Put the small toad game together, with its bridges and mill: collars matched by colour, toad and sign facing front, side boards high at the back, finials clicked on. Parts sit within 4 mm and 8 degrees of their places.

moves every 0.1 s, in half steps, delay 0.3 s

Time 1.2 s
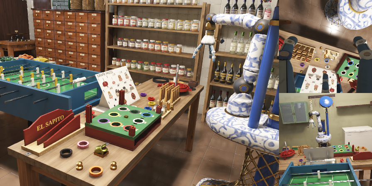C518 R617558642500600500438501422142t500418647i571541647m429541647e671504581

hold
R500494500
R500480500e500482500
R500464500e500464500
R500452500e500454500
R500448500e498456501
R500450500e498458501
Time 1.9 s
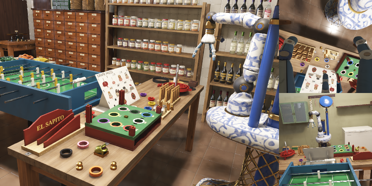C518 R617555642500600500438501422142t500418647i571541647m429541647e671503582

R500458500e500458500
R500464500e500458500
R500474500e502458499
R500488500
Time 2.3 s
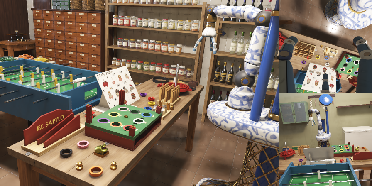C518 R617544642500600500438501422142t500418647i571541647m429541647e671494582

hold
hold
hold
hold
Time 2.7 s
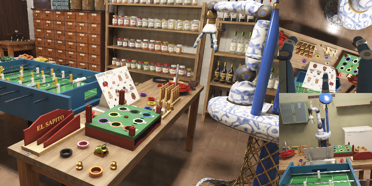C518 R617540642500600500438501422142t500418647i571541647m429541647e671486581

B501500501
B505500503
B512501508
B520502514
B528502519
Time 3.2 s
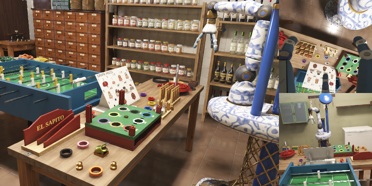C518 R617540642500600500438501422142t500418647i571541647m429541647e671487582

B534502523
B540503526
B543504529
B546504531
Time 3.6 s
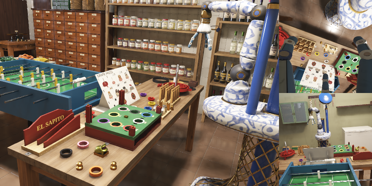C518 R606540644500600501441501419142t500418647i571541647m429541647e664487586

B547504532
B548505532
B546505531
B544504530
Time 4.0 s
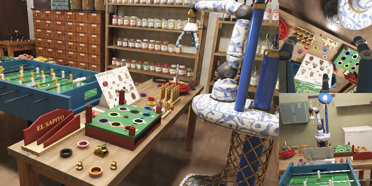C518 R585540648500600500448501414142t500418647i571541647m429541647e648486595

B540503527
B534503523
B528502519
B521501514
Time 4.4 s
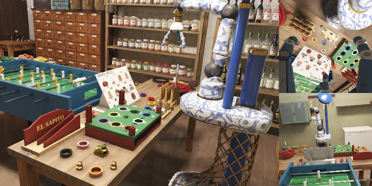C518 R562540650500600500456501410142t500418647i571541647m429541647e629486603

B514501509
hold
hold
hold
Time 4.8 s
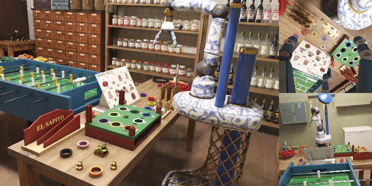C518 R549540651501600500461501408142t500418647i571541647m429541647e617486607

hold
hold
hold
hold
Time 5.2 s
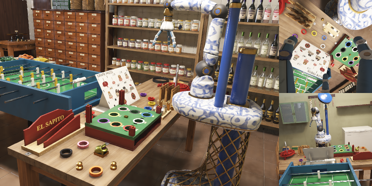C518 R548540651500600500461501408142t500418647i571541647m429541647e616486608

hold
R493518520500504500500t500503500i498499500m502499500
R486540543500508500500t500508500i493496500m507496500
R479562563500514500500t500512500i490494500m510494500
R476574575500516500500t500510500i491495500m509495500
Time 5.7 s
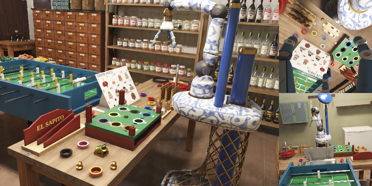C518 R548540651500600501461501408142t500418647i571541647m429541647e616486608

R474580581502518502500t500508500i491495500m509495500
R474582583502518502500t500506500i491495500m509495500
R476582581502516502500t500505500i491495500m509495500
R474584581502516500500t500505500i491495500m509495500
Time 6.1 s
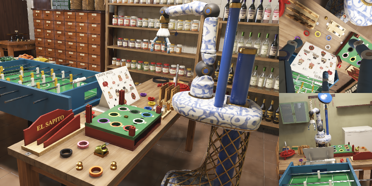C518 R544552662501600500454500411124t500430647i561535647m439535647e605486609

R474588581502518500500t500507500i491495500m509495500
R474588581502518502500t500508500i491494500m509494500
R476588579502516502500t500508500i490494500m510494500
R476586577502516502500t500508500i496498500m504498500
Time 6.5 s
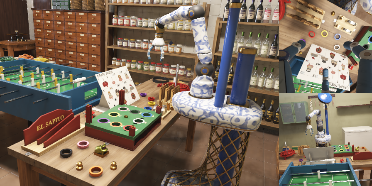C518 R538571681501600499442500418100t500439647i549528647m451528647e585489615

R476590577502516502500t500508500i496498500m504498500
R476590575502516502500t500508500i497498500m503498500
R476592575502516502500t500503499i494496499m506496499e443570565
R475590573502516502500t500519496i474485492m526485492e449576565
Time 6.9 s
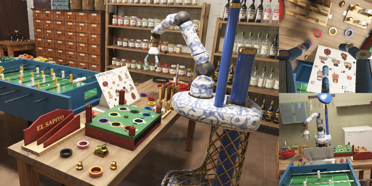C518 R533589697501600499433500426079t500449647i540523647m460523647e567498627

R475592571502516502500t500504500i499500500m501500500
R477594569502514502500i507504501m493504501
R479600565502514502500
R481602559502514502500
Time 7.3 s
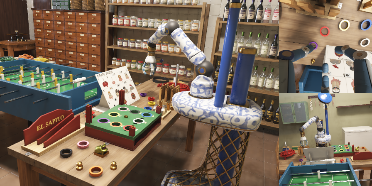C518 R528608713501600500425500434046t500463645i525514644m475514644e555513641

R481604555500512502500t500499500m498501500
R483600553500510504500
R486584545502510502500
R490560533502508502500
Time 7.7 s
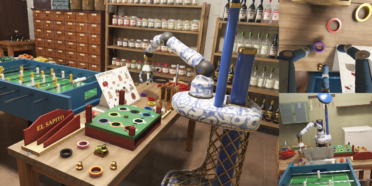C518 R524629726501600500419501442067t500459647i536521646m464521646e549532654

R493532514
R496512506
hold
hold
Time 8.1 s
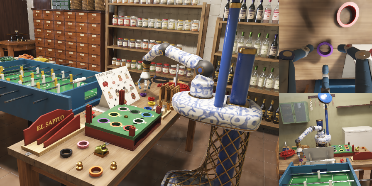C518 R522645734501600499416500446068t500458647i536521646m464521646e549550664

hold
hold
R494522502e496522502
R490544504e494542502
R492552504
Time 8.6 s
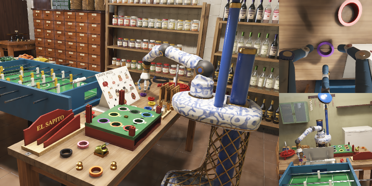C518 R521645734500600500416500446068t500458647i536521646m464521646e550552665

R496544502
R500526500
hold
hold
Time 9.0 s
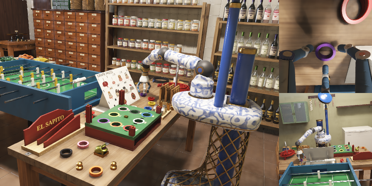C518 R520654735500600500416500446068t500458647i536521646m464521646e549559666

R500500500
Rt500503500i498499500m502499500
R500502500t500505500i496498500m504498500
R500502500t500505500
Rt500505500i496498500m504498500
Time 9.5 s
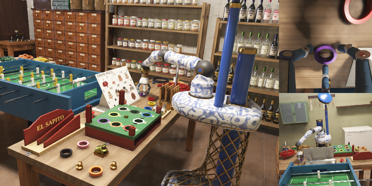C518 R520656735500600500416500446068t500458647i536521646m464521646e549561667

Rt500505500i496498500m504498500
R500500500t500505500i496498500m504498500
Rt500501500i496498500m501500500
Rt500504499i495497499m505497499
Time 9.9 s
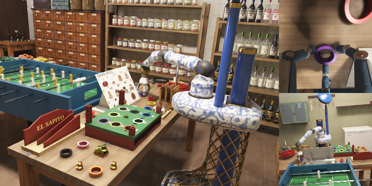C518 R520656735500600500416500446057t500464647i532519646m468519646e549561667

R500494500t500511497i488493496m513492496
R498468496t500517494i481488492m521488492
R496436490t500517494i479488492m521488492
R493404478502502500500
R488386469
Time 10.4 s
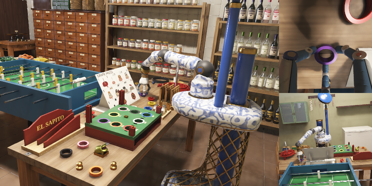C518 R520656735500600500416500446053t500467647i530518646m470518646e549561667

R486378463500504500500
R486376461e496420452
R486376459498504498500
R486382457
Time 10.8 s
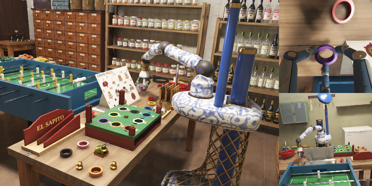C518 R518638731500600501415500447052t500468646i530517646m470518646e548546661

R484402449498504498500
R479428433498506498500
R468456409498508500500
R463476392500508500500e490452416
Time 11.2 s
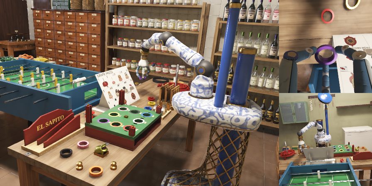C518 R515613723500600501414500450052t500468646i530517646m470518646e548530651

R460486382500510498500e490458412
R460488378498510498500e496462416
R460488378498510498500e502466420
R460490380498510500500e504472426
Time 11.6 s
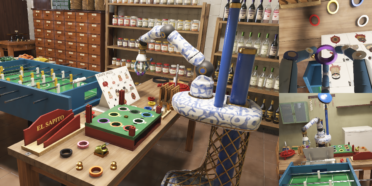C518 R510603708499600501411500454052t500468646i530517646m470518646e547518636

R458492380498510500500e507478428
R458492380498510498500
R460492380498510498500
R460494378500510500500
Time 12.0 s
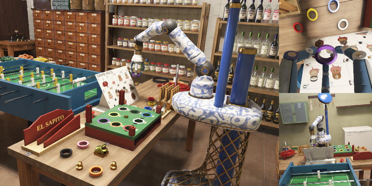C518 R501601680500600501408500461051t500468646i530517646m470518646e548510619

R460496378500510500500
R460496378498508500500e503500440
R460498380498510500500e499504440
R460500380498510500500e499508444
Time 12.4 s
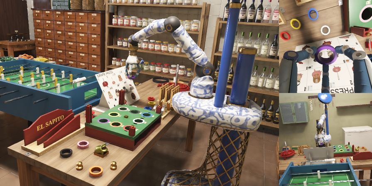C518 R492599655500600501405500468051t500468646i530517646m470518646e550507605

R460502380498510500500
R460506380498510500500
R460518380500510500500
R462532386500508500500
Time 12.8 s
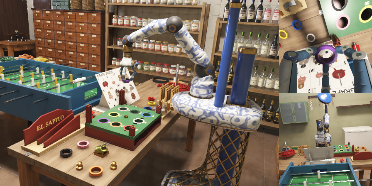C518 R483599629500600501403500475051t500468646i530517646m470518646e550507592

R465546392498508500500i479490492e478542449
R465556392498508500500
R465560394498508500500
R465560394498510500500
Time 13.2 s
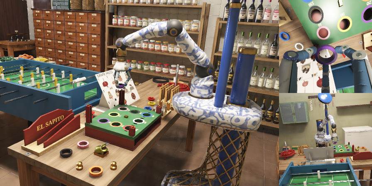C518 R475603604500600501402501482051t500468646i530517646m470518646e548512582

R465560396498510502500
R465562396500508502500
R467564397500508502500
R469566405498508500500e474586467
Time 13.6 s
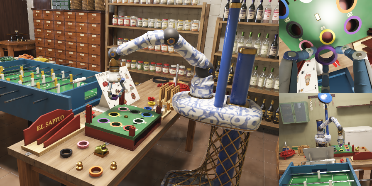C518 R467615582501600501401501489051t500468646i529518646m470517646e542524572

R477562433
R486554461498502502500
R493532484
hold
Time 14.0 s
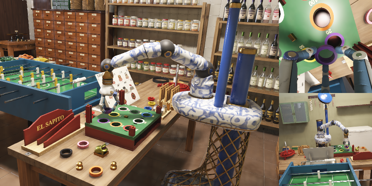C518 R460628560501600501400501495051t500468646i529518646m470517646e537540564

hold
hold
hold
hold
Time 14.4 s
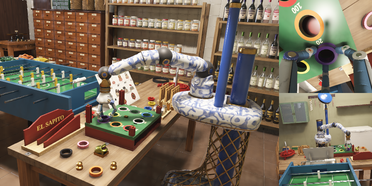C518 R458636555500600501400500496051t500468646i529518646m470517646e535547563

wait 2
R494492502
R490488504t500515495i480488492m521489492
R492490504
R496496502
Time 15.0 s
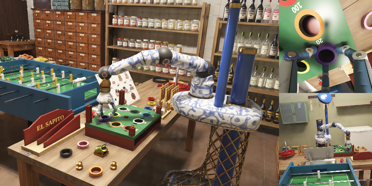C518 R458636555500600500400500496051t500468646i529518646m470517646e535547563

hold
hold
R500502500
R500506500
R500510500502500502500
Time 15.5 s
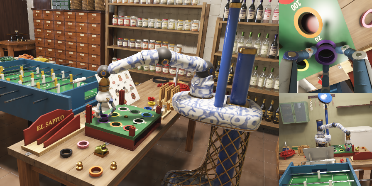C518 R457634555500600500400500496051t500468646i530517646m470518646e534548564

R500510498
R502510498
R500512500
R500512502
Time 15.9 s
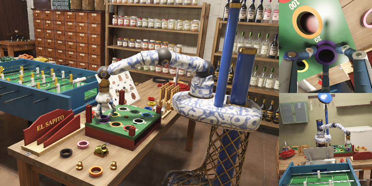C518 R457636555499600501400500496051t500468646i530517646m470518646e534548563

R500510502
R502510500
R500506500
hold
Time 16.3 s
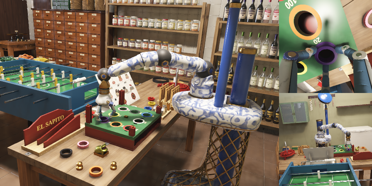C518 R457638555499600501400499496051t500468646i530517646m470518646e534550563

R500500500
hold
hold
Ri479490492m521488491
hold
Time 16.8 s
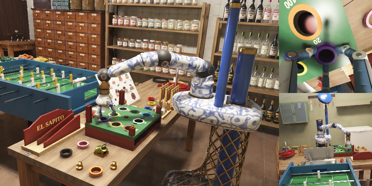C518 R457639555499600501400499496051t500468646i530517646m470518646e534550563

hold
R500498500t500508497i488494496m512493496
Rt500501500i499499500m501499500
Rt500499500i501500500m500501500
R500496500t500499500i501501500m499501500
R500486500t500498500i501501500m499501500
R502474502t500498500i502501500m498501500
R505454512t500493500i505503500m495503500
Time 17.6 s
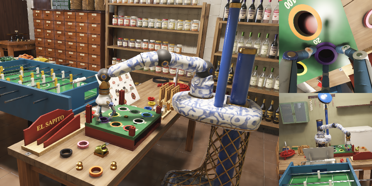C518 R457638555499600501400499496055t500466647i531518646m469519647e534550563

R509436524i504502500m496502500
R521428553500504498500t500495500
R534428578500506498500
R541432598500508500500
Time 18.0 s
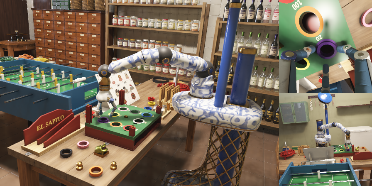C518 R457631557499600501400499496064t500461647i534520646m466521647e535546563

R543434604500508500500e535422526
R543436606500508498500
R543438606500508498500
R545440608502508498500
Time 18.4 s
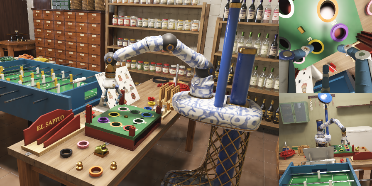C518 R464617573499600500400499500067t500458647i536521646m464521646e541529568

R545444610502508498500
R545458612502508498500e522460539
R548474618500508498500e518468539
R550490620500510498500
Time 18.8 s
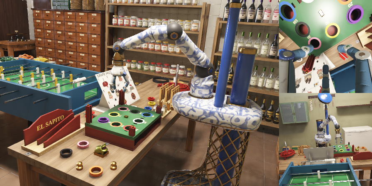C518 R474604595499600500400499506068t500458647i536521646m464521646e548515575

R550500620502510500500
R548510616502510500500
R545522608500508498500
R536548588500506498500e476514535
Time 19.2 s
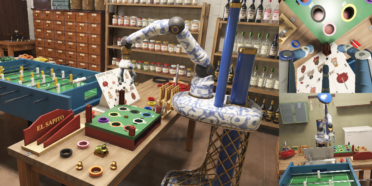C518 R484600620500600500401500512068t500458647i536521646m464521646e552508585

R527576567502506500500e465528526
R520602551e455540524
R518614543500504500500
R516620539
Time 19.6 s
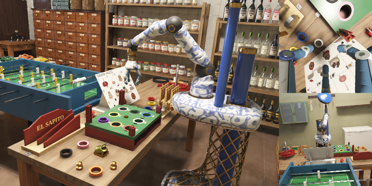C518 R493607640500600499402500518068t500458647i536521646m464521646e550507594

R518618537500504500500
R513596529
R511572521
R507538512
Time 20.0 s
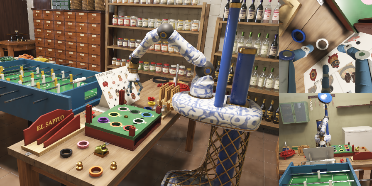C518 R497632649501600499402501520068t500458647i536521646m464521646e540517601

hold
hold
hold
R500524498502502500500e490518496
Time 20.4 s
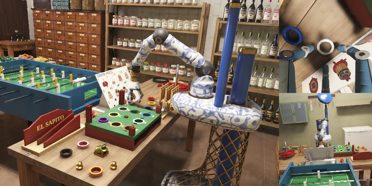C518 R499644653501600499402501521068t500458647i536521646m464521646e534525608

R500550498502502502500e480532501
R500558498
R500546500
R500526498
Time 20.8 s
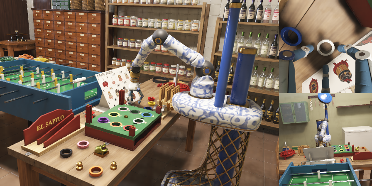C518 R499648653501600500402501522068t500458647i536521646m464521646e533526608

R500510498
R500500500
hold
Rt500503500i498499500m502498500
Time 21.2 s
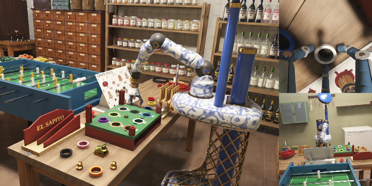C518 R498656653500600500402500522068t500458647i536521646m464521646e530532609

R500500500t500505500i496497500m504497500
R502502502t500505500
Rt500505500i496497500m504498500
Rt500505500i496498500m504498500
R500500500t500505500i496498500m504498500
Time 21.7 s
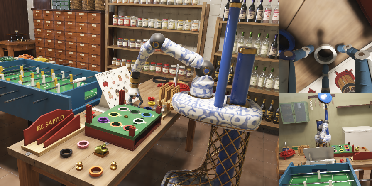C518 R498656653500600500402500522063t500461647i534520646m466520647e530532609

Rt500501500i499500500m501499500
Rt500506498i491495497m508495497
R500496498t500513496i484490494m516490494
R506470492t500517494i479487491m521488491
R513440483
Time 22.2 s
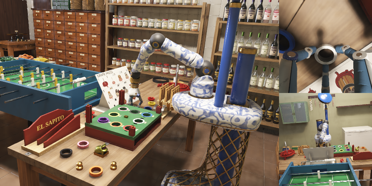C518 R499656653500600500402500522055t500466647i531518647m469518647e530532610

R530418459500496500500i480488492m520489492
R545410436500494498500
R552408417500492498500e573414430
R550414412500492498500
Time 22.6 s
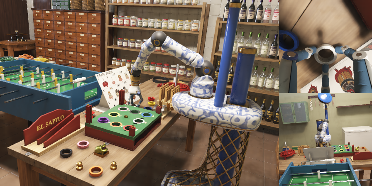C518 R500650651499600500402499522052t500467646i530517646m471517646e532527608

R545424404500492498500
R541434398500492498500
R535442392500492498500
R529446388500490498500
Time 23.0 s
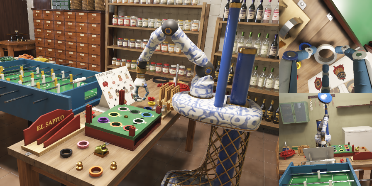C518 R509632636499600501401499517052t500467646i530517646m471517646e547509595

R519452385500490498500
R510462383498490498500e562482461
R500482380498490498500
R490506378498490498500
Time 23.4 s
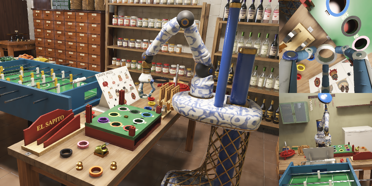C518 R517619614499600501401499510052t500467646i530517646m471517646e566498585

R478530381500492498500
R472550383498492500500
R467560389498490500500
R463564400498492500500i480487492e461560434
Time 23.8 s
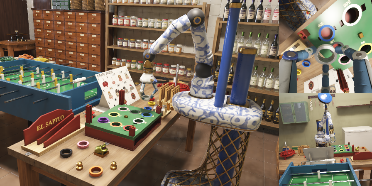C518 R517615589500600501400500503052t500467646i530517646m471517646e575496576

R466564426498494500500
R478556455
R491534482
R496514496
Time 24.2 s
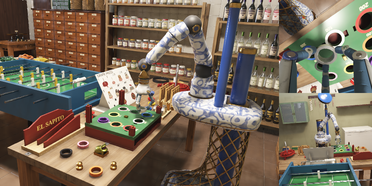C518 R510626566501600501400501497052t500467646i530517646m471517646e568507562

hold
hold
R500500500
R500504500498498500500
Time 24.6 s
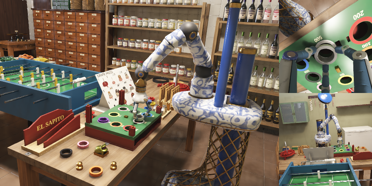C518 R507634560500600501400500496052t500467646i530517646m471517646e563513557

R500508500
R500510502
R500510502500500502500
R500512502
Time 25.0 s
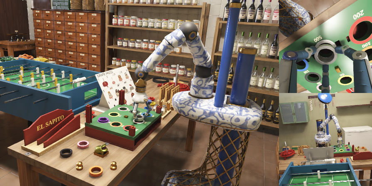C518 R507635560500600500400500496052t500467646i530517646m471517646e563513558

R500512500
R500510500
R500510500
hold
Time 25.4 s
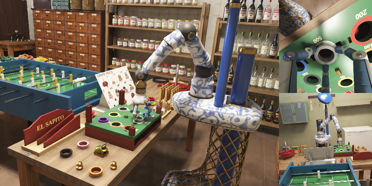C518 R507637560500600500400500495052t500467646i530517646m471517646e562514558

R500500500
hold
hold
hold
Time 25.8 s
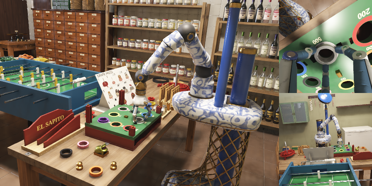C518 R507639560500600500400500495052t500467646i530517646m471517646e561515558

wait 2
R500498500t500515495i482488493m517490494
Rt500507498i492494498m508495498
R500498500t500499500i500500501m500500501
R500496500t500499500i501500500m499500500
R500488500t500499500i501501500m499501500
R500474502t500498500i501501499m499501499
R502456510500498500500t500497500i503502500m497502500
R505442526500496500500t500494500i504502500m495502500
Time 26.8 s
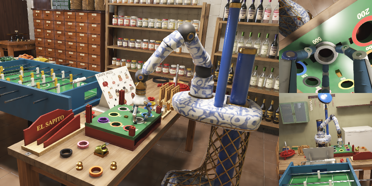C518 R507638560499600500400499495055t500465646i532518647m470518647e561515558

R511442558500490500500
R516450587500486500500i502501500m497501500
R519458609500484498500i501501500
R522464619502482498500e511464562
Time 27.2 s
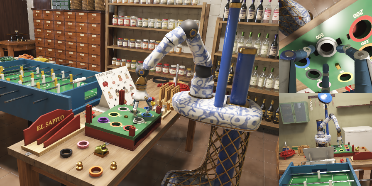C518 R508630562499600499400499494062t500461646i534520646m467520646e565509561

R522478621502480500500e505474556
R524494623502480500500
R524512625502480500500
R524524625502480498500
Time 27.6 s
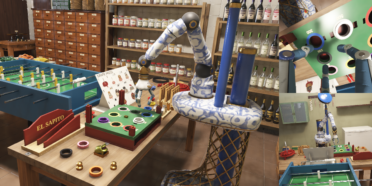C518 R512621583500600499402499482067t500458646i536521646m464520646e568500574

R522530623502480498500
R522534619502482500500
R524540617502482500500e457520562
R524546615502482500500e453526566
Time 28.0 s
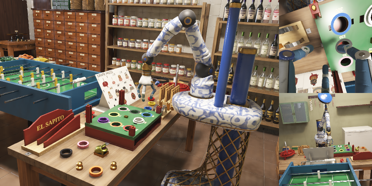C518 R517622609500600499405500468067t500458646i536521646m464521646e565498587

R521558609502482500500e450536576
R519566601502484500500
R516560579502486502500
R511546558502490502500
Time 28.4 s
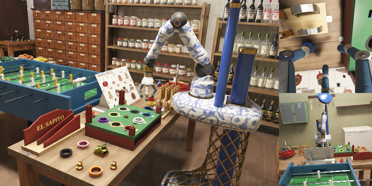C518 R522631633500600499411500455067t500458646i536521646m464521646e555502601

R507524530
R502508510
R500500500500500500500
hold
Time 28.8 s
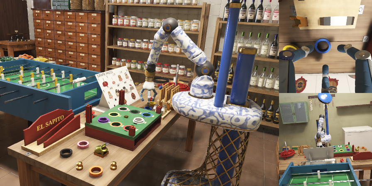C518 R525643651500600500416500446067t500458646i536521646m464520646e548510617

hold
R500514498
R502530498
R502542500
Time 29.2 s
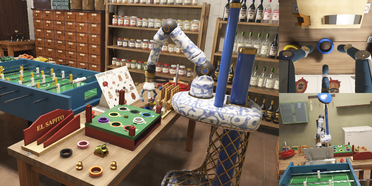C518 R526644652501600500416500446067t500458646i536521646m464520646e547511619

R504546500
R504540498
R502528500
R500514500
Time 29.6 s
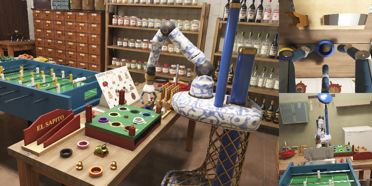C518 R526650652501600500416500446067t500458646i536521646m464521646e545514622

R500504500500500502500
hold
hold
R500500500t500502500i498499500m502499500
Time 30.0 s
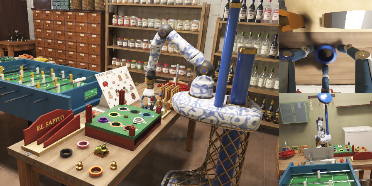C518 R526656652501600500416500446067t500458646i536521646m464520646e542518626

R500502500t500505500i496498500m504498500
hold
Rt500505500i496498500m504498500
Rt500505500i496497500m504498500
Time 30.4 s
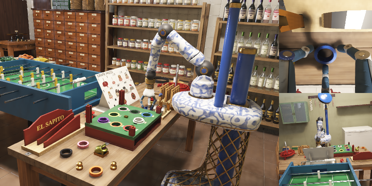C518 R526656652500600500416500446065t500459646i535520646m465520646e543518626

Rt500505500i496497500m504498500
Rt500501500i500499500m500500501
R500496500t500506498i492495498m508495498
R500474496t500512496i484491494m516490494
R499446488500498500500t500517494i478488491m521487491
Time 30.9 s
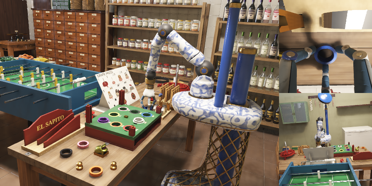C518 R526656652500600500416500446055t500466647i531518647m469518646e543518627

R498418468500492500500m520488492e533444430
R496408450502488500500i480489492m520489492
R493406434502486498500t500515495
R495412428500484498500
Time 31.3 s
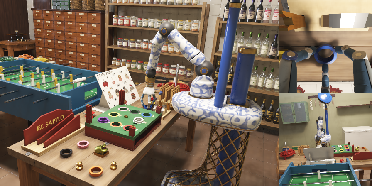C518 R526651651500600500416500446052t500467646i530517646m470517646e545514623

R492424416498480498500
R492436406500478500500
R491446398500478498500
R491454396500478498500
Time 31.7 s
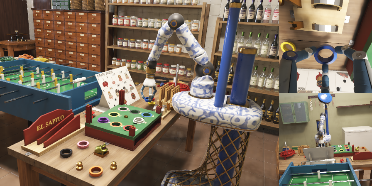C518 R525632638500600501422500438052t500467646i529517646m470517646e556501606

R491464396500478498500
R491474396498476500500
R491502400498478500500e508502466
R492532408498480500500e482516457
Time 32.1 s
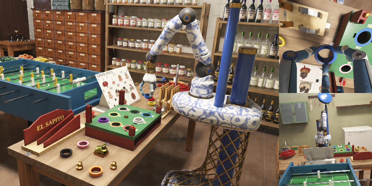C518 R523620618500600501432501426052t500467646i529517646m470517646e569494596

R492556410498480500500
R494566420498482500500
R497564446498488500500
R497554470498492500500
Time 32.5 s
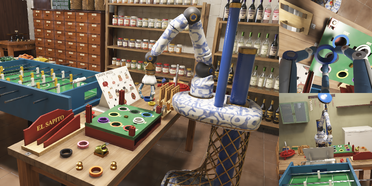C518 R521620597500600501445501416052t500467646i529517646m470517646e571494588

R497532488
Rm521490492
hold
hold
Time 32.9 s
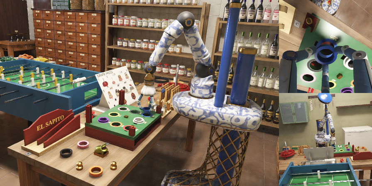C518 R520633585500600501454501411052t500467646i529517646m470517646e562501581

hold
R500504500
R502508502
R502510502
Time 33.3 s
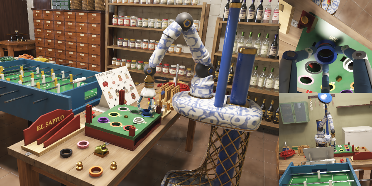C518 R520634584500600500454500411052t500467646i530517646m470517646e561502581

R500510500
R500510500
R500512500
R500512500
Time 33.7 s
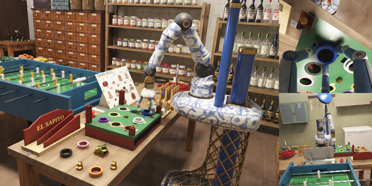C518 R520636585500600500454500411052t500467646i530517646m470517646e560502581

R500510500
hold
hold
Rt500511497i484492495m516492495
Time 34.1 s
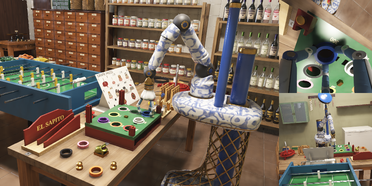C518 R520638584500600500454500411052t500467646i530517646m470517646e558504581

Rt500504499i494497499m505497499
R500500500t500499500i501500500m499500500
R500498500t500499500i501501500m499501500
R500488500t500499500i501501500m499501500
R500474502t500498500i501501500m499501500
R502456508500502500500t500494500i505503500m495503500
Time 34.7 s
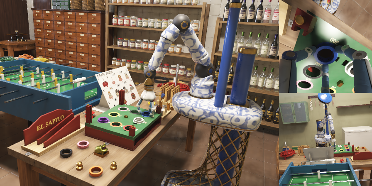C518 R520639584500600500454500411055t500465646i531517646m469518646e558504581

R503442518500506500500t500494500
R506432542500516500500
R509432566502526500500
R512440584502532500500e546472532
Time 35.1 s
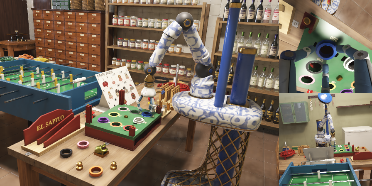C518 R520632585500600500453500412062t500461646i534519646m466520646e562501582

R512452592500536498500
R515476597500538498500
R515498603502540498500
R513512605502540500500
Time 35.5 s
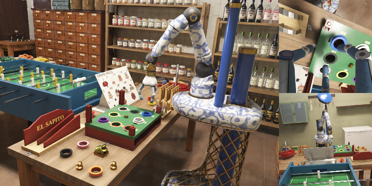C518 R522619600499600500437500422068t500459646i536521646m464521646e572494588

R513518605502540500500
R515522605502540500500
R515524603502540500500e453520528
R515526603502540500500e451526532
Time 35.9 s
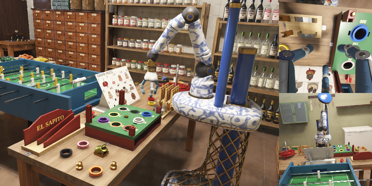C518 R525618621500600500418500443068t500459646i536521646m464521646e572493595

R515528601502540500500e452528540
R515530601500538500500e452532548
R515532601500538500500
R515540597500538500500
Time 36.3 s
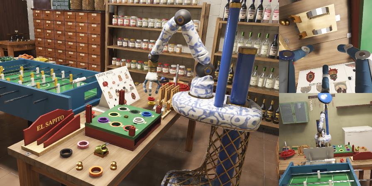C518 R529624642500600500405500469068t500459646i536521646m464521646e563497602

R514550593502536500500
R514558591502536500500
R512560584502532500500
R509550568502526502500
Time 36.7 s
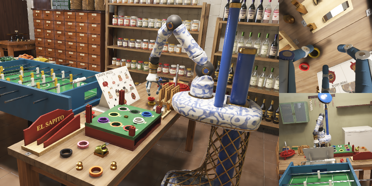C518 R532631663501600499400501497068t500459646i536521646m464521646e553505614

R506538548502518502500
R505520526502510502500
hold
hold
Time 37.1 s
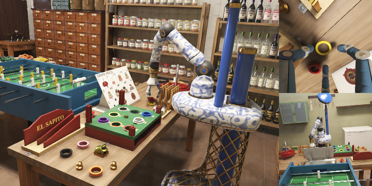C518 R534643679501600500402501518068t500459646i536521646m464521646e545516628

R500498498500500500500
hold
hold
R500500500
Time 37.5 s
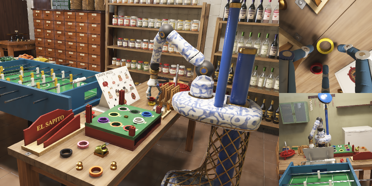C518 R535644681500600500402500521068t500459646i536521646m464521646e544518631

hold
R500508500
R502522498
R502536496e487522513
R504544496e485528517
R502540496
R502532500
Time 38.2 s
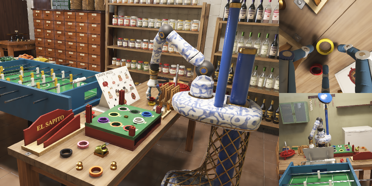C518 R535647681500600500402500521068t500459646i536521646m464521646e544520632

R502522500
hold
hold
hold
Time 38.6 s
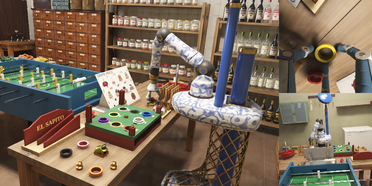C518 R535655680501600500402500521068t500459646i536521646m464521646e541525636

R498500502t500504500i496498500m504498500
hold
Rt500504500i496498500m504498500
Rt500504500i496498500m504498500
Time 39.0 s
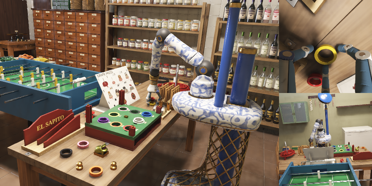C518 R535656680500600500402500521068t500459646i536521646m464521646e541525636

Rt500504500i496498500m504498500
Rt500504500i496498500m504498500
R500500500t500500501i500499500m500499500
R500496498t500506499i492495498m507495498
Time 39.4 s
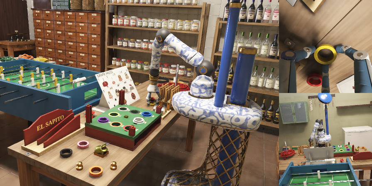C518 R535656681500600500402500521057t500464646i531518646m469519646e541526636

R500470492500502500500t500513496i484491495m515491495
R497438482500506500500t500518494i479488492m521488492
R494410458500510500500
R491402434500514500500t500516494e528432407
R486408417500520500500
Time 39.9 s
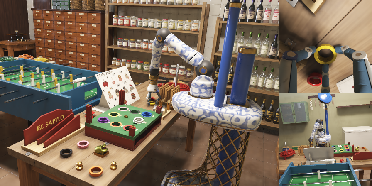C518 R535654680500600500402500521053t500466647i529517646m470517646e541524635

R479424405498522498500
R473448395498526498500
R467470387498528498500
R462482384500530500500e518488409
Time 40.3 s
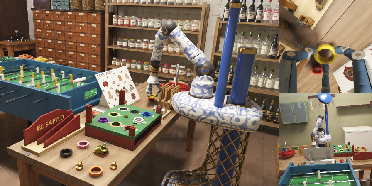C518 R533635668499600501405499531052t500467646i529517646m470518646e548510618

R456486386500530500500e516496411
R451488388498530500500e514504417
R447490392498530500500e510510423
R441494397498530500500e507516428
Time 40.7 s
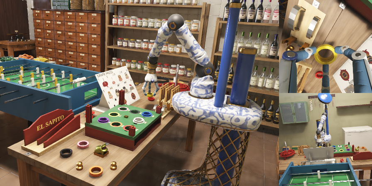C518 R526627645500600500413500549052t500467646i529517646m470518646e553504598

R435498399498530500500e501524432
R429500405498530500500e495532436
R425502407498528500500e489538440
R420506410498530500500e483546445
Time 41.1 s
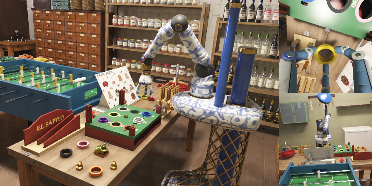C518 R515625622500600500426500567052t500467646i529517646m470518646e556505581

R416510414498530502500e478552451
R410510418498530502500
R404512421498530502500
R404516428500528500500
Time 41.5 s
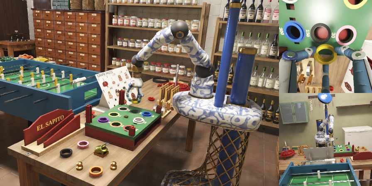C518 R502625605501600500440500580052t500467646i529517646m471518646e554514567

R409520438498526502500
R430530457498520502500t500515495m520487492
R457538476498512502500
R482526493
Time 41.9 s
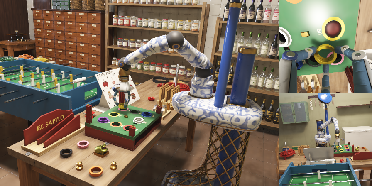C518 R480628586501600501460500592052t500467646i529517646m471518646e547527560

R494510500
hold
hold
Re502506494
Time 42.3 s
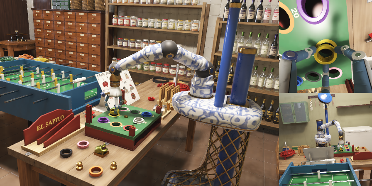C518 R470634579501600500470500595052t500467646i529517646m470518646e541538560

R498502502
R498506502502500502500
R498508500
R500510500
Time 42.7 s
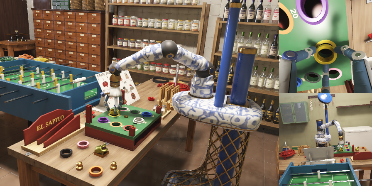C518 R470634579500600500470500595052t500467646i529517646m470518646e541538559

R500512500
R500512500
R500510500
R500508500
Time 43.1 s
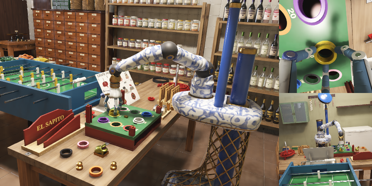C518 R469636580499600501470499595052t500467646i529517646m470518646e541539559

R500506502
hold
hold
R500502500t500512497i485491495m515490495
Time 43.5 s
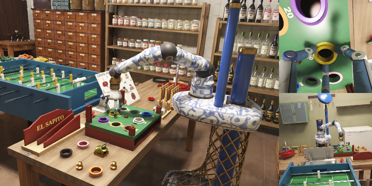C518 R469638580499600501470499595052t500467646i529517646m470518646e540540559

R500500500t500504499i495497499m505497499
Rt500499500i501500500m499500500
R500498500i501501500m499501500
R500490500t500499500i501501500m499501500
R502474502t500498500i501501500m498501500
R504452510t500494500i506503500m495503500
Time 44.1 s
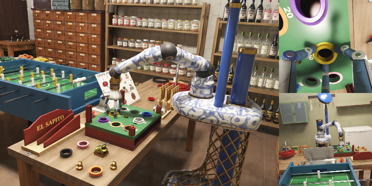C518 R469638580499600501470499595054t500465646i530517647m470518646e540541559

R509434520m496502500
R522424543500502498500
R533418566500504498500
R540416584500506498500m499500500e527438525
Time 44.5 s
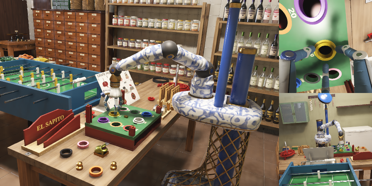C518 R469633580499600501470499595060t500462646i532519647m467519646e541537559

R542418588e527444527
R544420590502504500500
R547426594502506498500
R549444598500506498500
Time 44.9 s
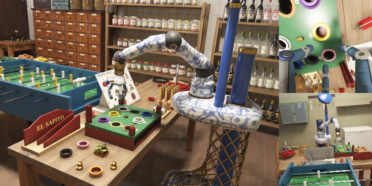C518 R476617592499600500472499596067t500458646i536521647m465521646e546525564

R551466606500506498500e508468542
R553486612502506498500e500478540
R556502613502508498500e492486544
R555518611e484494549
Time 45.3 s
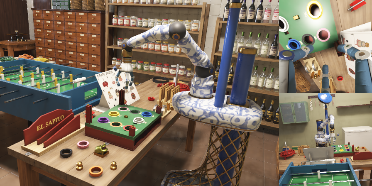C518 R485602612499600500476500597067t500458646i536521647m464520646e552513572

R553532610500506500500e478502551
R553538608502508500500
R553540606502508500500
R553542606502506500500
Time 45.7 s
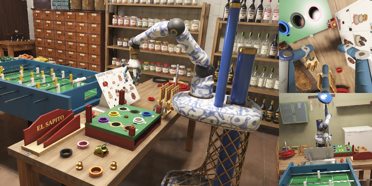C518 R497602635500600500480500598067t500458646i536521647m464520646e551510581

R553544608500506500500
R553546608500506500500e467528574
R551546606500506500500
R551546604502506500500
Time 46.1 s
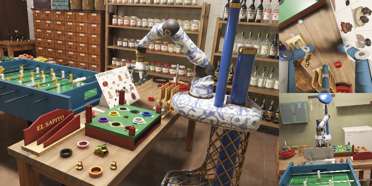C518 R508611657500600500485500599067t500458646i536521647m464520646e545511594

R551548604502506500500
R551554600502506500500
R549560596500506500500e486552587
R546572590500506500500
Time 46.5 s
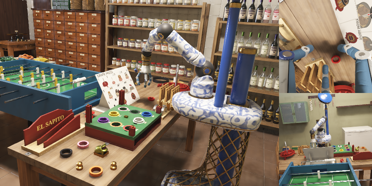C518 R519620679500600500489500599067t500458646i536521647m464520646e539518612

R540578582
R533568564502504500500
R524550547
R511526523
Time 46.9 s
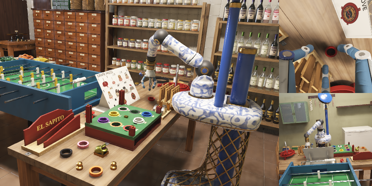C518 R529633699501600499493501600067t500458646i536521647m464520646e536529631

R504508508502500502500
hold
hold
hold
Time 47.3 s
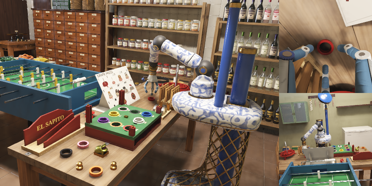C518 R535644710501600499495501600067t500458646i536521647m464520646e537538642

hold
R502524498
R504550498
R502558498
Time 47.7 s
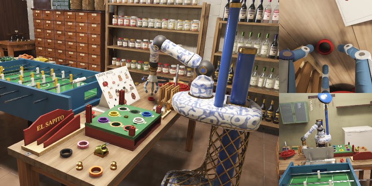C518 R535644710500600500495500600067t500458646i536521647m464520646e537537642

R500546500e492532508
R502528500
hold
hold
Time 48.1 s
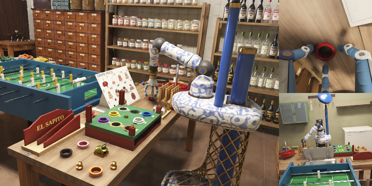C518 R535654709501600500495500600067t500458646i536521647m464520646e537541644

hold
R500500498t500502500i497499500m502499500
R500502498t500505500i496498500m504498500
Ri496498500
Rt500505500i496497500m504498500
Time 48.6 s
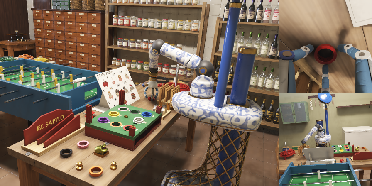C518 R535656710500600500495500600067t500458646i536521647m464520646e536544645

Rt500505500i496497500m504498500
Rt500505500i495497500
Rt500500501i499500500m500500501
R500494500t500506498i491495497m508495498
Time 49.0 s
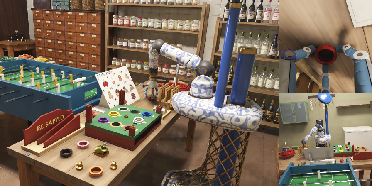C518 R535656709500600500495500600058t500463646i532519647m468519646e536544645

R498468496t500512496i484491494m516491494
R498436490t500517494i479488491m522488491
R495404476500498500500
R490388462500496500500e509424441
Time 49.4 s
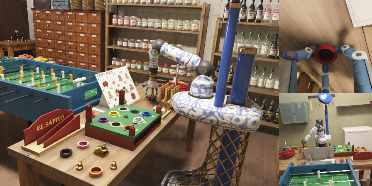C518 R535655709500600500495500600053t500466647i530517646m469517647e536544645

R488382455500494500500e513424431
R488382449498492500500e519426429
R487394441498492498500
R485410429498490498500
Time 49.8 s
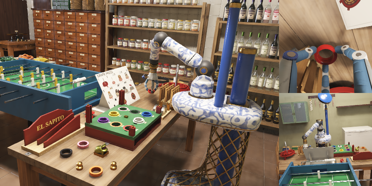C518 R534635704500600501493499600052t500467646i529517646m470517646e537531637

R478444409500488498500
R475472393500486498500
R472492383498486498500e522468415
R472500377498484500500e524472415
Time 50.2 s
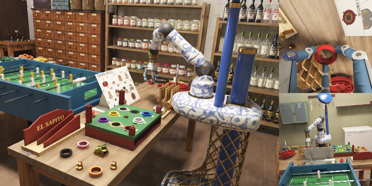C518 R531615690500600501487499599052t500467646i529517646m470517646e542516621

R470502375498484500500
R472504375498484500500
R472506375498484498500
R472506377498484498500e533490430
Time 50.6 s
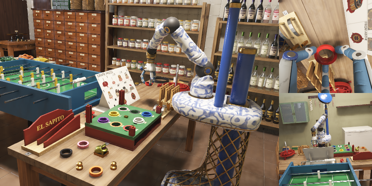C518 R525613666500600501476499597052t500467646i529517646m470517646e548508603

R470506377498484500500e533494432
R472508375500484500500
R472508375500484500500
R472508379498486500500
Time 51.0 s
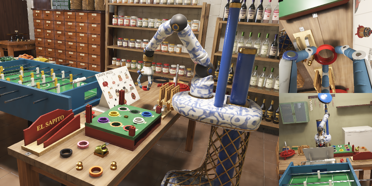C518 R519615640500600500465500594052t500467646i529517646m470517646e555504587

R472510379498484500500e523508447
R472512377498484500500e519514445
R472514375498484500500e517518447
R472514379498484500500e516520451
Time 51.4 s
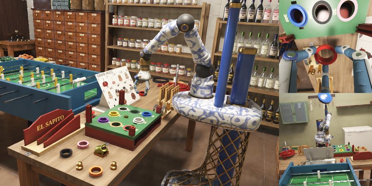C518 R513616614500600501455499589052t500467646i529517646m470517646e562504575

R472514379498484500500e512524453
R472514379498484500500e510526453
R472516377498484500500e508530454
R474518379498484502500e504534456
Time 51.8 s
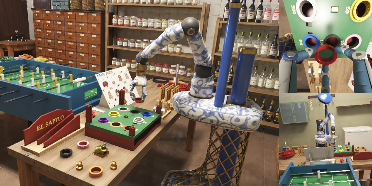C518 R507619588500600501444500583052t500467646i529517646m470517646e566508563

R474520381498486502500e502538458
R472520379498484500500e496544460
R472526385498484500500e490550462
R475534395498486500500e488552467
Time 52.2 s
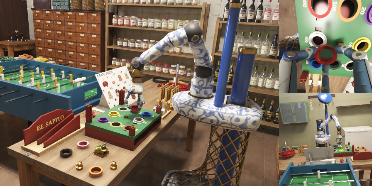C518 R501623562500600501435499576052t500467646i529517646m470517646e568514552

R482540425498490502500e485548475
R488542457e485538483
R493528484
R498510498498500500500
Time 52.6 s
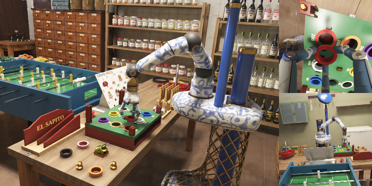C518 R496629539501600501427500569052t500467646i529517646m470517646e566525544

hold
hold
R500500500
R498504500500498502500
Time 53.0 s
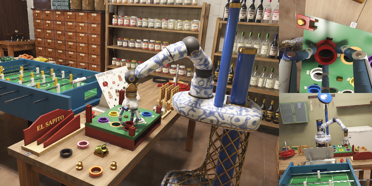C518 R495634535500600500427500568052t500467646i529517646m470517646e564530541

R498508500
R500510500i480490493m521489492
R500510500
R500510500
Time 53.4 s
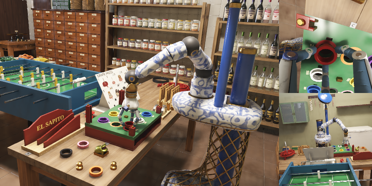C518 R494635535499600500426499567052t500467646i529517646m470517646e564530542

R500512500
R500512500
R500510502
R500506502
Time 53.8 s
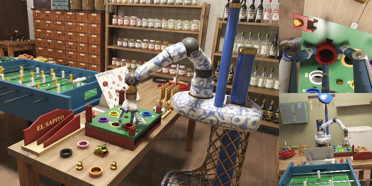C518 R494637535499600500426499567052t500467646i529517646m470517646e564531541

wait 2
Rt500509498i488494497m512494497
R500502500t500501500i499499500m501499500
Rt500499500i501500500m499500500
R500500500t500499500i501501500m499501500
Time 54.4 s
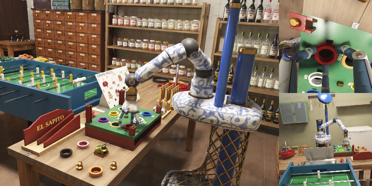C518 R494639535499600500426499567052t500467646i530517646m470517646e563532541

R500490500t500498500i501501500m499501500
R500476502t500498500i502501500m498501500
R504452510t500494500i505503500m495503500
R511436523t500494500m496502500
R527428553i503502500e533440524
R540430578e540428534
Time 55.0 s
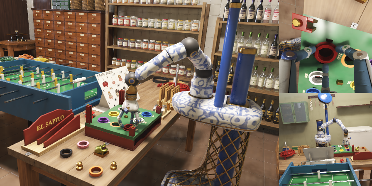C518 R494636535499600500426499567057t500464647i532518646m468518646e564531541

R549436596e540424544
R551446602e536430550
R546462588e530446545
R535476566e522464533
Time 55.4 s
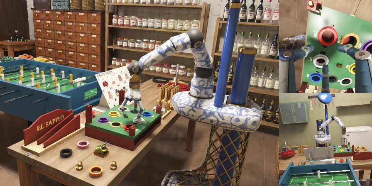C518 R498624543499600500426499567067t500459647i536521646m464520646e570519547

R518488539
hold
hold
hold
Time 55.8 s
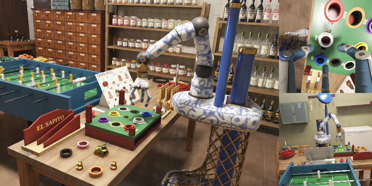C518 R509614563499600499426500567067t500458647i536521646m464520646e577506556

hold
hold
B500502500
B500506500
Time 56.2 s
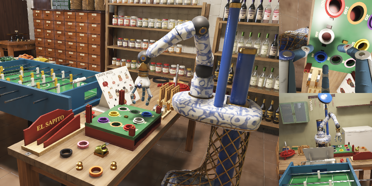C518 R509613565499600500426500567067t500458647i536521646m464520646e577506557

B499511500
R500500498 B499515500
B499519500
B499523499
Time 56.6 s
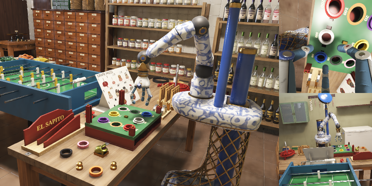C518 R509613564499600500426500567067t500458647i536521646m464520646e577506556

B498527499
B498531500
B497534500
B497537499
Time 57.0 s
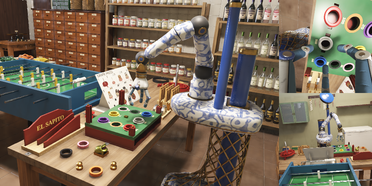C518 R506613556499600500426500567067t500458647i536521646m464520646e574506549

B497539499
B498542500
B497545500
B497547499
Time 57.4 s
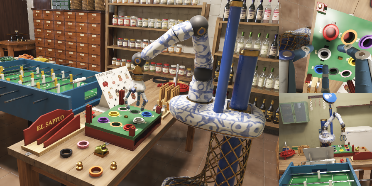C518 R501613542499600500426500568067t500458647i536521646m464520646e570506536

B497547499
B497548499
B497548499
B497549499
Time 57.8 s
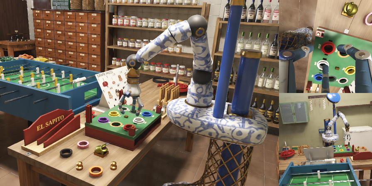C518 R495613524499600500426500568067t500458647i536521646m464520646e563506518

B497548500
B497547500
B497546499
B497544499
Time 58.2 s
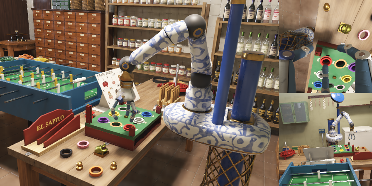C518 R488614505500600500427500568067t500458647i536521646m464520646e556506499

B497543499
B497541500
B497539500
B497535500
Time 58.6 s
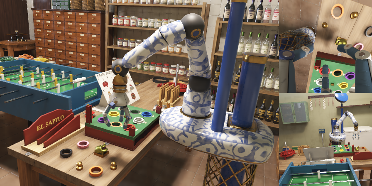C518 R482614487500600500427500568067t500458647i536521646m464520646e550506481

B498531499
B499528499
B499524499
B498520500
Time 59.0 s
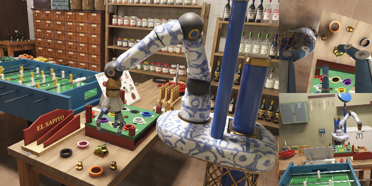C518 R477614472500600500427500568067t500458647i536521646m464520646e545506465

B498516500
B499512500
B500508500
hold
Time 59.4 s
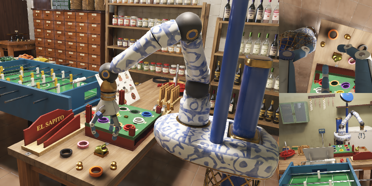C518 R473614463500600500427500568067t500458647i536521646m464520646e541506456

hold
hold
R494522502
R486546503
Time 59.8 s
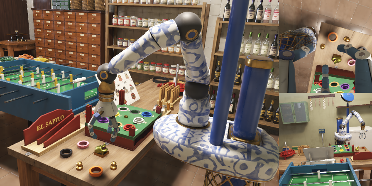C518 R472614461500600500427500568067t500458647i536521646m464520646e540506452

R478572503
R474586504
R474594506
R474592506e441560485
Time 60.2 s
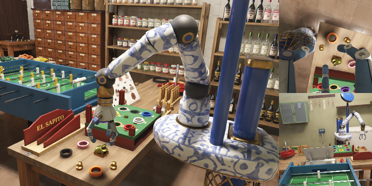C518 R470620461500600500427500568067t500458647i536521646m464520646e537508451

R480574503e455550489
R486552503e470536494
R494526502
R498508502
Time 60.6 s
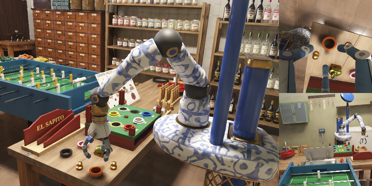C518 R465639462500600500427500568067t500458647i536521646m464520646e524520447

hold
hold
hold
hold
R500498498
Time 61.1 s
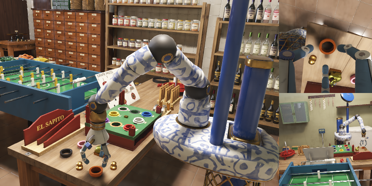C518 R464644462499600500427500568067t500458647i536521646m464520646e520525447

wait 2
R500500500
hold
R500504500
R498516502500500498500
R494532502
R490542503
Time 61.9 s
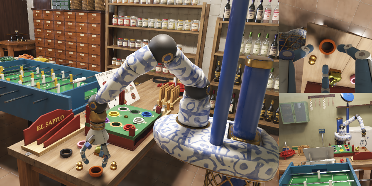C518 R464644462499600500427500568067t500458647i536521646m464520646e520524447

R492544502
R496538502
R500530502
R500516500
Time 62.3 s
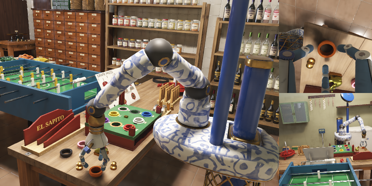C518 R462650462501600500427500568067t500458647i536521646m464520646e517529446

R500506500
hold
hold
R500500502t500505500i496498500m504498500
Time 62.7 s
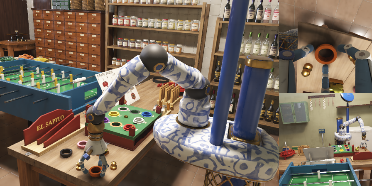C518 R462656462500600500427500568067t500458647i536521646m464520646e513533447

hold
Rt500505500i496498500
R500500500t500505500i496498500m504498500
Rt500505500i496498500
Rt500505500i496498500m503498501
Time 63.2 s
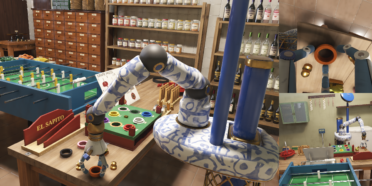C518 R462656463500600500427500568061t500462647i534519646m467519646e513533447

Rt500503499i496497499m504498499
R500496502t500509497i488492496m512493496
R502472506t500515494i480488492m520489492
R503442514t500516494i479488491m520488492
R506420538500502500500e527446516
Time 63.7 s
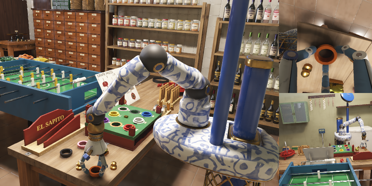C518 R462656463500600500427500568054t500466647i531518647m469518647e513533447

R512412561500506500500t500515495e528440526
R515414579500508500500i480488492
R517424591500508498500
R518442605502508498500
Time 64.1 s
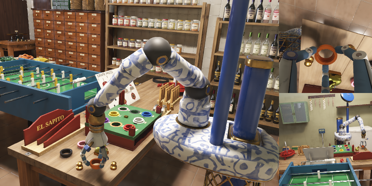C518 R463646466500600500427500568052t500468646i529517646m470517646e517525449

R521460613502510498500
R521470619502510500500e489478549
R521478619502510500500e485486549
R523486619502512500500e479490553
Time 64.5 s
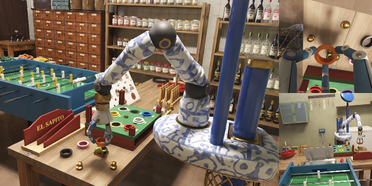C518 R466631485500600499431501572052t500468646i529517646m470517646e520513459

R523494621500512500500m521489492e473496558
R521500619500510500500
R521510617502510500500
R521518613502510500500
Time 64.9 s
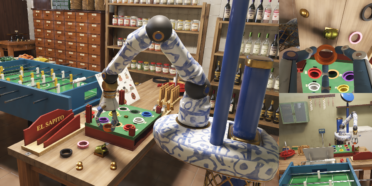C518 R471626509500600500437500578052t500468646i529517646m470517646e517509470

R520524603502510500500
R514532573500508500500
R509538544
R505526518e481520511
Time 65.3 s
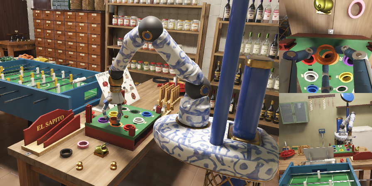C518 R476628534500600499443500582052t500468646i529517646m470517646e510511484

R502508504502500500500e492510496
hold
hold
R500500500
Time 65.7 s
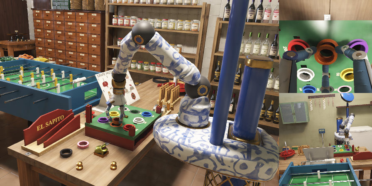C518 R478634545500600499446501584052t500468646i529517646m470517646e504516492

R498502500
R494504498
R492506498
R492506498
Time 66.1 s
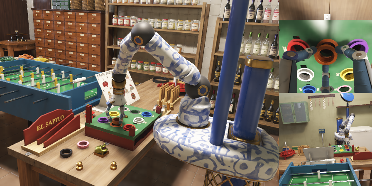C518 R478634545500600500446500584052t500468646i529517646m470517646e504516492

R496508500
R498510500
R500510500
R500510500
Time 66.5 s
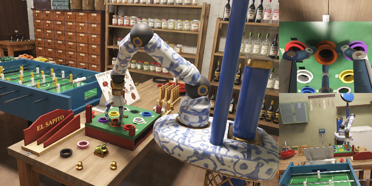C518 R476636544500600500446500584052t500468646i529517646m470517646e503517492

R500512500
R500512500
hold
R500500500i480490492m521490492
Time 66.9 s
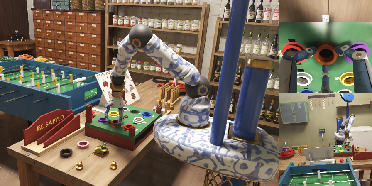C518 R476638544500600500446500584052t500468646i529517646m470517646e502518492

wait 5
R500498498t500510497i485492495m515493495
Rt500503499i496498499m505498499
Rt500499500i501500500m499500500
R500496500t500499500i501500500m499500500
R500486500t500498500i501500500m499501500
R500474498t500498500i502501500m499501500
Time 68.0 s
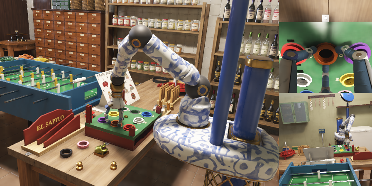C518 R476639544500600500446500584053t500467646i530518646m469518646e502519492

R494460494t500493500i505503500m496503500
R481450487m496502500
R458456468
R435468450
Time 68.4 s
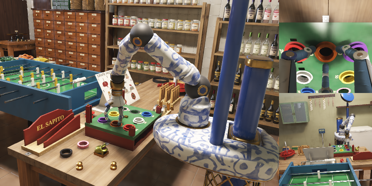C518 R476635544500600500446500584058t500464646i532519646m468519646e503517492

R418482437e489524453
R410496431
R406514427
R410530429
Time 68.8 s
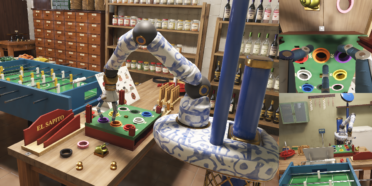C518 R466627536500600500446500584067t500459646i536521646m464521646e506515486

R422554438
R437572450
R454570465e467564492
R469556478498502502500
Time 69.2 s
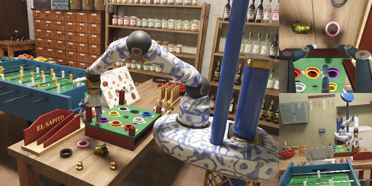C518 R447630522501600501446500584067t500459646i536521646m464521646e501524478

R483532487
R494512498
hold
hold
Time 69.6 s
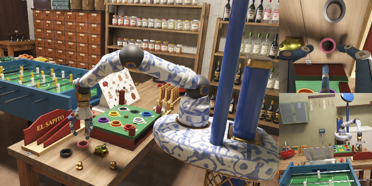C518 R438643515501600500447500584067t500459646i536521646m464521646e494537476

hold
hold
hold
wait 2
R500516502
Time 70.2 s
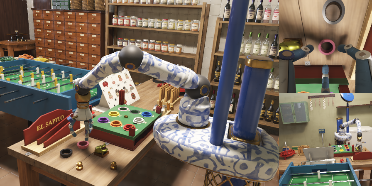C518 R438644515500600500447500585067t500459646i536521646m464521646e494538476

R498532504500498500500
R496544504
R496544502
R498536502
R500528502
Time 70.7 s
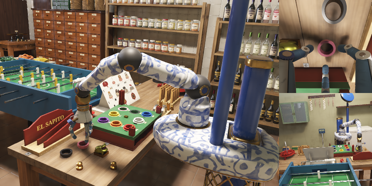C518 R437648516500600500446500584067t500459646i536521646m464521646e493540477

R500516500
hold
hold
hold
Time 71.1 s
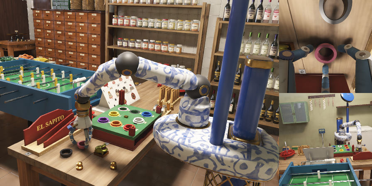C518 R437656516500600500446500584067t500459646i536521646m464521646e490545478

R500500500t500504501i496498501m504498501
R498502500
Rt500505500i496497500m504498500
R500500500t500506500i495497500m505497500
Rt500506500i495497500m505497500
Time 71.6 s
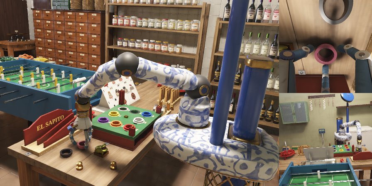C518 R437656516500600500446500584064t500461647i535520647m466520647e490545478

Rt500501500i495497500m501499500
Rt500504498i495497498m505497498
R500494500t500511496i488493495m513492495
R504468502t500517494i481489492m521488492
R510436505500502500500t500518494i480488491m522487491e517458489
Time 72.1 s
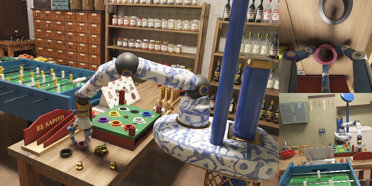C518 R437656516500600500446500584055t500465647i530518647m469518647e490545478

R525406515500506500500i480488492e529436488
R538390526500510500500t500517495e540422492
R548384535500512500500
R554388539500514498500i480489492
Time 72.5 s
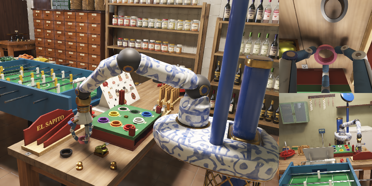C518 R438647517500600500447500585052t500467646i529517646m471518646e492541477

R557392543502514498500
R557394549502516498500
R557406553500516498500e541448512
R557428557500518498500
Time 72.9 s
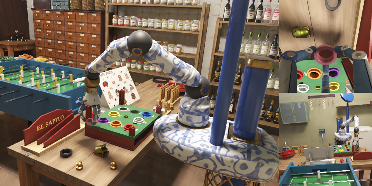C518 R448624524499600500455500589052t500467646i529517646m470518646e501524477

R562460570500520498500
R567492584500524498500
R566516594500526498500
R560528597502526498500e477514547
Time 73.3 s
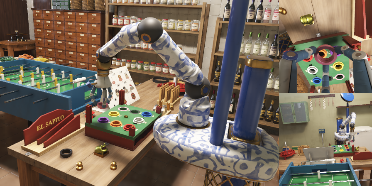C518 R460607535499600500466500594052t500467646i529517646m470518646e511512479

R554534599502526498500e467524554
R546536603502524500500m520486491e466530564
R538538606500524500500
R532540608500526500500
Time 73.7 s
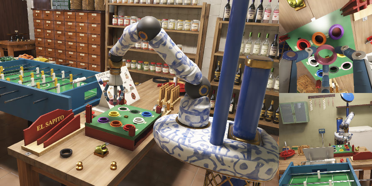C518 R474610554500600500484500599052t500467646i529517646m470518646e509510489

R525542613502526500500
R517544615502524500500
R509546614502524500500e477568591
R504550608502522502500e483572587
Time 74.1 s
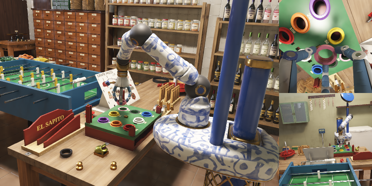C518 R482619576500600499502501600052t500467646i529517646m470517646e502518505

R501552578500516502500
R499550546502510502500
R497530518502504502500
hold
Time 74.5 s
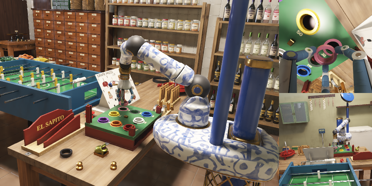C518 R484629599501600500519500598052t500467646i529517646m470517646e498532524

hold
R500498500
R500500500
R498502500
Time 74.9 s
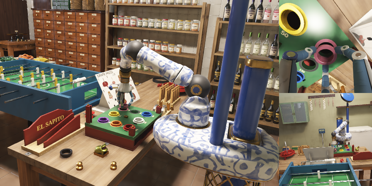C518 R483634603500600500522500598052t500467646i529517646m470517646e497538531

R496504500
R496506500
R498506500
R500508500
R500510500
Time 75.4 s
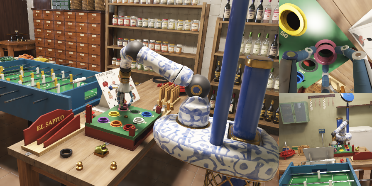C518 R483635603500600500521500598052t500467646i529517646m470517646e497538531

R500512500
R500510500
R500510500
R500510500
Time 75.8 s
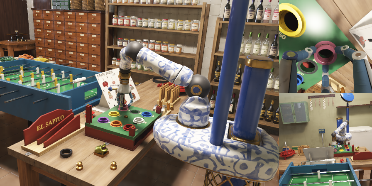C518 R483636603500600500521500598052t500467646i529517646m470517646e497539531

R500506500502500498500
hold
R500500500500500500500
hold
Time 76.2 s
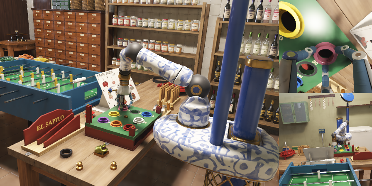C518 R483638603500600500521500598051t500466646i529517646m470517646e496540532

Ri481488493m520487492
hold
hold
hold
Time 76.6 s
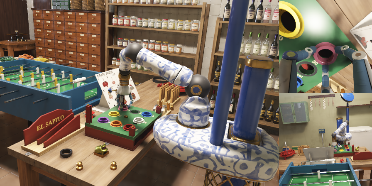C518 R483638603500600500521500598051t500466646i529517646m470517646e496540531

Rt500510497i488493496m512492496
R500498500t500502500i498499500m502498500
Rt500499500i501500500m499500500
R500496500t500499500i501501500m499501500
R500488500t500498500i501501500m499501500
R500474498t500498500i502501500m498501500
R495456490t500494500i505503500m495503500
R489442479500498500500i505503500m496502500
R473434453500496500500
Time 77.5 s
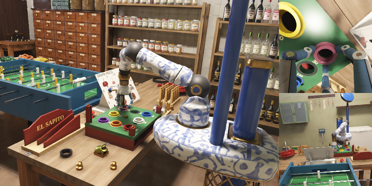C518 R483637603501600501521499598057t500464647i531518647m468519646e496540531

R462436430500496500500
R451440413500494498500e499460422
R448444407498494498500e501466420
R446444401498492500500e505468420
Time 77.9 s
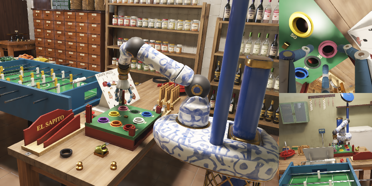C518 R480626599500600501520499598067t500458647i535521647m464521646e498532525

R446446403498494500500
R444446401500494500500
R444448401500492498500
R446452403498492498500
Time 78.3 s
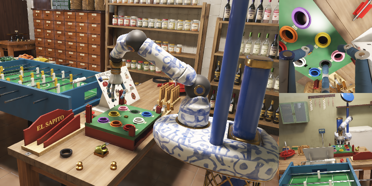C518 R469614580500600501516499599067t500458647i536521647m464521646e498524508

R444456399498494500500e513490441
R444472397498494500500e509498441
R442486393498492500500e505506448
R442506397498492500500e499514454
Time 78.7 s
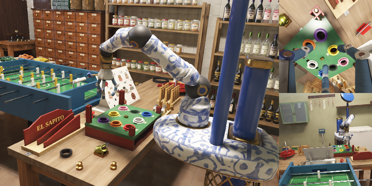C518 R458603559500600501511499599067t500458647i536521647m464521646e502518494

R446524403498494500500
R451550411500494500500
R455572418500494500500
R457586420498494502500
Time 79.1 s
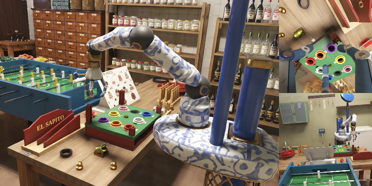C518 R446600537500600501506499600067t500458647i536521647m464521646e503519482

R459588424498494502500
R460588426e476560469
R460590426500496500500e476568471
R460590428500494502500e479568477
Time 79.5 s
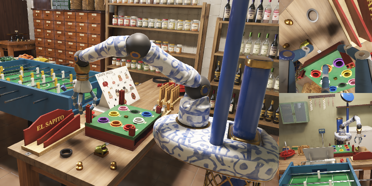C518 R436614519501600501502499600067t500458647i536521647m464521646e499527475

R462586430498494502500
R469570444498496502500
R478554459
R489528479
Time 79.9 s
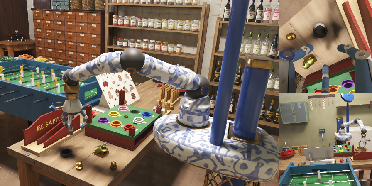C518 R427632504501600501498499600067t500458647i536521647m464521646e495541470

R496508492
hold
hold
R498516504
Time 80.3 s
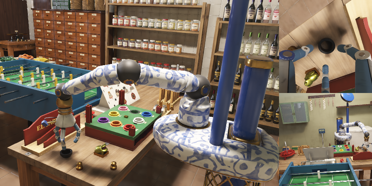C518 R422644494500600500496500600067t500458647i536521647m464521646e492550468

R498532506500498500500
R498542506
R498542504
R498538504
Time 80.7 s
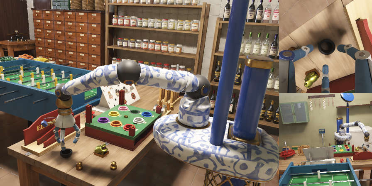C518 R421645494500600500496500600067t500458647i536521647m464521646e492551469

R498528502
R500516500
hold
hold
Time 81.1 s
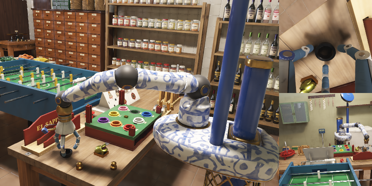C518 R421654495500600500495500600067t500458647i536521647m464521646e490557470

hold
R500500500t500505500i496497500m504498500
R500500498
Rt500505500i496498500m504498500
Rt500506500i496498500m504498500
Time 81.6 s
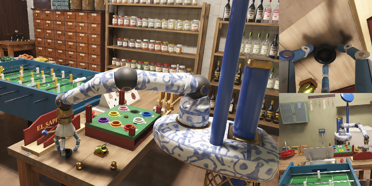C518 R421656495500600500495500600067t500458647i536521647m464521646e490558471

Rt500506500i496498500m504498500
Rt500502500i496498500m504498500
Rt500504499i495497499m504497499
R502496502t500510497i487492496m512492496
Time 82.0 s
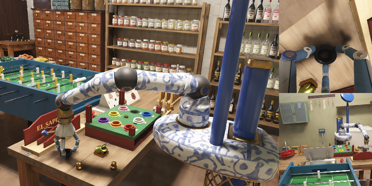C518 R421656495500600500495500600057t500464647i531518647m468518646e490558470

R508472504t500517494i480488492m520488492
R519444509500502500500t500518493i479488491m521488491e515456483
R548426525500506500500t500517494e527428476
R574422540500510500500e537410478
R591426551500512500500e541406486
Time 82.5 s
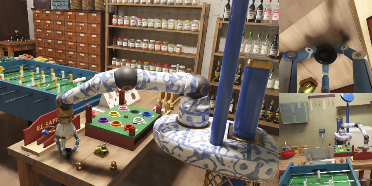C518 R421654496500600500495500600052t500467647i529517647m470517646e490556470

R596428558500512498500e542412494
R596434564500512498500
R594442569502514498500
R595452575502514496500
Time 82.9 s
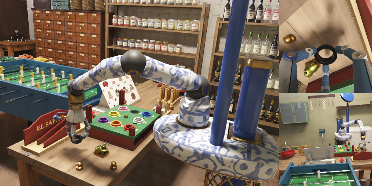C518 R435639503499600500501500600051t500468646i529517646m470517646e497539466

R593462581500514496500
R589472587500516498500e518462533
R588478593502516498500
R582488595502514498500
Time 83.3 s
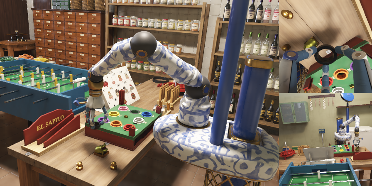C518 R455627516499600500511500599051t500468646i529517646m470517646e506522468

R580496601502514498500
R574502606500516498500e484496563
R568504604500516498500e478506567
R565506610502514498500e478512575
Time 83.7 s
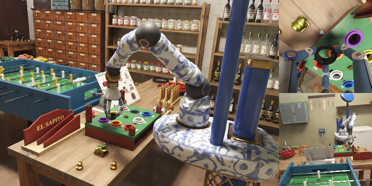C518 R473622535499600500521501598051t500468646i529517646m470517646e509515477

R561508613502514500500e479516583
R555512617502514500500
R549516619500516500500
R543524618500514500500
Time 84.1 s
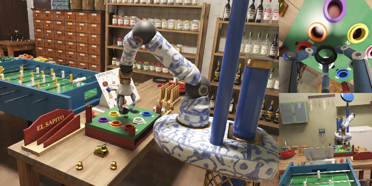C518 R488623557500600499532501595051t500468646i529517646m470517646e505515492

R537530610502514500500e485548593
R525538581502510500500
R513542547
R505528522502502500500
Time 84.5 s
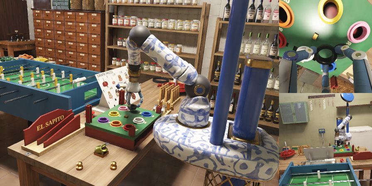C518 R498627581500600499542501591051t500468646i529517646m470517646e501521513

hold
hold
hold
hold
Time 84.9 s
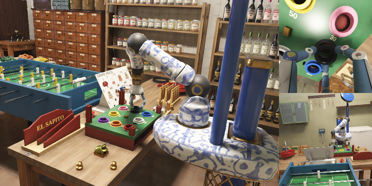C518 R502634594500600499546501589051t500468646i529517646m470517646e499529525

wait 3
R500500498
hold
hold
Rt500515495m521489492
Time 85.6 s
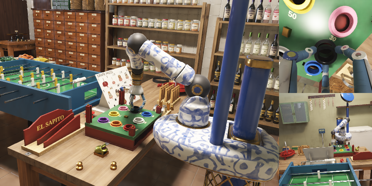C518 R502634594500600500546500589051t500468646i529517646m470517646e499529525

R500502500
R498506500
R498508500502500500500
R498510500
R500510498
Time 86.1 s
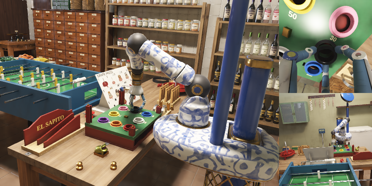C518 R502635593500600500546500589051t500467646i529517646m470518646e499529524

R500512500
R500512500
R500512500
R500508500
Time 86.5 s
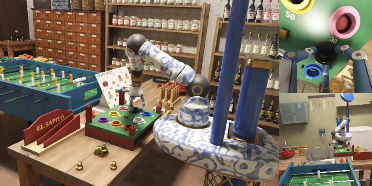C518 R501637593500600501546499589051t500467646i529517646m470518646e499530525

hold
R500500500
hold
Ri478489491
hold
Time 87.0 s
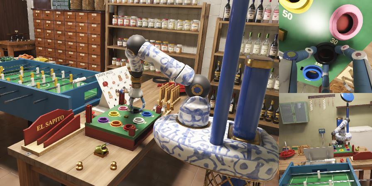C518 R501638593500600501546499589051t500467646i529517646m471518646e498531525

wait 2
R500498500t500509498i488494496m512494497
Rt500501500i499499500m501499500
Rt500499500i501500500m499500500
R502496500t500499500i501500500m499501500
R502488500t500498500i501501500m499501500
R500476500t500498500i502501500m498501500
R500468500t500494500i504503500m495502500
R500464500i504502500m497502500
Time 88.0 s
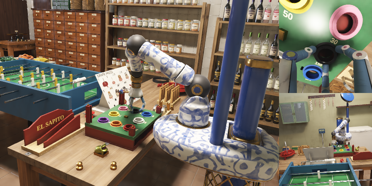C518 R501638593500600501546499589056t500465647i531518647m469519647e498531525

R500466500m498501500
R500470500
R500482500
hold
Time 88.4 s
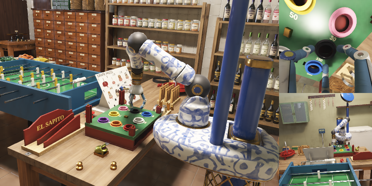C518 R502633593500600501546499589063t500461647i534520647m466520647e500527523

hold
R517494515500486500500t500503500i497499500m502498500
R538488532500472500500t500509500i492496500m507496500
R557482549500460500500t500512500i489494500m510494500
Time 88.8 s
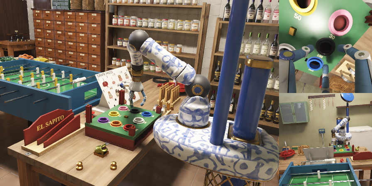C518 R501628593500600501546500589066t500459647i536520647m465521647e501525522

R568480558500452500500t500512500i489494500m510494500e531492556
R572482562500448500500t500503499i496498499m504498499
R572486564500448500500t500508497i490494496m510494496
R574488564500446500500t500503500i498498500m503498500
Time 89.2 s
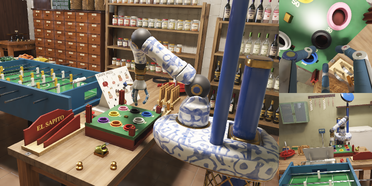C518 R508626599500600500530500595051t500467647i529517647m471517647e504523528

R574492562502446500500t500505499i494496498m506497499
R574498564502446500500t500498502i502501502m498501502
R574506564502446500500t500502499i497498499m503498499
R574512564500446500500t500498501i503502501m498501501e546524561
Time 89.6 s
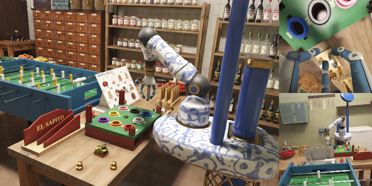C518 R523623612500600500492500600031t500476645i520512645m480512645e513522541

R572516562502448500500i502501501
R574520562502446500500
R574522562502446500500
R572524560502448500500
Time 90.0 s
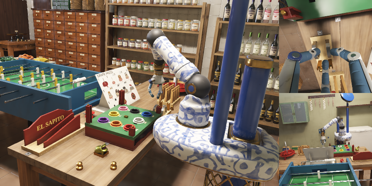C518 R539624625500600500455500589029t500477646i519511645m481511645e523525555

R568526558502450500500
R557524547502458500500
R542518534502470500500
R521508519502484500500
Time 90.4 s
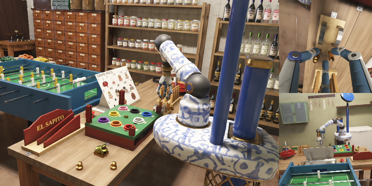C518 R554628638500600500424500565034t500475647i522512647m479512646e536532567

hold
hold
hold
R500518498
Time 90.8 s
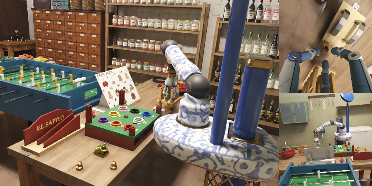C518 R563632645500600500412500547034t500475647i522512647m479512646e544538574

R502536496
R502550498e492530508
R500552498e492532508
R498546500
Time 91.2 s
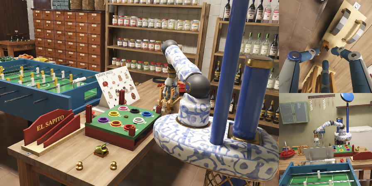C518 R563634646500600500411500546034t500475647i522512647m479512646e544539574

R500534500
R502518500
R500506500
hold
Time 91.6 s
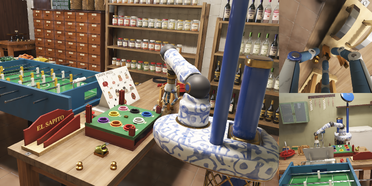C518 R563644645500600500411500546034t500475647i522512647m479512646e544545576

hold
Rt500505500i496498500m504498500
hold
Rt500505500i496498500
Rt500505500i496497500m504498500
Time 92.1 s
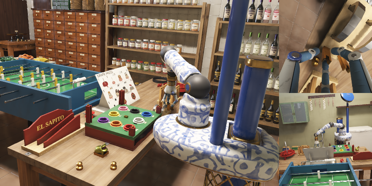C518 R563646645500600500411500546034t500475647i521512647m479512646e544546576

Rt500505500i496497500m504498500
Rt500505500i495497500m504498500
Rt500505500i495498500m504498500
Rt500505500i495498500m504498500
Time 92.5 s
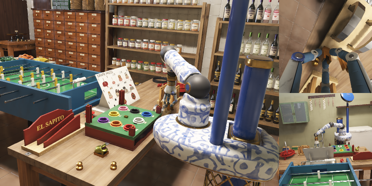C518 R563646645500600500411500546022t500482647i516509647m484510646e544546576

Rt500501500i495497500m502499500
Rt500502499i496498498m503498498
Rt500505497i492496495m508495496
Rt500509495i489494492m512494493
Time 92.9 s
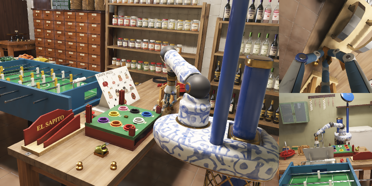C518 R563646645500600500411500546013t500487647i512507647m487508647e544546576

R500490500i490495494
R500470500
R498444496
R493416488t500506497
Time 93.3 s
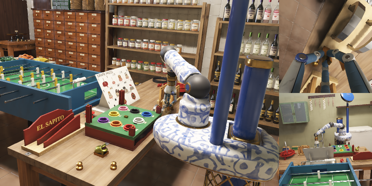C518 R563646645500600500411500546009t500488646i511505646m487507646e544546576

R482402471i490496494
R467398450
R456408428e458412428
R447422413
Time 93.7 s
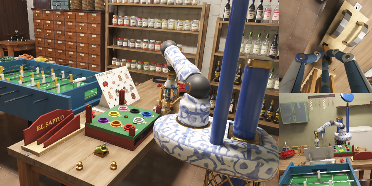C518 R562633644500600501411500546009t500489645i511505646m488506646e543539573

R440434403498500498500
R438438399
R436442398
R436446398e486438399
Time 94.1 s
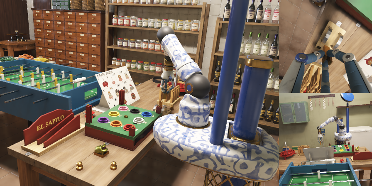C518 R553615628500600501411499546009t500489645i511505646m488506646e536520559

R436458396e492446400
R432474392e500454404
R431494390i489497495m511496495e507462411
R431510390e508472423
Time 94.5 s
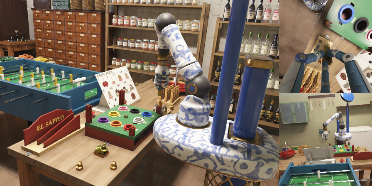C518 R540604607500600501411500546009t500489645i511505646m488506646e531505538

R431524390
R434532394
R436538394
R436540396
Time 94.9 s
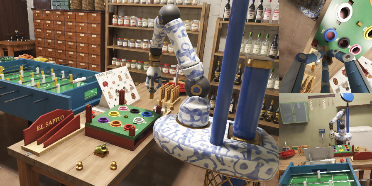C518 R525604585500600501411500546009t500489645i511506646m488507646e532496519

R438544399m512496494e481504457
R444548407
R458552430
R476556459
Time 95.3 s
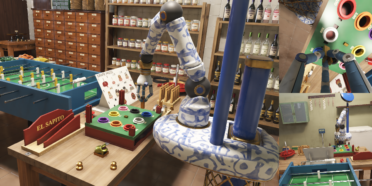C518 R511612563500600501411500546009t500489645i511506646m488507646e533494508

R489546483
hold
R500504500
hold
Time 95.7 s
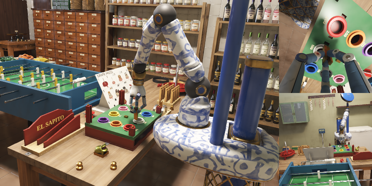C518 R504624550501600501411500546009t500489645i511506646m488507646e526497503

hold
R500500500t500504498i488496494m512496493
R504502498502502504500
R504506498502502506500
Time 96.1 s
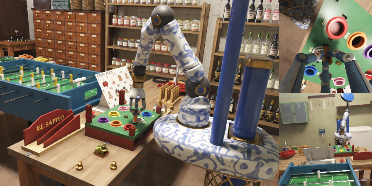C518 R503625550500600500411500546009t500489645i511506646m488507646e524498504

R504508498502502506500
R502508498502500506500
R502506498
R502504500
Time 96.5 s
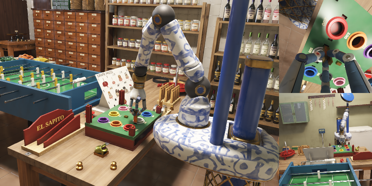C518 R504626549498600501412497547009t500489645i511506646m488507645e525498505

R500504500
R500504500
R500504500
R500504500
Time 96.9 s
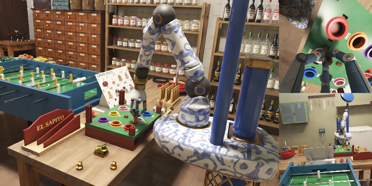C518 R504628549495600502412495547009t500489645i511506646m488507645e525498506

R500506500
R500508500
R500510500
R500510502
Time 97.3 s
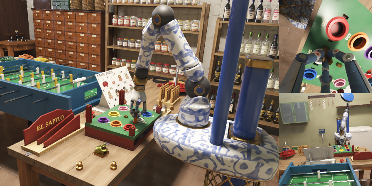C518 R504629549496600502412495547009t500489645i511506646m488507645e524498507

R502510500
R500510500
R500510500
R500508500
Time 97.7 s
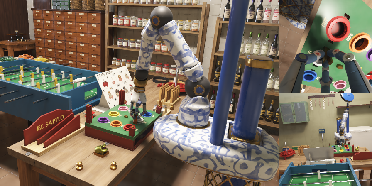C518 R504631549496600502412495547009t500489645i511506646m488507645e523499508

hold
R500498500
hold
Rt500503499i487497494
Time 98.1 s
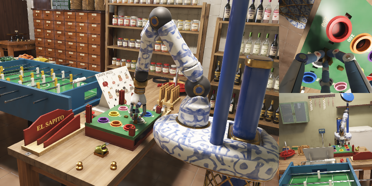C518 R504633549495600502412495547009t500490645i511506646m488507645e522500510

hold
hold
hold
Rt500502499i492498496m508498496
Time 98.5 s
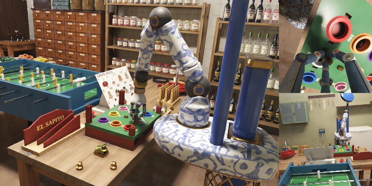C518 R504633549495600502412495547009t500489645i511506646m488507645e522500509

Rt500501500i498500499m502499499
R500498500t500499500i501500500m499500500
R500494500t500498500i501501500m499501500
R500476500t500497500i501501500m499501500
R500454498t500497500i502501500m498501500
R496436494t500492500i506504500m494504500
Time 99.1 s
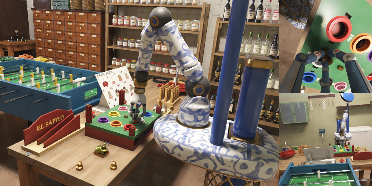C518 R504633549495600502412495547012t500488646i513507646m486508646e522500509

R489432485500496498500t500487500i511506500m489507500
R472444468500490498500t500483501i514509500m485509501
R455460447500486498500t500482501i516509501m483509501
R440474431500480496500t500483501i515509501m485508501
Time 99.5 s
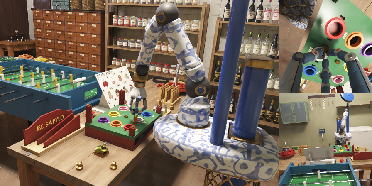C518 R503622548495600502412495547022t500482646i516509646m482510646e528496504

R433482422500478496500t500489500i510506500m491505500e495504456
R429488416500476498500m496502500e487508455
R429496414498476498500
R433508418498476498500
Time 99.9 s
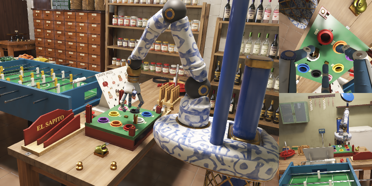C518 R493615537497600502407497536065t500460647i534520647m464521647e534493496

R433522422498478498500
R440544427498480498500
R446566437498482500500
R451578443498482500500
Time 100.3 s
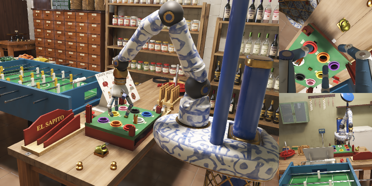C518 R479615519499600502402499519071t500457647i537522647m462522647e530495487

R453580447498484500500
R463566456498488500500
R474548469498492502500e467536486
R487524487498496502500
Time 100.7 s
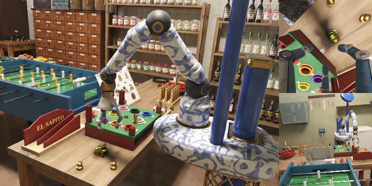C518 R467628506501600501400501506071t500457647i537522647m462522647e518504481

R496510496
hold
hold
R500518504500496500500
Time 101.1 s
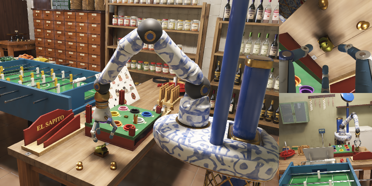C518 R463637501501600501400501501071t500456647i537522647m462522647e510512478

R498540506500494500500
R498560504
R500566502500498502500
R502560500
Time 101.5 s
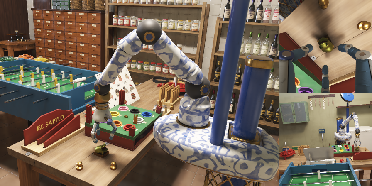C518 R463640501501600500400501499071t500457647i537522647m462522647e509513478

R500546500
R500526500
hold
hold
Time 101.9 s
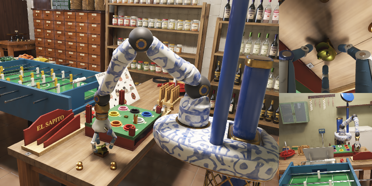C518 R462652501500600500400500498071t500456647i537522647m462522647e502521481

hold
R500502502t500505500i496497500m505498500
hold
Rt500505500i496497500m505498500
Rt500505500i495498500m504497500
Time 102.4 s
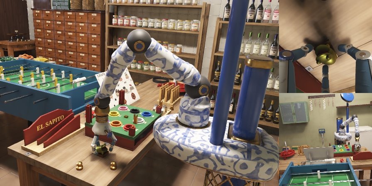C518 R462654501500600500400500498071t500457647i537522647m462521647e501523482

R500500500t500505500i495498500m504497500
Rt500505500i495498500m505497500
Rt500505500i496497500m505497500
Rt500505500i496497500m505497500
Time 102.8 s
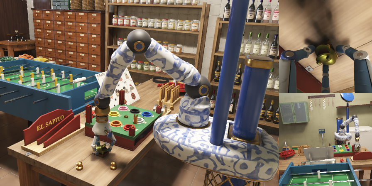C518 R462655501500600500400500498057t500464647i532518647m468519647e500523482

Rt500500499i496497500m505497500
Rt500499500i496497500m500500499
Rt500507498i493496497m507496497
Rt500514496i486493494m514493494
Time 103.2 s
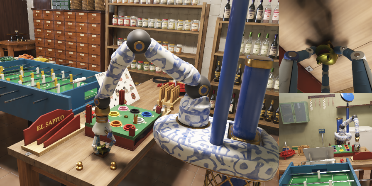C518 R462655502500600500400500498047t500468647i527516647m473516647e500523482

Rt500518494i481490491m520489491
Ri481489491
Rt500514495i481488491m519490492
R500494502t500512496m519494493
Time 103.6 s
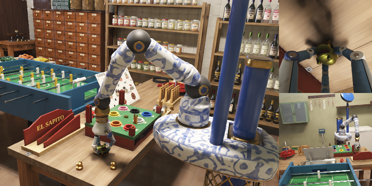C518 R462655501500600500400500498043t500471646i525515646m474514646e500523482

R500470504i481487491m518496494
R505442510
R512416525m518497493e542446502
R517400543e551440509
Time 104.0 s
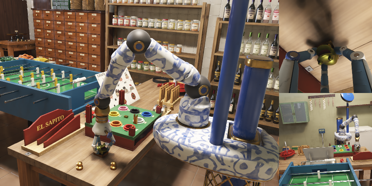C518 R462655502500600500400500498040t500473645i526516646m476510645e500523482

R521394557e555438521
R526402565500498498500e554444529
R531420578m518497493e544456535
R533436590e535468542
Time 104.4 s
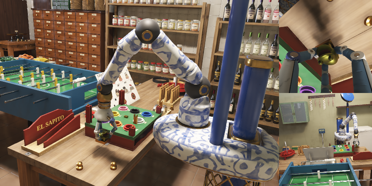C518 R465637508499600500400499498040t500474645i527516647m477512645e508513483

R538450600500498500500e527476545
R540458606
R542466608t500510496i479486490m518498493
R542476606
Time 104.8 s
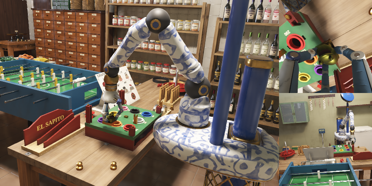C518 R471621525500600500400500497040t500474645i528516647m477513645e518503490

R540494604
R538516600
R536542594500498500500
R533558584
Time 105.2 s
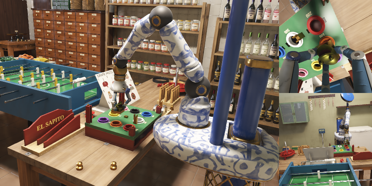C518 R480616547500600499400500496040t500475645i528515647m478514645e522500501

R526556565e467538550
R519544543t501509497i477487490m517498494e474530536
R507522520
R502506506
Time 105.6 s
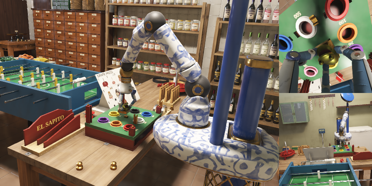C518 R488625566500600499400500495040t500475645i529515647m478514645e517505514

hold
hold
Rt501508497i477488489
R502498502500502502500
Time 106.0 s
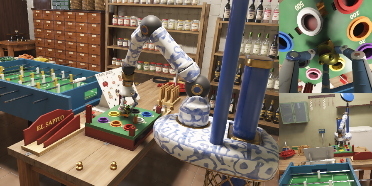C518 R489630570500600499400500495040t500475645i529516647m478514646e513509519

R504500504500504504500
R506502506500506506500
R506504504500506504500t501507498
R504506502
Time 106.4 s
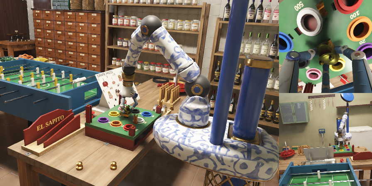C518 R489630570499600499400499496040t500475645i528516647m478514646e513509519

R502506500
R500508500500500502500
R502508500
R502508500
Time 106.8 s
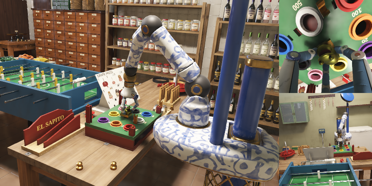C518 R490632571497600500400497499040t500475645i528516647m478514646e514509521

R500508500t501507498i476488489m516499494
R500508500
R500506500
hold
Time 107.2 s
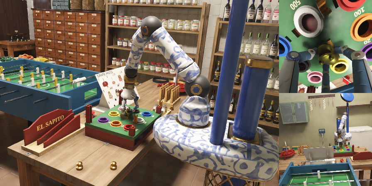C518 R490634571496600500400496499040t500475645i528516647m478514646e514510522

R500502500
R500502500500500500500
hold
R500504500t501504499i481491493m512497496
R500502500t500501500i493497498m504499499
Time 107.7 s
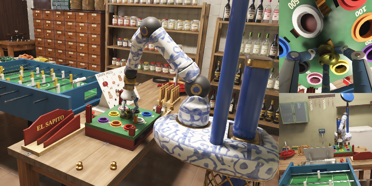C518 R490635571497600500400497499040t500475645i528516647m478515646e513511523

Rt500499500i501500500m499500500
Rt500498500i501500500m499501500
R500498500t500497500i501501500m499501500
R500482500i501501500m498502500
R500462500t500492501i504503500m494504500
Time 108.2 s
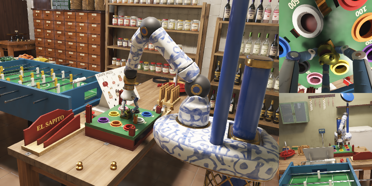C518 R490635571497600500400497499042t500475645i530517647m477515646e513511522

R500452500t500485501i509505499m489506500
R500448498t500485501i507504500m489505501
R500440500t500492501i503502500
R500428500i499499500
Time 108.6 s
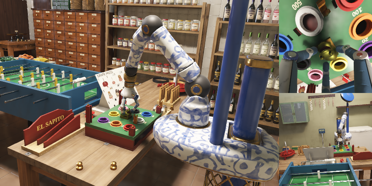C518 R490632571496600500400496499050t500469646i532519647m474517646e515509521

R500434500t500501500
R500448500
R500472500
R500490500
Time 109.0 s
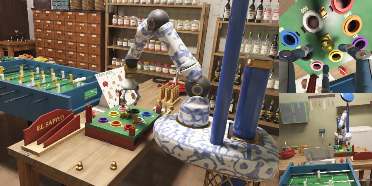C518 R490617571496600500400496499070t500457647i538522647m464521647e520503517

hold
hold
B501501500
B505508500
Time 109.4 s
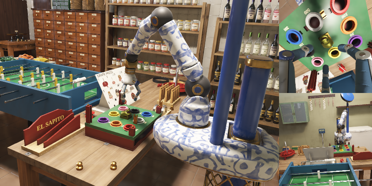C518 R490612570496600500400496499070t500457647i537521647m464522647e524500514

B514520500
B522532500
B526539500
B525538500
B520530500
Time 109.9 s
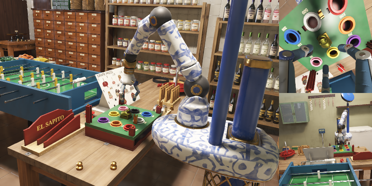C518 R487612569496600500400496499070t500457647i537521647m464522647e520500512

B511516500
hold
hold
hold
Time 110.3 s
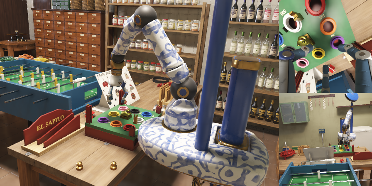C518 R471612558497600500400497499070t500457647i537521647m464522647e505500502

hold
hold
hold
R478480495500504500500t500504500i496498500m504497500
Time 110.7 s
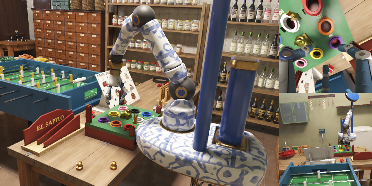C518 R470612558496600500400496499070t500457647i537521647m464522647e504500502

R449462489500508502500t500510500i492495500m508495500
R423448481502514504500t500512500i489494500m511493500
R407446477502516504500t500512500i489494500m511493500
R394456474500518504500t500511500i489494500m510494500
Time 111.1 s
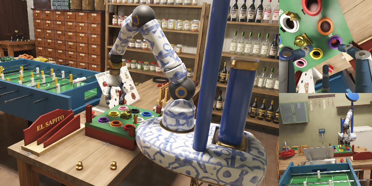C518 R469611558496600500400496500068t500458647i537521647m464521647e504500501

R386472473500520506500t500505499i494497498m506497498
R382486471500520506500t500502500i498499500m502499500
R380494471502520506500t500502499i498499499m502499499e441548483
R380504471500520508500t500507498i491495497m509495497e439556486
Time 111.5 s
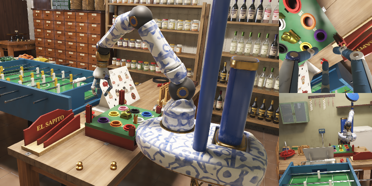C518 R450600553494600502401494512038t500473647i524514647m477513647e500501496

R384516473500520508500t500501500i499499500m501499500
R390534476500520508500t500502500i497498499m504498499
R393550478500518508500t500498502i503502502m496502502
R397560478500518508500t500499501
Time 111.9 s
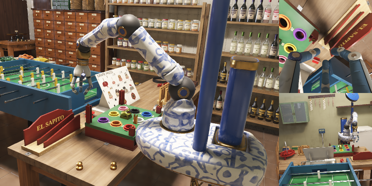C518 R425598547491600504404490526028t500478646i519511645m482511646e488511493

R403562480500518506500
R419554483500514506500
R441540487500510506500
R470522494
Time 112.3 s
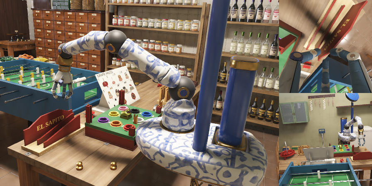C518 R402607542488599506409487539028t500478647i519511646m482511646e475528494

hold
hold
R500498502
hold
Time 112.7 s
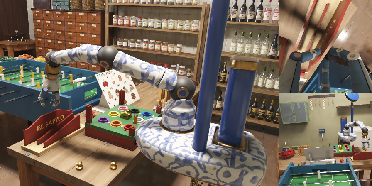C518 R389616539486599507413484546029t500478647i519512647m480511647e469543498

R498502502
R496516504502500504500
R492532504502500506500
R492542502502500504500
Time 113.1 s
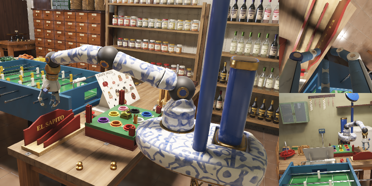C518 R389616539486599507413484546029t500478647i519512647m480511647e469542498

R494544504502500502500
R498540502
R500532500
R502518500
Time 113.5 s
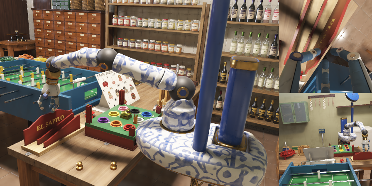C518 R387623540483598509413481545029t500478647i519512647m480511647e469545498

hold
hold
hold
Rt500503500i498498500m503499500
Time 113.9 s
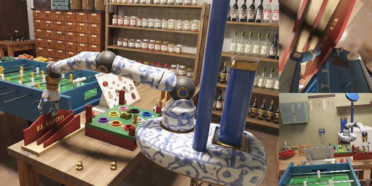C518 R387629540483598509413481545029t500478647i519512647m480511647e468548498

Rt500505500i496497500m505497500
Rt500505500i496497500
Rt500505500i496498500m505497500
Rt500505500i495498500m505497500
R500500500t500505500i495498500m505497500
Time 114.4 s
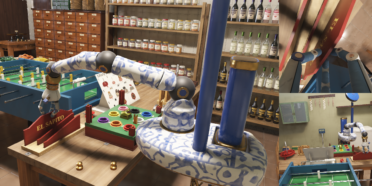C518 R387628540483598509413480545023t500481647i517510647m483510647e468547498

Rt500501500i495497500m505497500
Ri495497499m506496499
Ri495496499m506496499
Ri495496499m506496499
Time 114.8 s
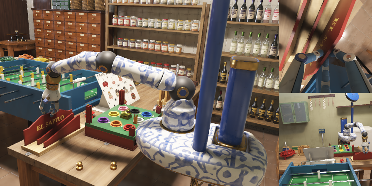C518 R387628540483598509413480545013t500486647i512508647m488508648e468548498

Rt500501499i496496500m505496499
Ri495496500
Rt500506498i496497497m506496496
Rt500510496i491494493m510493493
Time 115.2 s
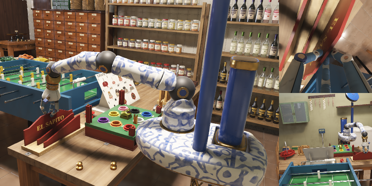C518 R387628540483598509413480545007t500484648i508506647m493505648e468548498

R500498500t500513494i488492490m514491490
R500480500
R500460500
R508438506i489493492
R519424511
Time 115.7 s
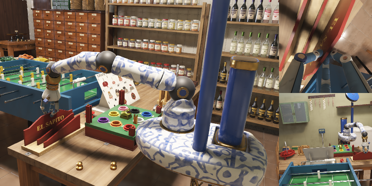C518 R387628540483598509413481545004t500485647i506504646m495504647e468548498

R531416518498500498500e520448497
R541414524
R548414527498500496500
R550416529498500496500
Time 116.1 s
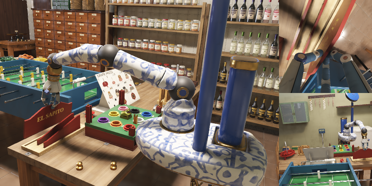C518 R390615542483598509413480545004t500485647i507504646m495504647e470541497

R554422533498500496500
R560428537498500496500
R568438540496500494500
R575446542496500494500
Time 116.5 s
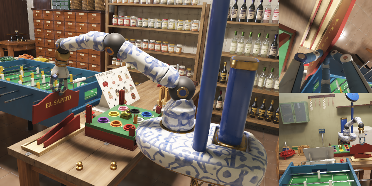C518 R398600547484598507413483546004t500485647i507504646m495504647e475529498

R577452546496500494500
R575454544496498494500
R577456546496500494500e527474514
R577458546498500494500
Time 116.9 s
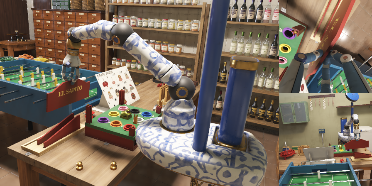C518 R414585556487599504412487546004t500485647i507504646m495504647e483518500

R579460545498500494500
R579462547496500494500
R581470549496500494500
R583480549496500494500
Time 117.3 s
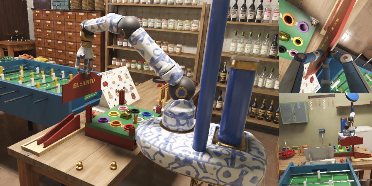C518 R428578564490599502412490546004t500485647i507504646m495504647e490511503

R583492547496500494500
R579500547496500494500
R564510540498500494500
R550518529
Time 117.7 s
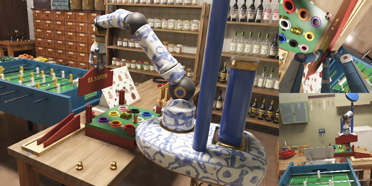C518 R446572574494600499411495546004t500485647i507504646m495504647e496507508

R531528518500500498500
R519532511500500498500
R506520504
R502506500
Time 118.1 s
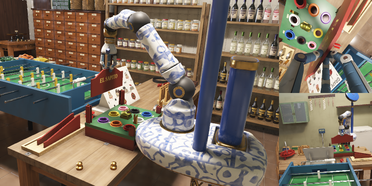C518 R461574583497600497411499546004t500485647i507504646m495504647e500506513

hold
R500498500
hold
R496502500
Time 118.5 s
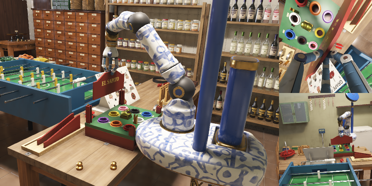C518 R462578583498600497411499546004t500485647i507504646m495504647e500506514

R494504502
R492506504498502500500
R490504505
R490504503
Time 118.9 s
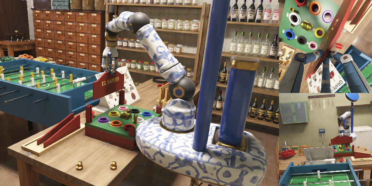C518 R462579584498600497411499546004t500485647i507504646m495504647e500507514

R492504502
R492506504502502500500
R492506504
R492506502
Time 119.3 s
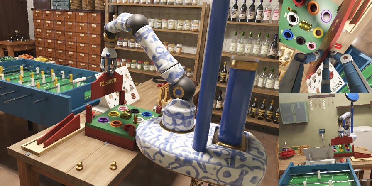C518 R460580584498600496412500547004t500485647i507504646m495504647e498508515

R492504502
R492504504
R492506504500502500500
R496508502
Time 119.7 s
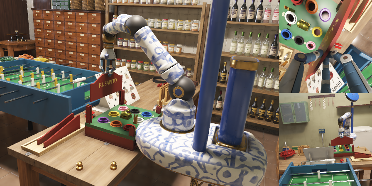C518 R458581585498600497412500548004t500485647i507504646m495504647e497510516

R498508500
R500508500
R502510500
R502510502e492504496
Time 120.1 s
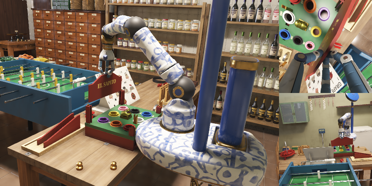C518 R457583586498600497413500549004t500485647i507504646m495504647e496511517

R502506504504500498500
R502504504506500498500
R502506502504500498500
R502506502
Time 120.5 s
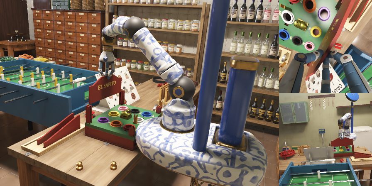C518 R457585586498600497413500549004t500485647i507504646m495504647e495512517

R500506500502500498500
R500508500
R500508498
R500510498
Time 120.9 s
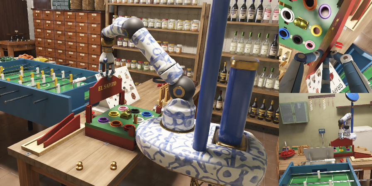C518 R457587587499600499413500549004t500485647i507504646m495504647e494512516

R500508498
R500508498498500502500
R500508498
R500508498
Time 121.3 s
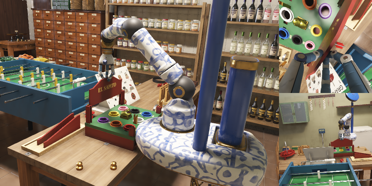C518 R457589587500600500413500549004t500485647i507504646m495504647e493512515

R500508496
R500510496
R500510498
R498508498
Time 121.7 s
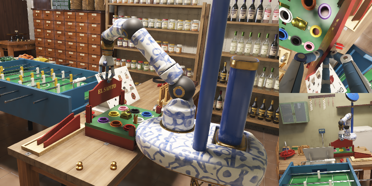C518 R457591586499600499413500549004t500485647i507504646m495504647e493513516

hold
hold
hold
R502514500
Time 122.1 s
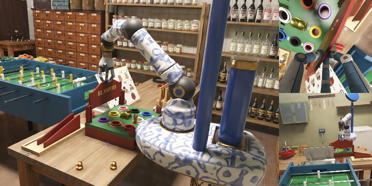C518 R457593586499600499413500549004t500485647i507504646m495504647e493513515

R502532500
R502546500
R500550500
R502550500
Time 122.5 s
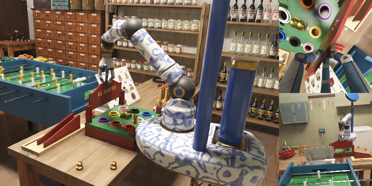C518 R457595586499600499413500548004t500485647i507504646m495504647e493513515

R502544500502500502500
R502536500
R500524500
R500510500
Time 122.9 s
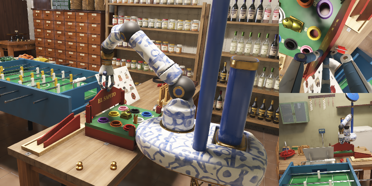C518 R457604586499600499413500548004t500485647i507504646m495504647e491516517

hold
hold
R500500500
hold
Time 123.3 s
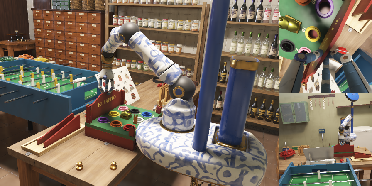C518 R457610586498600500412499548004t500485647i507504646m495504646e490517518

hold
Rt500506498i494496497m506496497
Rt500501500i499500500m501500500
R500498500t500499500i501500500m499500500
R500496500t500499499i501501499m499500499
R500480500t500498499i502501499m498501499
R500460498t500498499m498501499
R494444492t500492500i509505501m488506500e507486484
R485440481i510505501m487506500
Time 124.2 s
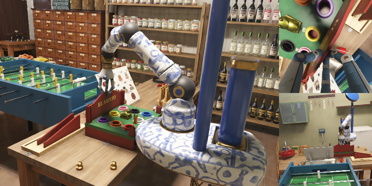C518 R457610586498600500412499548008t500483647i508505646m494505647e490517517

R463450458t500496500
R444464437500500498500t500501499m495502500
R427478420t500502500i502501500
R421490412500498498500
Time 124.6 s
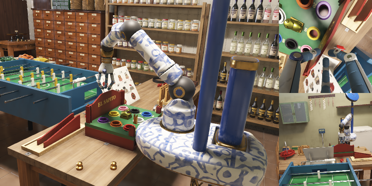C518 R455600584498600500412498548024t500476647i515509646m485510646e492514514

R421504411
R423518412e469518456
R423532414
R425544416498498500500
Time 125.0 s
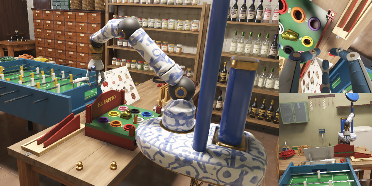C518 R442594569499600500412499548030t500477647i519511647m480512646e489513505

R434562426
R444578435
R448590441500500500500
R455592447
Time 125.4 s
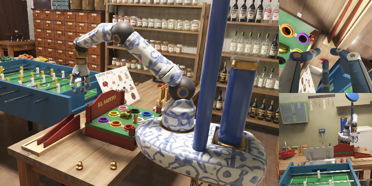C518 R425600551500600500412500547030t500477647i519511647m480512646e483518497

R463578458
R474554471
R487528485
R496510494
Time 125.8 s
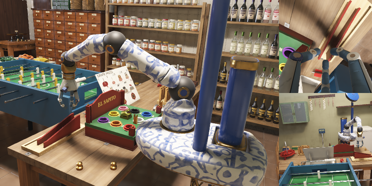C518 R414618538501600500412501547030t500477647i519511647m480512646e475528493

hold
hold
hold
hold
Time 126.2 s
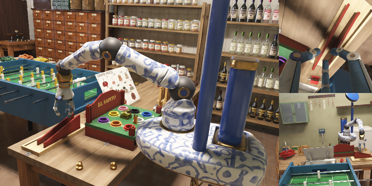C518 R410626534500600500412500547030t500477647i519511647m480512646e473533492

hold
R502500502
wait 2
R500498500
R498502500e496508494
R496520500500498500500
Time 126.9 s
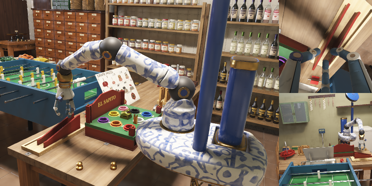C518 R411626534500600500412500547030t500477647i519511647m480512646e473532492

R492540502
R494558502500498500500
R496566502
R500560500
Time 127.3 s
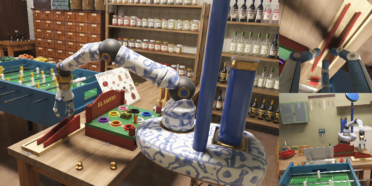C518 R410629534500600500411500546030t500477647i519511647m480512646e472534491

R500546500
R502524500
hold
R500500500
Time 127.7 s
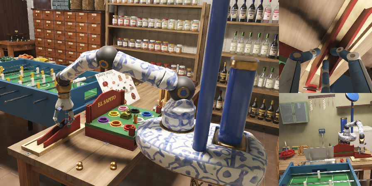C518 R409641535500600500411500545030t500477647i519511647m480512646e469542493

hold
Rt500503500i498499500m502499500
Rt500506500i496498500m504498500
Ri496498500
Rt500506500i496497500m504498500
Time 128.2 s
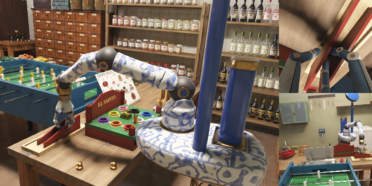C518 R409643535500600500411500546029t500477647i519511647m480512646e468543493

Rt500506500i496497500m504498500
Rt500506500i495497500m504498500
Ri495497500m504497500
Rt500500499i500500499m504497500
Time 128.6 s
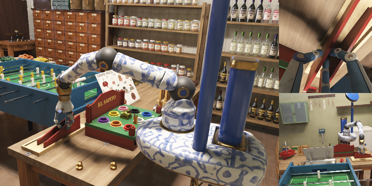C518 R409643535500600500411500545018t500485647i515508647m485509646e469543493

Rm504497500
Rm505496499
Rm505496499
Rm505496499
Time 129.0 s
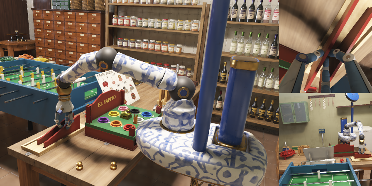C518 R409643535500600500411500546013t500486647i512508647m488508647e469543493

Rt500504498i498498499m503497498
Rt500508496i493495496m506495495
Rt500511495i489493494m510492493
Rt500511495m509492493
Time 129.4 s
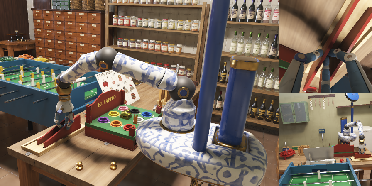C518 R409643535500600500411500545011t500485647i513508646m492506647e469543493

R500496500i493495496m509492494
R500480500
R500460500
R504442500500498500500
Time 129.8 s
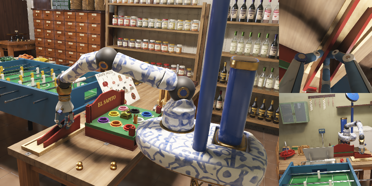C518 R409643535500600500411500545005t500486646i508506644m495506645e469543493

R508428502500494500500
R516420501502488498500
R522420501502484498500e523450485
R526422500502480500500
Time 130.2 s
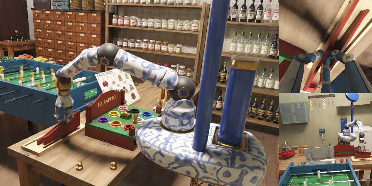C518 R410634535500600500410500545005t500486646i508506644m495506645e470539493

R528422500500478500500
R532420500502478500500
R530420500502478498500
R530422500502476498500
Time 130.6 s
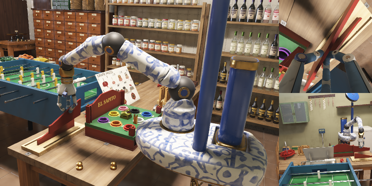C518 R414618535500600501406499533005t500486646i508506644m495506645e475527490

R530424500502476498500
R530424500502476498500
R530426500502476498500
R532438502502476500500e536466494
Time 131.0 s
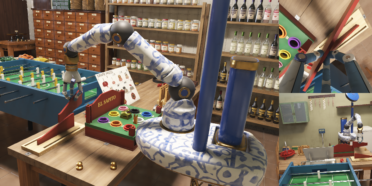C518 R421601535500600502401499517005t500486646i508506644m495506645e483516489

R534454500500476500500
R538470500502472498500
R542484502502468498500
R544492501502466498500
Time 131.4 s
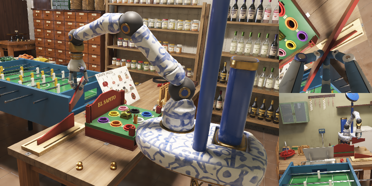C518 R428588535499600504400499499005t500486646i508506644m495506645e492507488

R546496501504466498500
R546498501504466498500
R546500499502464498500
R546500501502464498500
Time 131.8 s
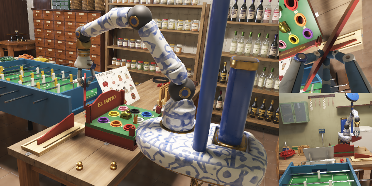C518 R435585535499600504402500479005t500486646i508506644m495506645e500501488

R546502501504466498500
R546504501504466498500
R546506499502466496500
R546506501502466496500
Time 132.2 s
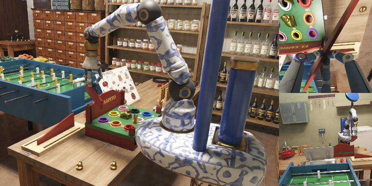C518 R446585535499600506412502452005t500486646i508506644m495506645e509495488

R546508501504466498500
R546508501504466498500
R544512501502466496500
R542516502502468496500
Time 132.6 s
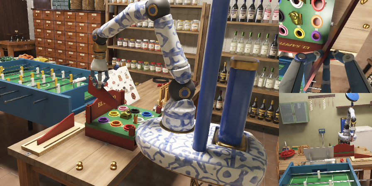C518 R456586535499600508427505432005t500486646i508506644m495506645e517492489

R538520500502472496500
R530522500502478498500
R518524501502486498500
R508516502
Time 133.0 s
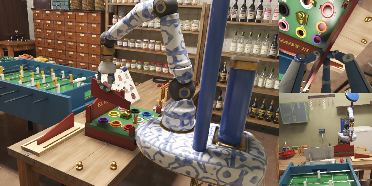C518 R465590536499600510445507416005t500486646i508506644m495506645e525489490

hold
R502500500500500500500
hold
R498502498
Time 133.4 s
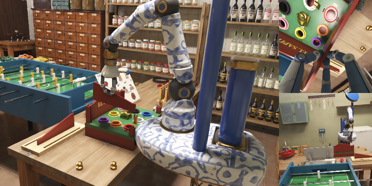C518 R468594536499599510453509412005t500486646i508506644m495506645e526489490

R493512488
R489524477
R488528473
R491524477
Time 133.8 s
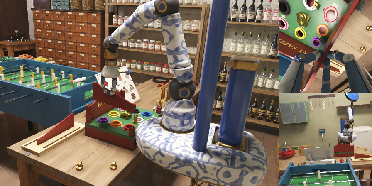C518 R468594536499599510453509412005t500486646i508506644m495506645e526489490

R495514486
hold
hold
hold
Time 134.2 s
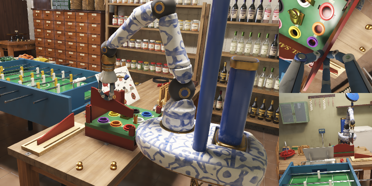C518 R466600531499599510453509412005t500486646i508506644m495506645e523490489

R498500502
R498504502
R500508500500502500500
R500508500
R500508500
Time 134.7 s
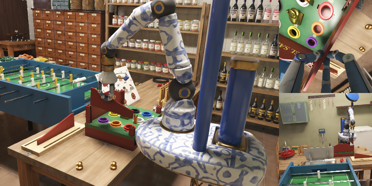C518 R466600530499599510453509412005t500486646i508506644m495506645e522490489

R500508502
R498508502
R496508502e488504495
R494508502e486504495
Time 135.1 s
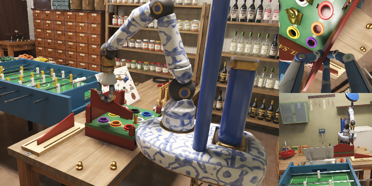C518 R466602530499599510452509412005t500486646i508506644m495506645e521490489

R494508502500500502500
R496510504
R498510502
R498508500498500500500m507491494
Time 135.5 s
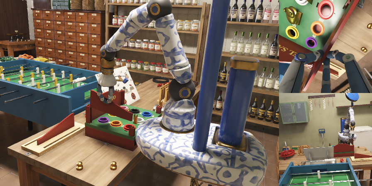C518 R465604531499599510453509412005t500486646i508506644m495506645e518491489

R498508500
R500510502
R500510502
R500510500
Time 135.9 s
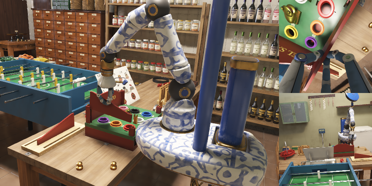C518 R464606531499600510452508413005t500486646i508506644m496506645e517492489

R500510500
R500510500
R500510500
R500510500
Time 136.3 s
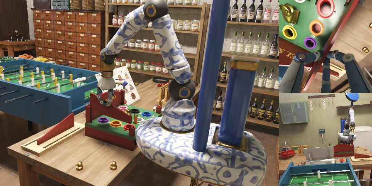C518 R464608531498600509452507413005t500486646i508506644m496506645e515492489

R500510500
R500510500
R500510500
R500510500
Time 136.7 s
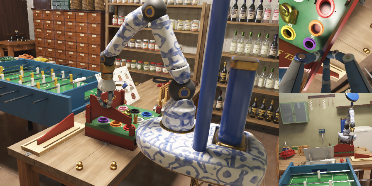C518 R464610531498600509452507413005t500486646i508506644m496506645e514493490

R498510502
R500510502
R500510500
R500510500
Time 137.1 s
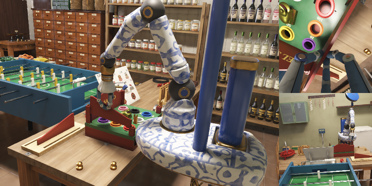C518 R464612531498600509452507412005t500486646i508506644m496506645e512494490

R498510500498500498500
R498510502498500496500
R498510502498500496500
R498510500498500496500
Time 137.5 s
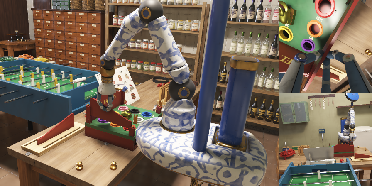C518 R464614531499600509452507412005t500486646i508506644m496506645e510494490

R498506500
hold
hold
R502502500500500498500
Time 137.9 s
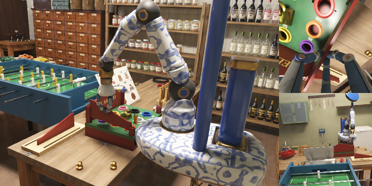C518 R464617531501600508452507412005t500486646i508506644m496506645e507496491

R502518500498500496500
R500534500498500496500
R502540500
R504534500500500498500
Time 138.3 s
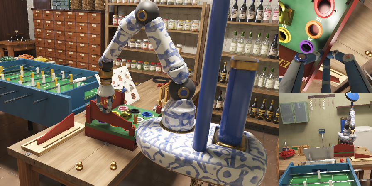C518 R464617531502600507452507412005t500486647i508506644m496506645e507496491

R504520500
hold
hold
Rt500508496i496496497m505493496
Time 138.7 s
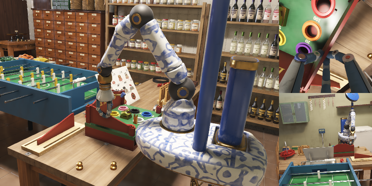C518 R464624532504600506453508412004t500487646i507506644m495506645e501500493

R502500500t500503499i498499499m502498499
Rt500499500i501500500m499500500
R502496500t500499500i501500500m499500500
R502476500t500498500i502500500m498500500
R500452500t500498500i502501500m498500500
R496426500500502500500t500495500i506503501m493503500e541474482
R486414501500508500500t500494500i509504502m488505501e541474480
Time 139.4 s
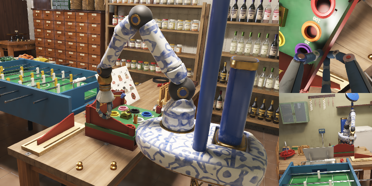C518 R464625532505600506453508412008t500485647i509507644m494507646e501500493

R464422504500524502500t500495500m490504501e519488485
R444438507498540504500m493502501
R426456508498552504500i503501501
R416468511498558504500
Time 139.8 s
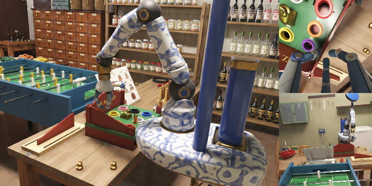C518 R462609532504600506449508414022t500479647i516510645m485510646e509495490

R411482511500560504500
R409492511498562504500
R409500511498562504500
R413508511498562504500
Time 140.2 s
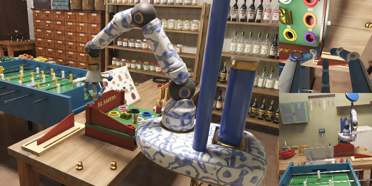C518 R447600534503600504420505440029t500478647i519511646m481511647e504498489

R416528511498560506500
R418548511498558506500e434574508
R422564511498554504500
R426572510498552504500
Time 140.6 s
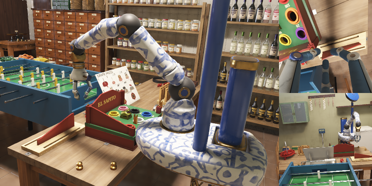C518 R428601536503600502402503481029t500478647i519511646m481511647e490509489

R428574510498552504500
R432572510498550504500
R442562509498540504500
R458546508500530504500
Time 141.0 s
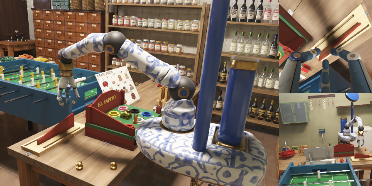C518 R412614538502600501402502520029t500478647i519511646m481511647e476526492

R478524503500516502500
R492508502
hold
hold
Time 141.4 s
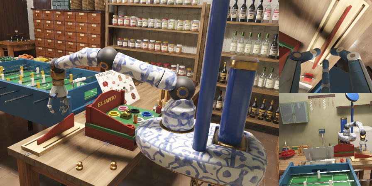C518 R401625539501600500411501545029t500478647i519511646m481511647e469544498

R496520500500498502500
R494542502
R494560502
R498564502500500502500
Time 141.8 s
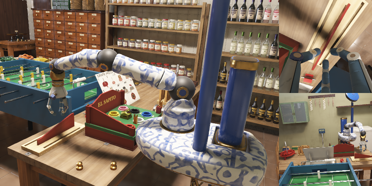C518 R400626540500600500411500546029t500478647i519511646m481511647e468546499

R502558500
R500544500
R500526500
hold
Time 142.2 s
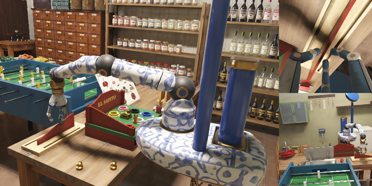C518 R399639540499600500411500545029t500478647i519511646m481511647e467552501

hold
hold
R500500500t500503500i498499500m502498500
Rt500506500i496498500m504497500
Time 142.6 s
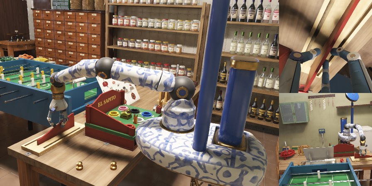C518 R399643540499600500411499545029t500478647i519511646m481511647e467555501

Rm505497500
Rt500506500i496497500m505497500
Rt500506500i496497500m505497500
Rt500506500i496497500m505497500
Rt500501500i495497500m501500500
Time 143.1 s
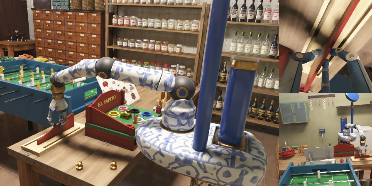C518 R399643540499600500411499545021t500482647i516510647m484509647e467555501

Rt500500499i495497500
Ri495496499
Ri494496499
Rt500506498i496497497m505496497
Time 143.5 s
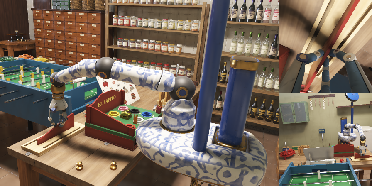C518 R399643540499600500411499545013t500487648i513508647m488508648e467555501

Rt500510496i492494495m510494495
R500496500t500513494i490492492m513492493
R500480500i492491494m509493495
R500462500t500511495i491492494m508493495
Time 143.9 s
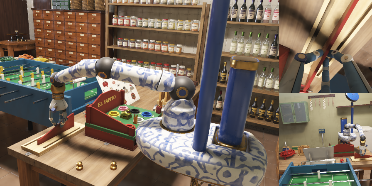C518 R399643540499600500411499545010t500486647i508506647m488507647e467555501

R504442504500498500500
R510430507500496500500e508460492
R521426513500492500500
R531426518502486500500
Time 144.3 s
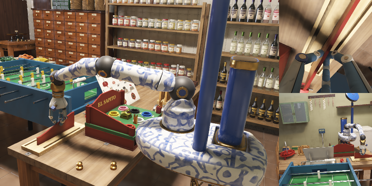C518 R399640540499600500411499545005t500487647i506506646m493506645e467553501

R540426526502484500500
R542428528502482498500
R544426529502482498500
R544428527502482498500
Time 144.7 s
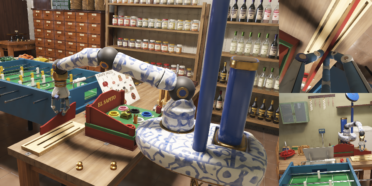C518 R403625542499600500408499540004t500487647i506506645m494506645e470542499

R544428527502482500500
R544428529502480500500
R546428529502480498500
R546428531502482498500
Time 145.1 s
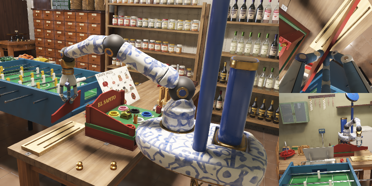C518 R412610548499600501404499528004t500487647i506506645m494506645e476529499

R546430531502482498500e528464504
R548436531502480498500e528466504
R550446531502478498500e530466506
R554456537502476500500e533468510
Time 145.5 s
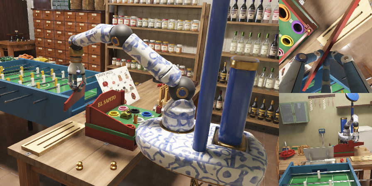C518 R422595554499600502401498514004t500487647i506506645m494506645e483518500

R558464539502476498500
R560470539502476498500
R560476539502474498500
R560482539502474498500
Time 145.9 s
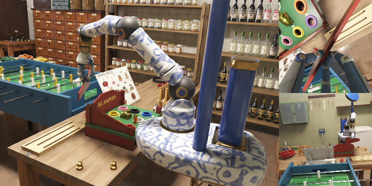C518 R433583561499600503400499498004t500487647i506506645m494506645e490511502

R562488540502474498500
R562494540502474500500
R562498540502474498500
R562500540504474498500
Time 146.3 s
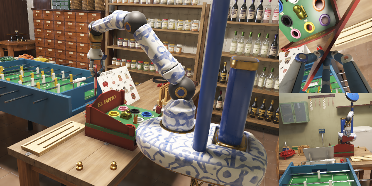C518 R445578569499600504402500480004t500487647i506506645m494506645e497506504

R560502541504474498500
R562504540502474498500
R562504540502474498500
R560504541504476498500
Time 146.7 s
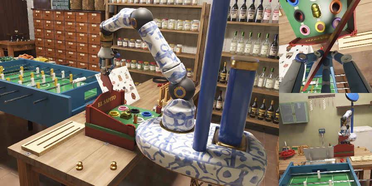C518 R458578578499600505408501461004t500487647i506506645m494506645e503502508

R562506540504474498500e517496515
R562506538502474498500
R560510541502474498500
R562512540504474498500
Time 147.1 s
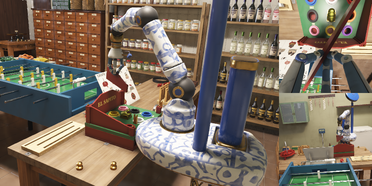C518 R472579587499600507417503445004t500487647i506506645m494506645e509500512

R560518539504476498500
R560522539504476498500
R560526539502476498500
R560526539502476498500
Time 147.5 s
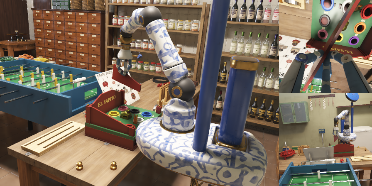C518 R485581595499600508429505430004t500487647i506506645m494506645e512500516

R556528537502476498500
R550530533504478498500
R537530524502484498500
R523528515502490498500
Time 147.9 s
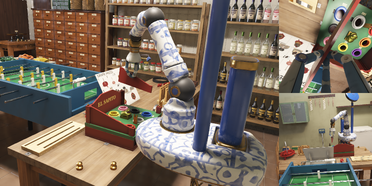C518 R497586603499600509442506419004t500487647i506506645m494506645e516500522

R510518507
hold
hold
hold
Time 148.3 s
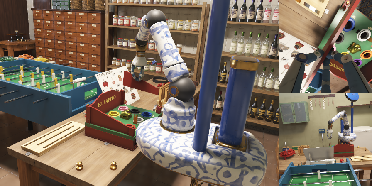C518 R505593608499600510453508412004t500487647i506506645m494506645e518502527

hold
R502512500
R504524498
R504526498
R504520498e492506504
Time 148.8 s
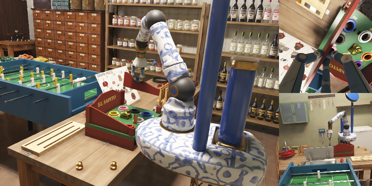C518 R506594609499599510454509412004t500487647i506506645m494506645e518503527

R502512500
hold
hold
hold
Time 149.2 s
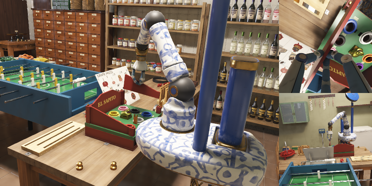C518 R507599608499599510454508412004t500487647i506506645m494506645e517504528

R502502500
R502506500
R500508500
R500508500
R500508500500498500500
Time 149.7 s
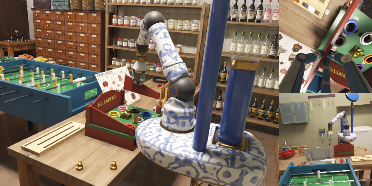C518 R507600608499599510454509412004t500487647i506506645m494506645e517504528

R500508500
R498508500
R496508500
R494508502
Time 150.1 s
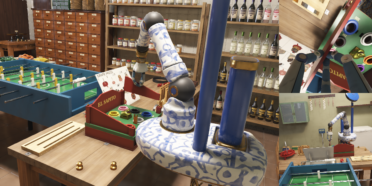C518 R507602608499599510454508412004t500487647i506506645m494506645e516505529

R494508502
R496510502
R498510500
R498510500
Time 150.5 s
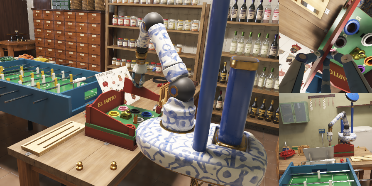C518 R506603609499599510454508411004t500487647i506506645m494506645e516505530

R498508500
R500508500
R500510500502500500500
R500510500
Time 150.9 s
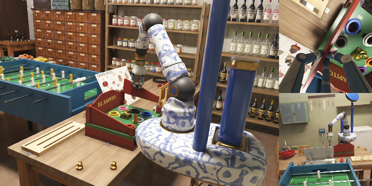C518 R506606609499599510454508411004t500487647i506506645m494506645e515506531

R500510500
R500510500
R500510500
R500510500
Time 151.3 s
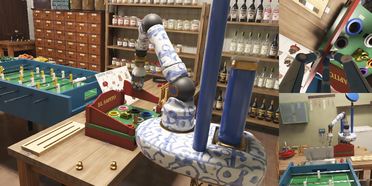C518 R505608609499599511454509411004t500487647i506506645m494506645e515507531

R500510500
R500510500
R498510500
R498510500
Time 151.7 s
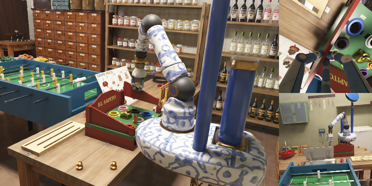C518 R506610609499599511454509411004t500487647i506506645m494506645e515508532

R500510500
R500510500
R500510500
R500510500
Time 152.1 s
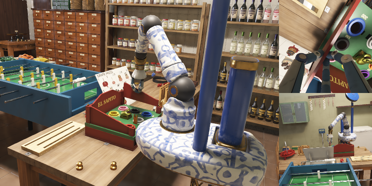C518 R505612609499599511454509411004t500487647i506506645m494506645e514508533

R498510500498500498500
R498508502498500494500
R498508502498500494500
R498508500498500494500
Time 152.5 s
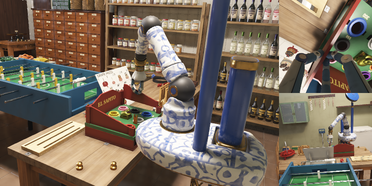C518 R505615609499599511454509411004t500487647i506506645m494506645e514509534

R498506500
hold
hold
R500502500
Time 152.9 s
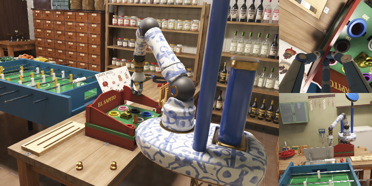C518 R505616609503600509455509411004t500487647i506506645m494506645e512511535

R500518500498502498500
R500532500
R500538500498500498500e485522513
R502532500
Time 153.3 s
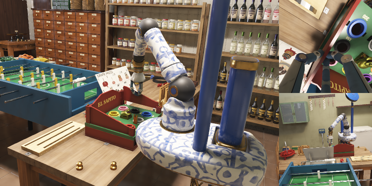C518 R505617609504600509455509411004t500487647i506506645m494506645e511512535

R502518500
R502506500
hold
hold
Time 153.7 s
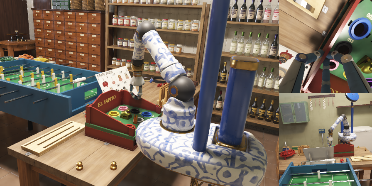C518 R505624609505600507454509411004t500487647i506506645m494506645e509516538

Rt500509495i494494495m506495496
R500498500t500501497i503499498m497499499
Rt500491499i512504501m488505501
R502494500t500489500i515506502m485506502
R502474500t500490501i515506502m486506502
R500452500i508504501m493503501
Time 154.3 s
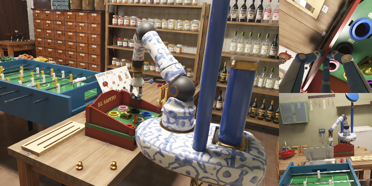C518 R505625609505600507455509411006t500486647i506506645m493506645e509516538

R498426498t500499500i503501500m498501500
R500412500
R500416500
R500436500
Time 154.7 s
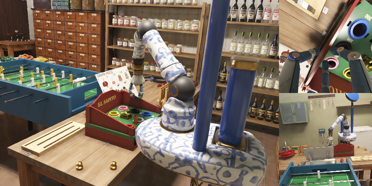C518 R505620609505600507455509411034t500475647i522512647m478512646e510514536

R500466500
R500488500
hold
hold
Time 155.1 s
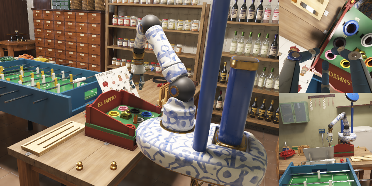C518 R505603609505600508454509411035t500475647i522512647m478512646e513508531

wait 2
B499499500
B496494500
B492488500
B487482500
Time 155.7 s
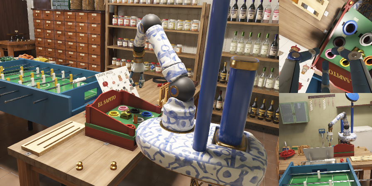C518 R505602609505600507454509411035t500475647i522512647m478512646e513507531

B483477500
B480472500
B477468500
B475464500
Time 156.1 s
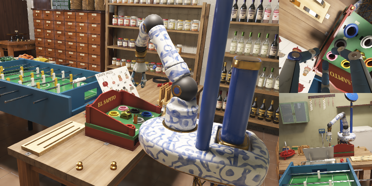C518 R510602612505600507454509411035t500475647i522512647m478512646e518507534

B473462500
B473461500
B473462500
B474463500
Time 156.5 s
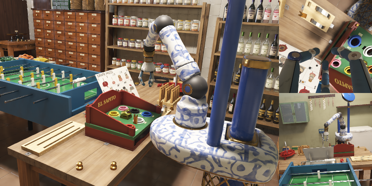C518 R523602620505600507454509411035t500475647i522512647m478512646e532507542

B474464500
B477468500
B480473500
B484478500
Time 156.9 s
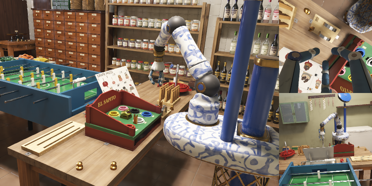C518 R540602630505600507454509411035t500475647i522512647m478512646e549507552

B488483500
B492488500
hold
hold
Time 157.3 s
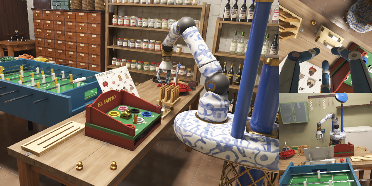C518 R553602638505600507454509411035t500475647i522512647m478512646e561507560

hold
R498506504500518502500
R499514512500538504500
R495524516498556506500
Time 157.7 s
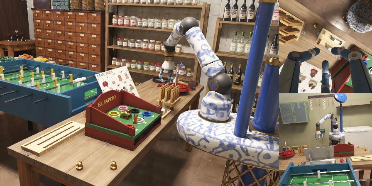C518 R556602640505600507454509411035t500475647i522512647m478512646e564507562

R491530519498568506500
R493538520498574506500
R493542520498574504500
R493544520498572504500e473544524
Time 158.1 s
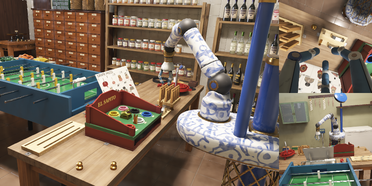C518 R555605642504600506435507425035t500475647i522512647m478512646e562510564

R493548520500572504500e473546524
R493552520500570504500e477546523
R493554518498570504500i499500500e481548525
R495556518498568504500e486550527
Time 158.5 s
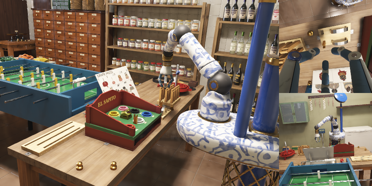C518 R554613646503600503405504469035t500475647i522512647m478512646e557519570

R495556516498564504500e487550525
R497548514498552502500
R497536510498536502500
R498520506500520502500
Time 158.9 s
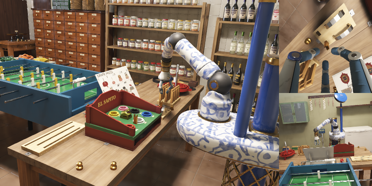C518 R552625650501600501402501519034t500475647i522512647m478512646e553529575

hold
hold
hold
R496516500500498500500
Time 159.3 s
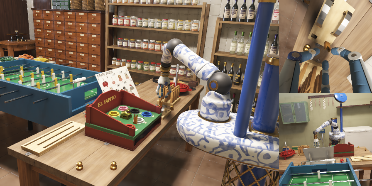C518 R551633652500600500411500546034t500475647i521512647m478512646e552537578

R492534500
R494548500
R498550502
R500546500
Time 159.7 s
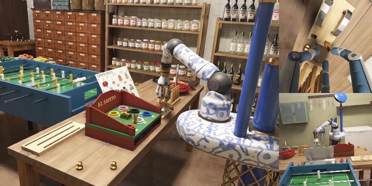C518 R551634652500600500411500546034t500475647i521512646m478512646e552537579

R498536500
R500520500
hold
hold
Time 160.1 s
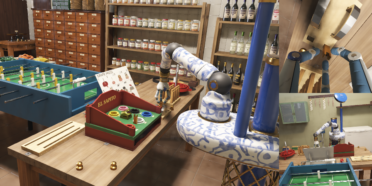C518 R550644653500600500411500546034t500475647i521512646m478512646e551543581

R500498498
hold
Rt500503500i498499500m502499500
Rt500505500i496498500m504498500
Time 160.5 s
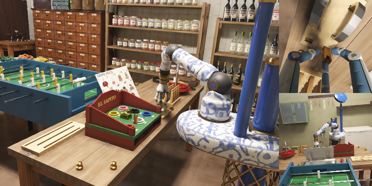C518 R550646653500600500411500546034t500475647i521512646m478512646e551544582

Rt500505500i496498500
Rt500505500i496498500m504498500
Rt500505500i496498500m504498500
Rt500505500i496497500m504498500
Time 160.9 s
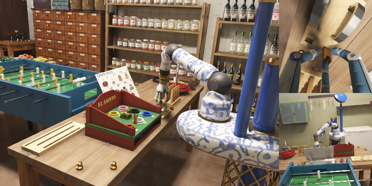C518 R550646652500600500411500546028t500479647i519511647m480511646e551544581

Rt500505500i496497500m504498500
Rt500505500i496497500m504498500
Rt500505500i495498500m504498500
Rt500501500i495498500m502499500
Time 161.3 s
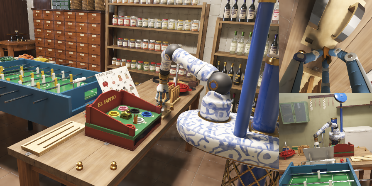C518 R550646652500600500411500546019t500484647i515509647m484509646e551544581

Rt500502499i496498498m503498498
Rt500505497i493496495m508496495
Rt500508496i491495494m511495494
Rt500506497i493497496m508496496
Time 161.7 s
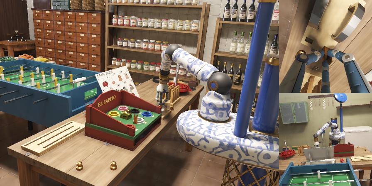C518 R550646652500600500411500546012t500488647i512506648m486508647e551544581

R500496500
R500480500t500504498
R500460500
R498432492e495462478
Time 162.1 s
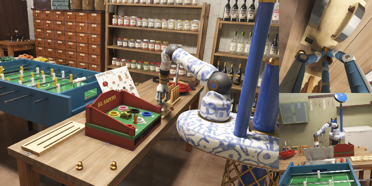C518 R550646652500600500411500546009t500490646i511505646m487507646e551544581

R491410481i492497496m508496496
R482400459t500505497i491496495m510496495
R472400438t500506497i490496495m511495495
R465410420500498498500i489496494m511495494
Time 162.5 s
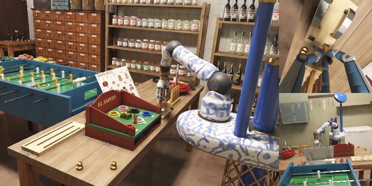C518 R550636652500600500411500546009t500490646i511505646m487507646e551539579

R460422406t500506497
R458430400498500498500e488432407
R458434396e494440406
R456440396e505444408
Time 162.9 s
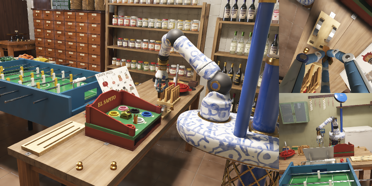C518 R544617638500600501411499545008t500490646i511505646m488507646e549523566

R456444394e515446409
R455456390e517454411
R453474385
R451500385
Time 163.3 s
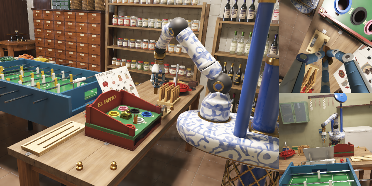C518 R535604617500600501411500546008t500490646i511505646m488506646e548509546

R453524389
R456550392m511496494
R458566400
R463576412e470520462
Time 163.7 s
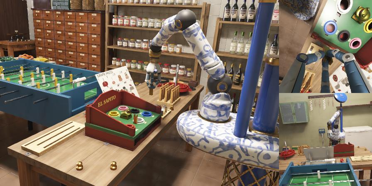C518 R525601593500600501411500546008t500490646i511505646m488506646e553500528

R469578424
R481572447
R490560473
R496534492
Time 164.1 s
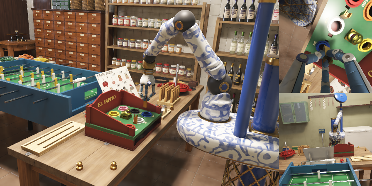C518 R517615573501600500411500546008t500490646i511505646m488507646e550502519

R500512498500500500500
hold
hold
R500500500
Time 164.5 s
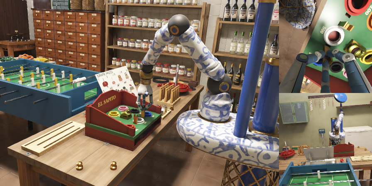C518 R515625568501600500411500546008t500490646i511505646m488507646e544506517

R498502500500502504500
R498504500500504506500
R498504500500504508500i488497494m512496494
R498504500500502508500
R498504500
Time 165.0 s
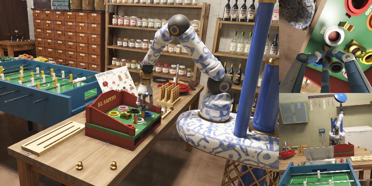C518 R515626568500600500411500546008t500490646i511505646m488507646e544506517

R500506500
hold
R500504500
R500504500
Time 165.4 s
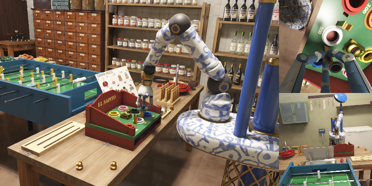C518 R514627568495600501412495548008t500490645i511506646m488507646e545505519

R500504500
R500506500
R500508500
R500508500
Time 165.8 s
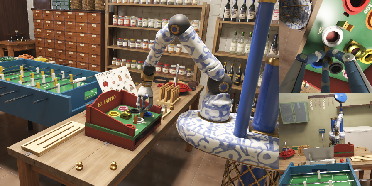C518 R514628568495600501412495548008t500490645i511506646m488507646e544506519

R500510500
R502510500t500505498m512497495
R502510500
R500510500
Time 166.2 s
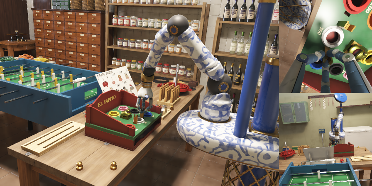C518 R514630568495600501412495548008t500490645i511506646m488507646e543507520

R500508500m513496494
R500504500
R500498500
hold
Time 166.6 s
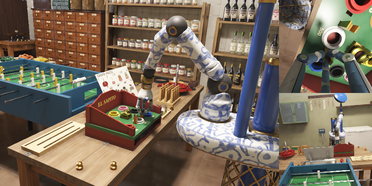C518 R514632568495600501412495548008t500491646i511506646m488507646e542508521

R500500500
hold
hold
hold
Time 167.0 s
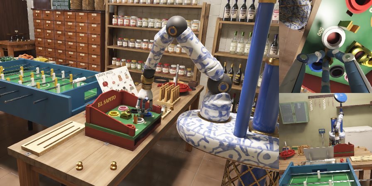C518 R514632568495600501412495548008t500491646i511506646m488507646e542508521

Rt500502499i492498497m507498497
R500498500t500501500i499500500m501500500
Rt500499500i501500500m499500500
R500496500t500498500i501501500m499501500
R500476500i501501499m499501499
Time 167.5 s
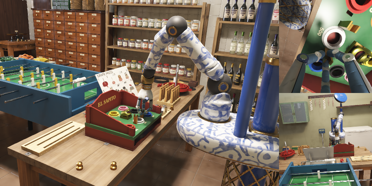C518 R514632568495600501412495548009t500490646i511506646m488508646e542508521

R502452502500502500500t500497499i502501499m498501499
R507434510t500491500i506504500m494504500
R511430519500504500500t500486501i510506501m490506501
R527438545498510500500m493504501
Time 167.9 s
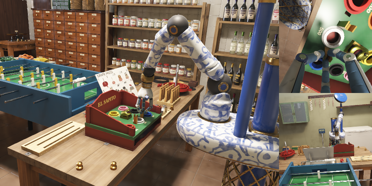C518 R514629568495600501412495548013t500488646i513507646m486508646e543507521

R542452570498516498500
R553464587498520498500e504500532
R558474595500522498500
R562482599500524498500
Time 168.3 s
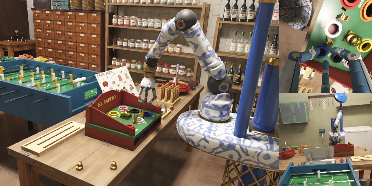C518 R518616574495600500415495553035t500475647i522512647m478513647e551501520

R564490602500524498500
R562500601500524498500
R562512597500524498500
R562528595500522498500e480542575
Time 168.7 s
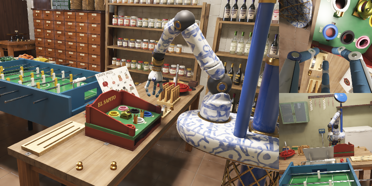C518 R531610594496600500425497566037t500474647i523513647m477513647e552501528

R560542595500522498500
R556548593502522498500
R555552589502522498500
R557554589502522500500
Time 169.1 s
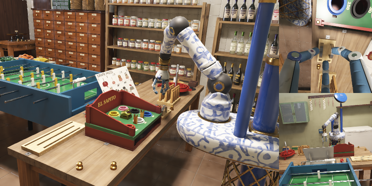C518 R544614615497600499437499577037t500474647i523513647m477513647e549508543

R555556589500520500500e509568584
R555556591502520500500
R555558589502520500500
R555558587502522500500
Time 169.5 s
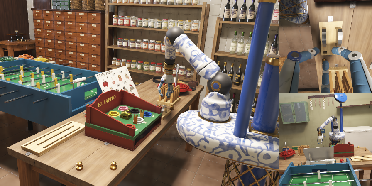C518 R556625633498600499450500587037t500474647i523513647m477513647e548520562

R551556583502520500500
R540548568502516500500
R529534548502512500500
R516518527
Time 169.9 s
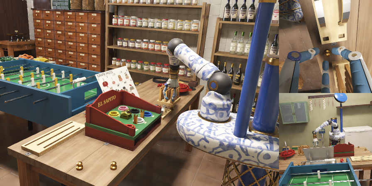C518 R568637652499600499464501593037t500474647i523513647m477513647e553536579

hold
hold
hold
hold
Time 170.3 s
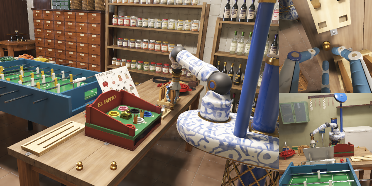C518 R573643661500600499470501595037t500474647i523513647m477513647e560547588

R496516500
R494532498502500498500e490522503
R494542498e490528503
R498542498e494528504
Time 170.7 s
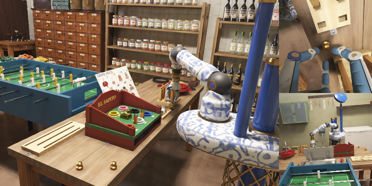C518 R573643661500600500470500595037t500474647i523513647m477513647e560547588

R500536500
R500530500
R500518500
hold
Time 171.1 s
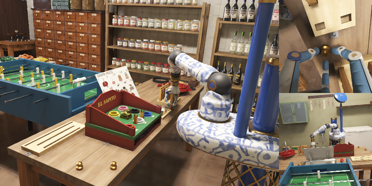C518 R572652661501600500470500595037t500474647i523513647m477513647e559552589

hold
hold
Rt500505500i495497500m505497500
hold
Rt500506500i495497500m505497500
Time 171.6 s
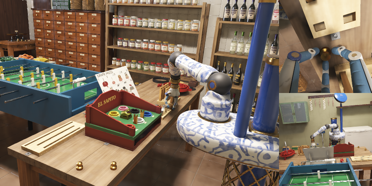C518 R572655661500600500470500595037t500474647i523513647m477513647e559555590

Rt500505500i494497500m505497500
Rt500505500i494497500m505497500
Rt500501500i494497500m505497500
Rt500505497i493496496m506496496
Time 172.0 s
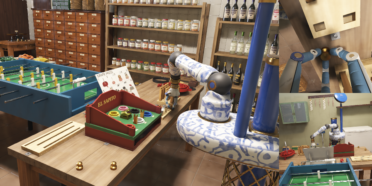C518 R572655661500600500470500595025t500480647i518510647m482511647e559555590

Rt500510495i487493492m512493493
Rt500515493i483491489m517491490
hold
R498484496t500513494i485491491
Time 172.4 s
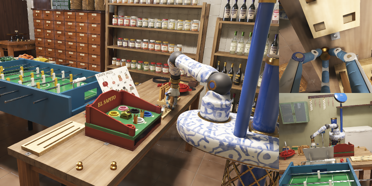C518 R572655661500600500470500595021t500481647i515508647m484509647e559555590

R495456490500498500500i485490491
R488432475500492500500
R477418453500484500500
R470414436500478500500
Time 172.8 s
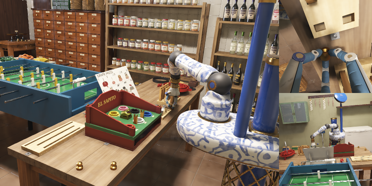C518 R572653660500600500470500595019t500482646i515509647m485509647e559554589

R467416424498474500500e468412430
R465424418498472498500
R459434412498472498500
R456442406498470500500
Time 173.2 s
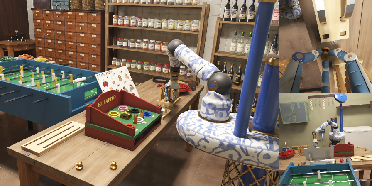C518 R568639652500600501461499592019t500482646i515508647m485509647e554538581

R456452402498468500500
R456458400498466498500e495438414
R456464400498468498500e499444416
R454466399498468498500e507446415
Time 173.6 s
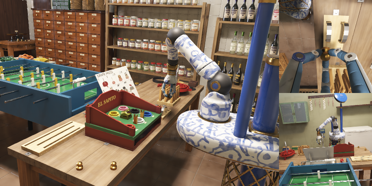C518 R559623631499600501440499580019t500482646i515508647m485509647e550521564

R454470399498466500500e515450417
R456480400498466500500
R459494408498470500500
R468512428498476498500
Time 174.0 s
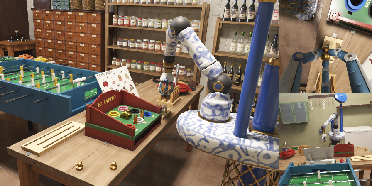C518 R551617613500600501425499567019t500482646i515508647m485509647e550508546

R479530453498484498500
R489530477
R496516492i485490491m516490490
R500504498
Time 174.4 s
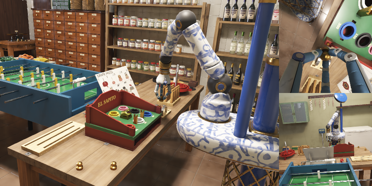C518 R542617594500600500412500548019t500482646i515508647m485509647e554501533

hold
hold
R498500502500498498500
R494504502500498494500
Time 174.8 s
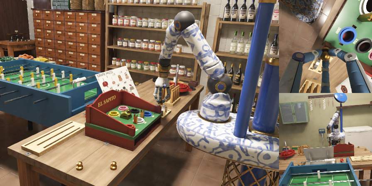C518 R541620592500600500411500546019t500482646i515508647m485509646e552502533

R492508500499500490500
R494510500
R498510500
R502510500
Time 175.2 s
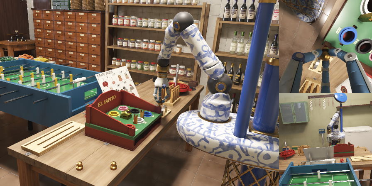C518 R540621592503600500411503546019t500482646i515508647m485509646e551503533

R502510500
R500508500
R500508500
R500510500
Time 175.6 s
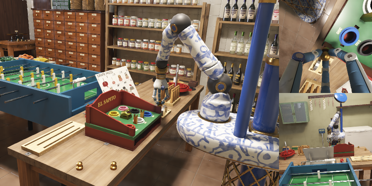C518 R540623592505600500411505546019t500482646i515508647m485509646e548505534

R500512500
R500514500m514490492
R500516500
R502516500
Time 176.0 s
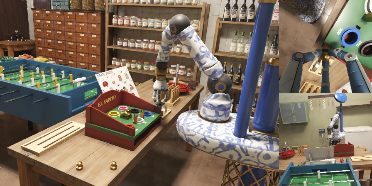C518 R540625592505600500411505546019t500482646i515508646m485509646e547506534

R502520500i484493492m515492493
R502524498
R502530498
R502534498
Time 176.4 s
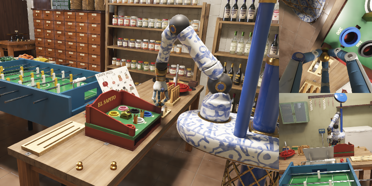C518 R540626592504600500411504546018t500482646i515506645m486507645e547506535

R500500500500500498500
hold
hold
hold
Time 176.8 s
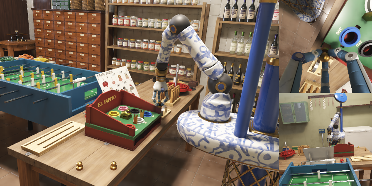C518 R540626592504600500411503546018t500482646i515507644m486507644e547506536

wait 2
R502502500
R504500498
R502498498
R502494500
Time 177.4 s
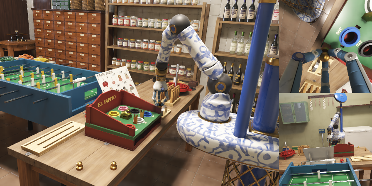C518 R540625592504600500411504546018t500482647i515506645m486507645e548506535

R502492500
R502490500500500498500
R500500500500500500500
R500500500500500500500i484491491m515491491
hold
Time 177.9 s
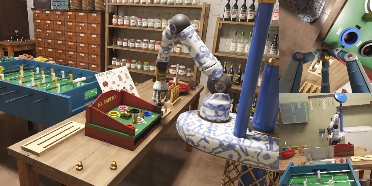C518 R540625592504600500411504546018t500482647i515507646m486508646e548505535

hold
hold
hold
R502500498500500498500t500508496i490495495m509495495
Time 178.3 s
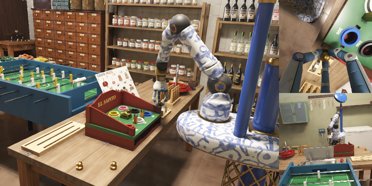C518 R540625592504600500411504546018t500482647i515507646m486508646e548505535

Rt500501499i498499499m502499499
R502502500t500499500i501500500m499500500
R502498500t500499500i502501500m499500500
R502480500t500498500i502501500m499501500
R502458500t500497500i502501500m498501500
R502438508t500493500i506504500m494504500
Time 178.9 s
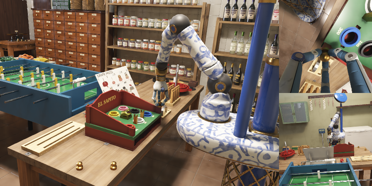C518 R540625592505600500411504546020t500481647i515508645m484509646e548506535

R505430524498500498500t500492499i508505500m492505500
R515448551t500494500i506504501
R525478577496500496500i503503501
R529518592496500494500e466548572
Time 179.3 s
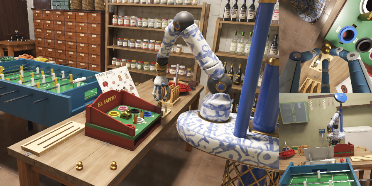C518 R540616593505600500411504546031t500475647i520511646m480511646e551502532

R530552596496500494500
R530576594498500496500
R529582588498500496500
R524574573
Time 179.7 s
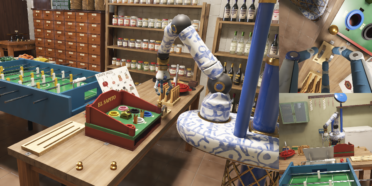C518 R546614609508600497411509546041t500471647i524514647m475514646e550506541

R515556551500500498500
R510530527
hold
hold
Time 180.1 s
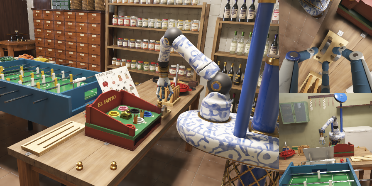C518 R551629626511599494412513545042t500471647i524514647m475514646e545521560

hold
hold
hold
R498518502500500502500
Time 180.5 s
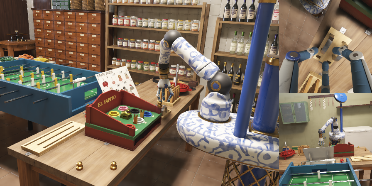C518 R552631628511599494412513546042t500471647i524514647m475514646e545525563

R496536502
R496546502
R496544500500500502500e491526511
R500538500
R500530500
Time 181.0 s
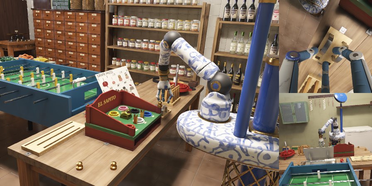C518 R552635628511599494412512546042t500471647i524514647m475514646e545527565

R500516500
R500506500
hold
hold
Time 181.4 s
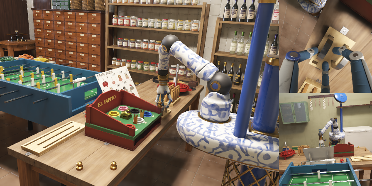C518 R551643628510599494412511546042t500471647i524514647m475514646e544531567

Rt500504500i498498500m502499501
Rt500506500i496497500m504498501
Rt500506500i495497500m504498500
Rt500506500i495498500m505497500
Rt500506500i495498500m505497500
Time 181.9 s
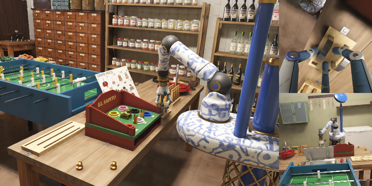C518 R551644628510599495412511545041t500472647i524514647m475514646e544532568

Rt500506500i495497500m505497500
Ri495497500m505497500
Rt500500499i500499499m506497499
Ri501500499m506496499
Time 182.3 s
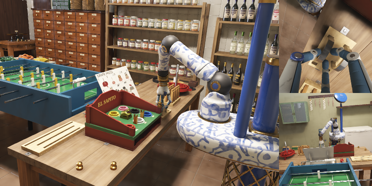C518 R551644628510599495412511545027t500480647i518511647m481511647e544532568

Rm506496499
Rt500502499i500499500m501498499
Rt500506498i495497498m503497497
Rt500510496i491495496m507495495
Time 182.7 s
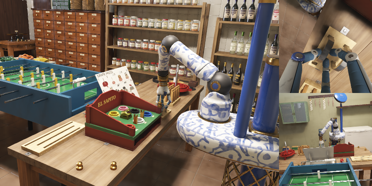C518 R551644628510599495412511545022t500480647i516510646m486509647e544532568

Rt500511495i490494495m510493494
R500496500i493494496m508492495
R500480500t500509496i495494497m507493496
R498460498
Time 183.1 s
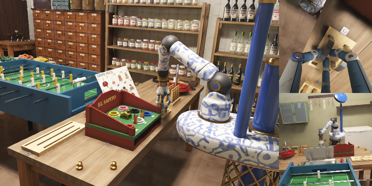C518 R551644628510599495412511545017t500481647i514509645m489509646e544532568

R496434494
R491414486
R480400473e505444446
R472394462e504442436
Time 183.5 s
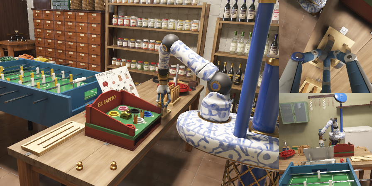C518 R551640628510599495412511545013t500481646i510508644m493508644e544529566

R467394456e508442433
R467394454
R465400452
R461410448500500498500m503493497
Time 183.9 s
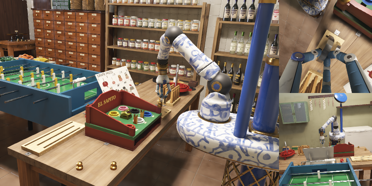C518 R547621623509599495412511546012t500481647i509508644m494508644e546518556

R454436439
R448464427
R439496415e497488442
R435520412e487498445
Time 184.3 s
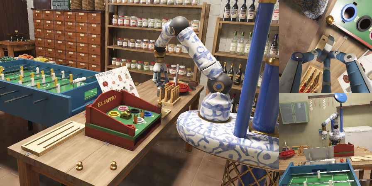C518 R540600613510599495412511546012t500481647i509508644m494508644e550507543

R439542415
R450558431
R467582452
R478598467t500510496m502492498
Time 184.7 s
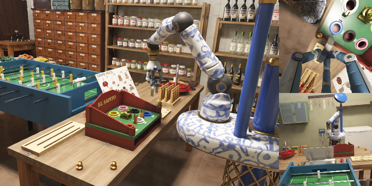C518 R528598596510599496412511546012t500481647i509508644m494508644e550503530

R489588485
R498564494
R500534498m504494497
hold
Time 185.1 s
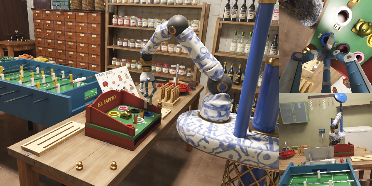C518 R520614585511599495412511546011t500481647i509508643m494508644e543508527

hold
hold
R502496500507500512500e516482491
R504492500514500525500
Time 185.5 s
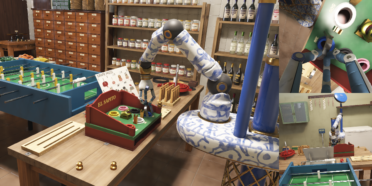C518 R519623584510599495412511546010t500482646i509508644m494508644e540511529

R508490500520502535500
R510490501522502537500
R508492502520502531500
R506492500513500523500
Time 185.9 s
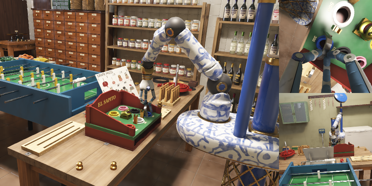C518 R519623584502600500411502546010t500482646i509508644m494508644e543508528

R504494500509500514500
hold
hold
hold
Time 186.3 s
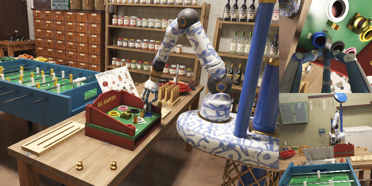C518 R520621585479597513414475545010t500482646i509508644m494508644e557498530

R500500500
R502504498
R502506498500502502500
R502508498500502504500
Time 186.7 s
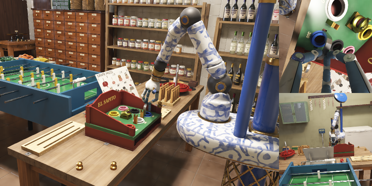C518 R520621585477596515415473544010t500482646i509508644m494508644e558497530

R502506498
R502506498500500502500
R500506498
R500504500
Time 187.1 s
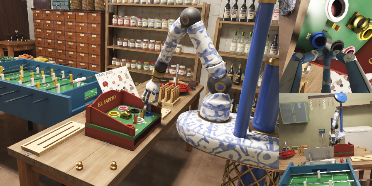C518 R520622584476596515416471545010t500482646i509508644m494508644e559497531

R500504500
R500504500
R500504500
R500506500
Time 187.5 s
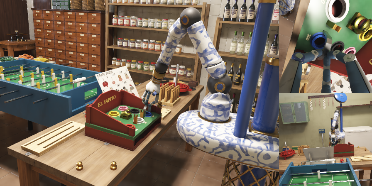C518 R520624584475596515416471545010t500482646i509508644m494508644e559498533

R502508500
R502510500
R500510500
R500510500
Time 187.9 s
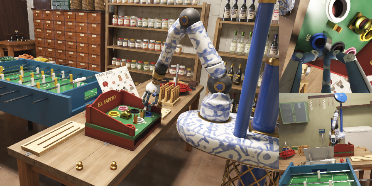C518 R520625584475596515416471545010t500482646i509508644m494508644e558498534

R500510500
R500510500
R500508498
R502506500
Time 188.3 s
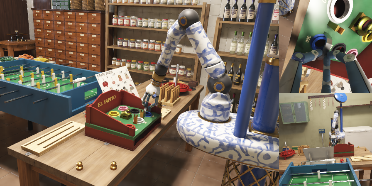C518 R520627584475596515416471545010t500482646i509508644m494508644e558499536

R500498500
hold
hold
hold
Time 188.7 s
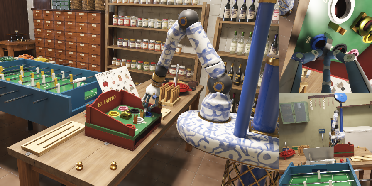C518 R520628584475596516416471545010t500483646i509508644m495508644e557500537

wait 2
Rt500504498i498497499m502496498
Rt500501500i500499500m500499500
R500498500t500499500i501500500m499500500
R500496500t500498500i502501500m498501500
R500486500t500498500i502501500m498501500
R500474500t500497500i503502500m497502500
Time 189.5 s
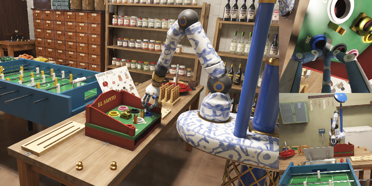C518 R520628584475596515416471545011t500482646i509508644m495508644e557500537

R502456506t500492500i509504501m488505501
R505440516498500496500t500492500i511505502m485505502
R512432539496500492500i510504502m487504502
R520434565493500486500i507502501m492502501
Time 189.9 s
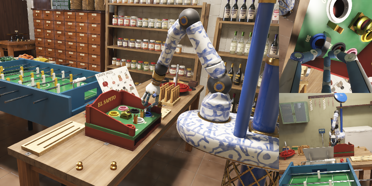C518 R520625584475596515416471545016t500479646i511509644m492509644e558498534

R527450587491500482500i504501501
R530472596489498481500m497500500
R530502600489498481500e444552563
R532526598489500481500i501500500e440566576
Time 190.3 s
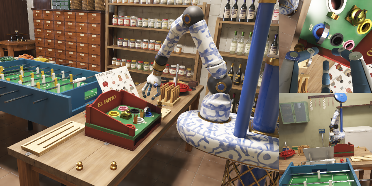C518 R523612592480597513414476546038t500472646i522514646m478514646e561496530

R529550592489500483500e447576583
R529566588491498482500
R527576583493498484500
R524576575493500486500
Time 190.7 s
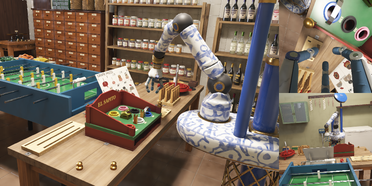C518 R530611612494600504412493547041t500472646i524514647m475514646e550506542

R520564561493500490500
R515546543496500492500
R507526522
hold
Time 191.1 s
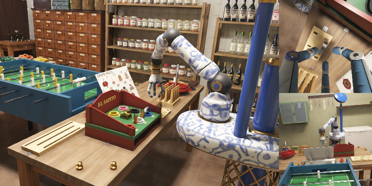C518 R536625629506600496412507546041t500472646i525514646m475514646e543524561

R500500502
hold
R500502500
R500514500
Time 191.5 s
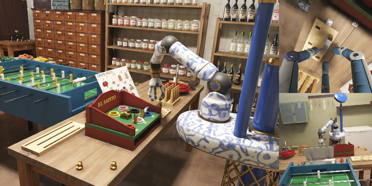C518 R538632635510599494412512546041t500472646i525514646m475514646e543532567

R498530502502500500500
R498542504
R500544502
R500538500
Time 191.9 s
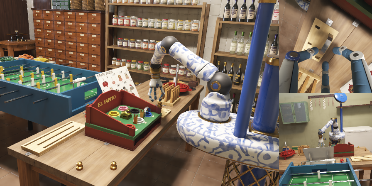C518 R538634635510599495412511546041t500472646i525514646m475514646e543533567

R500528500
R500516498
hold
hold
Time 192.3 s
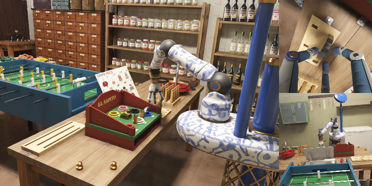C518 R538642636510599495412511546041t500472646i525514646m475514646e542538570

hold
Rt500502500i498499500m502499500
Rt500504500i496498500m504498500
Rt500504500
Rt500504500i496498500m504498500
Rt500504500i496498500m504498500
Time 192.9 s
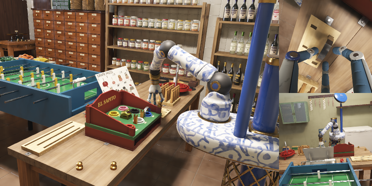C518 R538644635510599495412511546041t500472646i525514646m475514646e542539570

Rt500504500i496498500m504498500
Rt500504500i496497500m504498500
Rt500504500i496497500m504498500
Rt500499500i496497500m504497500
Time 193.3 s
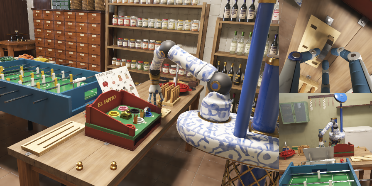C518 R538644635510599495412511546030t500477646i520512647m480512646e542539570

Rt500499500i501500500m504497500
Ri501500500m505497500
Rm505497500
Rm505497500
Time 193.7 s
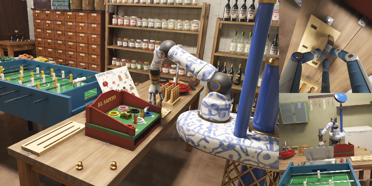C518 R538644635510599495412511546023t500480647i516510647m484510647e542539570

Rm505496500
Rm506495499
Rm507495499
Rt500504499i497498499m504496497
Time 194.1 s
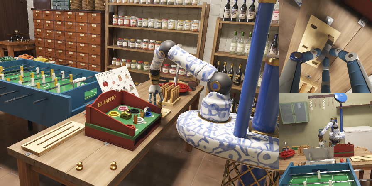C518 R538644635510599495412511546021t500478647i517509647m488508648e542539570

Rt500508497i492496497m507494495
Rt500511495i489494494m509492492
Rt500511495i491495495
R500496500t500510496m509491494
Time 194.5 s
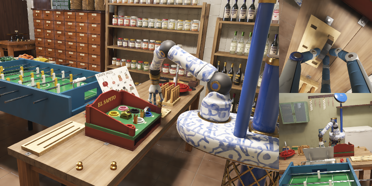C518 R538644635510599495412511546018t500477647i516509647m493506648e542539570

R500480502i496496498m507491494
R500460500e499480486
R495430490e498462474
R491408479
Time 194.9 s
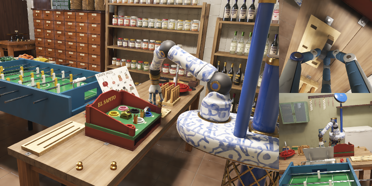C518 R538644635510599495412511546011t500479647i509507644m496506646e542539570

R484392463
R477386449
R475386441
R472388438m505491495e512438429
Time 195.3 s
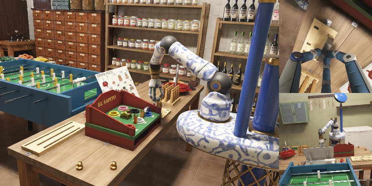C518 R537631634510599496412511546011t500479647i509506644m496506645e542531565

R472406432498498498500
R465426422
R458454406498500498500
R452476391
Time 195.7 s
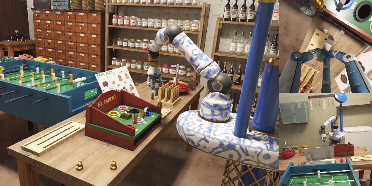C518 R532607622509599496412510546011t500479647i509506644m496506645e544516551

R449490381e507470421
R449496379e508476423
R447502379
R447506383i497496498m505490495
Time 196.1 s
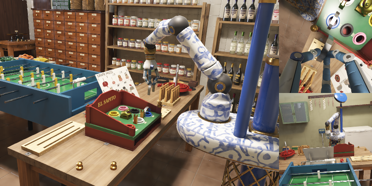C518 R523597603510599496412511546011t500479647i509506644m496506645e547506536

R449510383
R449514383
R449516383e499504446
R451520383e495508446
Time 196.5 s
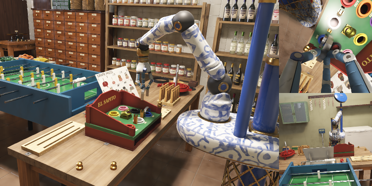C518 R512597578510599496412511546011t500479647i509506644m496506645e550502521

R453526389498500500500e489512453
R456538400t500511495m504489495e484518459
R468562426
R479584451
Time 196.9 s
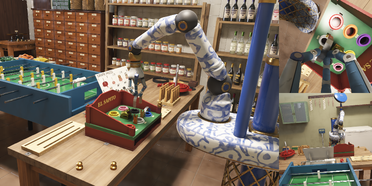C518 R501601554510599496412511546011t500479647i509506644m496506645e550502509

R488586475498500500500
R495572490
R500540498
hold
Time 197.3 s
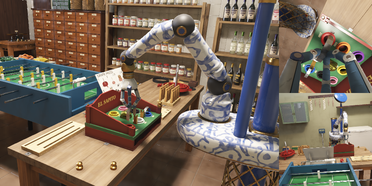C518 R494613537511599496412511545010t500479647i509506644m496505645e545507502

R502498500i498497498
hold
R500500500
R498502502500502500500
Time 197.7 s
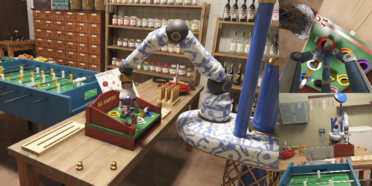C518 R493623536511599495412512545010t500478647i509506644m496505645e540512502

R498504504
R498504504498502502500
R500504504498504502500
R500504504i499497499m503489496
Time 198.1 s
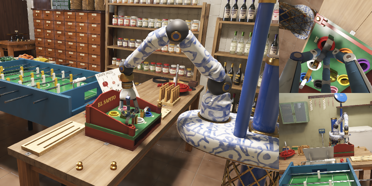C518 R494623536510599495412512546010t500479647i509506644m496505645e540512502

R500504502
R500504500
R500504500
R500504500
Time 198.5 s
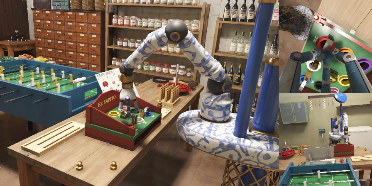C518 R493624537509599494413511547011t500479647i509506644m496505645e539512503

R500504500
R500506500
R500508500
R500510500
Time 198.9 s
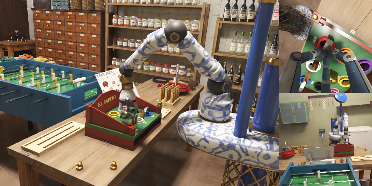C518 R493625537509599494413511547011t500479647i509506644m495506646e539513503

R502510500
R502510500
R500510500
R500508500
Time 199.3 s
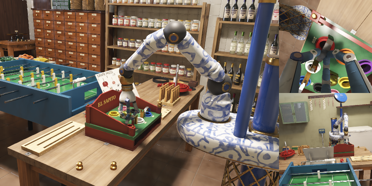C518 R493627537509599494413511548011t500479647i509506644m495506646e538514503

R500508502
hold
R500498500
hold
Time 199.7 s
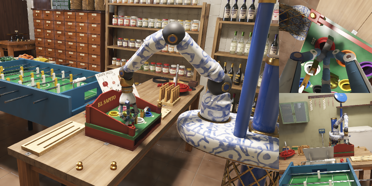C518 R493630536509599494413511547011t500479647i509506644m495506646e537515503

Rt500512495i500497500
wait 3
Rt500511495m505494496
Rt500505498i500499499m501496498
Rt500499500i501500500m499500500
R500496500i501500500
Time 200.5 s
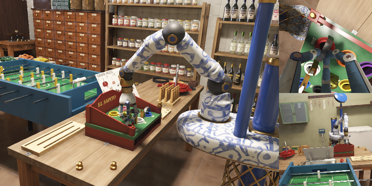C518 R493630537509599494413511547011t500478647i510506644m496505646e537515504

R500486500t500498500i502501500m498500500
R500474500t500498500i502501500m498501500
R500454496t500497500i504502500m496501500
R497438484500498500500t500494500i509505502m487506501
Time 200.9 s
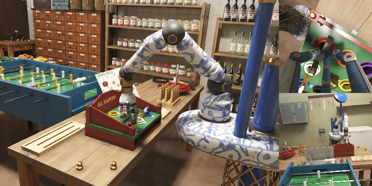C518 R493630536509599494413511547014t500477647i510506644m495507646e537514503

R494432460500494502500t500496500i509505502m485506501
R488436435500492502500t500499500i507504502
R483454409502488504500t500503500i504502501m493502500
R480474393502486504500e529492452
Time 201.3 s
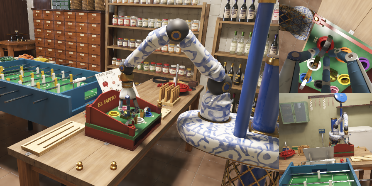C518 R493621535509599494412511547023t500473647i515509645m490508646e541510503

R479500389502486504500i502501500e515504449
R480522393502486504500e503516452
R480546403500488504500e491526454
R483566409500488504500
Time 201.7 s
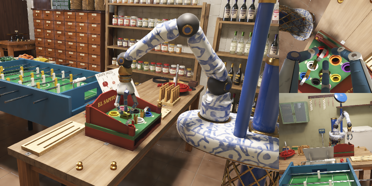C518 R489611518507600496409508540036t500473647i522513646m478513646e550505495

R483578411500488506500
R485582415500490506500
R485584417500490506500
R485582423500490504500
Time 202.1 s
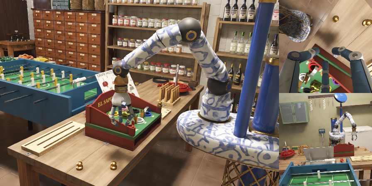C518 R485619497504600498405505531037t500474647i523513646m477513646e548511485

R488568435500492504500
R491550454500494504500
R495528476
hold
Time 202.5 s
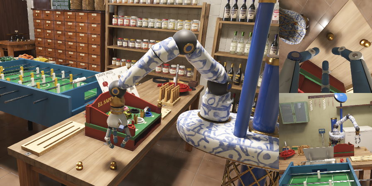C518 R482637479502600500403502524037t500474647i523513646m477513646e543522476

hold
R502498502500500500500
R500502502
R498514502
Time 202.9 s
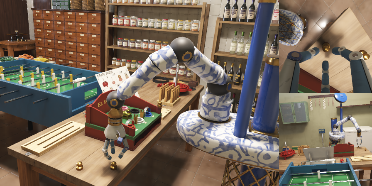C518 R480644473500600500402500521037t500474647i523513646m477513646e541527472

R496530504
R498540504
R498542502e486530493
R500536500
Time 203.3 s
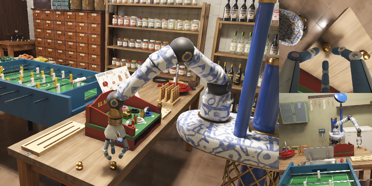C518 R480645473500600500402500521037t500474647i523513646m477513646e541528472

R500530500
R502516502
hold
hold
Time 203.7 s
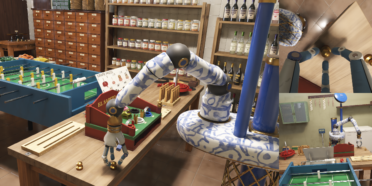C518 R480653474500600500402500521037t500474647i523513646m477513646e538534471

hold
R498502498t500504499i498499500m502499500
Rt500506499i496498500m504498500
R498502498i496498500
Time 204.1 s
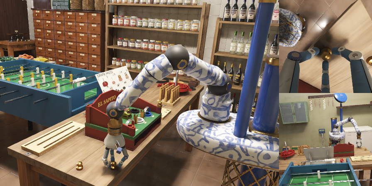C518 R480655474500600500402500521037t500474647i523513646m477513646e537535472

Rt500504500i496498500m504498500
Rt500504500i496498500m504498500
Ri496497500m504498500
Rt500499500i496497500m504497500
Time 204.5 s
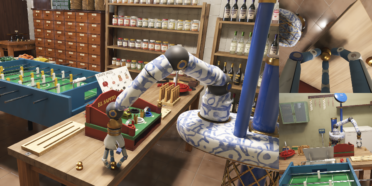C518 R480655473500600500402500521029t500479646i520512646m480511646e537535471

Ri496497500m499500500
Rt500504499i496498498m504497498
R500496502t500510496i491496495m511495494
R502474504t500511496i490495495m513493494
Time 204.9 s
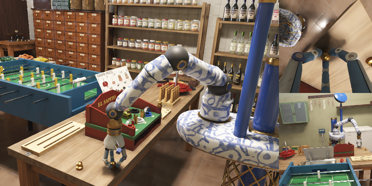C518 R479655473500600500402500521023t500481646i516509647m483510647e537535471

R507446512t500509496i491494495
R516424529
R525412549
R530410564t500510496i489494494m513492493
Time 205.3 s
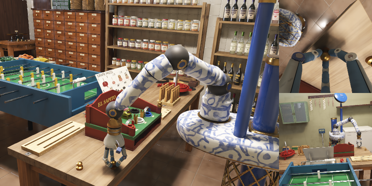C518 R480654474500600500402500521020t500483646i515509646m484510646e537534472

R534414570t500511495i487493493m514491492
R534416574t500512494i485492492m516490491e544434537
R536418574e546440537
R539424578e545444541
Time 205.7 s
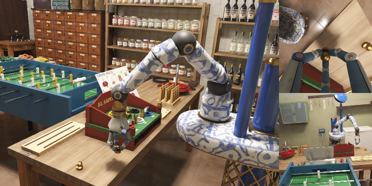C518 R484637483500600500402500521020t500483646i515508646m484510646e544519478

R539436582i486492492e541450546
R537464580e528466540
R534492570e512482531
R525518553
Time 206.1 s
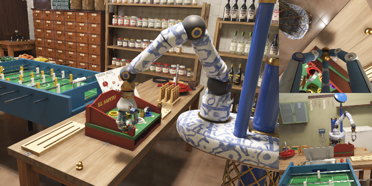C518 R492620498500600499402500521019t500483646i515509646m484510646e554506487

R516532531
R507524514t500508496i491495495m510492494
hold
hold
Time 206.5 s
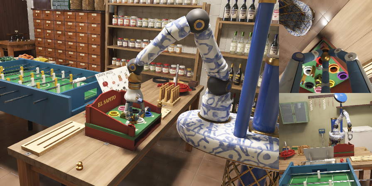C518 R499617512500600499402500521019t500483646i515509646m484510646e557501494

R500500500
hold
R496504500500500498500
R494508502498500494500
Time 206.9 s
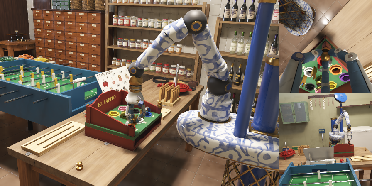C518 R500620514500600500402501521020t500482646i515509646m484509646e555502494

R496510502498500494500
R498510502500500496500
R500508500
R500510500
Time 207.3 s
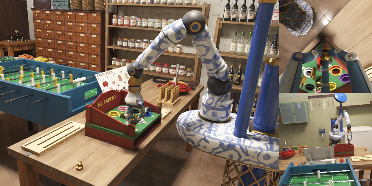C518 R499621514502600499402503521020t500482646i515509646m484509646e553503494

R500510500
R500510500
R500510500
R500510500
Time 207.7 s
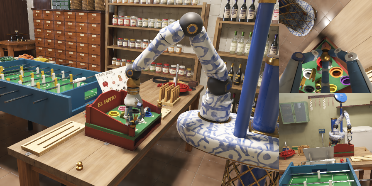C518 R499623514504600499402504521020t500482646i515508646m484509646e551504494

R500512500t500510496m512493494
R500514500t500511496i490494495m513492494
R502516500t500512495i488494494m514493493
R502522500i487494494m515492493
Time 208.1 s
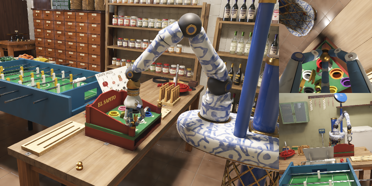C518 R499625514504600499402504521019t500482646i514508645m484508646e550505494

R502526500i486493493m516493493
R502528500
R502534500
R498502500500500500500
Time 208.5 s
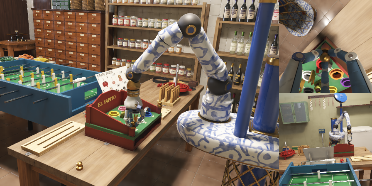C518 R499626514503600499402503521018t500483646i514507644m484507644e550505494

R500500500500500498500
hold
hold
hold
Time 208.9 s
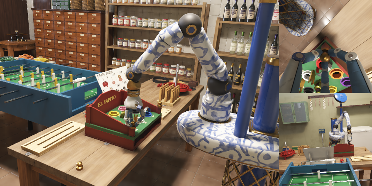C518 R499626514503600500402503521018t500482646i514506645m484507645e550505494

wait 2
R502500498498500498500
R502498498
R500496500
R500494500
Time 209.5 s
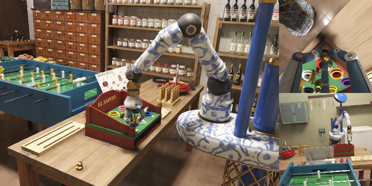C518 R499625514503600500402503522018t500482646i514506645m485507645e550505494

R500492500
R500490500m516492492
R500500500
hold
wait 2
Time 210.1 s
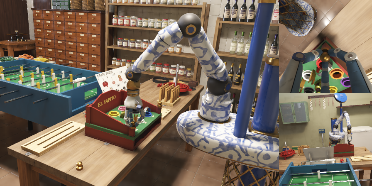C518 R499625514504600499402504522018t500482647i514507645m485507646e550505494

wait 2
Rt500506497i493496496m508496496
R502502498t500500501i499500500m501500500
Rt500499500i501500500m499500500
R502498500t500499499i501501500m499501500
R500480500t500498499i502501500m498501500
R500458500t500497500i502501500m498501500
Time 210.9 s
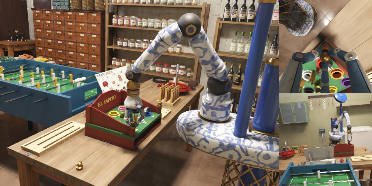C518 R499625514504600499402504522019t500482647i515507645m484507645e550505494

R500436500t500493500i506504500m494504500
R500424500m495504501
R500416500t500496500i504504501
R500414500t500499500
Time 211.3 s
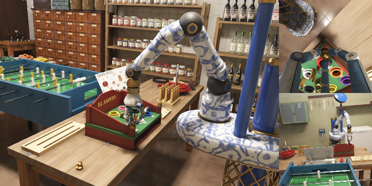C518 R499621514504600499402504521024t500479647i517508646m482509646e553503495

R500428500
R500450500i501501500
R500474500
hold
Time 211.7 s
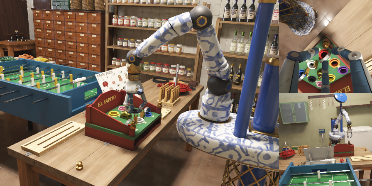C518 R499604514504600499402504522036t500473647i522512646m477512646e562497498

hold
hold
hold
hold
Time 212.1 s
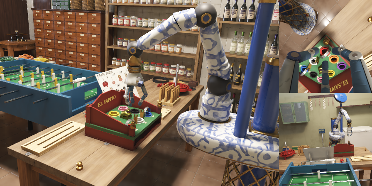C518 R499598514504600499402504522037t500473647i523513646m477513647e566495499

B504499500
B512497500
B520494500
B528492500
B534491500
B539490500
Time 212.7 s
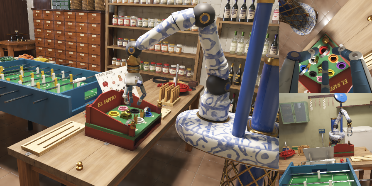C518 R497598516504600499402504522037t500473647i523513646m477513647e564495500

B543489500
B545488501
B544488501
B542488500
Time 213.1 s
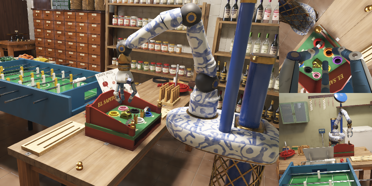C518 R485598525504600499402504522037t500473647i523513646m477513647e553495509

B538489500
B533491500
B527493500
B519495500
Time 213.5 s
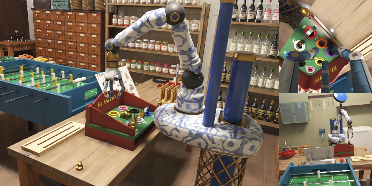C518 R470598537504600499402504522037t500473647i523513646m477513647e538495521

B511497500
hold
hold
hold
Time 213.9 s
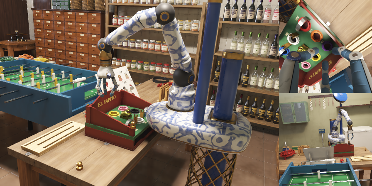C518 R462598544504600499402504522037t500473647i523513646m477513647e529495528

hold
hold
R494506472500498500500
R487512441500494500500
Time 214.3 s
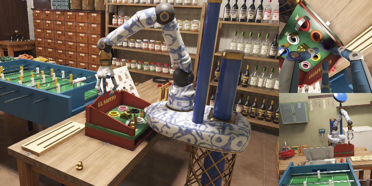C518 R462598544504600499402504522037t500473647i523513646m477513647e528495529

R479520411500490502500
R476528395500490502500
R478540389500490502500
R478550393498490502500
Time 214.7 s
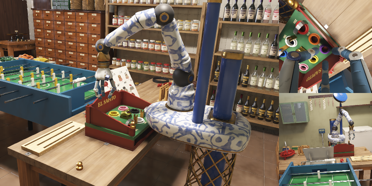C518 R460599536504600499402504519037t500473647i523513646m477513647e527496527

R476560397498490502500e471542444
R478566401498490502500e471548442
R478570401498490502500e469554444
R478572403498490504500
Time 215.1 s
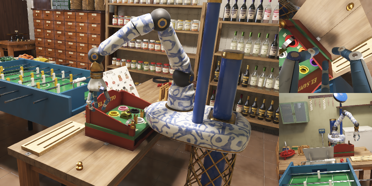C518 R454608514503600500401503512037t500473647i523513646m477513647e522501517

R479572407498490504500
R479576407498490502500
R479578409498490502500
R481578415498492502500
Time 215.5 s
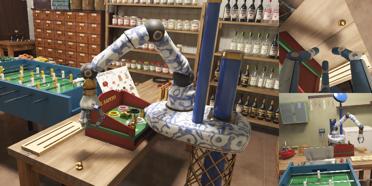C518 R450623493502600500400502504037t500473647i523513646m477513647e516513505

R484564431498494504500
R487546451498494502500
R493524474
R498508492
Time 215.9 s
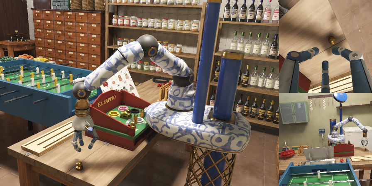C518 R445639475501600500400501498037t500473647i523513646m477513647e509528495

hold
hold
R494514502500500502500
R488530505
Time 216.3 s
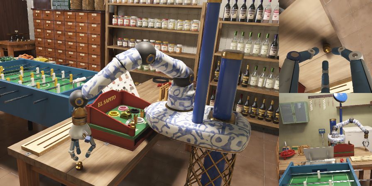C518 R444643470501600500400501496037t500473647i523513646m477513647e507535492

R490542505
R494544504
R498538502
R500528500e496522492
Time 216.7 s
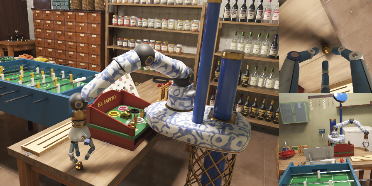C518 R443648470500600500400500496037t500473647i523513646m477513647e506537492

R500516500
hold
hold
hold
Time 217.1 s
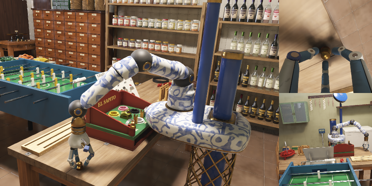C518 R442655470500600500400500495037t500473647i523513646m477513647e504543491

R500502500t500503500i498499500m503499500
Rt500505500i496498500m504498500
R500502500t500505500i496498500m505498500
Rt500505500i496498500m504498500
Rt500505500i496498500m504498500
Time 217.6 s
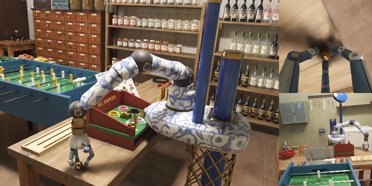C518 R442655470500600500400500496035t500475647i522513646m478512647e504543491

Rt500505500i496498500m504497500
Rt500505500i496497500m504497500
Rt500500499i498499500m500500499
Rt500506497i494496497m507496496
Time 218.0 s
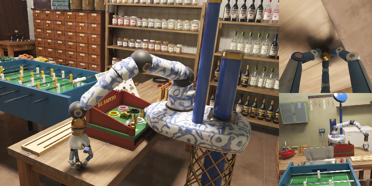C518 R442656470500600500400500496025t500480647i518511646m483510647e504544491

R500496502t500511495i488493494m513492493
R500472508
R499442518t500509496i489494494
R498422542
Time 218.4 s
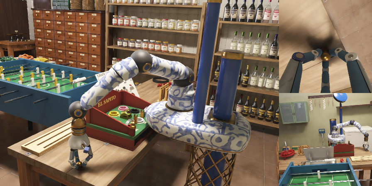C518 R442656470500600500400500496021t500482647i516509647m484509646e504544491

R498414568t500510496i488493494
R497414586t500511495i487492493m514492493
R495416592t500512494i486491492m515491492
R495420594t500513494i485491491m516490491e515440545
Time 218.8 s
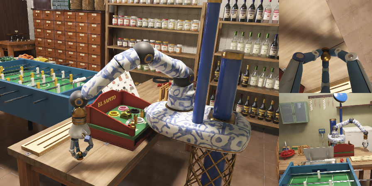C518 R442643477499600500400499496019t500483646i515509646m485509646e505535494

R494420597
R496424596
R494424601
R494428605
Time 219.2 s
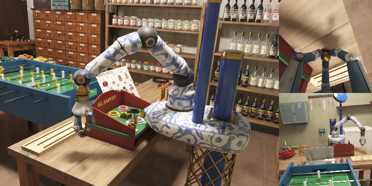C518 R441626496499600499400499496019t500483646i515509646m485509646e508520504

R494430605
R496436604502500500500
R496442606
R496466604e498488536
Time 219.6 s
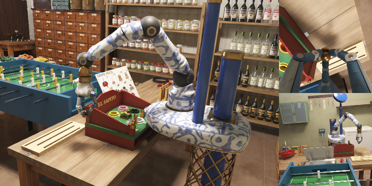C518 R440611517500600499400500496019t500483646i515509646m485509646e511510515

R495492592
R496520566
R496534540
R499526518t500508497i490494495m511493495
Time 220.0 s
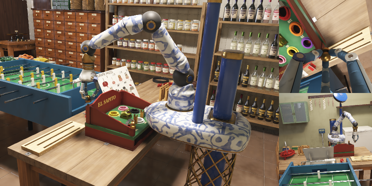C518 R440601539499600500400499496019t500483646i515509646m485509646e513504525

R500510504
Rt500509496
hold
hold
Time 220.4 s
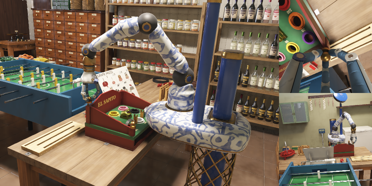C518 R439606546500600500400500496019t500483647i515509646m484509646e509506529

hold
R498500502
R494502502498500500500
R492504502496500500500
R492504504496500500500
R494506504496500500500
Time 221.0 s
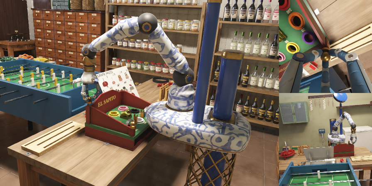C518 R439607546500600500400500496019t500483647i515509646m484509646e509506528

R496508502
R498510500
R500510498
R500508500
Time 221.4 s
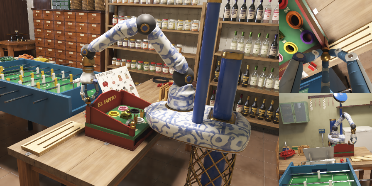C518 R437608547500600497400500496019t500483647i515509646m484509646e507508530

R500508500
R500510500
R500510500
R502510500
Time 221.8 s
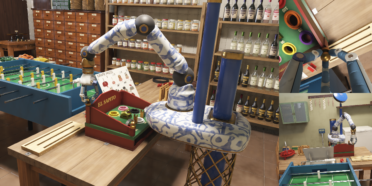C518 R437610547500600497400500496019t500483647i515509646m484509646e506508530

R502514500i489495495m512494494
R500518500t500511495i488494493m513493493
R500522500t500511495i486493493m514492493
R500524500t500512494i485492492m515491492
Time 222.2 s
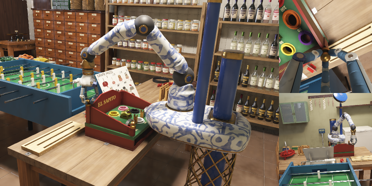C518 R437611547499600497400499496018t500483646i515508646m485508646e506509530

R500528500
R500532500
R500536500
R496502500500500500500
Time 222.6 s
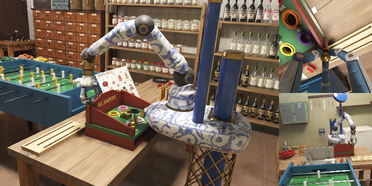C518 R437612547499600497400499496018t500484646i515508645m486508645e505509530

R498502500500500498500
hold
hold
hold
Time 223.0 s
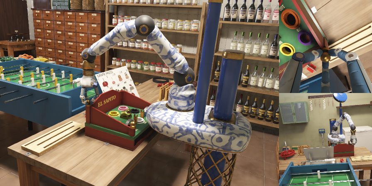C518 R437612547498600498400498496018t500483646i515508645m485508645e506509530

hold
R500504500
R502502500498500498500
R502500500
R500498500
R500496500
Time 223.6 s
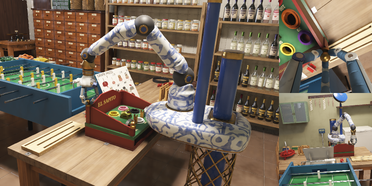C518 R437612547499600498400499496018t500483646i515507645m486508645e506509530

R500492500t500511495i487493493m514492493
R500490500t500512495i486493493
R500488500t500513494i485493492m515492492
R502500500
hold
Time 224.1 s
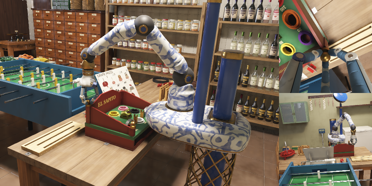C518 R437612547500600497400499496018t500483646i515508646m485508645e506509530

hold
hold
hold
hold
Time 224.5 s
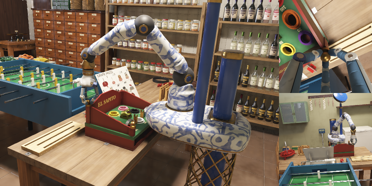C518 R437612547499600497400499496018t500484646i515508646m486508645e506509530

Rt500507497i492495496m509495496
R500500500t500501500i499500500m501499500
Rt500499500i501500500m499500500
R500498500t500498500i501501500m498501500
R500480500i501501500m498501500
R500458502500498500500t500498500i502501500m498501500
R500436508500494500500t500492499i507504500m493504500
R497432518500490500500t500486499i511507500m488507500
R492442543502476500500t500483500i515509500m485509501
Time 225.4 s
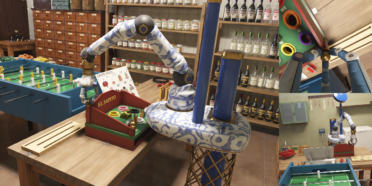C518 R437611547500600497400500496022t500481647i517509646m483509646e506508530

R490460569502460500500t500483500i516510500m484510500
R485476587502450500500t500488500m489507500
R485490593502446500500
R485512591502446502500
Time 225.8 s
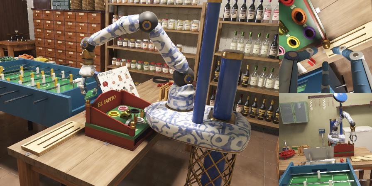C518 R437597551500600497401499487048t500467646i527515647m473516646e510505534

R487536587502448502500
R487560581502452502500e462536540
R488574577502456502500
R488582575502458502500
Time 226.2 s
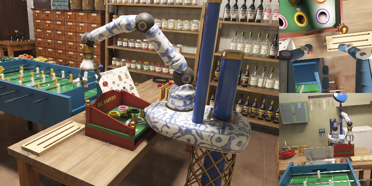C518 R434595570500600499413500451073t500455646i538522647m462522646e506507544

R490584575502458502500
R490588571502458502500
R490594567502460502500
R490598563502464502500
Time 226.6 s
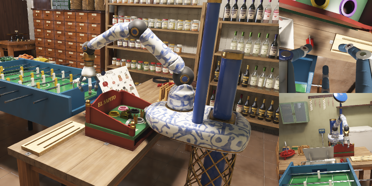C518 R431610586501600499434500425073t500455646i539522646m462522646e498515554

R491596557502466502500
R493582546502472502500
R494560534500480502500
R497532518500490500500
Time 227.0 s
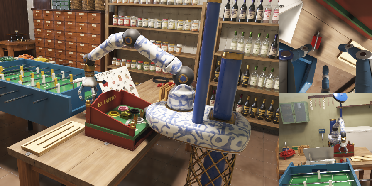C518 R429629600501600500458501409073t500455646i539522646m462522646e491528565

hold
R500500500
hold
R500502500
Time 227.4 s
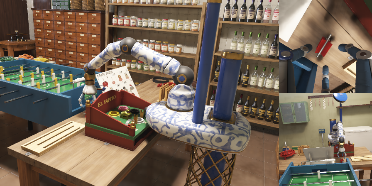C518 R428642608501600500473500404073t500455646i539522646m462522646e488538572

R498516500500500502500
R494534500e490524499
R494546502
R496548500
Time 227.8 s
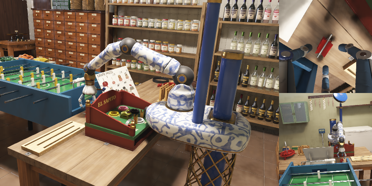C518 R428643608501600501473501404073t500455646i539522646m462522646e487539572

R500542500500502502500
R500534500
R500518500
R500506500
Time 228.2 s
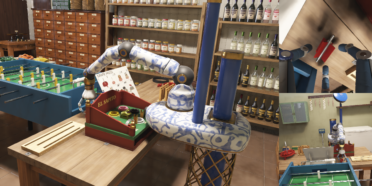C518 R427651608500600500473501404073t500455646i539522646m462522646e485545573

hold
hold
Rt500505500i496498500m504497500
hold
Rt500505500i496498500m504498500
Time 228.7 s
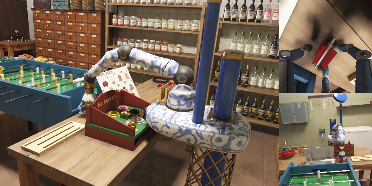C518 R427656608500600501472500404073t500455646i539522646m462522646e485547573

Rt500505500i496498500m504498500
Rt500505500i496498500m504498500
Rt500505500i496498500m504498500
Rt500505500i496498500m504498500
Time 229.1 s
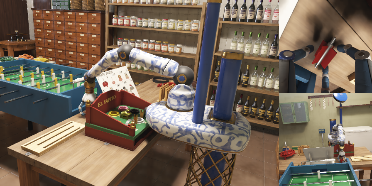C518 R427656608500600501472500404064t500460646i535520647m465520646e485547573

Rt500505500i496497500m504498500
Rt500505500i496497500m504498500
Rt500505500i496498500m504498500
Rt500505500i496498500m504498500
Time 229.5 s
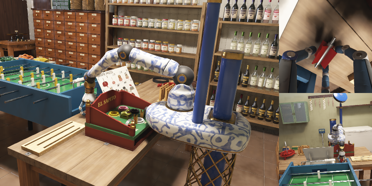C518 R427656608500600501472500404053t500467646i530518647m470517646e485547573

Rt500505500i496498500m504498500
Rt500505500i496498500m504498500
Rt500505500i496498500m503498500
Rt500505500i496498500m504497500
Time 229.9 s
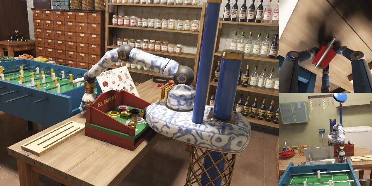C518 R427656608500600501472500404041t500473646i526515647m475515646e485547573

Rt500501500i500499500m500499500
Rt500502498i496497498m504497498
Rt500506497i492495496m507495496
Rt500508497i490494496m510494496
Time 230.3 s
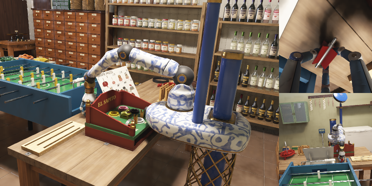C518 R427656608500600501472500404033t500478647i522513647m478513647e485547573

Rm507496497
R500482500t500506498
R502454500t500507498m504496499
R504422498
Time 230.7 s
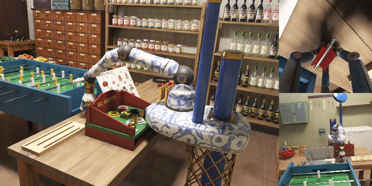C518 R427656608500600501472500404023t500481645i517510644m483511644e485547573

R508396496i496495499
R512382495
R514376495e531428480
R514374495e533434478
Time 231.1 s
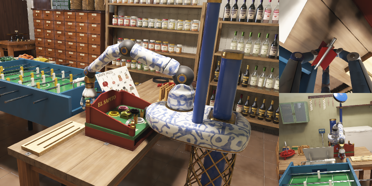C518 R427644608499600501472500404023t500482645i516511644m483511644e486541572

R512376493498498498500i496494498m504495498e533442482
R512378493
R512376493
R514376493
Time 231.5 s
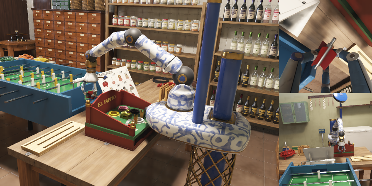C518 R430619607499600501472500404023t500481646i516511645m483511645e493525568

R514380495
R512392495t500507497i497493498m503495499
R510414497
R506446498
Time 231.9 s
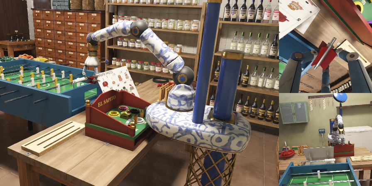C518 R432593606499600500472500404023t500481646i516510645m483511644e501515566

R502476500
hold
R500500500
hold
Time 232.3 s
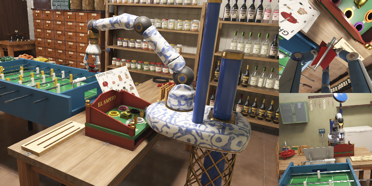C518 R434578605499600500472500404023t500481646i517510645m483511645e505510565

B499498500
Ri498494498m503494498 B496492500
B492483500
B488474500
B485467500
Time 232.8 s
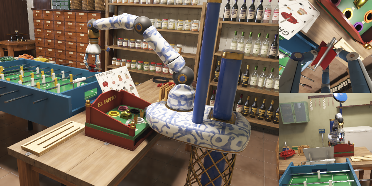C518 R434578605500600500472500404023t500481646i517510645m483511645e505510565

B482461500
B480457500
B478455500
Rm502494498 B479456500
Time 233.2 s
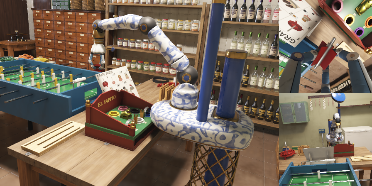C518 R442578612500600500472500404023t500481646i517510645m483510645e513510572

B480458501
B482462501
B485468500
Ri499494499m501494499 B489475500
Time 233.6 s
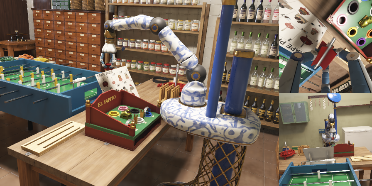C518 R458578626500600500472500404023t500481646i517510645m483510645e528510586

B492483500
B496492500
B502493500
B509484500
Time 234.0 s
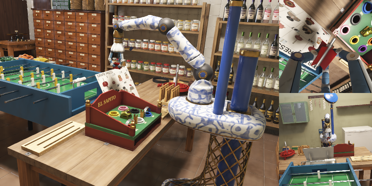C518 R469577636500600500472500404023t500481646i517510645m483510645e540510596

B516471500
R502500508500500500500 B521459500
R500500504 B525451501
B528446501
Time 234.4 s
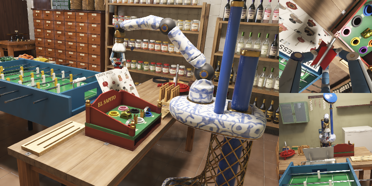C518 R470577639500600500473500404023t500481646i517510645m483510645e541510600

B529445501
B528447500
B526451501
B521460501
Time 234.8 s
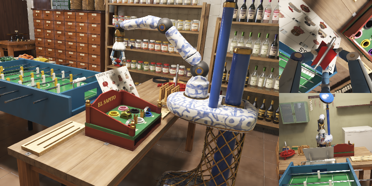C518 R469578662500600500473500404023t500481646i517510645m483510645e540510622

B516470501
B509483500
hold
hold
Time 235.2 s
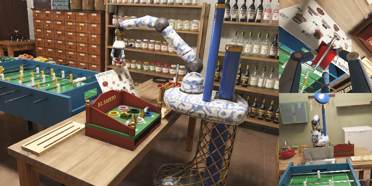C518 R467578685500600500473500404023t500481646i517510645m483510645e538510645

hold
hold
hold
hold
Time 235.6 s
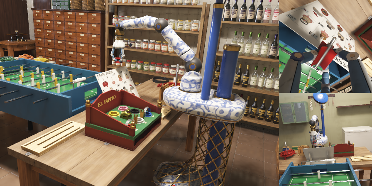C518 R466578689500600500473500404023t500481646i517510645m483510645e537510650

hold
R509504476500510500500
R517508449500520500500t500508496
R526510421500530500500
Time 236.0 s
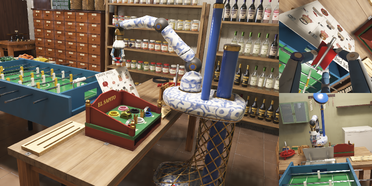C518 R466578689500600500473500404023t500481646i517510645m483510645e537510650

R531512406500536498500
R533516398500540498500
R533518398500540498500
R533520400498540500500
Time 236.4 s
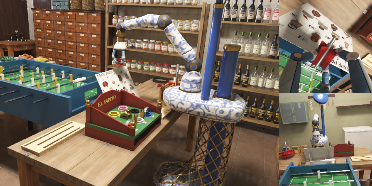C518 R470580677499600501458500409023t500481645i517509645m483510645e541505644

R533522400498540500500
R533522400498540498500
R533524400500540498500
R533526402500538498500
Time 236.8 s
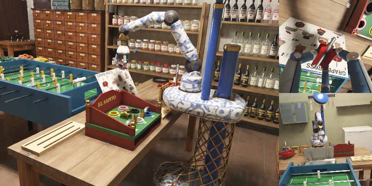C518 R477584656499600501433500425023t500481645i517509645m483510645e550498633

R533526400498540498500
R533526400498540500500
R531528400500540500500
R533528402500538498500
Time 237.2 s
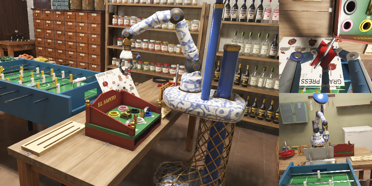C518 R484590635500600501415500447023t500481645i517509645m483510645e557494626

R531530402498538498500e510502461
R533532402498540500500
R533532402498540500500
R533534402498540500500
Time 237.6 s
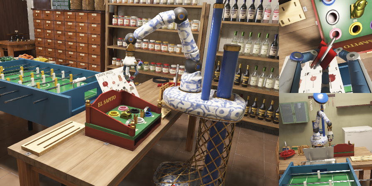C518 R489595617500600501405500470023t500481645i517509645m483510645e561493619

R531534404500538498500
R531536404500538498500
R531536402498538500500
R533538404498538500500
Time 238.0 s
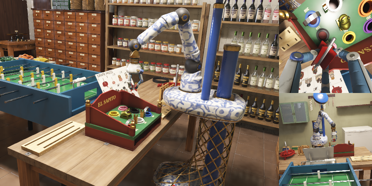C518 R497603593500600500400500502023t500481645i517509645m483510645e562495611

R533538406498538500500
R528544414498534500500
R522550429500528500500
R516554453500520500500
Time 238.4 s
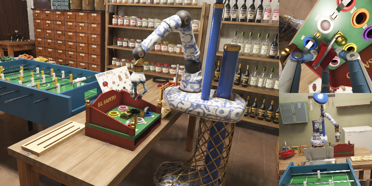C518 R503611573500600500404500529023t500481645i517509645m483510645e562498600

R509550478
R504532494498504500500e493516482
hold
R500500502
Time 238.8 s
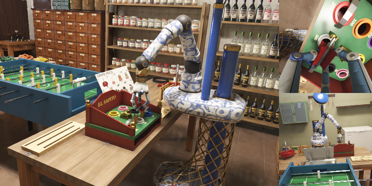C518 R507622560500600501411500546023t500481645i517509645m483510645e561505589

hold
hold
hold
R498500500500498502500
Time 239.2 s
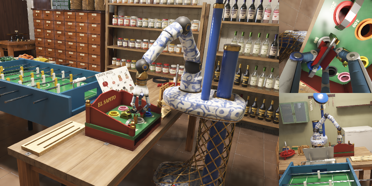C518 R507624560500600500412500547023t500481645i517509645m483510645e560507587

R494502502502498504500
R492504502502500506500
R490504503502500508500
R492506502502500506500
R498508500
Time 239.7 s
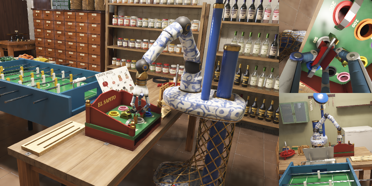C518 R507625560499600501411499546023t500481645i517509645m483510645e560507587

R500510500
R500510500
R500512502
R500512500
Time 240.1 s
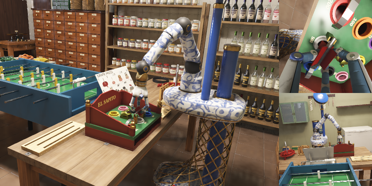C518 R505626560496600502411495546023t500481645i517509645m483510645e561508585

R500510500
R500510500
R500510500
R500504500
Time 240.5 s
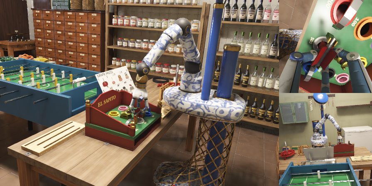C518 R505629560495600502411495546023t500481645i517509645m483510645e560509584

hold
hold
hold
hold
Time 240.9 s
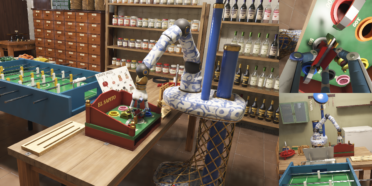C518 R505630560495600502411495546023t500481645i517509645m483510645e559510584

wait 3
Rt500504498i499497499m501497499
Rt500500499i499500500m501500500
Rt500499500i501500500m499500500
Rt500499500i502501500m498501500
Rt500498500i502501500m498501500
Rt500497500i503501500m497501500
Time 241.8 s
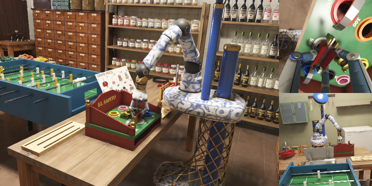C518 R505630560495600502411495546024t500480645i517510645m483510645e559510584

Rt500490501i508505501m492505501
Rt500485501i513508501m487508501
Rt500482501i516510501m483510501
Ri512507501m488507501
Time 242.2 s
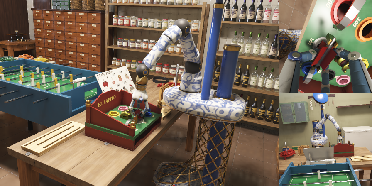C518 R505631560495600502411495546029t500477645i519511645m480511645e559510584

Rt500493500
hold
Ri502501500
hold
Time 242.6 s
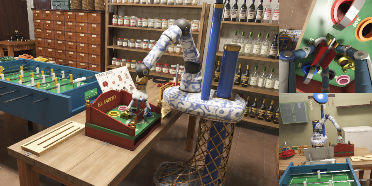C518 R505631560495600502411495546066t500459646i535520646m465521646e559510584

R500484500
R500456500
R500438500
R500438502
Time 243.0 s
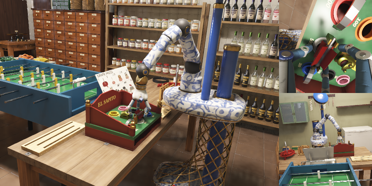C518 R505630560496600502411495546072t500456646i538522647m462522647e559510584

R500448500
R500460500
R500474502
hold
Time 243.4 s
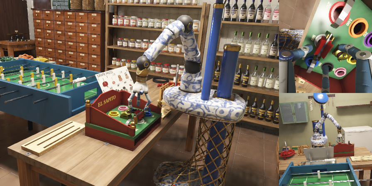C518 R505619560495600502411495546072t500456646i538522647m462522647e563505588

hold
hold
hold
R497490528500494500500t500503500i498499500m502498500
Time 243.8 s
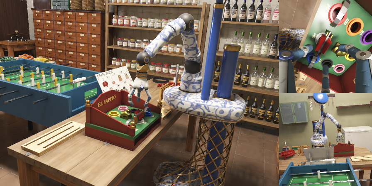C518 R505614561495600502411495546072t500456646i538522647m462522647e565502590

R495482558500486500500t500508500i493496500m507496500
R491472591500478500500t500512500i490494500m510494500
R490468609502474500500t500512500i489494500m511494500
R488466617502474498500t500505500i495497500m504498500
R488466617502472498500t500504499i494497498m506497498
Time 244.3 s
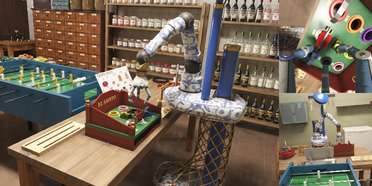C518 R505612566495600502409495542066t500459646i536521647m465520647e565500594

R488468617502472498500t500502500i498499500m502499500
R490470617502472498500t500501500i499499500m501499500
R488470619502472498500t500503499i495497499m505497499
R488470617502472500500t500502500i497498500m502499500
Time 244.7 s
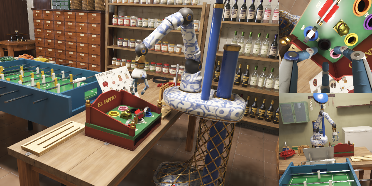C518 R503606589496600501403496523045t500470646i527515646m474515646e567494608

R488470617502474500500t500502500i497498499m503498499
R488472617502472500500t500499501i500500501m499500501
R488472619502472500500t500501500i498499500m502499500
R488474619502472498500t500504499i494497498m506497498e491500520
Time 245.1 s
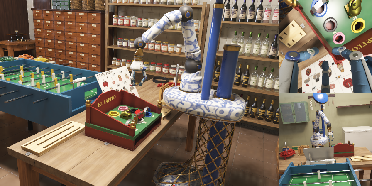C518 R500599614496600501400496503037t500473646i523513646m478513646e569490620

R488474617502472498500t500501500i501501500m499501500e485504517
R488476617504472500500t500499501e479506519
R488476619504472500500
R488476619502472500500
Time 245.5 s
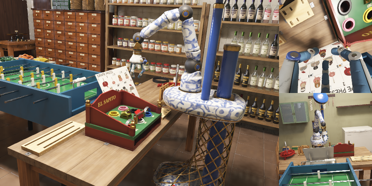C518 R499594636497600500401497486035t500473646i521512646m478512646e569490626

R488478619502472498500
R488478619502472500500
R488480617502472500500
R490480619502470500500
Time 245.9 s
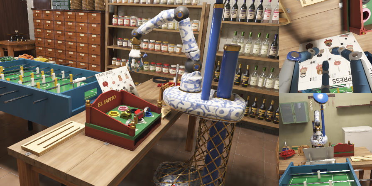C518 R497589660498600500406498466037t500473647i523513646m477513646e564491631

R488482619502470500500
R488484619502472500500
R490490619500472500500
R490498619500472500500e455550568
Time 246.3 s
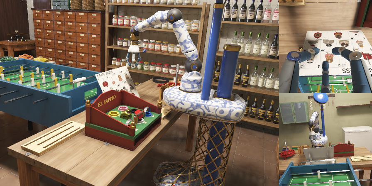C518 R494584688499600500416499445037t500473647i523513646m477513646e555496640

R490504621502472500500
R488508617502472502500
R489518605502476502500
R492532587502480502500
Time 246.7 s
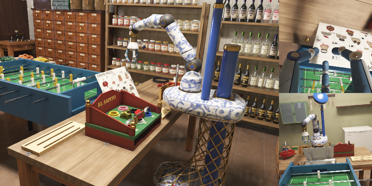C518 R492582713500600499429499429037t500473647i523513646m477513646e545505654

R493564562502484502500
R494594544502490502500
R496614532502492500500
R495622526500494500500
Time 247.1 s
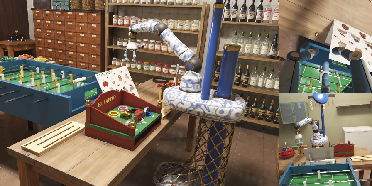C518 R490585735500600499443500418038t500473647i523513646m477513646e540519671

R497624522500496502500
R497626522502496502500e479564523
R497624522502494500500
R497620520502494500500
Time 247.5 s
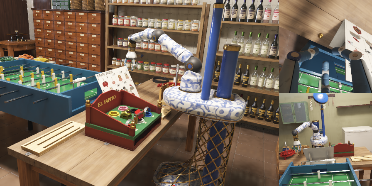C518 R489607743500600499449499414038t500473647i523514646m477513646e536531679

R499598518
R499574514502498502500
R498540506
hold
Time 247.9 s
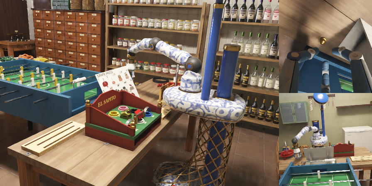C518 R489633748501600499453499412038t500473647i523514646m477513646e533546685

hold
hold
R500514502
R502530502
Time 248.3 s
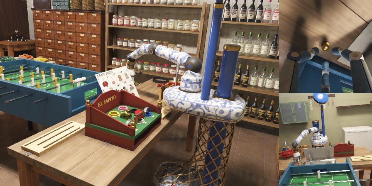C518 R489644750500600500454500411038t500473647i523514646m477513646e533553688

R502542502
R500544500
R500540500
R500528500
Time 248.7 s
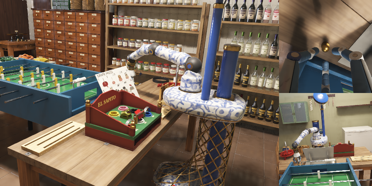C518 R489646750500600500454500411038t500473647i523514646m477513646e533555688

R500514500
R500504500
hold
hold
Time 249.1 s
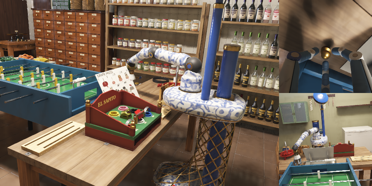C518 R489654750500600500454500411038t500473647i523514646m477513646e533561689

R502502498t500503500i499499501m501499501
R502504498t500505500i497498501m503498501
Rt500505500i496498500m504498500
Rt500505500i495497500m505497500
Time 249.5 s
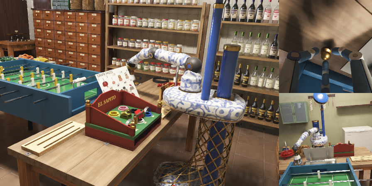C518 R489655750500600500454500411038t500473647i523514646m477513646e533561690

Rt500505500i495497500m505497500
Rt500505500i495497500m505497500
Rt500505500i495497500m505497500
Rt500501499i499499499m502499499
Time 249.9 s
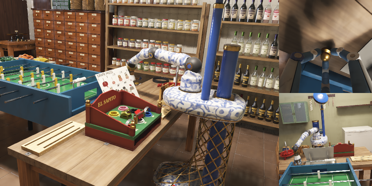C518 R489656750500600500454500411027t500480647i519511647m481511647e533561689

Rt500506497i493496496m508495496
R500496500t500511494i487492492m514492492
R500468498t500514493i483490490m518490490
R500436496i484491491m517490490
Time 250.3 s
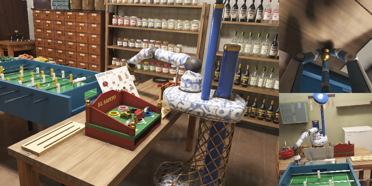C518 R489656750500600500454500411022t500482647i516509647m483510648e533561689

R499404490
R499384484t500511495i486492493m515491492e499420472
R497374480t500512495
R497374478i484492492m516490491
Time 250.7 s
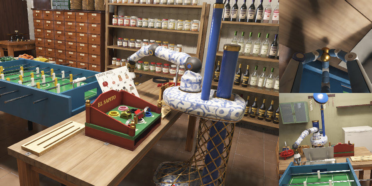C518 R489647750500600500454500411018t500484646i515508646m485509646e533556688

R499374480
R499374480t500512494
R499374478
R499376478500498498500
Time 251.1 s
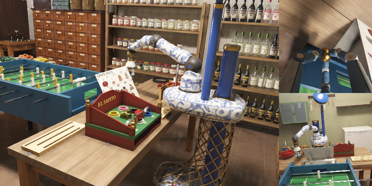C518 R488621746499600500454500411018t500484646i515508646m484509646e534539682

R499378474
R496388466
R495414444
R492444422e507446440
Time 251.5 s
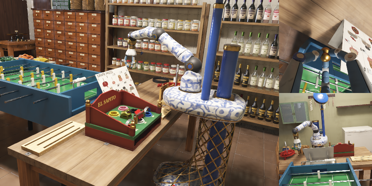C518 R488595741500600501454501411018t500484646i514508646m484509646e538527677

R491468398e508440421
R490484382
R490498374
R490508374498500498500
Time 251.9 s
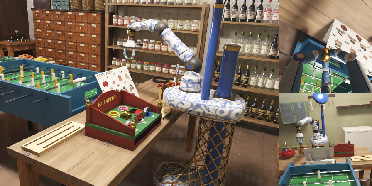C518 R487579728500600501454501411018t500484646i514508646m484509646e540516668

R490516376
R490520376
R492524376
R490526376
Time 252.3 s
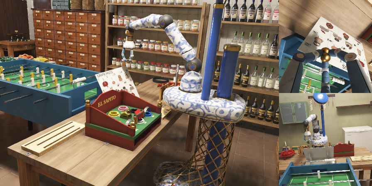C518 R485580702500600501454500411018t500484646i514508646m484509646e545504651

R490528380e511488449
R490530380
R490532378
R490534378
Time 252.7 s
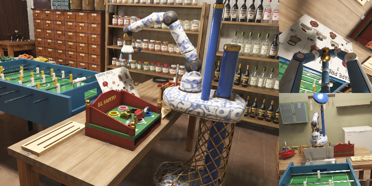C518 R482585676500600500454500411018t500484646i514508646m484509646e550499640

R490536380
R490538382
R492540388
R493542396
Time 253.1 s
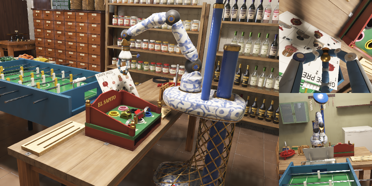C518 R480591654500600501454500411018t500484646i514508646m484509646e551497630

R494546426
R498546458
R499528484
R500510496e493506490
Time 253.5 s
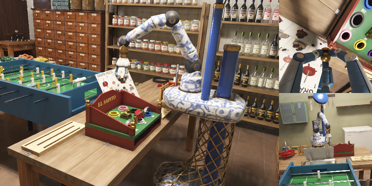C518 R478601628500600501454500411018t500484646i514509646m484509646e550499622

hold
R500498502500500498500
hold
hold
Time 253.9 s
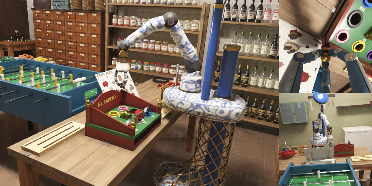C518 R478607625500600500454500411018t500484646i514508646m484509646e547501619

R500500500500500502500
R500502500500500504500
R500504502498502506500
R502506502498502506500
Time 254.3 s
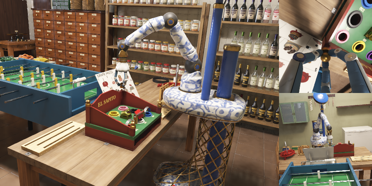C518 R478606625501600500454500411018t500484646i514509646m484509646e546502619

R500506502498500508500
R500508502
R500510502
R500510500
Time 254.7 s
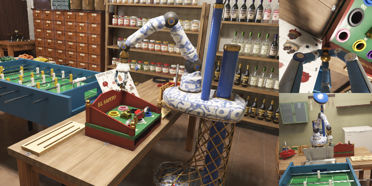C518 R478608625497600499454498411018t500484646i514509646m484509646e547501619

R500508500
R502508500i486492492m517490490
R500510500
R500512500
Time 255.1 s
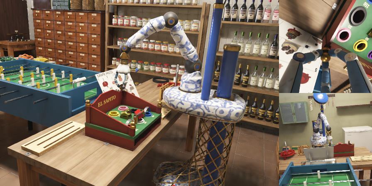C518 R478610625495600499454497411018t500484646i514508646m484509646e547501620

R500512500
R500512502
R500516502
R500520500
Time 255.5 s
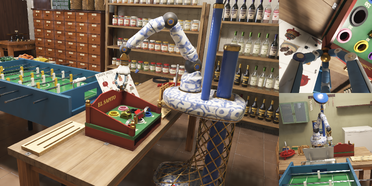C518 R478611625495600499454497411017t500484646i514508645m485509646e547501619

R500526500i485491493m516491492
R500530502
R498532502
R498538502
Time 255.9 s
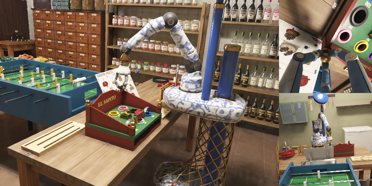C518 R478612625494600499454496411017t500485645i514508645m485508646e546501620

R496502500
hold
R498504500
hold
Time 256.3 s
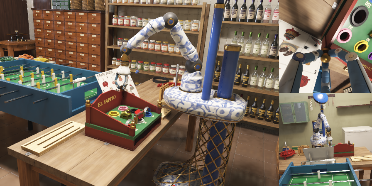C518 R478612625494600498454496411017t500485645i514509644m484509646e546502620

R498504502
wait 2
R500502502
R500498502
R500496502
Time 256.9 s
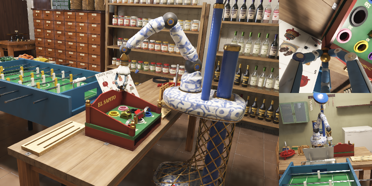C518 R478612625495600499454497411017t500484646i514508645m485508646e546502620

R500494502t500511495i487493493m514493492
R500492502t500512494i485492492m516491491
R500490502
R502498500
R500500500i484492491
R500498502
hold
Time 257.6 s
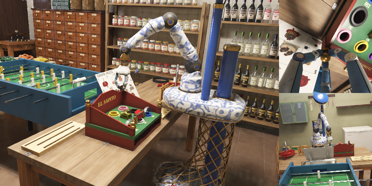C518 R478612625495600499454497411017t500484646i514508646m485508646e547501620

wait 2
R500500502t500511495i486492493m514492492
Rt500505498i494496497m507496497
Rt500499500i500500501m499500500
R500498502t500499500i501501500
R500480502t500498500i501501500m499501500
R500458500t500498499i501501499m499501499
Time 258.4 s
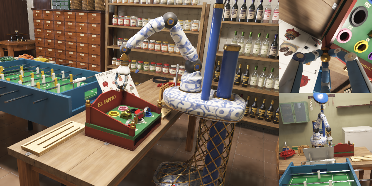C518 R478612625495600499454497411018t500484646i514508646m484508647e546501620

R508432500t500497499i502501499m497502499
R520418501t500493500i506503500m494503500
R546420504m495503500
R568428504t500496501
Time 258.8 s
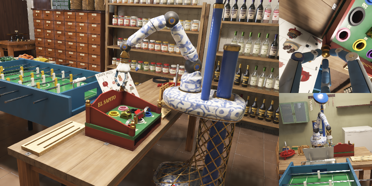C518 R478606625495600499454497411023t500481646i517510646m482510646e548500620

R568446504m499501500
R556464503
R532484500t500499500
hold
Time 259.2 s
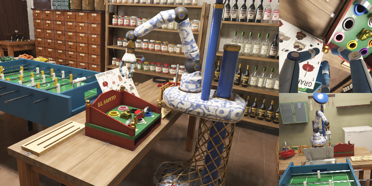C518 R488590626494600499454496411036t500474646i522513646m477513646e562492624

hold
hold
hold
hold
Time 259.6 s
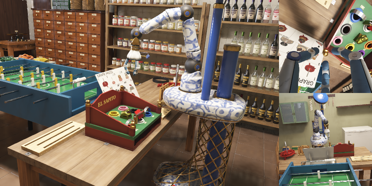C518 R494587626495600499454497411037t500473646i523513646m477513646e571489626

hold
hold
hold
hold
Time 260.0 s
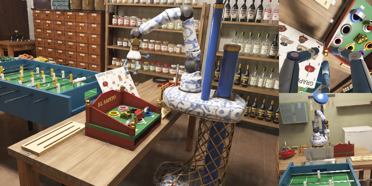C518 R494587626495600499454497411037t500473646i523513646m477513646e571489626

hold
hold
hold
hold
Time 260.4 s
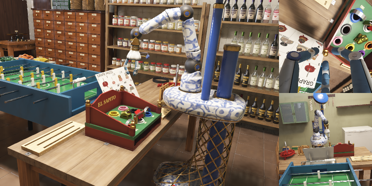C518 R494587626495600499454497411037t500473646i523513646m477513646e571489626

done
